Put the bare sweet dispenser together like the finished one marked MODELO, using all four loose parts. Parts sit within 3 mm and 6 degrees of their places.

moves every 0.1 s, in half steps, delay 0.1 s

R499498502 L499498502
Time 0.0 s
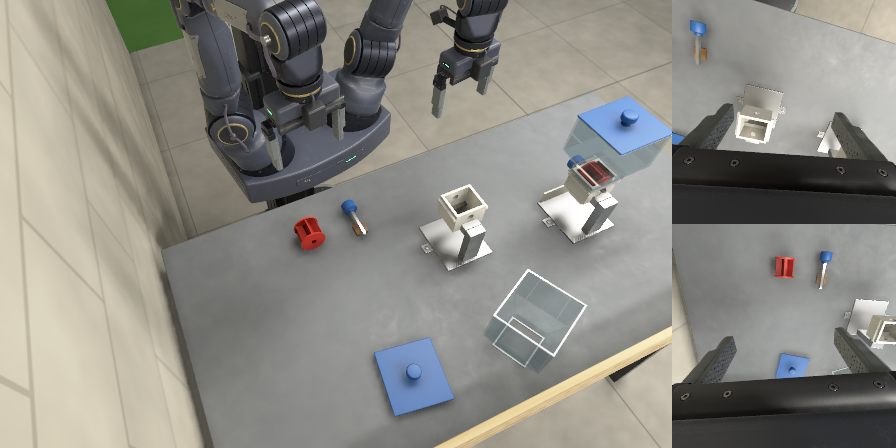C555 R485648393500600500583500555110e436604453 L559666442500600500583500555110e544608519

B499500496
B498500487
B496499474
B494499461
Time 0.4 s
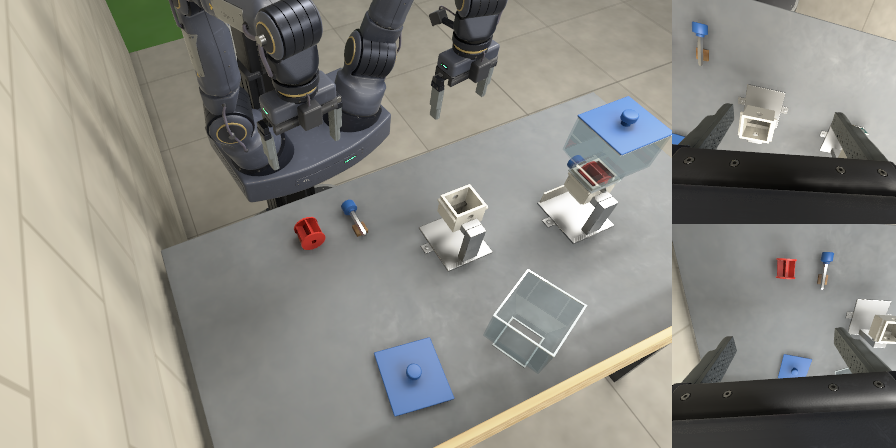C555 R482648393500600500585500553110e436604454 L557666440500600500585500553110e544608518

B491499449
B489499438
R497500503 B488499430
B487499424
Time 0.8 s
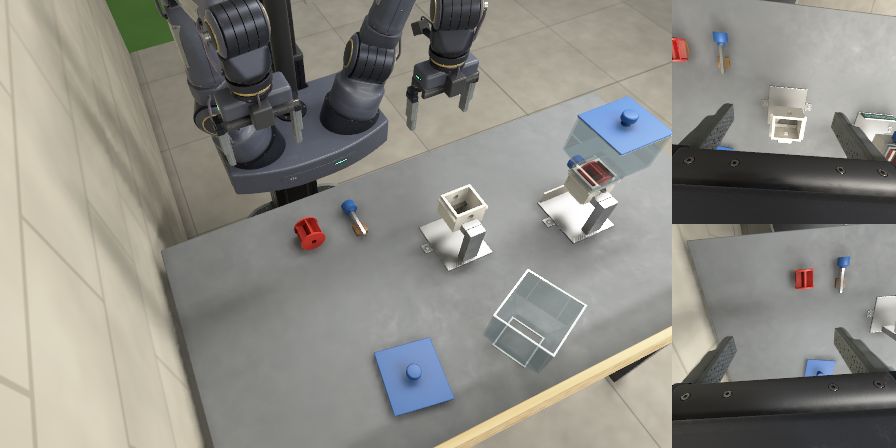C555 R463648395500600500592500540110e427604461 L544666430500600500592500540110e543608510

L497500501 B487498420
B486498418
B487499419
B487499423
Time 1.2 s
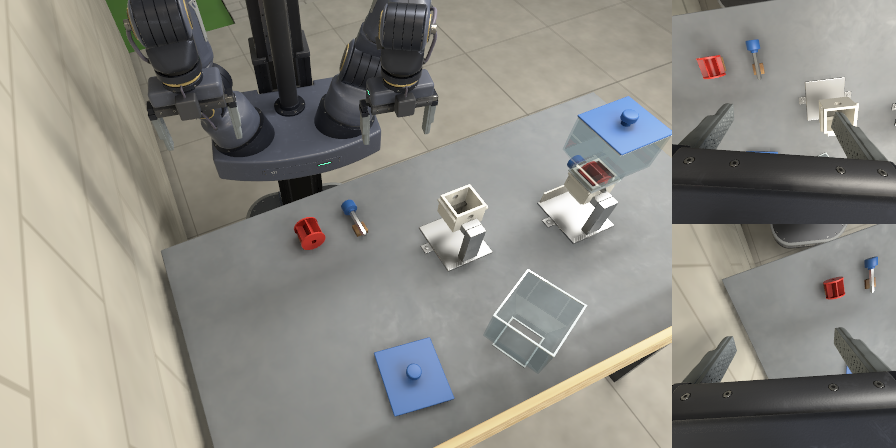C555 R434648402500600500598500518110e415604475 L522666418500600500598500518110e539608496

B488499430
B489499439
B491499447
B493499459
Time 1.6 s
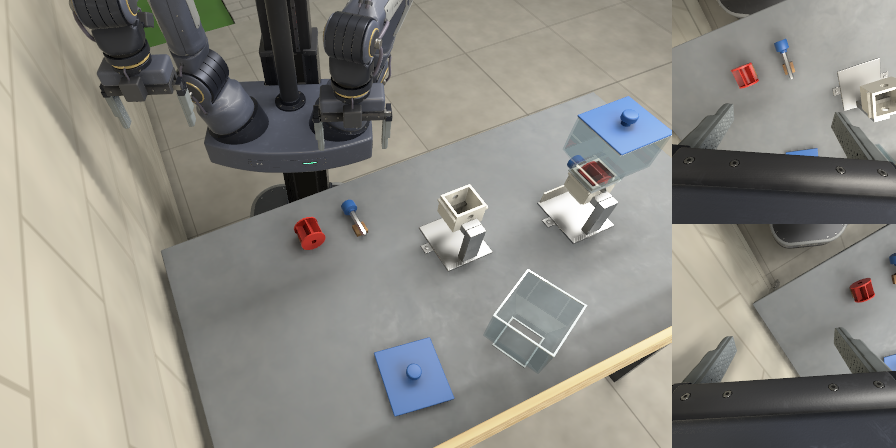C555 R413648414500600500600500498110e408604489 L502666413500600500600500499110e533608486

B496499473
B498500486
hold
R501498503
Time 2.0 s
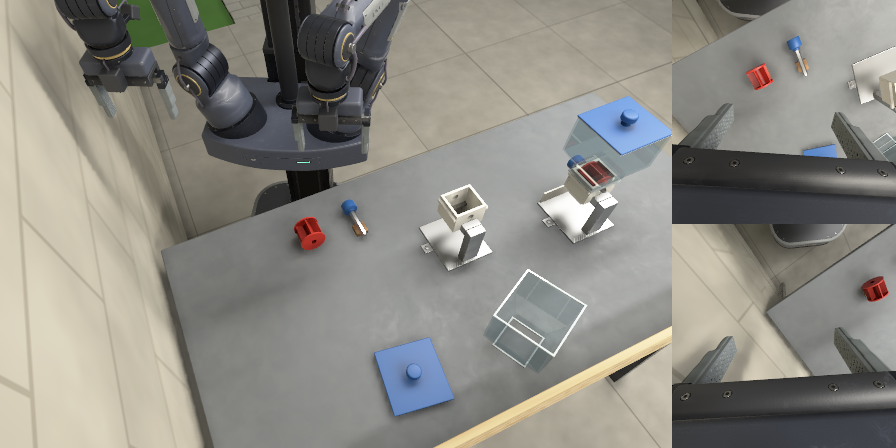C555 R406648419500600500600500492110e405604496 L494666412500600500600500492110e530608481

L501498503
hold
hold
L493518502498494499460
L486542499498488499460
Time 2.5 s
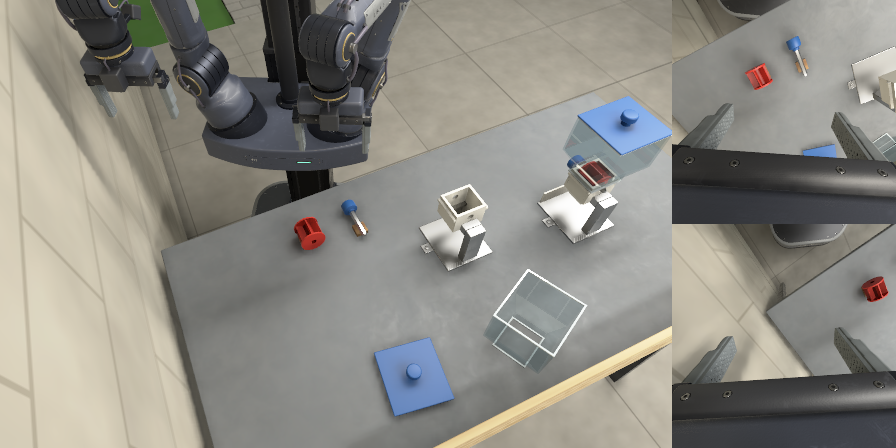C555 R406648419500600500600500492110e405604496 L494666412500600500600500492110e530608481

L475570497496480499460
L471588493494476500500
L466604493494472500500
L466604493494472500500
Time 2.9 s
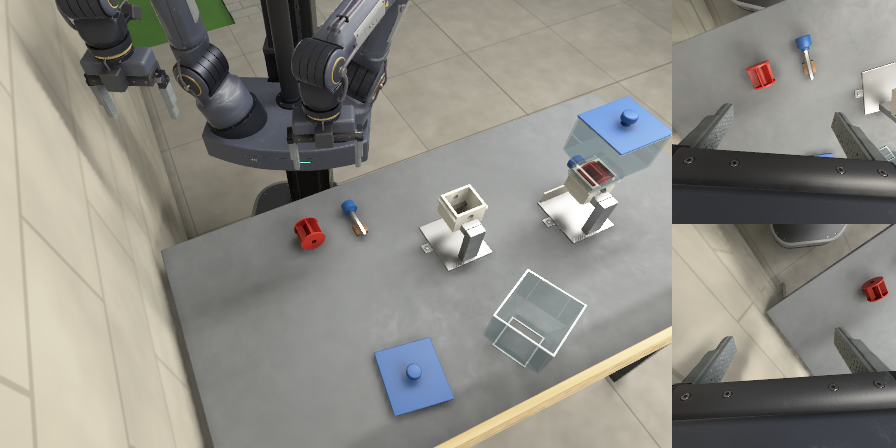C555 R406648419500600500600500492110e405604496 L490679411501600498600499505110e529608479

L464606494494470500500
L464604492494470500500
L466600493494472500460
L468596494494474500460
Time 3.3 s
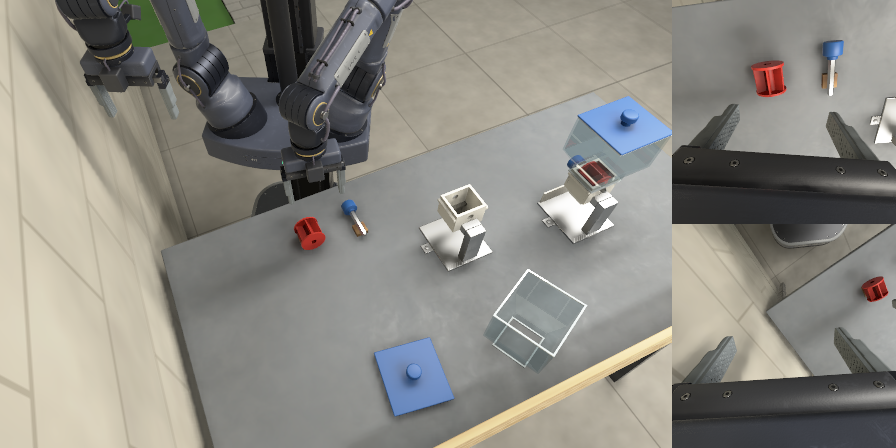C555 R406648419500600500600500492110e405604496 L483701409502600494597499526090e523609470

L475572497494480500460
L484548498496486500460
L494522500497492501469
L497506501
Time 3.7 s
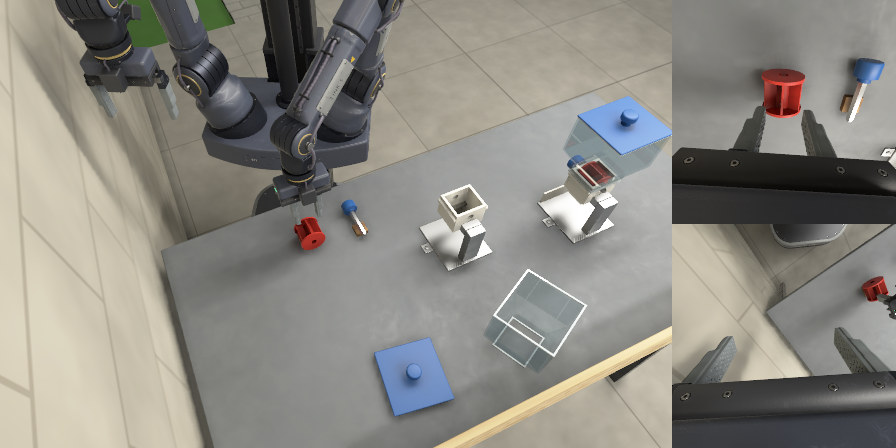C555 R406648419500600500600500492110e405604496 L478717407504600491592500540033e516612461

hold
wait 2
L501498503
L501496503
hold
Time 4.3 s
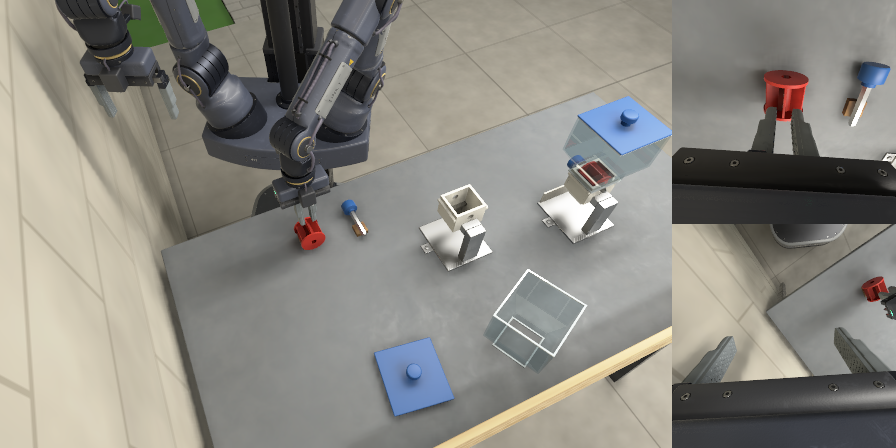C555 R406648419500600500600500492110e405604496 L477718407504600491591500541016e515612461

hold
hold
L501512503
L501526503
L501536503501500498500
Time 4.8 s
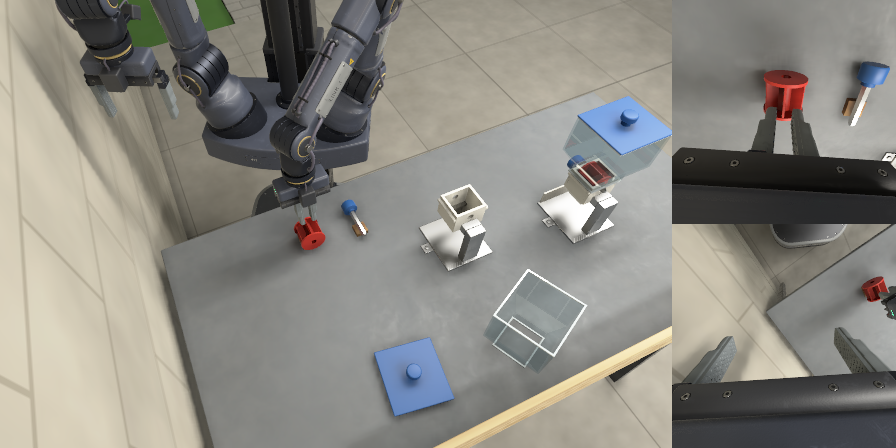C555 R406648419500600500600500492110e405604496 L477718407504600491591500541016e515612461

L500536500
L499532502
L501522503
L499512502
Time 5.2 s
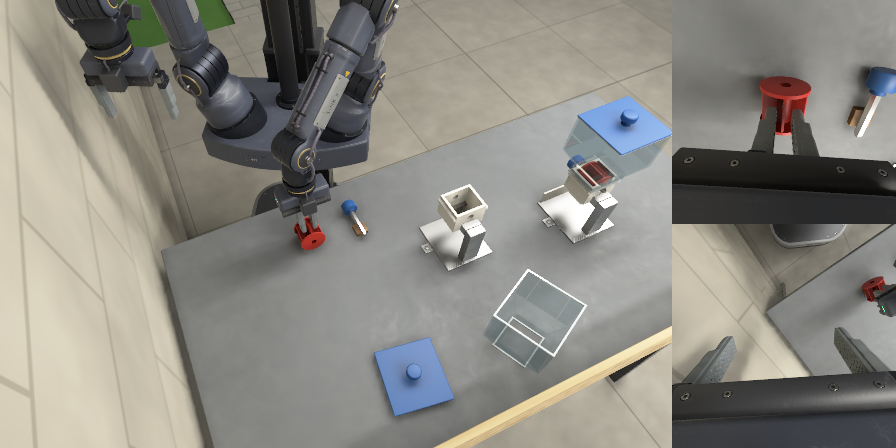C555 R406648419500600500600500492110e405604496 L477726407505600491591499541016e512614456

hold
hold
hold
L501498503500500500484
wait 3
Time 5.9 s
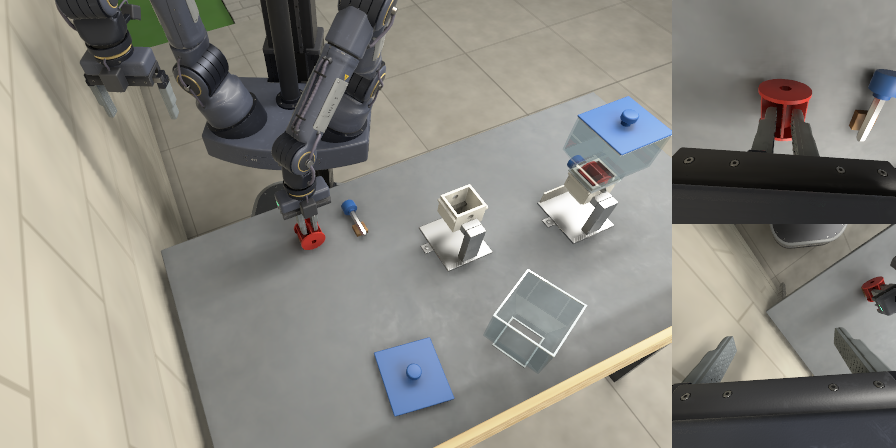C555 R406648419500600500600500492110e405604496 L477727408505600491591499541016e512615456

hold
hold
hold
hold
L499480502
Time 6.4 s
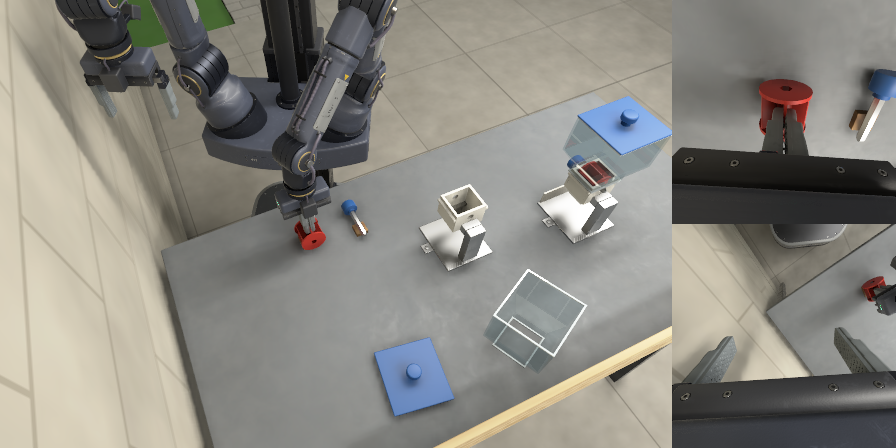C555 R406648419500600500600500492110e405604496 L478727408505600491591499541002e512615456

L501456503
L506430500
L517416500
L538422502
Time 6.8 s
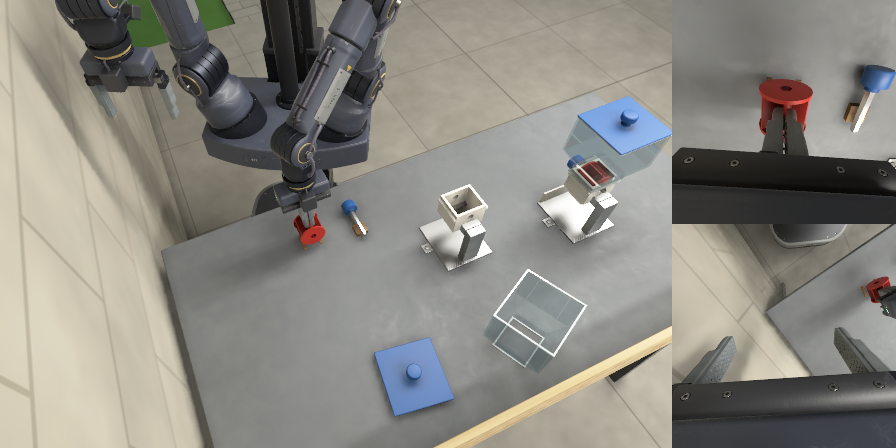C555 R406648419500600500600500492110e405604496 L478720408504600491591500541002e515612460

L561438503502500501500
L579446501
L592444502502500501500
L597444504502500501500
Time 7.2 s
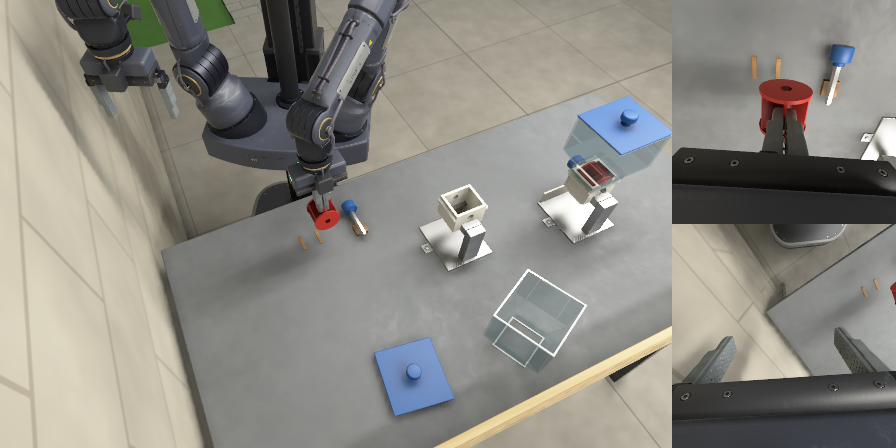C555 R406648419500600500600500492110e405604496 L489706407504600492591500541002e524609470

L600448503
L600450503502500501500
L601454501
L603456502502500501500
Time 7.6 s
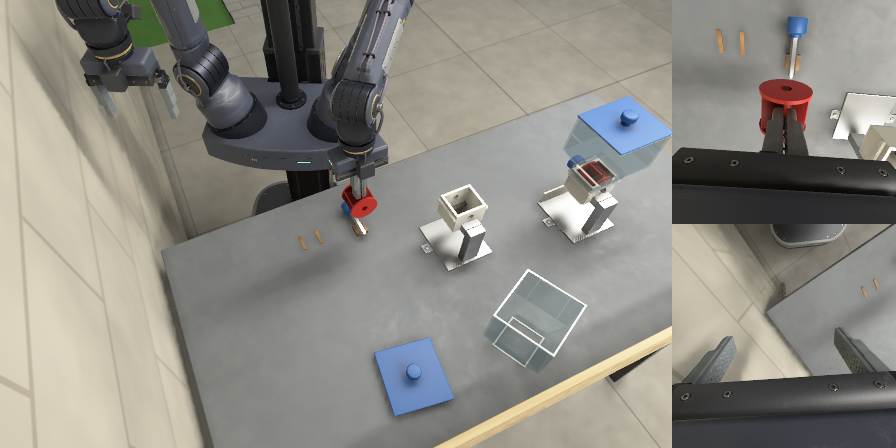C555 R406648419500600500600500492110e405604496 L509695407503600493591500541002e532608481

L603462502503500499500
L604464502503500499500
L604468502502500501500
L606472503502500501500
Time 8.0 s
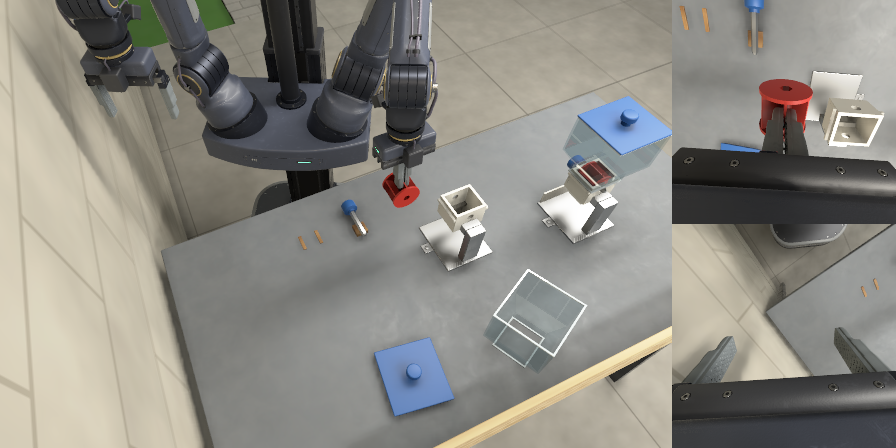C555 R406648419500600500600500492110e405604496 L531687407502600495591500541002e535608486

L608476504
L598482502503500499500
L587490502
L563504503502500501500
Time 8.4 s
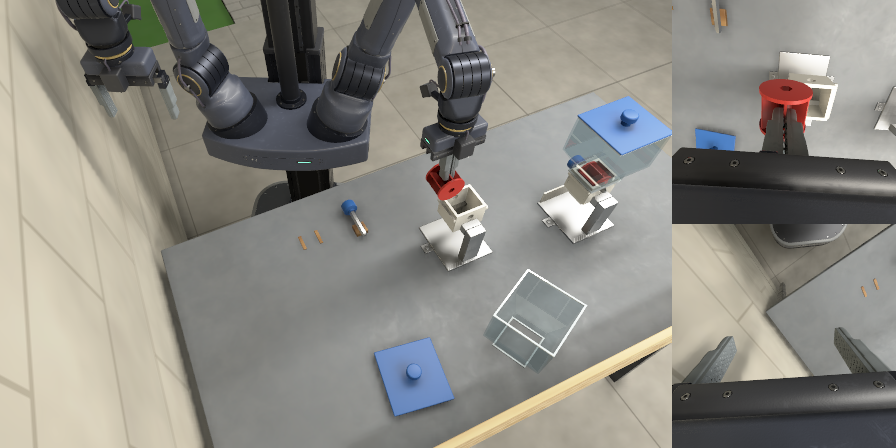C555 R406648419500600500600500492110e405604496 L553682407501600496591500541002e536609485

L542520503
L519530501
L506534502
L499522502
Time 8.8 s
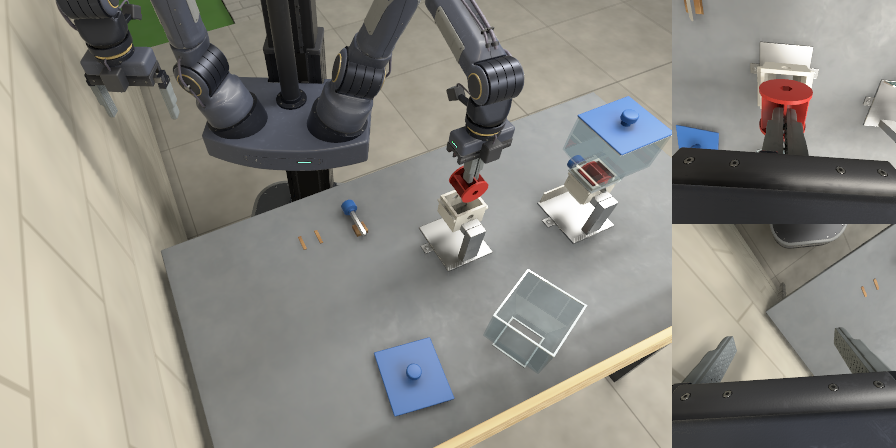C555 R406648419500600500600500492110e405604496 L563685407501600497591500541002e537610481

hold
hold
hold
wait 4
L497504503
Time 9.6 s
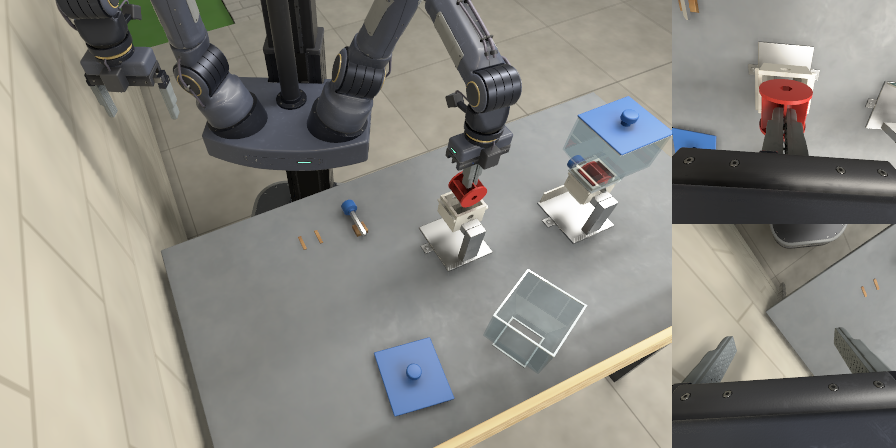C555 R406648419500600500600500492110e405604496 L563688407501600497591500541002e537610481

L497508503
L497512501
L499510502
L500506500
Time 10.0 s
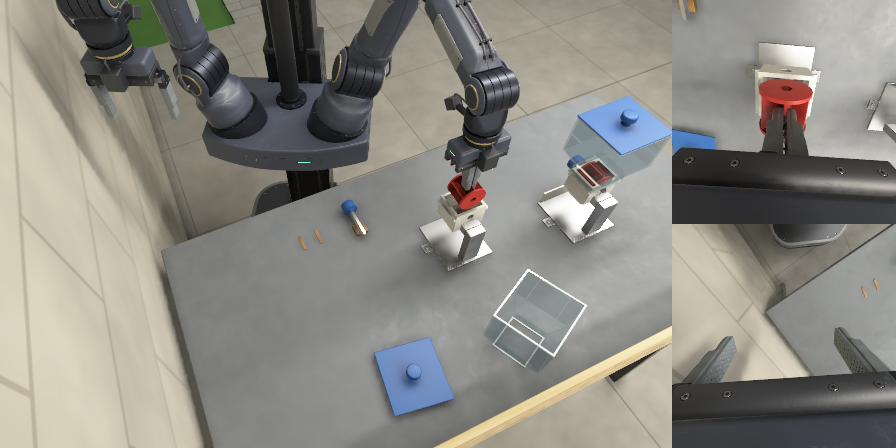C555 R406648419500600500600500492110e405604496 L562691407501600497591500541002e537610480

L501502498
L501502498
L499504502
L498508506494500498500
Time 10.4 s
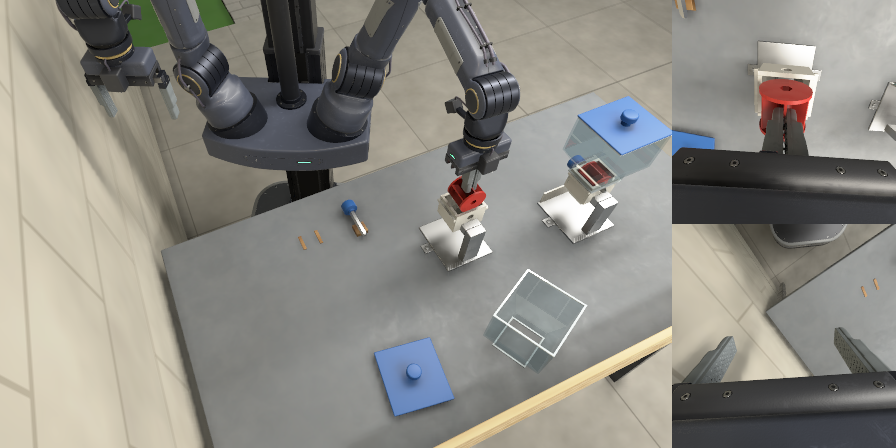C555 R406648419500600500600500492110e405604496 L563692407501600497591500541002e537610479

L497512507491500496500
L497514507490500494500
L496520505493500495500
L497526503496500499500
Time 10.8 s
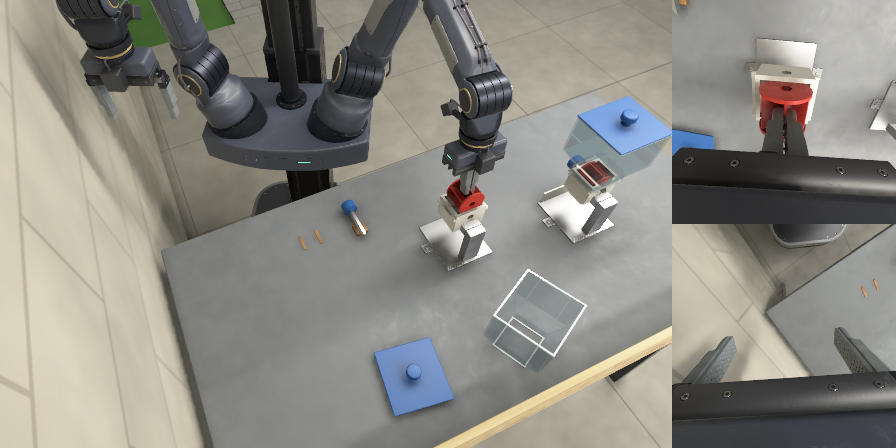C555 R406648419500600500600500492110e405604496 L562695408504600492591500541002e537610482

L499532502
L499530502
L499526502
L499518504
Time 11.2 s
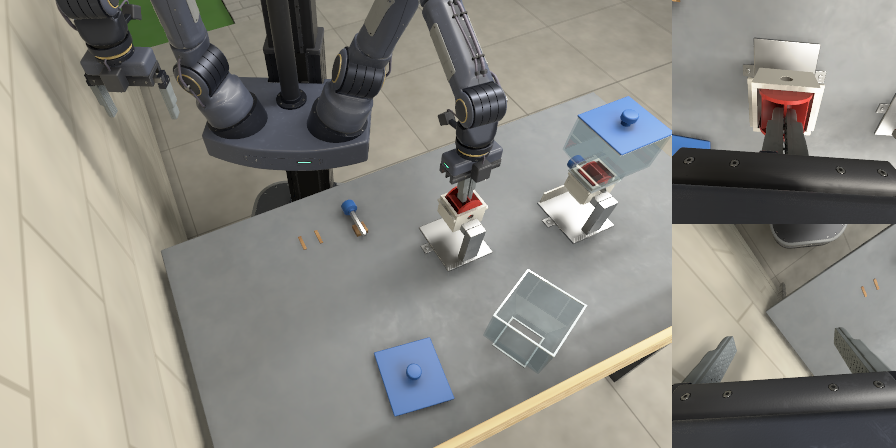C555 R406648419500600500600500492110e405604496 L562701408504600491591500541002e537610481

L499512504
L497506501
hold
hold
L499500502500500500514
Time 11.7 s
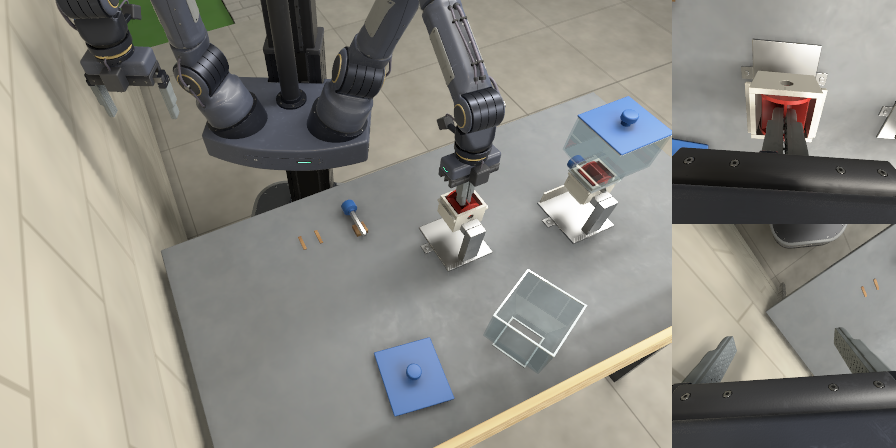C555 R406648419500600500600500492110e405604496 L562704408504600491591500541002e538610480

hold
hold
hold
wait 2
L499490502
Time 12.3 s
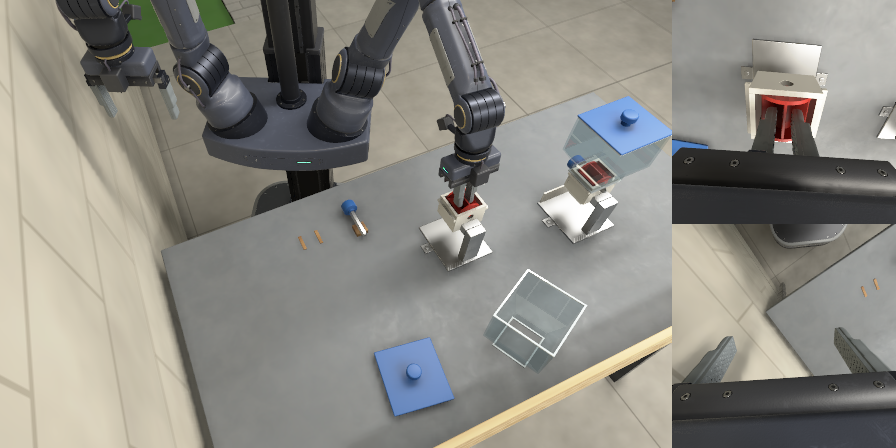C555 R406648419500600500600500492110e405604496 L562704408504600491591500541016e538611480

L499474502
L493460502
L483452504
L476458506
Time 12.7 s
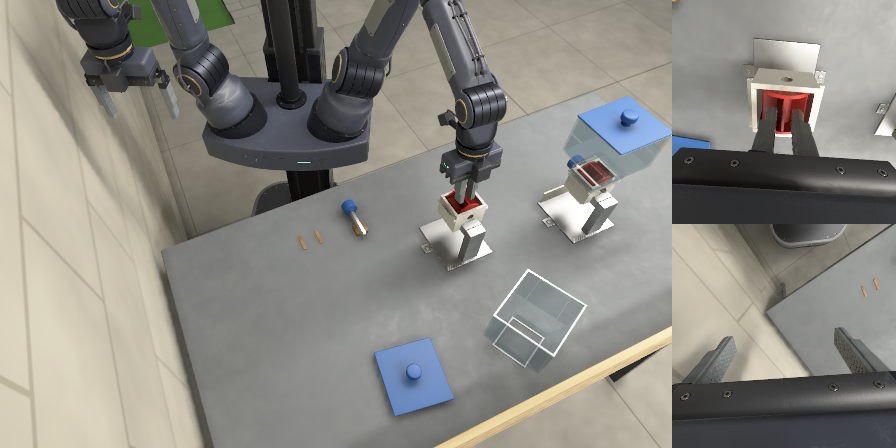C555 R406648419500600500600500492110e405604496 L562700408504600491591500541016e537610481

L474474507
L476488506
hold
L497498503
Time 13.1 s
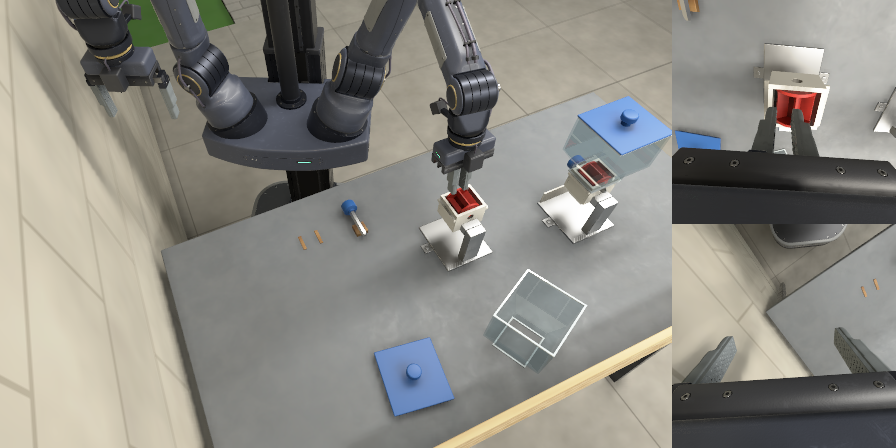C555 R406648419500600500600500492110e405604496 L557694408504600491591500541016e537609485

hold
hold
hold
L479502511500500500536
L454504518
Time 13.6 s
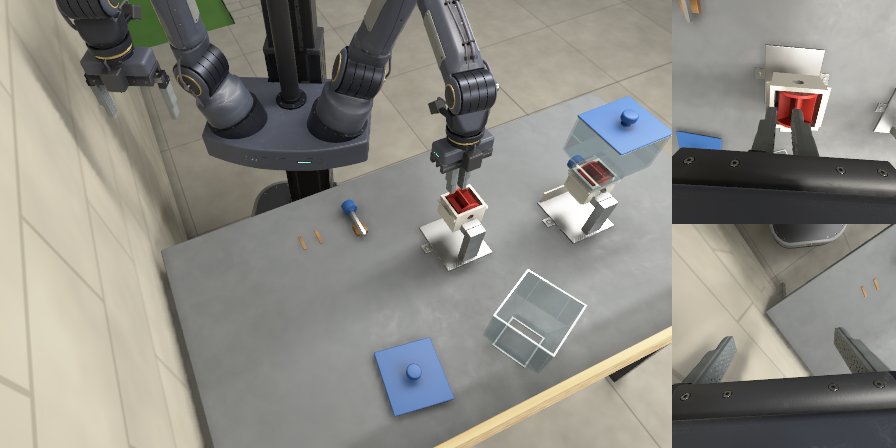C555 R406648419500600500600500492110e405604496 L557694409504600491591500541016e537609486

L425512526
L408520533
L397532537
L397538539
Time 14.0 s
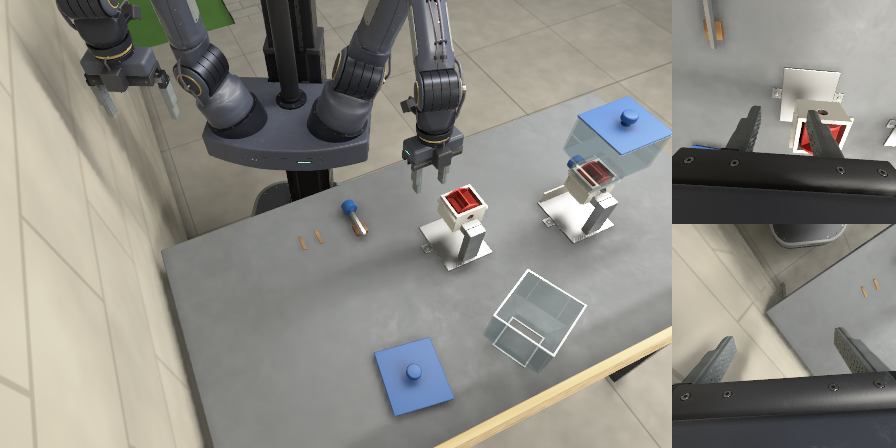C555 R406648419500600500600500492110e405604496 L541697414504600491591500541052e536608491

L397548537
L400552536
L404558536
L409562535
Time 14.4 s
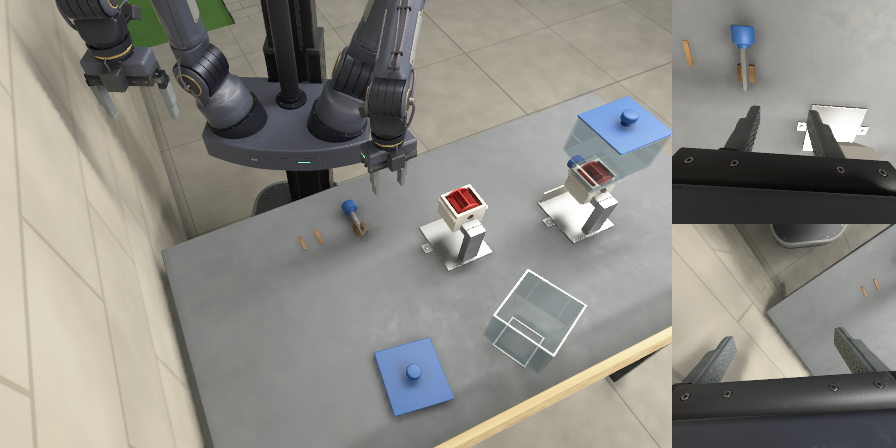C555 R406648419500600500600500492110e405604496 L521708422505600491591499541052e536608492

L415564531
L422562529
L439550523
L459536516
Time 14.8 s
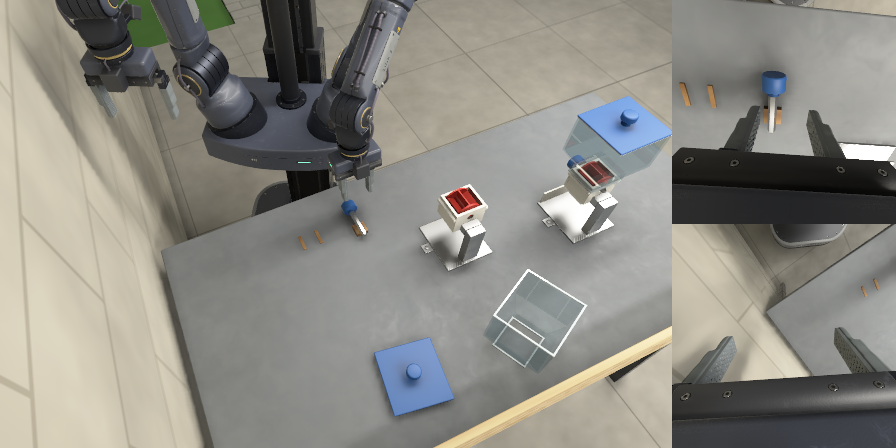C555 R406648419500600500600500492110e405604496 L504721428505600491591499541052e532608482

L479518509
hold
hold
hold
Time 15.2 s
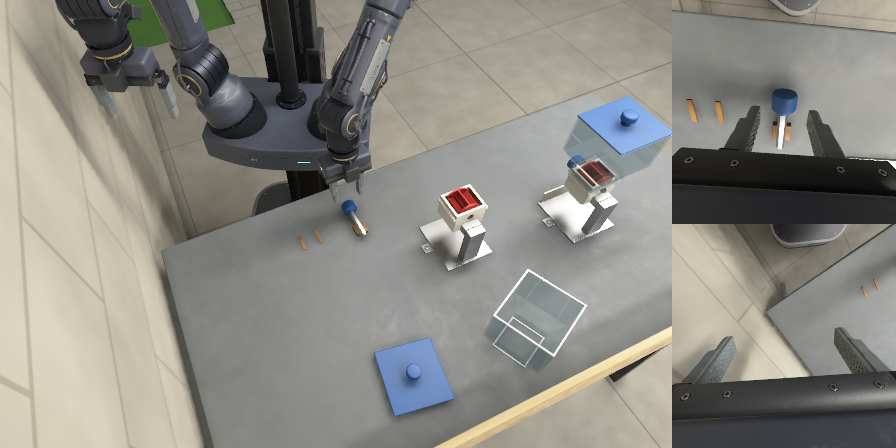C555 R406648419500600500600500492110e405604496 L500724429504600491591500541052e530609477

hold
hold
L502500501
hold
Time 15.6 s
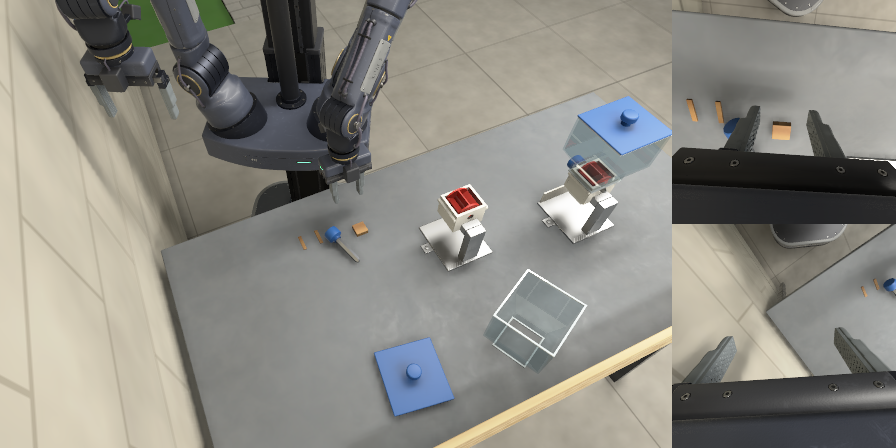C555 R406648419500600500600500492110e405604496 L500724429504600491591500541052e530609477

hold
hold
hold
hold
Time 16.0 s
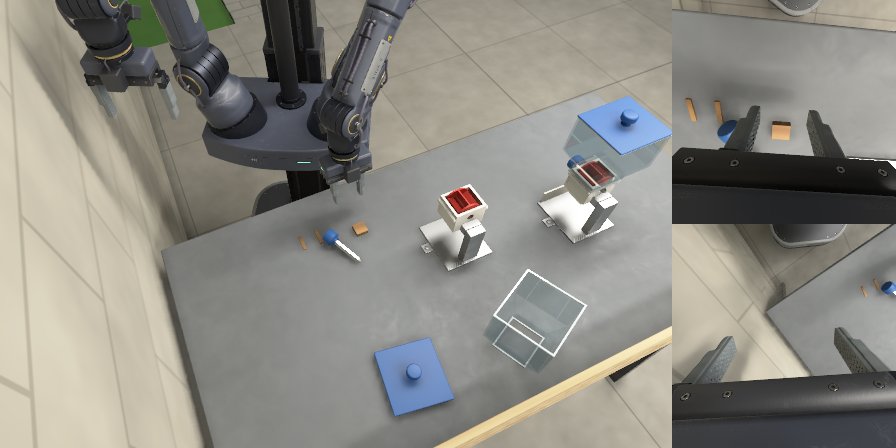C555 R406648419500600500600500492110e405604496 L501724429504600491591500541052e530609477

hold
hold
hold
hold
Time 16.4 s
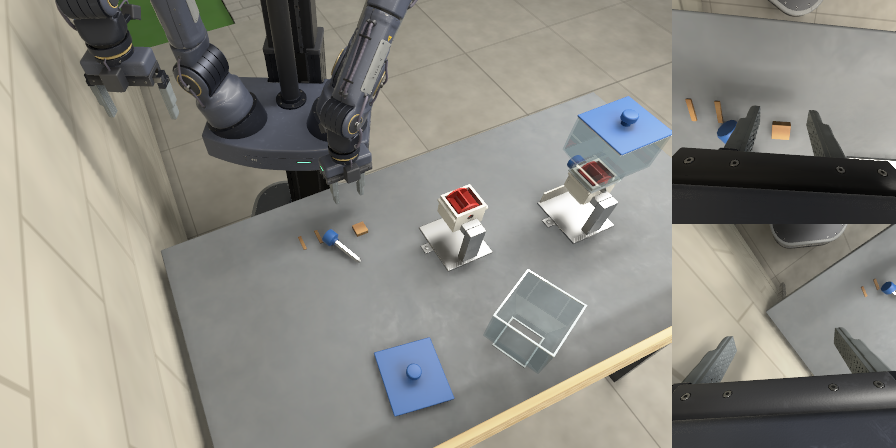C555 R406648419500600500600500492110e405604496 L501724429504600491591500541052e530609477

hold
L494494489501492503500
L489492474503484503500
L481488456507476505500
L474484445509470506500
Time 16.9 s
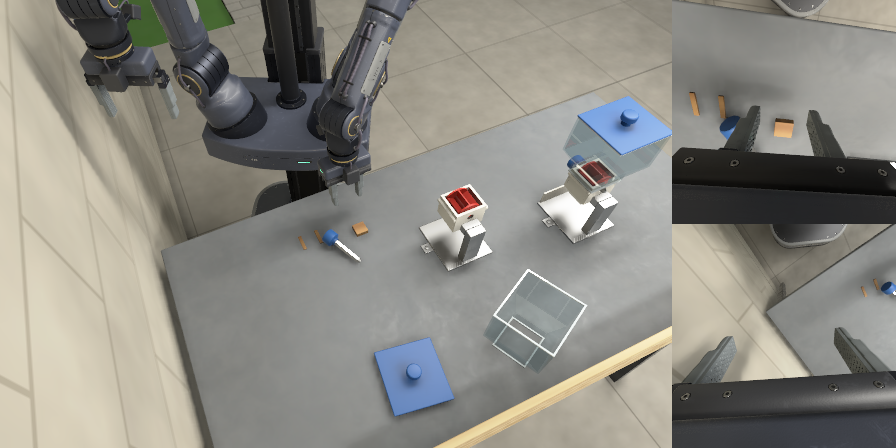C555 R406648419500600500600500492110e405604496 L499724426503600492589501546052e529609475

L467480436510464508500
L468482434512464509500
L472490440510466508500
L477500450508472507500
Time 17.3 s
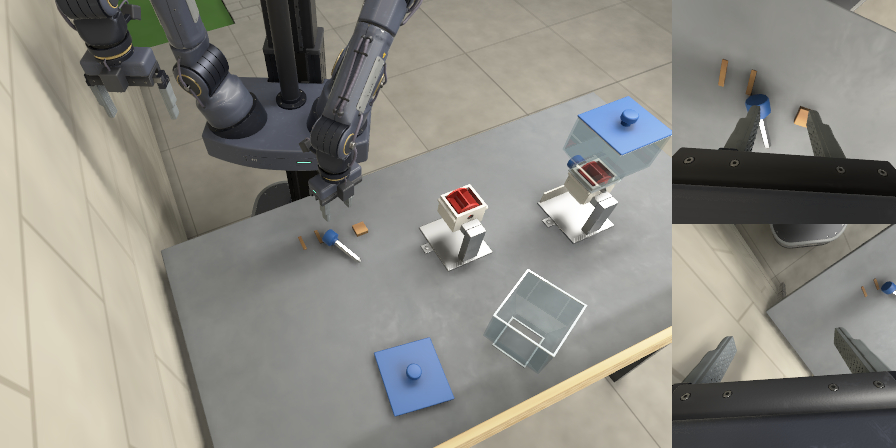C555 R406648419500600500600500492110e405604496 L493720413499600500575500566052e525612465

L485516468504480506500
L491528484501490503500
L498522495500496500500
hold
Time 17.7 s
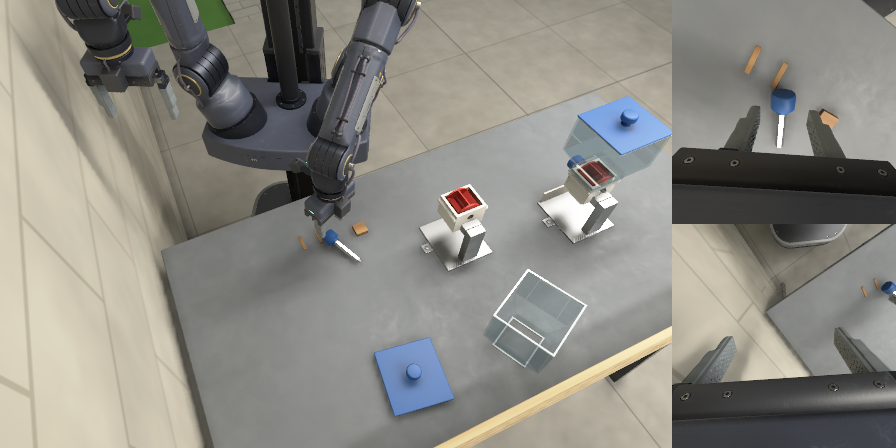C555 R406648419500600500600500492110e405604496 L490723406495600504565500576052e522615457

hold
hold
hold
L499516504498500499500
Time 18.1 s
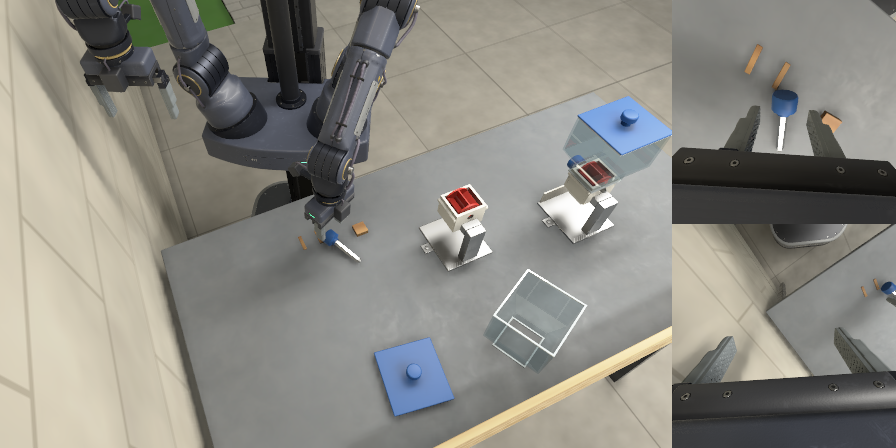C555 R406648419500600500600500492110e405604496 L490724406495600504564500577052e521615456

L499534504496500499500
L500546504
L500548504
L500542504
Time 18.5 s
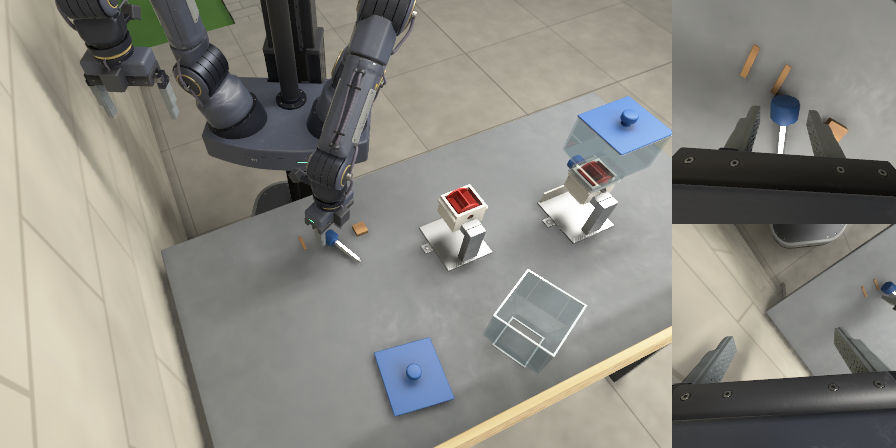C555 R406648419500600500600500492110e405604496 L490731406496600503564500577052e520617453

L499528502
L499514502
hold
hold
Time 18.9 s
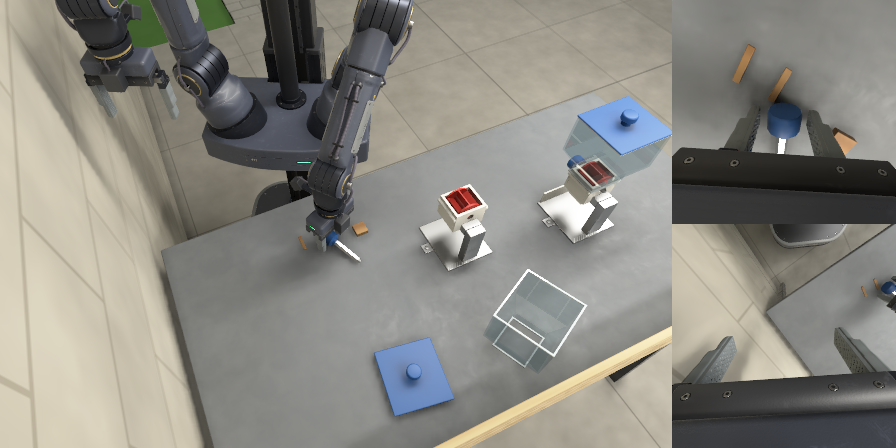C555 R406648419500600500600500492110e405604496 L489737406496600503564501577052e518619449

hold
L499498502500500500460
L499498502500500500460
L499500502500500500460
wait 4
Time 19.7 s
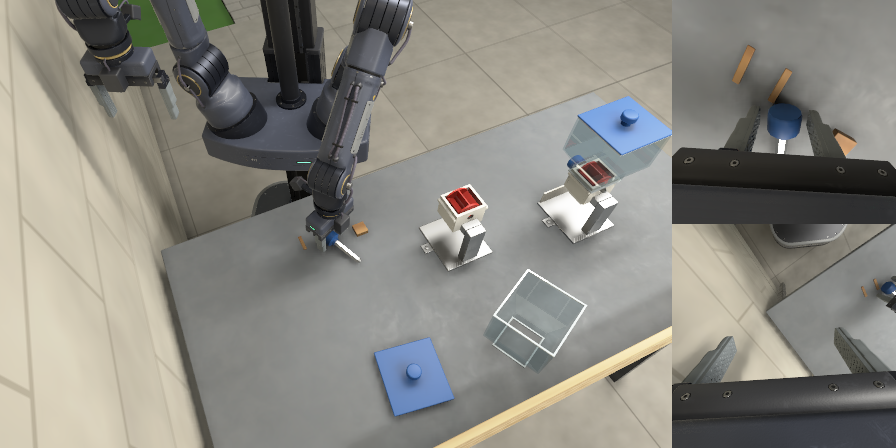C555 R406648419500600500600500492110e405604496 L489737406496600503564500577052e518619449

L501498503500500500461
hold
hold
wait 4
L500476500
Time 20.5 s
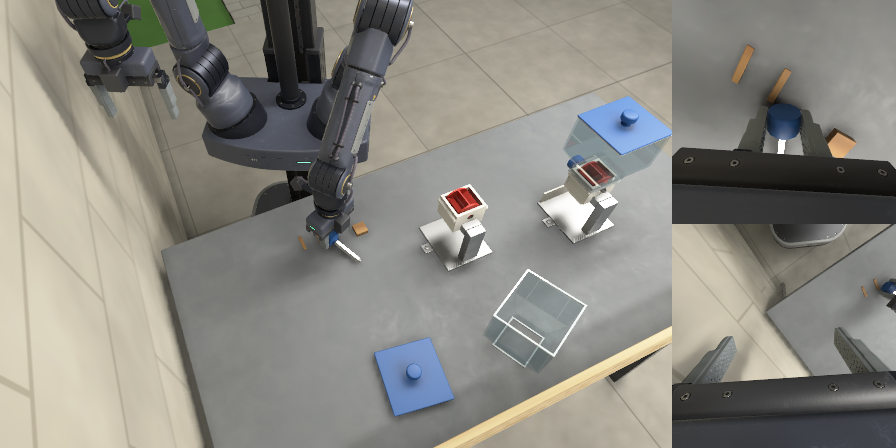C555 R406648419500600500600500492110e405604496 L490737406496600503564500577034e518619449

L499454502
L503432508498502499500
L512424518498504499500
L527440534499508497500
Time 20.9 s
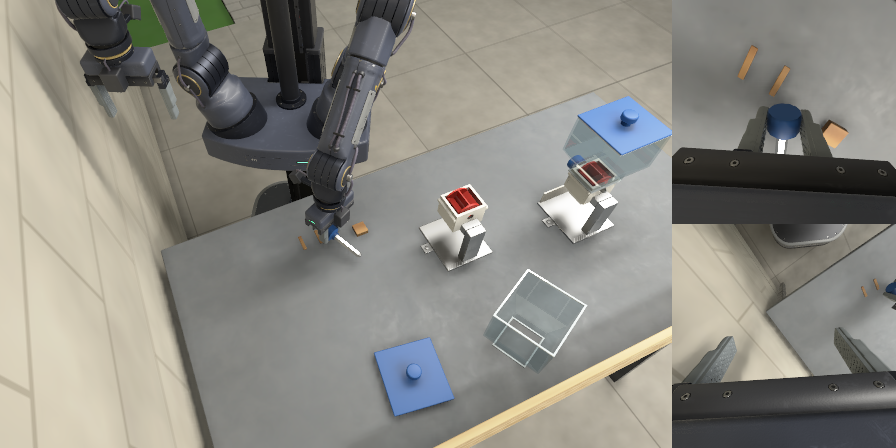C555 R406648419500600500600500492110e405604496 L490729407496600503565501576034e520616454

L542464553499512497500
L559480568497514497500
L572480580495516496500
L580480581495518496500
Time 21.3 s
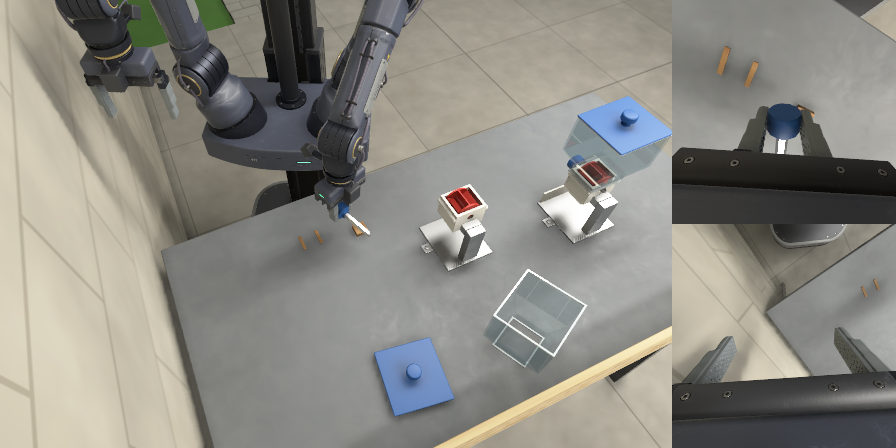C555 R406648419500600500600500492110e405604496 L498720416498600501570501571034e527611468

L584478576495520496500
L591478570496522494500
L594478563496522494500
L601478550494520493500
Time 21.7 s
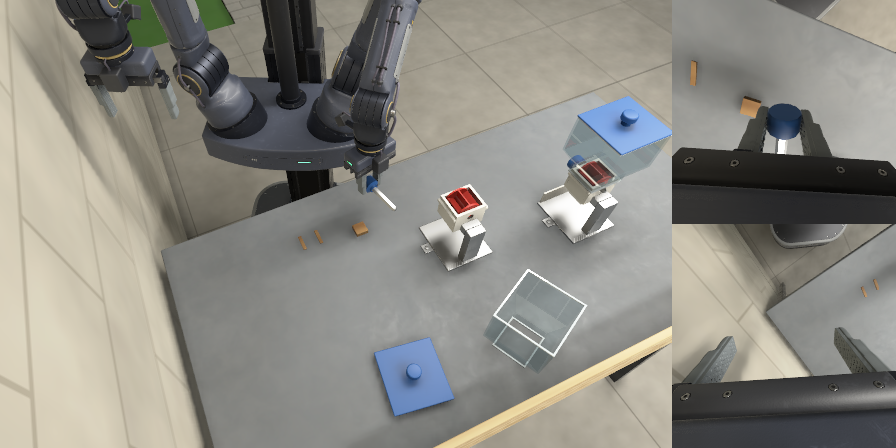C555 R406648419500600500600500492110e405604496 L515716431500600497580502560034e535608490

L604478536494520493500
L605480522496520494500
L598482506495518496500
L581486497497514497500
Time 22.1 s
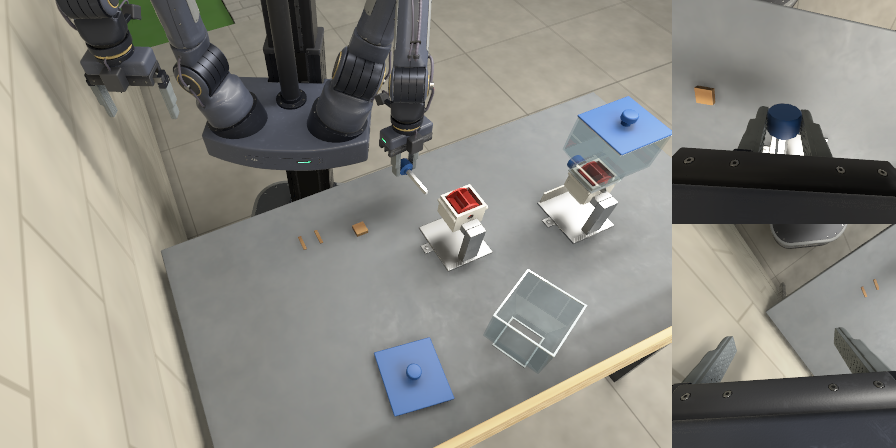C555 R406648419500600500600500492110e405604496 L536712439503600493588501548034e537609507

L554490493497510497500
L527494496
hold
hold
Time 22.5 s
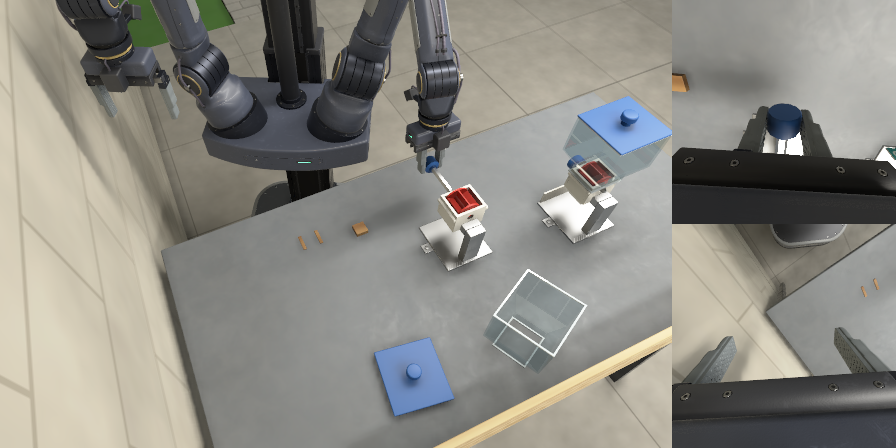C555 R406648419500600500600500492110e405604496 L549710438504599491591501541034e537609508

hold
hold
hold
L497498501
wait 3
L501500496
L503500493
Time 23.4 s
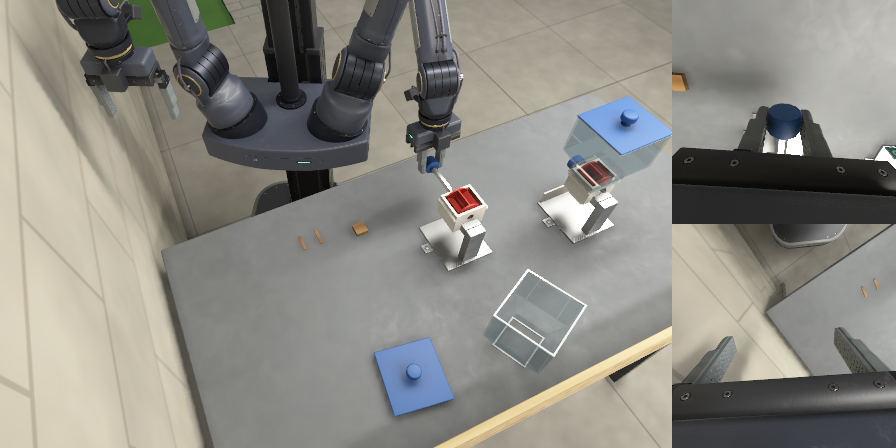C555 R406648419500600500600500492110e405604496 L549710438504599491591500541034e537609508

L504498489
L504498489
L505498487
L504498489
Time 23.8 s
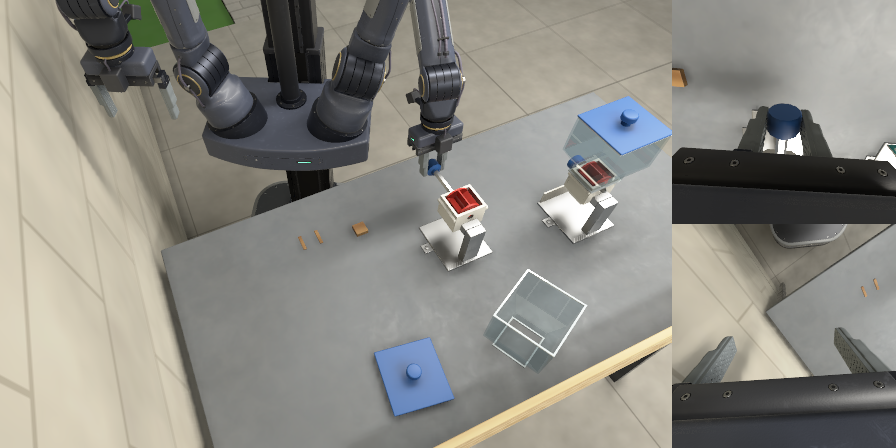C555 R406648419500600500600500492110e405604496 L549710436504599491591500541034e537608505

L504498489
L505496487
L507498488
L508498486
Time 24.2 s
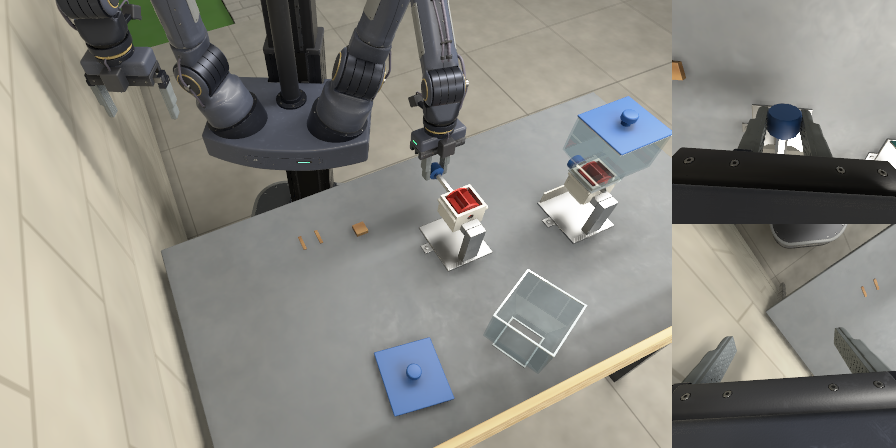C555 R406648419500600500600500492110e405604496 L551710433504599491591500541034e537608502

L511498477
L514498469
L516498463
L516498463
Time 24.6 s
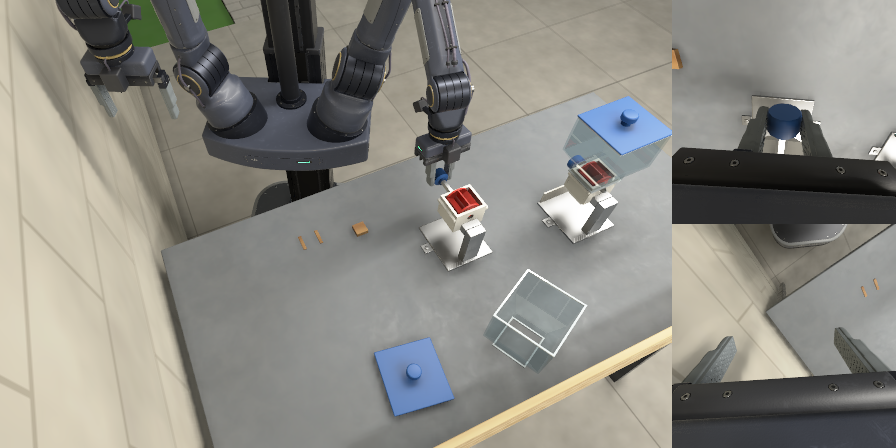C555 R406648419500600500600500492110e405604496 L553710428504600491591500541034e537608497

L515498467498500499500
L512498475
L509496482
L505496487
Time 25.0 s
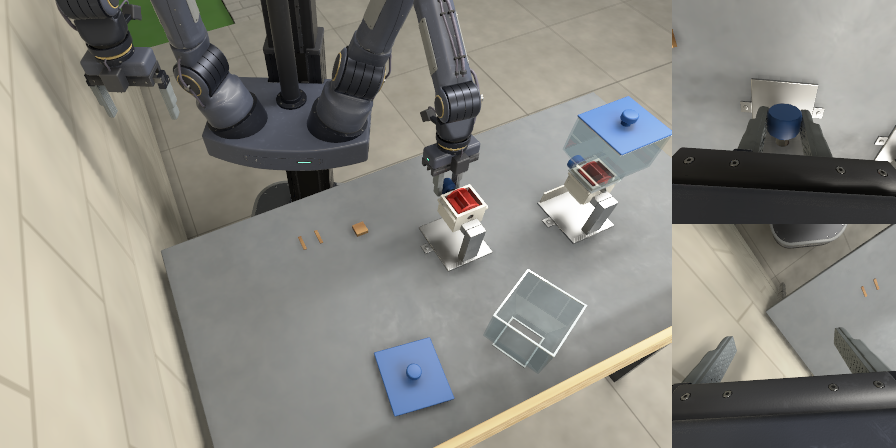C555 R406648419500600500600500492110e405604496 L556711421504599490591500541034e536608489

L502498494
L501498498
hold
hold
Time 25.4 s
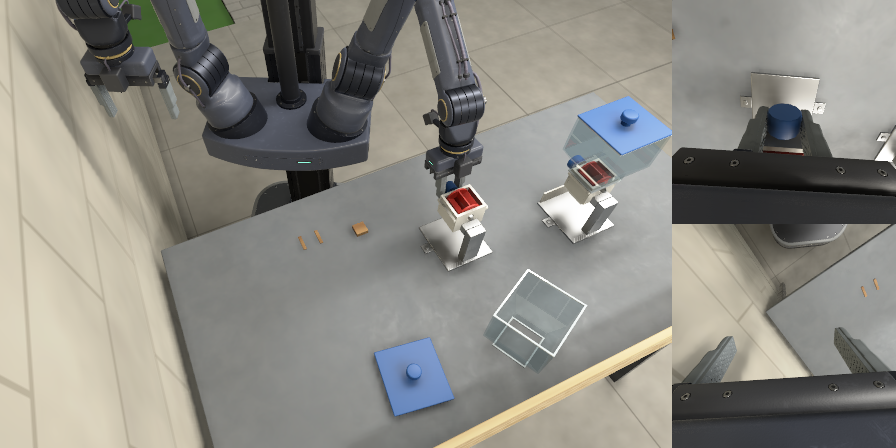C555 R406648419500600500600500492110e405604496 L557710419504599490591500541034e536609487

L500498500500500500518
hold
hold
hold
hold
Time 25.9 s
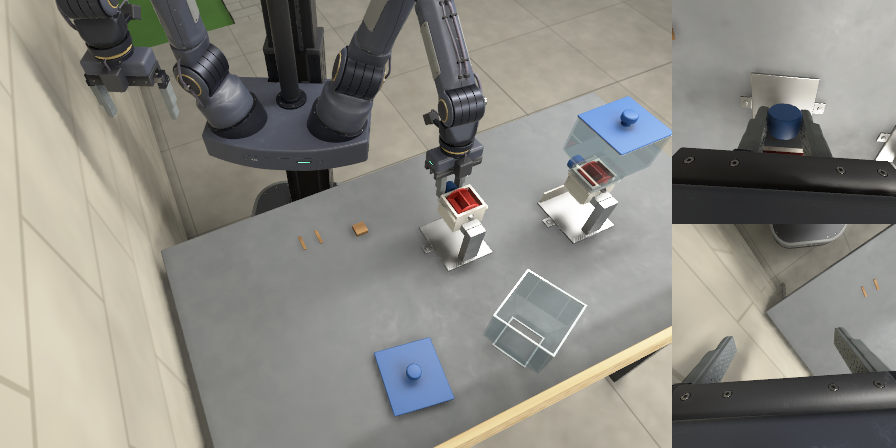C555 R406648419500600500600500492110e405604496 L557710419504599491591500541041e536609487

hold
hold
L499498504
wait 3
L499480502
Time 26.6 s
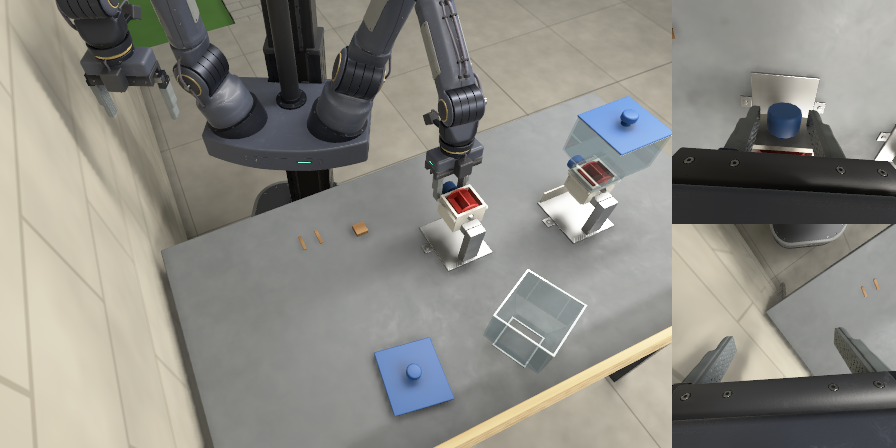C555 R406648419500600500600500492110e405604496 L557710419504599490591500541052e536609487

L499458502
L501432496498500499500
L507424488498498499500
L523436464495492496500
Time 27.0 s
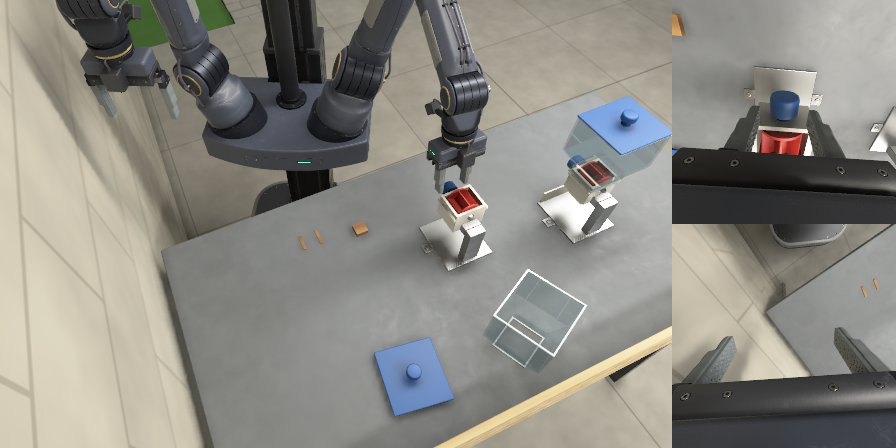C555 R406648419500600500600500492110e405604496 L558701418504599490591501541052e536608491

L537464439493488495500
L547486419490484492500
L555498410488482491500
L557502404488480491500
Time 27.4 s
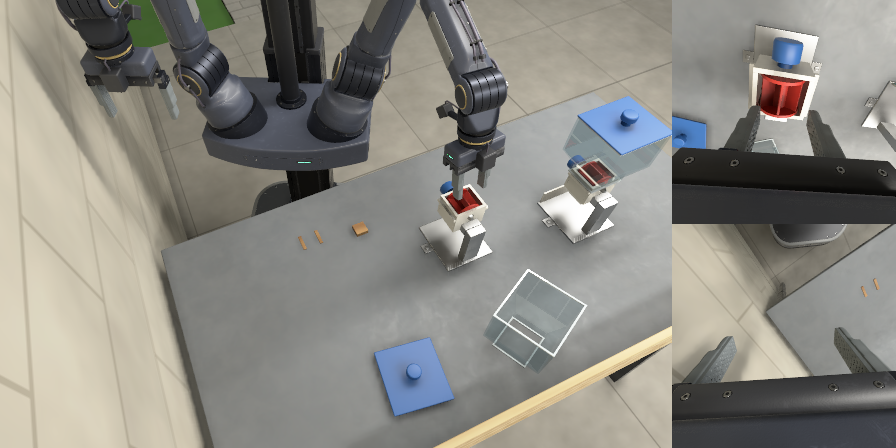C555 R406648419500600500600500492110e405604496 L565694404509598485587499550052e536609485

L558502407488480491500
L558502407487480490500
L561502406487480489500
L559502405487480489500
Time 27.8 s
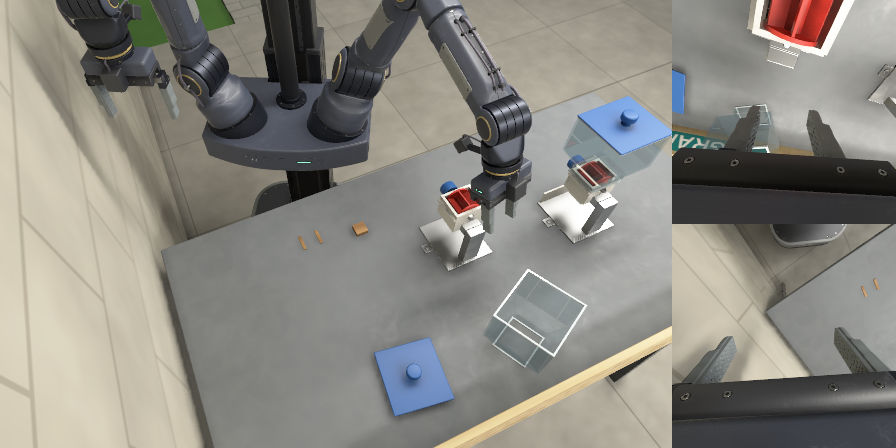C555 R406648419500600500600500492110e405604496 L577695384517596480579499562052e536614467

L556502406487480490500
L554500412487482490500
L552500417488484491500
L540500436490486492500
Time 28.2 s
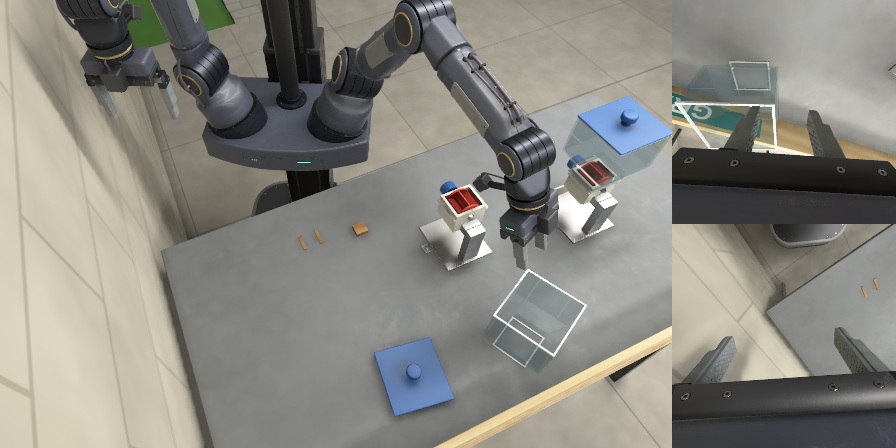C555 R406648419500600500600500492110e405604496 L589696365527593475570499572052e537624450

L527500459493490495500
L512496479
hold
hold
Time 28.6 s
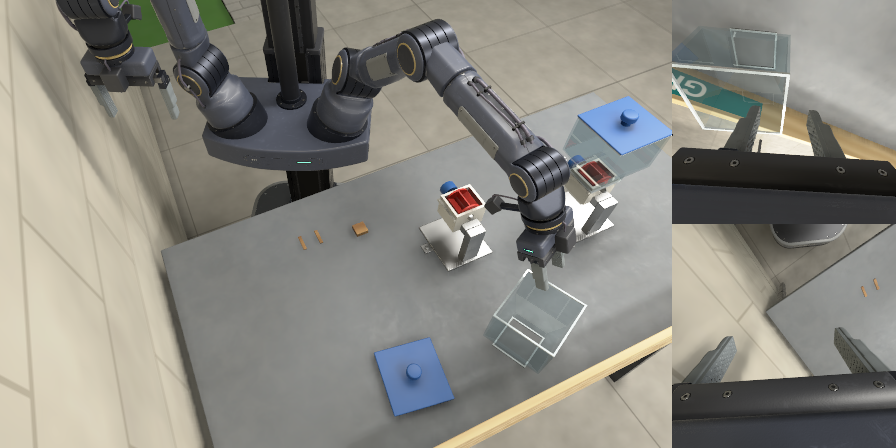C555 R406648419500600500600500492110e405604496 L594696357530591474565500576052e538633441

hold
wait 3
L499496504
hold
hold
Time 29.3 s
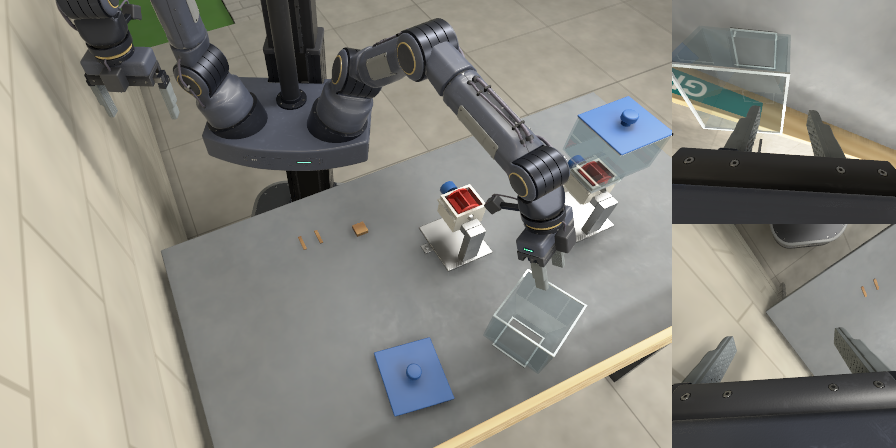C555 R406648419500600500600500492110e405604496 L594696357531591473566500575052e538633441

hold
L503518499
L506538496
L509554493
L509556493
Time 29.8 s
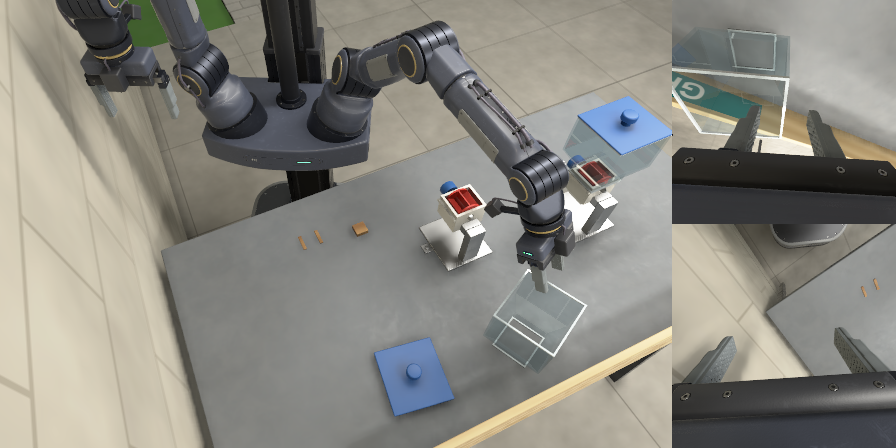C555 R406648419500600500600500492110e405604496 L594699357531591473566500575052e539634440

L509548495
L506532496
L503514499
hold
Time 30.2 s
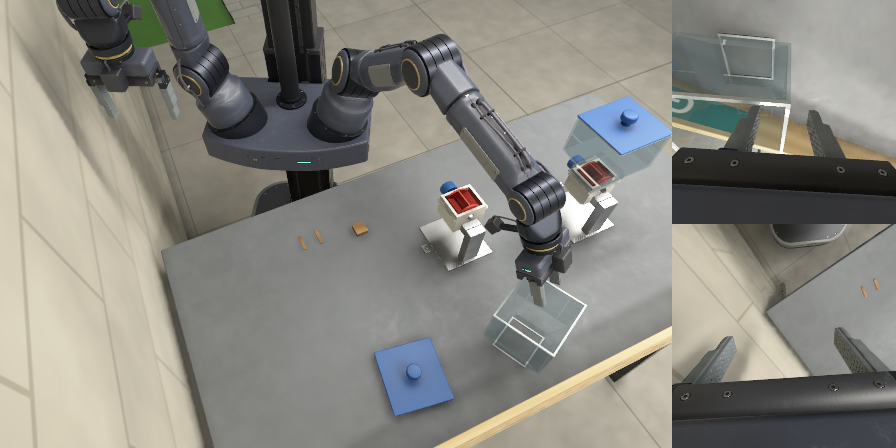C555 R406648419500600500600500492110e405604496 L596710355531591473566500575052e540639437

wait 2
L499496504500500500460
L499496504500500500460
L497496501500500500460
L497498501
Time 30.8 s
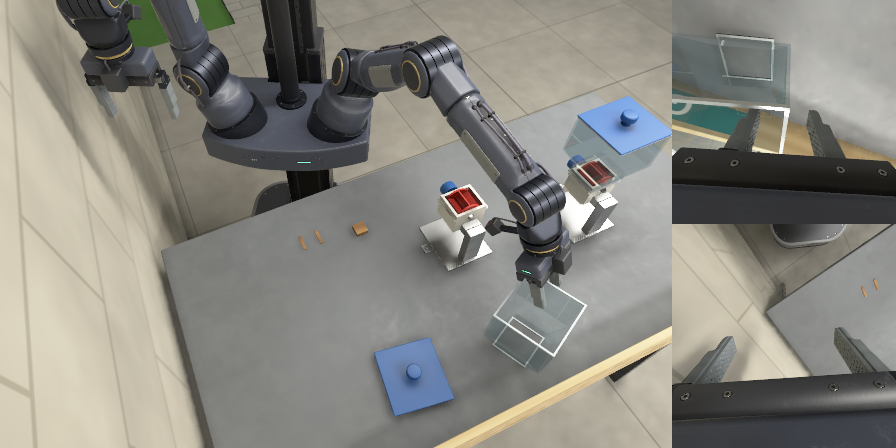C555 R406648419500600500600500492110e405604496 L597710355531591473566500575052e540639437

L497498501500500500460
L499498502500500500469
hold
hold
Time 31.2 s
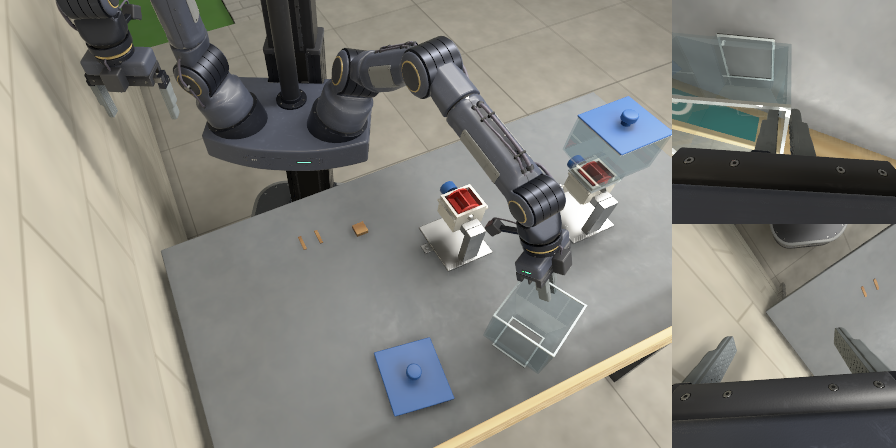C555 R406648419500600500600500492110e405604496 L596710355530591473566500575012e540639437

hold
hold
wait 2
L499476504
L499452504
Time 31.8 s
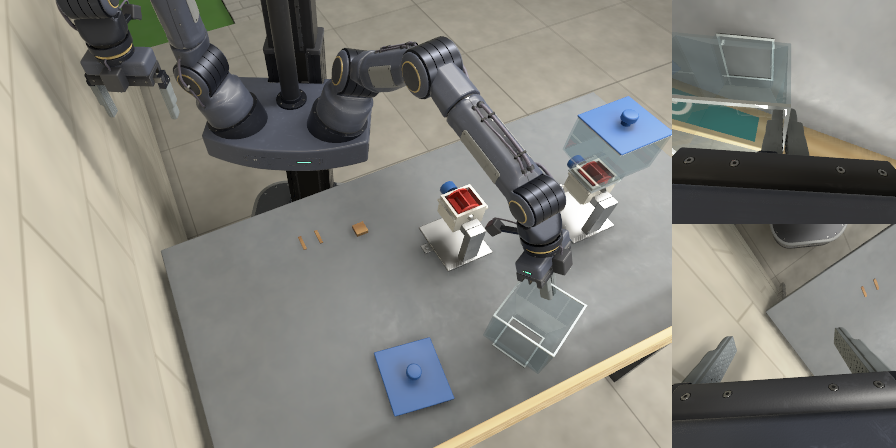C555 R406648419500600500600500492110e405604496 L597710355530592474566500575003e541639437

L497422507
L493408517498502499500
L486410535497508501500
L481424555499514502500
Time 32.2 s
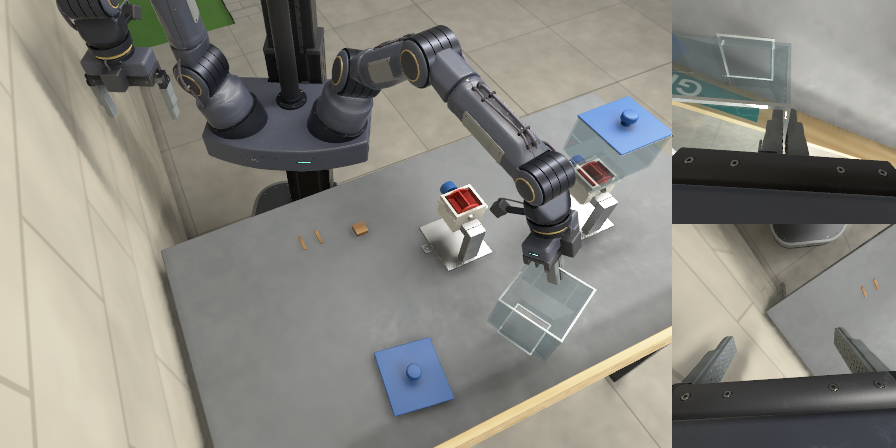C555 R406648419500600500600500492110e405604496 L596695357530591473567500575003e540635440

L476428572499518504500
L472426583500518504500
L469428589500518504500
L470432593500520504500
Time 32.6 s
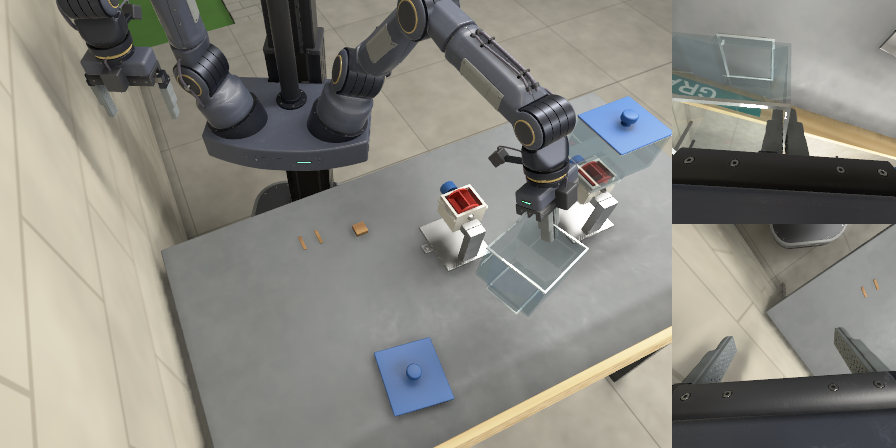C555 R406648419500600500600500492110e405604496 L591681372525592470575501566003e539621455

L468438597500522506500
L467442601500522506500
L465450605500520504500
L465456605500520504500
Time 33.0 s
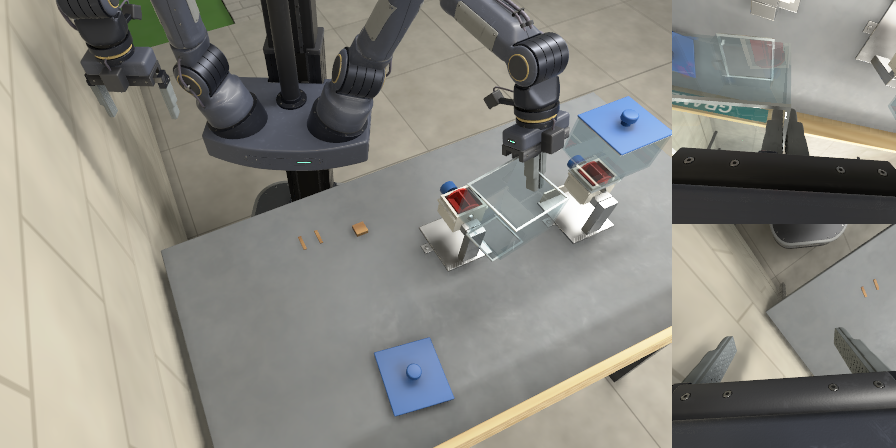C555 R406648419500600500600500492110e405604496 L585669392517593467584504553003e538611477

L468466597500518504500
L473478584500514504500
L480498561501510503500
L487514538501506503500
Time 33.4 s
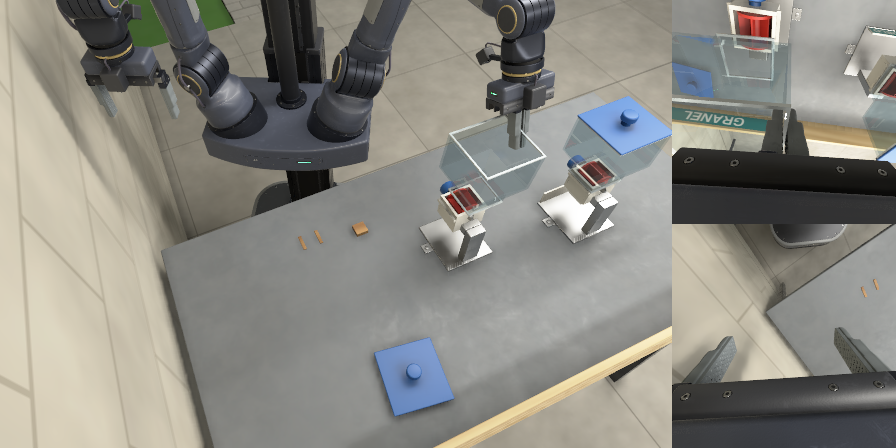C555 R406648419500600500600500492110e405604496 L580664410511593466590505543003e537608498

L493530519
L496534509
L497522503499500502500
hold
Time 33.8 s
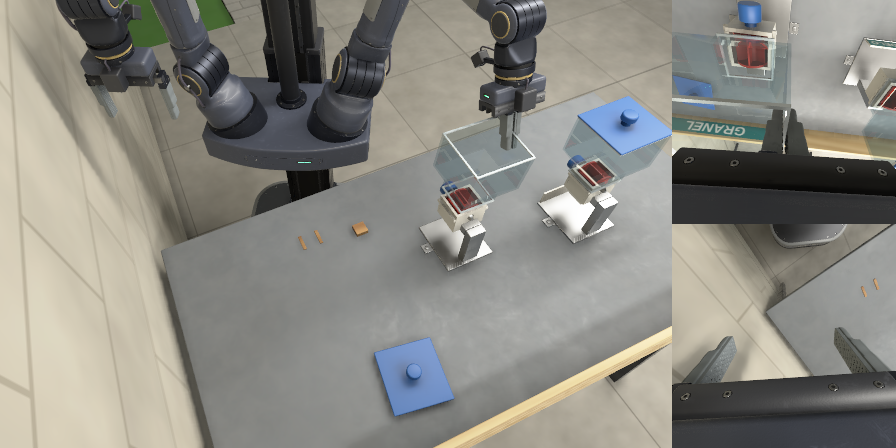C555 R406648419500600500600500492110e405604496 L579670414510594466591505542003e536608502

hold
L499496504
L499498504
L499506504
L499514504499500502500
L497516501
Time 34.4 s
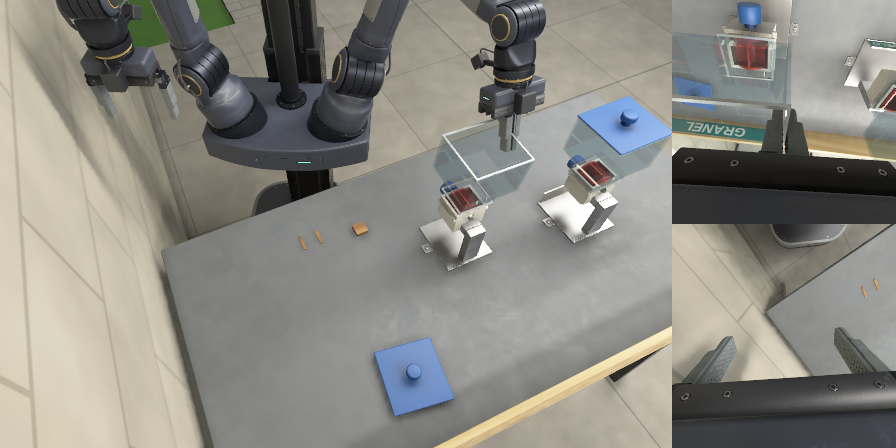C555 R406648419500600500600500492110e405604496 L579671414510594466591506542003e536608502

L497512503
L491506505
L488502508
L489500506
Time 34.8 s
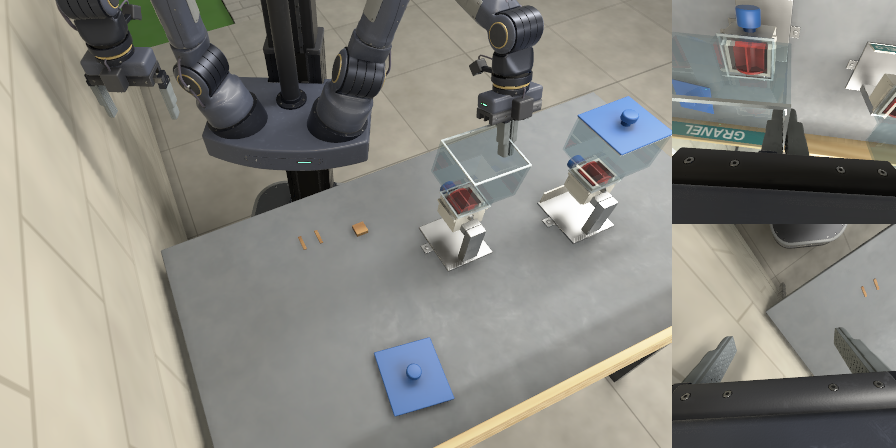C555 R406648419500600500600500492110e405604496 L578674414509594466591506542003e536608502

L494502504
L492504503499502497500
L490504505497502492500
L489502506495500491500
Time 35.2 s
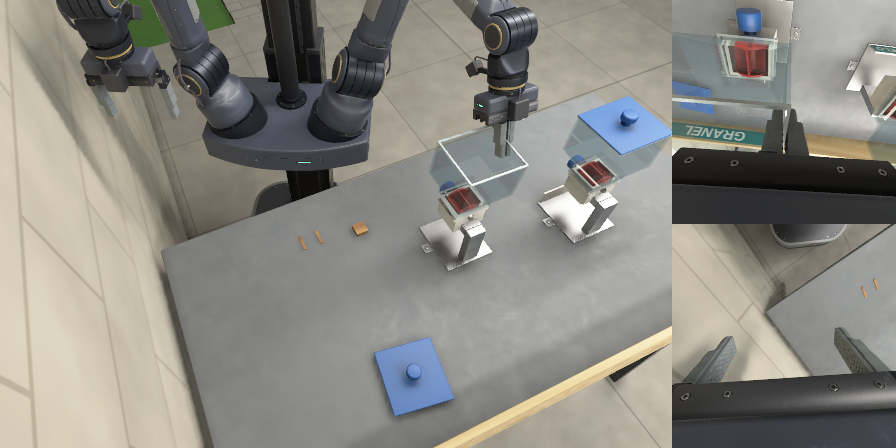C555 R406648419500600500600500492110e405604496 L577675414511593466591505541003e536608503

L491500505494500493500
L494500504
hold
L497498501500500500500
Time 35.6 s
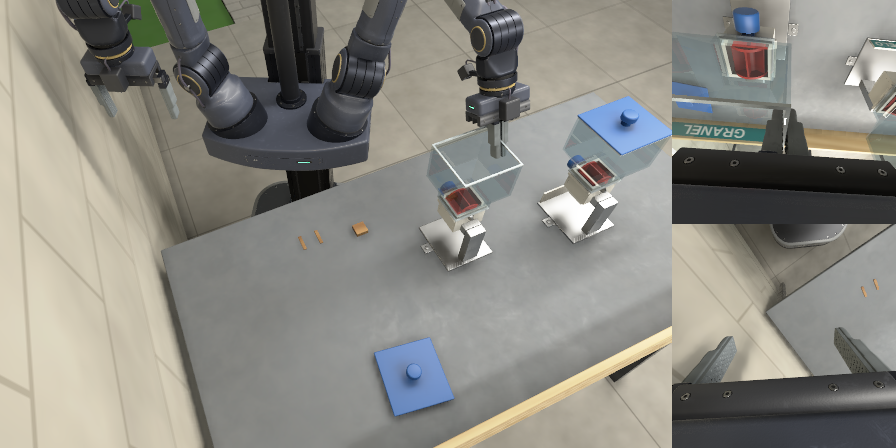C555 R406648419500600500600500492110e405604496 L576676415516592463591501541003e536608507

hold
hold
L499498504500500500540
L499498504500500500540
L499498504500500500540
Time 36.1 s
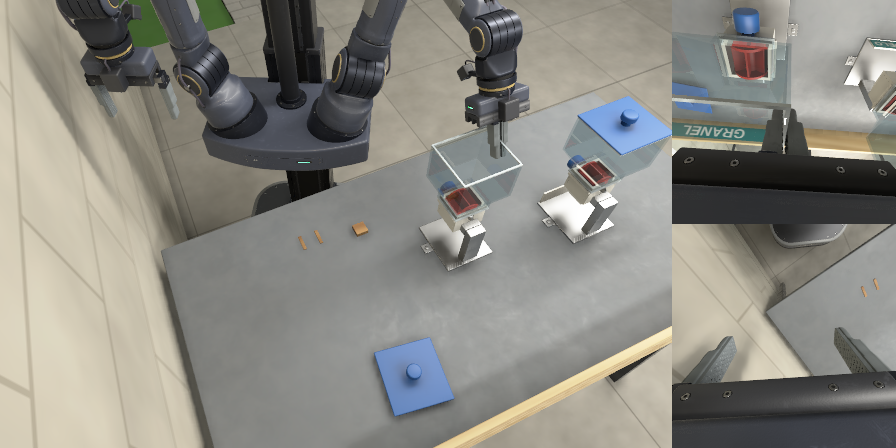C555 R406648419500600500600500492110e405604496 L576676415516592463591500541003e536608507

L499498502500500500540
L499498502500500500537
hold
hold
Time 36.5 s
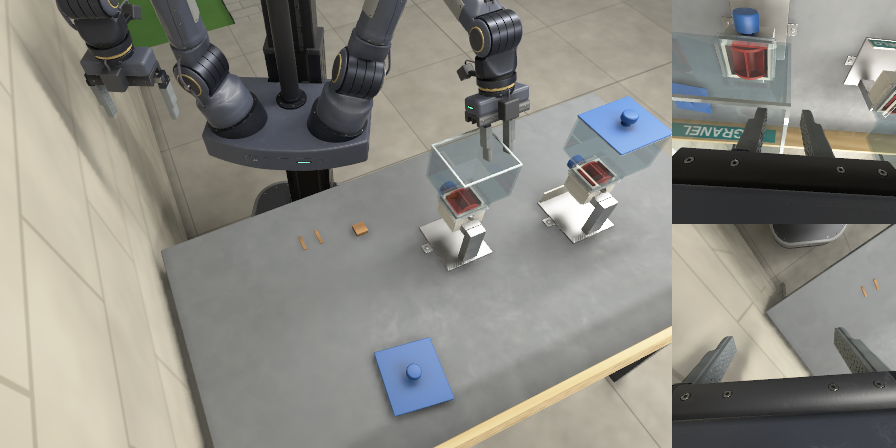C555 R406648419500600500600500492110e405604496 L576676415516592463591500541044e536608507

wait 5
L499500504
hold
L501500503
hold
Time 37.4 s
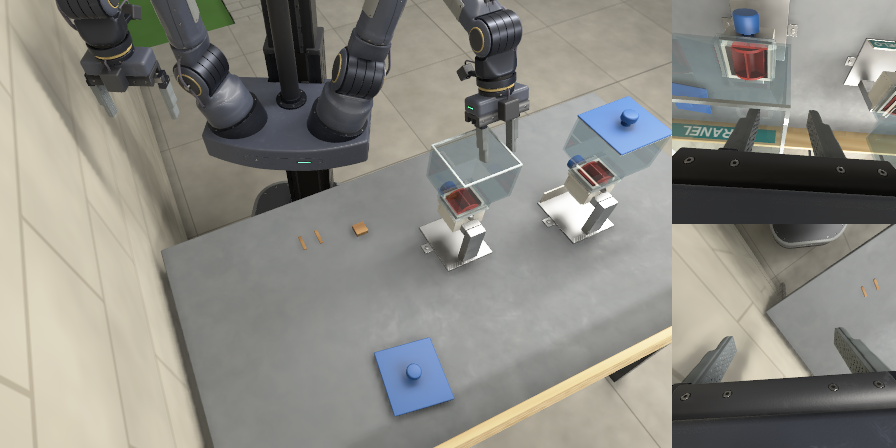C555 R406648419500600500600500492110e405604496 L576676415516592463591500541052e536608507

hold
L499478504
L497456503
L497428501
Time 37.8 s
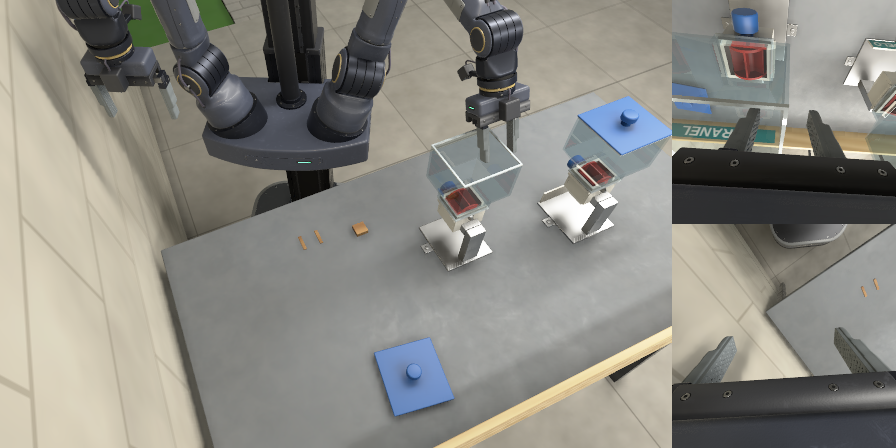C555 R406648419500600500600500492110e405604496 L576675415516592464591500541052e536608507

L497416497
L491424486498498499500
L483446472498496499500
L471472448498494499500
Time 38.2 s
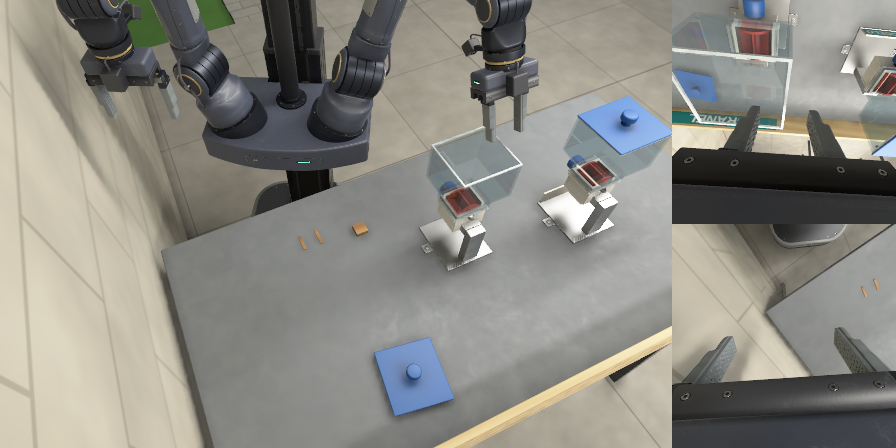C555 R406648419500600500600500492110e405604496 L575660414517591463591500542052e536608508

L461492429497494497500
L454504415495492496500
L450510409494490498500
L450516407494490498500
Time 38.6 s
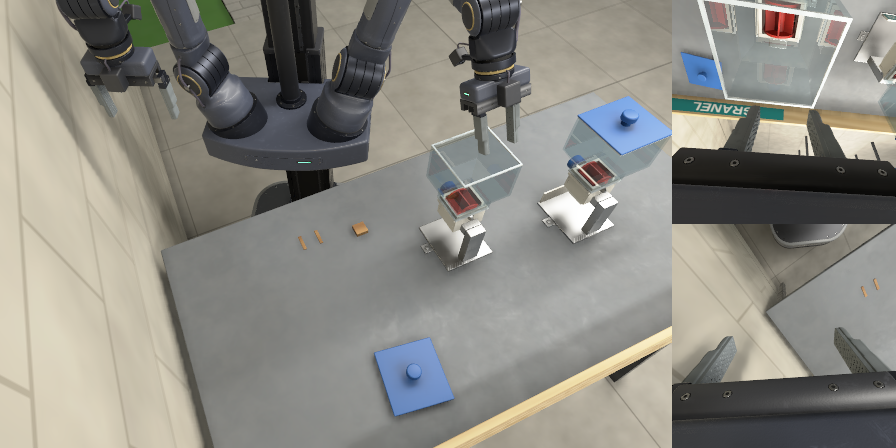C555 R406648419500600500600500492110e405604496 L568658400520590462589500546052e537608498

L450524407495490496500
L452530410495490496500
L451536412495490496500
L454540415494490498500
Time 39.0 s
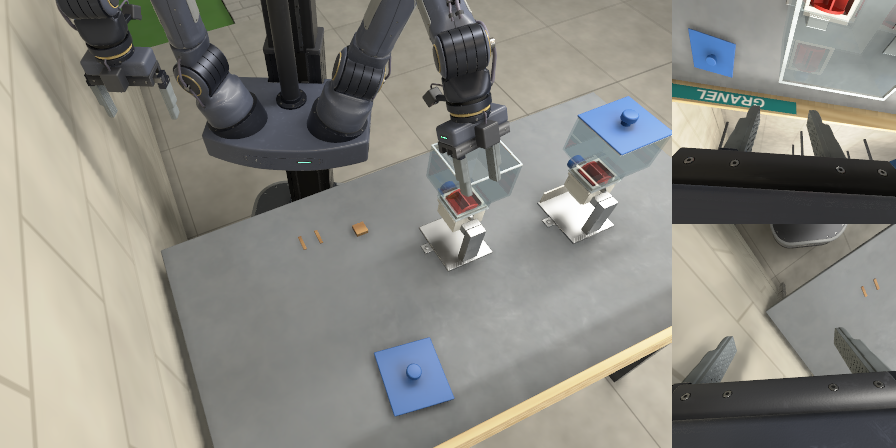C555 R406648419500600500600500492110e405604496 L558663380525589461585499553052e535609481

L454546415494490498500
L456552416495490496500
L456554420495490496500
L457560423494490498500
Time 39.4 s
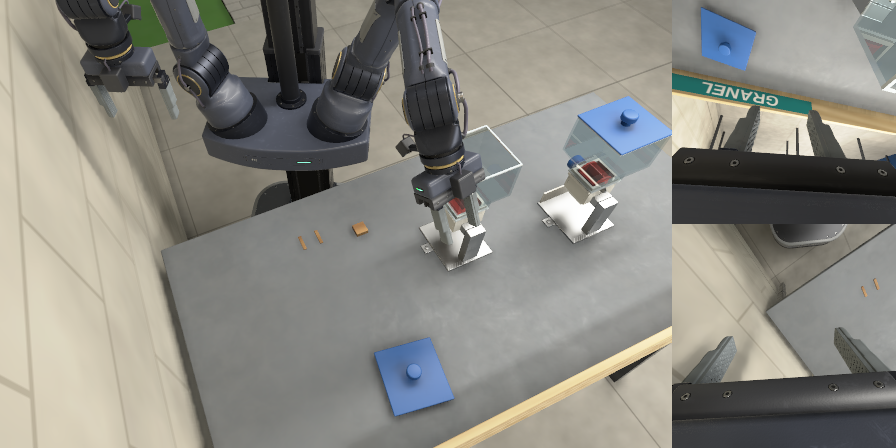C555 R406648419500600500600500492110e405604496 L549672363529587461581499559052e531614464

L460562426494490498500
L460566426495492496500
L462568427495492496500
L464570432495490496500
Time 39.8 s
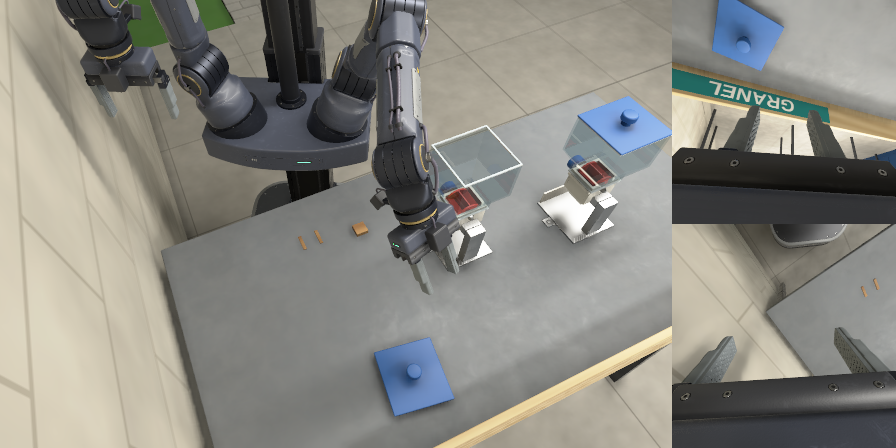C555 R406648419500600500600500492110e405604496 L540685346534585461577499564052e523622447

L464574434494490498500
L468580440494492498500
L475586449494494498500
L482590465497496497500
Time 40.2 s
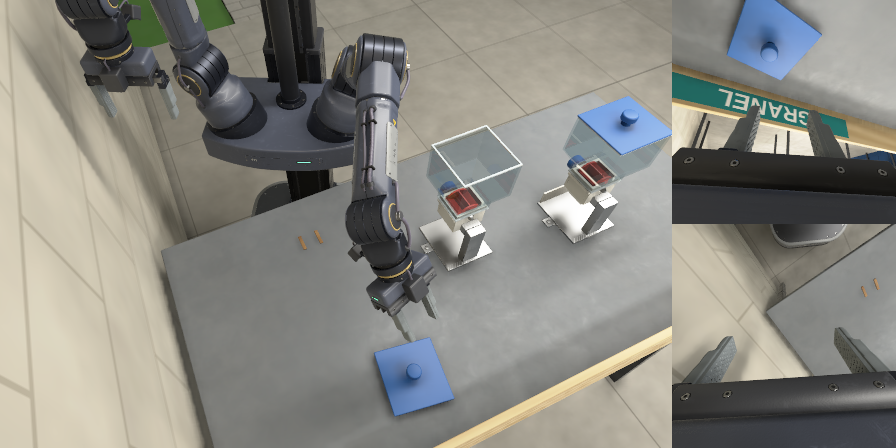C555 R406648419500600500600500492110e405604496 L533701332538584461572500569052e515635432

L488586480498496499500
L494570493
L498548499
L499520502
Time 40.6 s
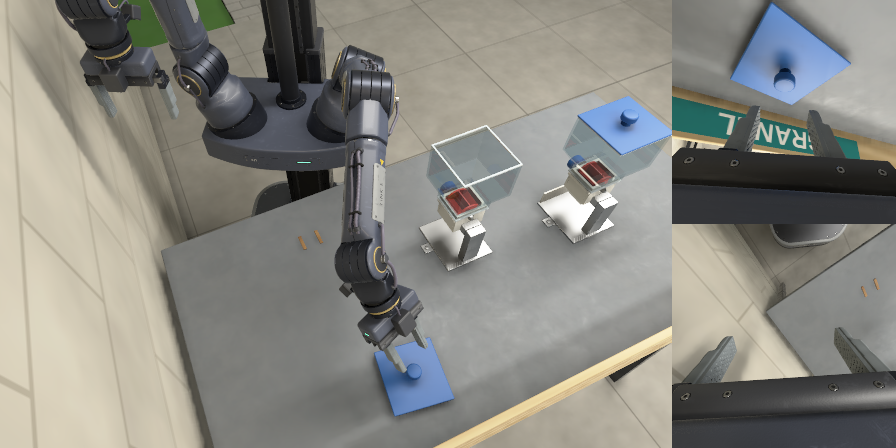C555 R406648419500600500600500492110e405604496 L530719327540583461570500572052e511646425

L499506502
hold
hold
L504514500
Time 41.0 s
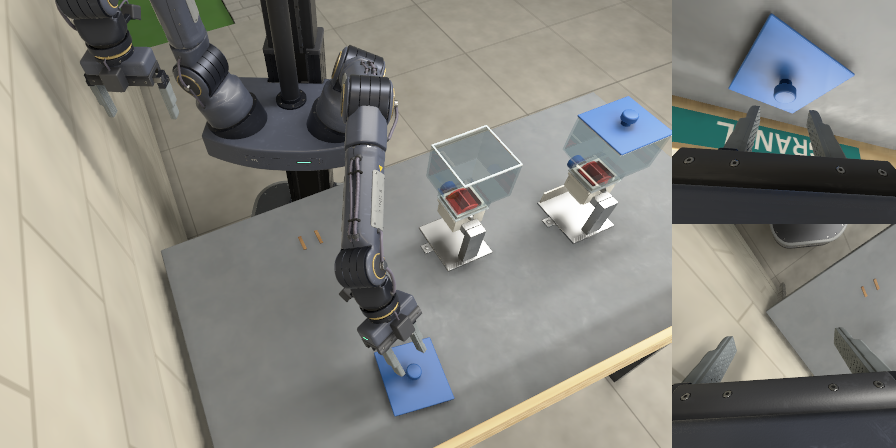C555 R406648419500600500600500492110e405604496 L530722327540583461570500571052e511647424

L509530495
L512544492
L513546490
L509538493
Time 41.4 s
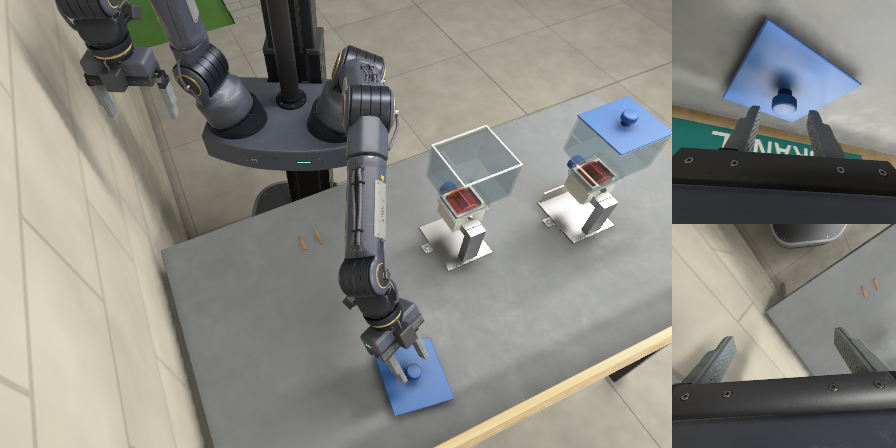C555 R406648419500600500600500492110e405604496 L531729325540583461570500572052e511651422

L506526496
L503512499
hold
L499498502
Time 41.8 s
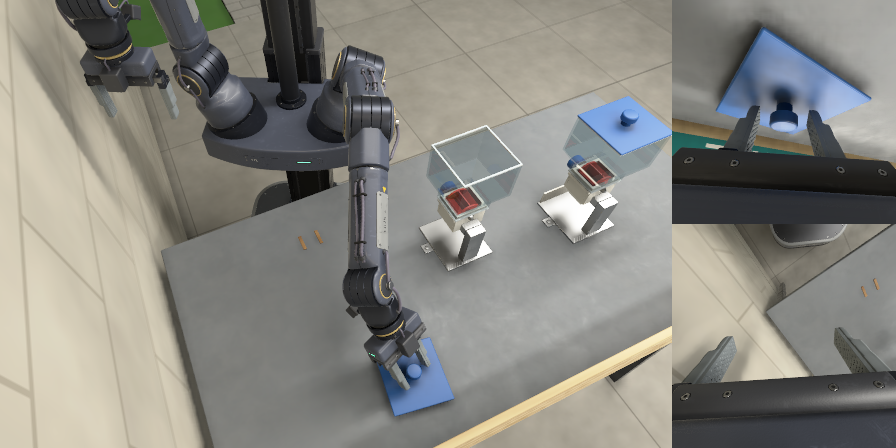C555 R406648419500600500600500492110e405604496 L533734324540583461570500571052e511656420

hold
L499498502500500500460
L499498502500500500460
L499498502500500500460
L499498502498500499460
L499498502498500499471
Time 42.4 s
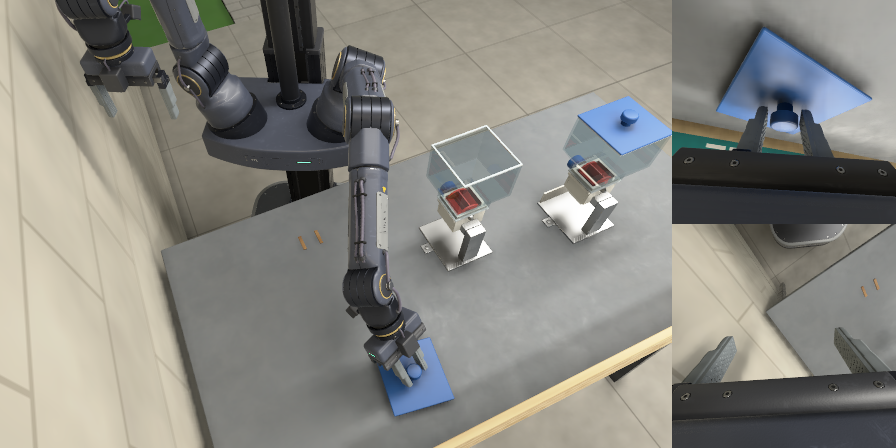C555 R406648419500600500600500492110e405604496 L533734324540583461570500571029e511656420

hold
L501498503
hold
L501498503500500500500
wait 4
L499476502
L499450502
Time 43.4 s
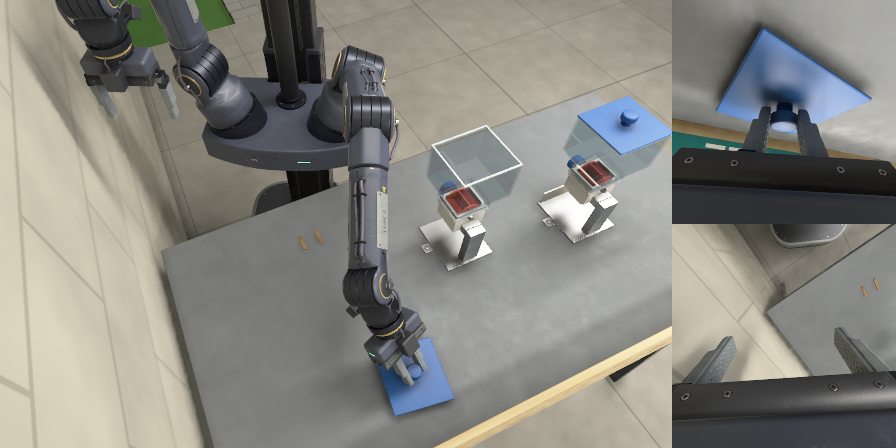C555 R406648419500600500600500492110e405604496 L533734324540583461570500571028e511656420

L499416502500502500500
L500398506
L503386510500504500500
L505384515500508500500
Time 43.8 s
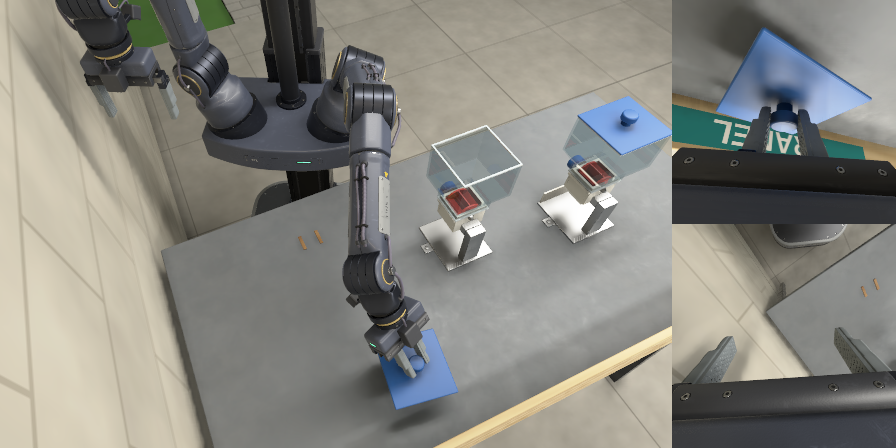C555 R406648419500600500600500492110e405604496 L533720324540583460571500571028e512649423

L506384522500514500500
L509386532500518500500
L513394544499524502500
L519404555499532502500
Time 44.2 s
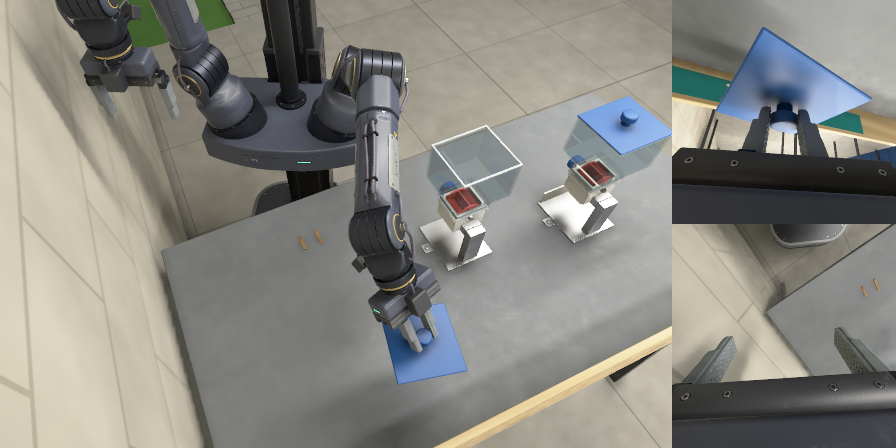C555 R406648419500600500600500492110e405604496 L534696328536583457577500564028e516636431

L523412563499536502500
L523418567500538500500
L522422571500540500500
L523428573499540502500
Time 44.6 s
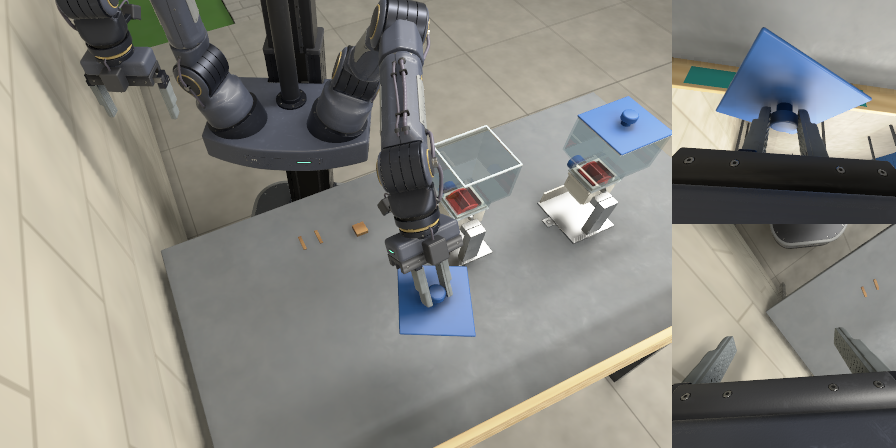C555 R406648419500600500600500492110e405604496 L538678340524583449590501544028e526622448

L524434576499540502500
L525438579499540502500
L524444580499540502500
L525448583499540502500
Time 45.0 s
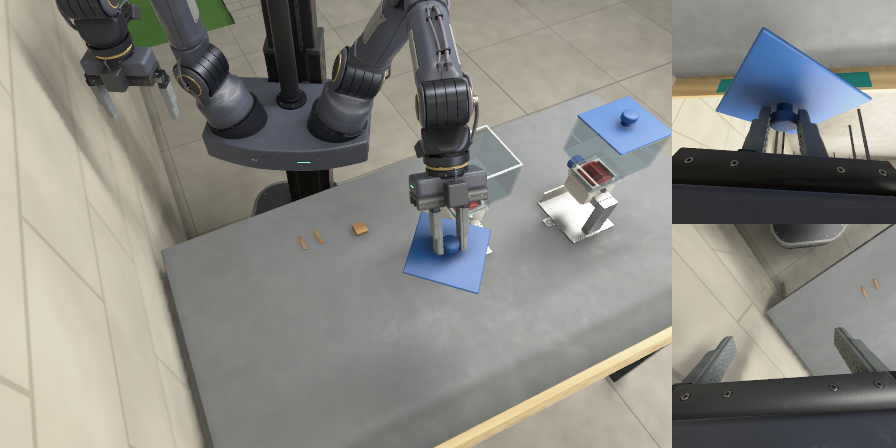C555 R406648419500600500600500492110e405604496 L543665355507582444599502516028e536614467

L527454584502540501500
L528460586502540501500
L528466588500540500500
L528472593499540502500
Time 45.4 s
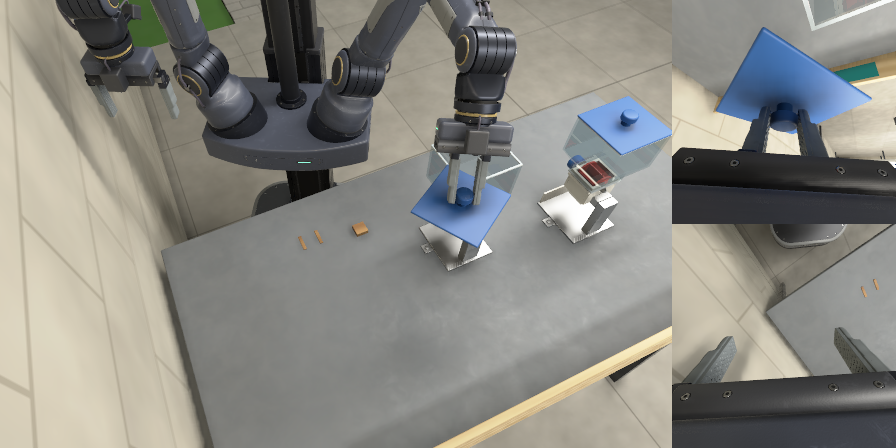C555 R406648419500600500600500492110e405604496 L549655372490583444599503488028e540611482

L529478595499540502500
L531486596499540502500
L532492594500538500500
L530498589502534501500
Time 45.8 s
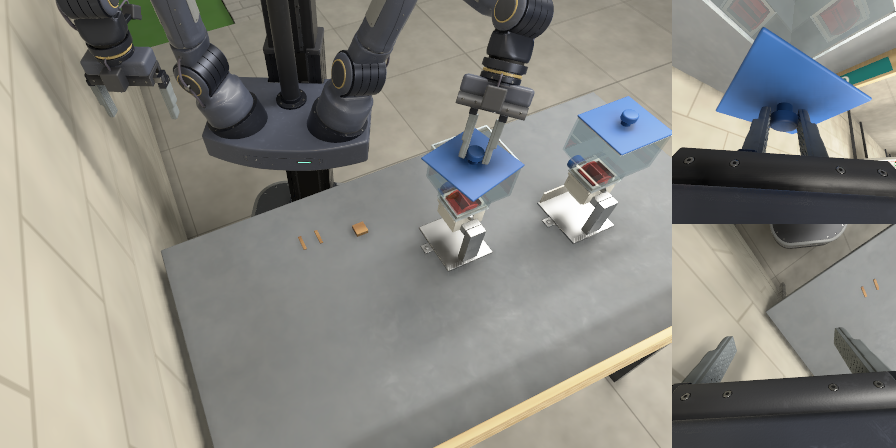C555 R406648419500600500600500492110e405604496 L556651391474582448592504460028e538609493

L523512572502526501500
L515526549502518501500
L509538527500510500500
L504538512500504500500
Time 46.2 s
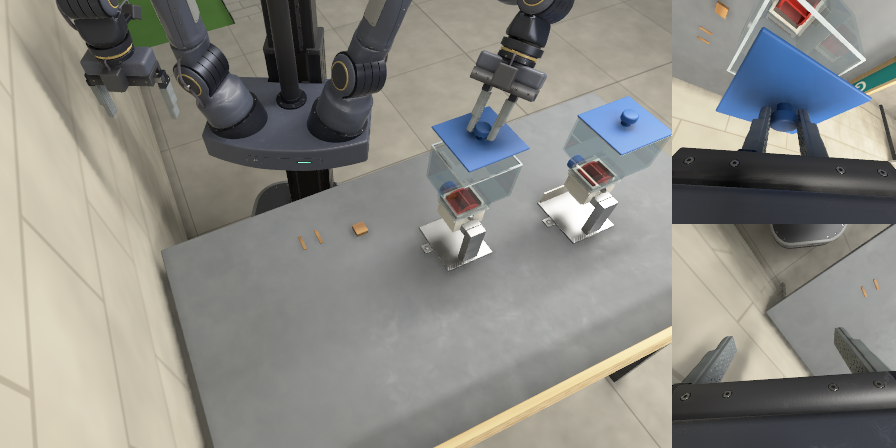C555 R406648419500600500600500492110e405604496 L561653405464582455582505443028e537608496

L500524504
hold
hold
hold
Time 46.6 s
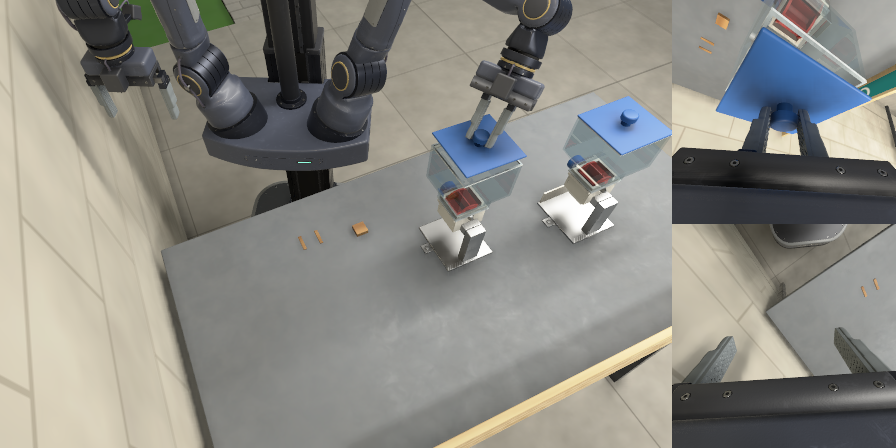C555 R406648419500600500600500492110e405604496 L561658406463582456581505442028e537608496

hold
L497506503
L497514503
L497516503
L499510504
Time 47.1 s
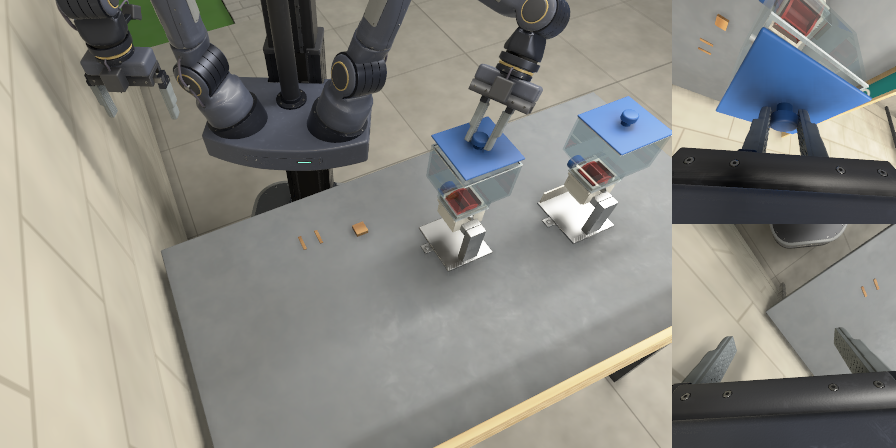C555 R406648419500600500600500492110e405604496 L561660406463582455581505442028e537608496

L503504503
L506502502
L504502501
L500504500
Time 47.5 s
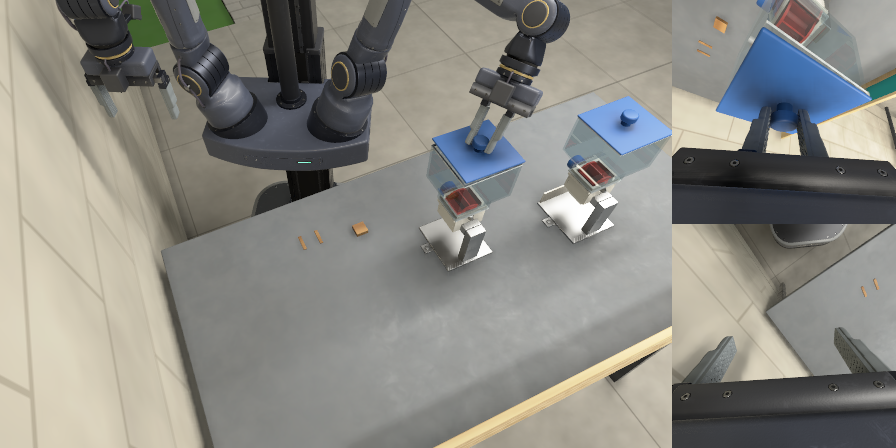C555 R406648419500600500600500492110e405604496 L562662406463582456581505442028e537608496

L497504503500500496500
L496504505498500493500
L496504505497500492500
L497506503
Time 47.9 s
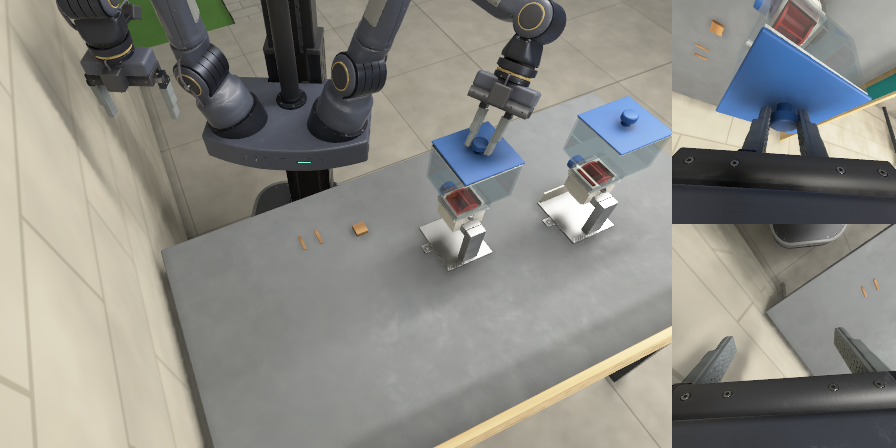C555 R406648419500600500600500492110e405604496 L562663407466583455581502442028e536608496

L497504503499500497500
hold
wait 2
L499500502500502500523
hold
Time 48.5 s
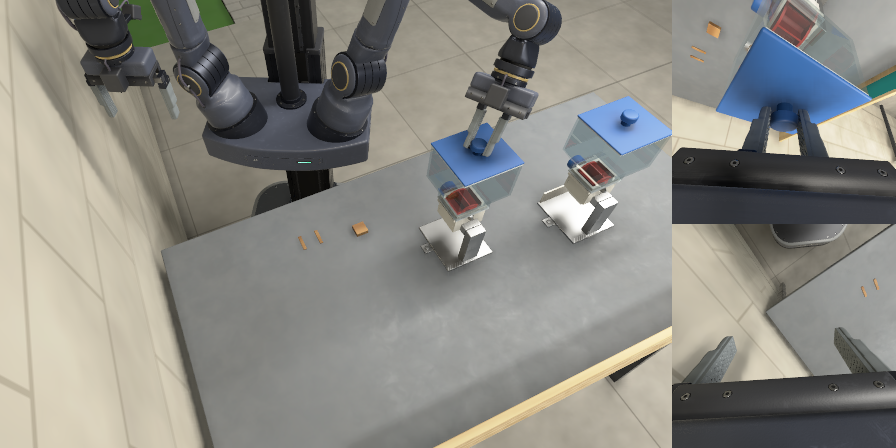C555 R406648419500600500600500492110e405604496 L561664407467583454582500442028e536608497

L499500502500500500500
hold
hold
hold
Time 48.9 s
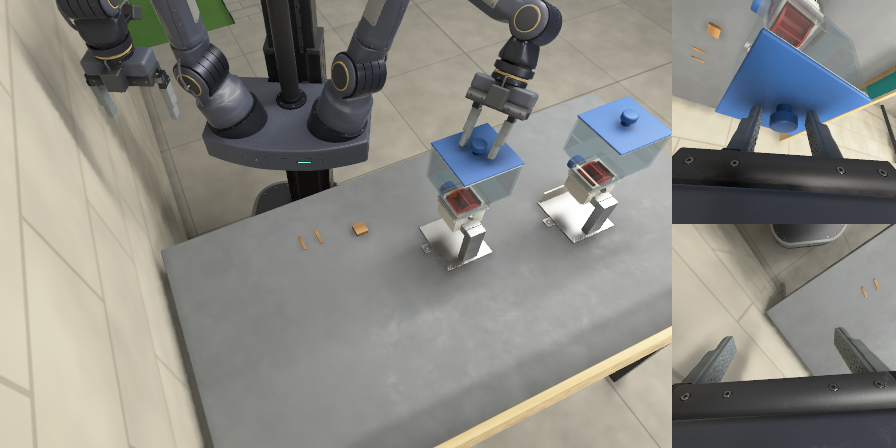C555 R406648419500600500600500492110e405604496 L561664407467583454581500442052e536608497

L497486503
L497468503
L494450509
L490438520
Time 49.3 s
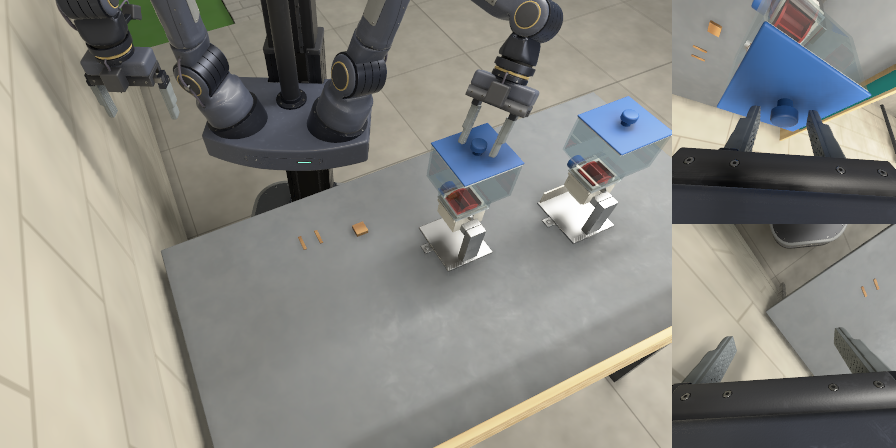C555 R406648419500600500600500492110e405604496 L561662407467583454581500442051e536608498

L479442543
L466456570
L457470586e444492571
L457476588
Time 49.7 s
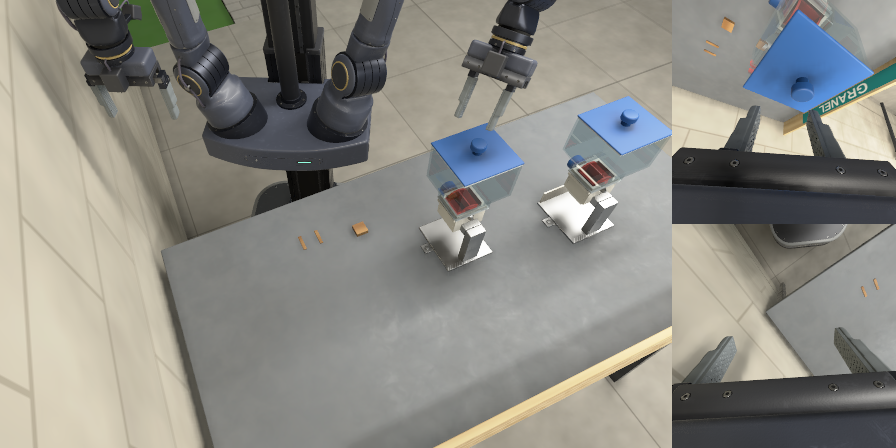C555 R406648419500600500600500492110e405604496 L557651415467583454581500442051e531607505

L462480575
L474486556
L484492537
hold
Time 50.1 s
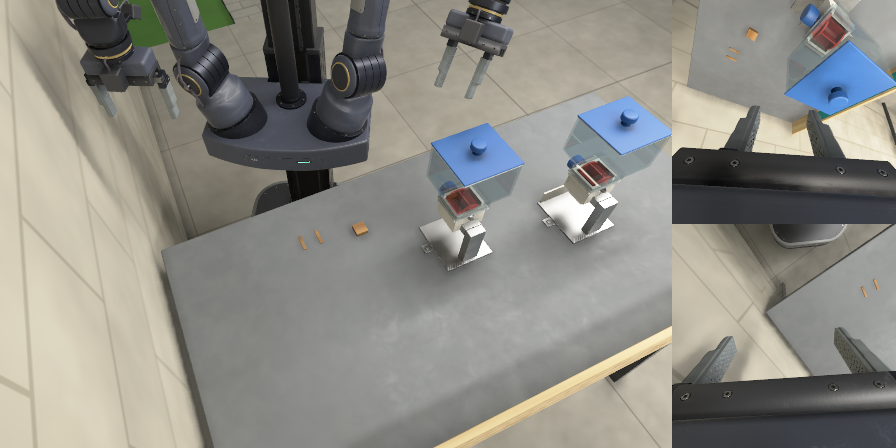C555 R406648419500600500600500492110e405604496 L550647430467583454581500442051e521606518

hold
hold
L499498502
hold
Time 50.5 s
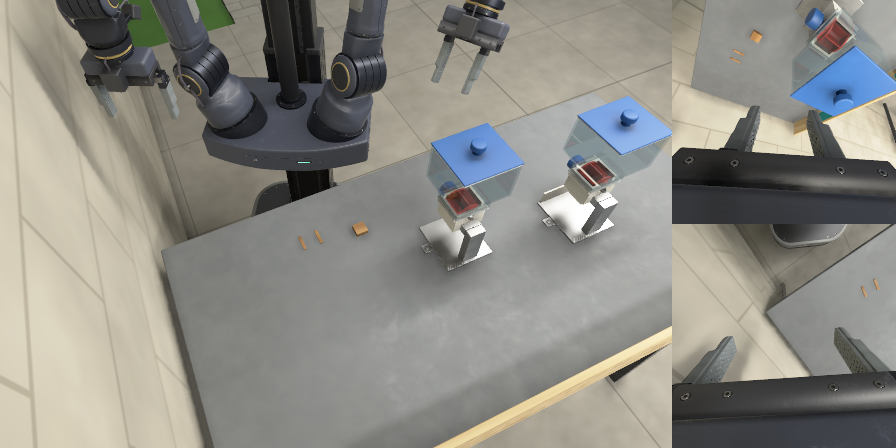C555 R406648419500600500600500492110e405604496 L549647431467583454581500442051e520606519

hold
hold
hold
hold
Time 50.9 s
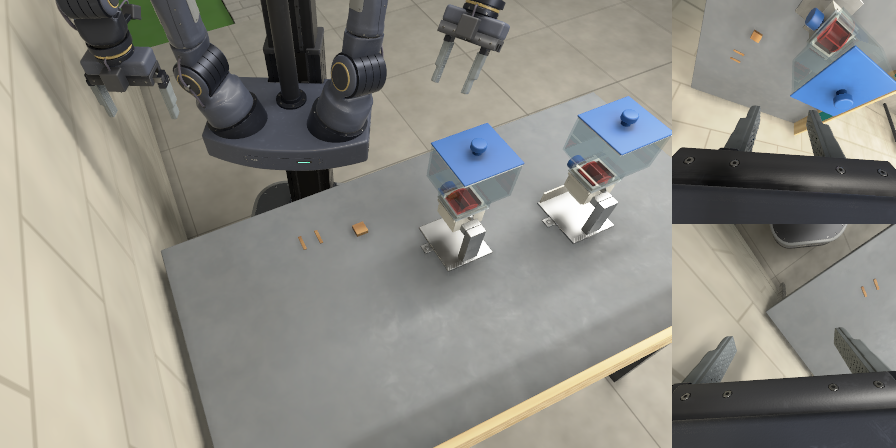C555 R406648419500600500600500492110e405604496 L549647431467583454581500442051e520606519

hold
hold
hold
hold
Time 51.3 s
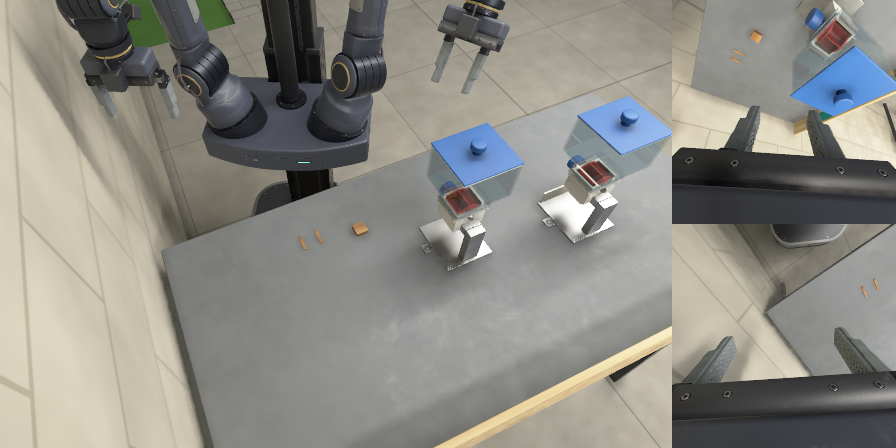C555 R406648419500600500600500492110e405604496 L549647431467583454581500442051e520606519

done
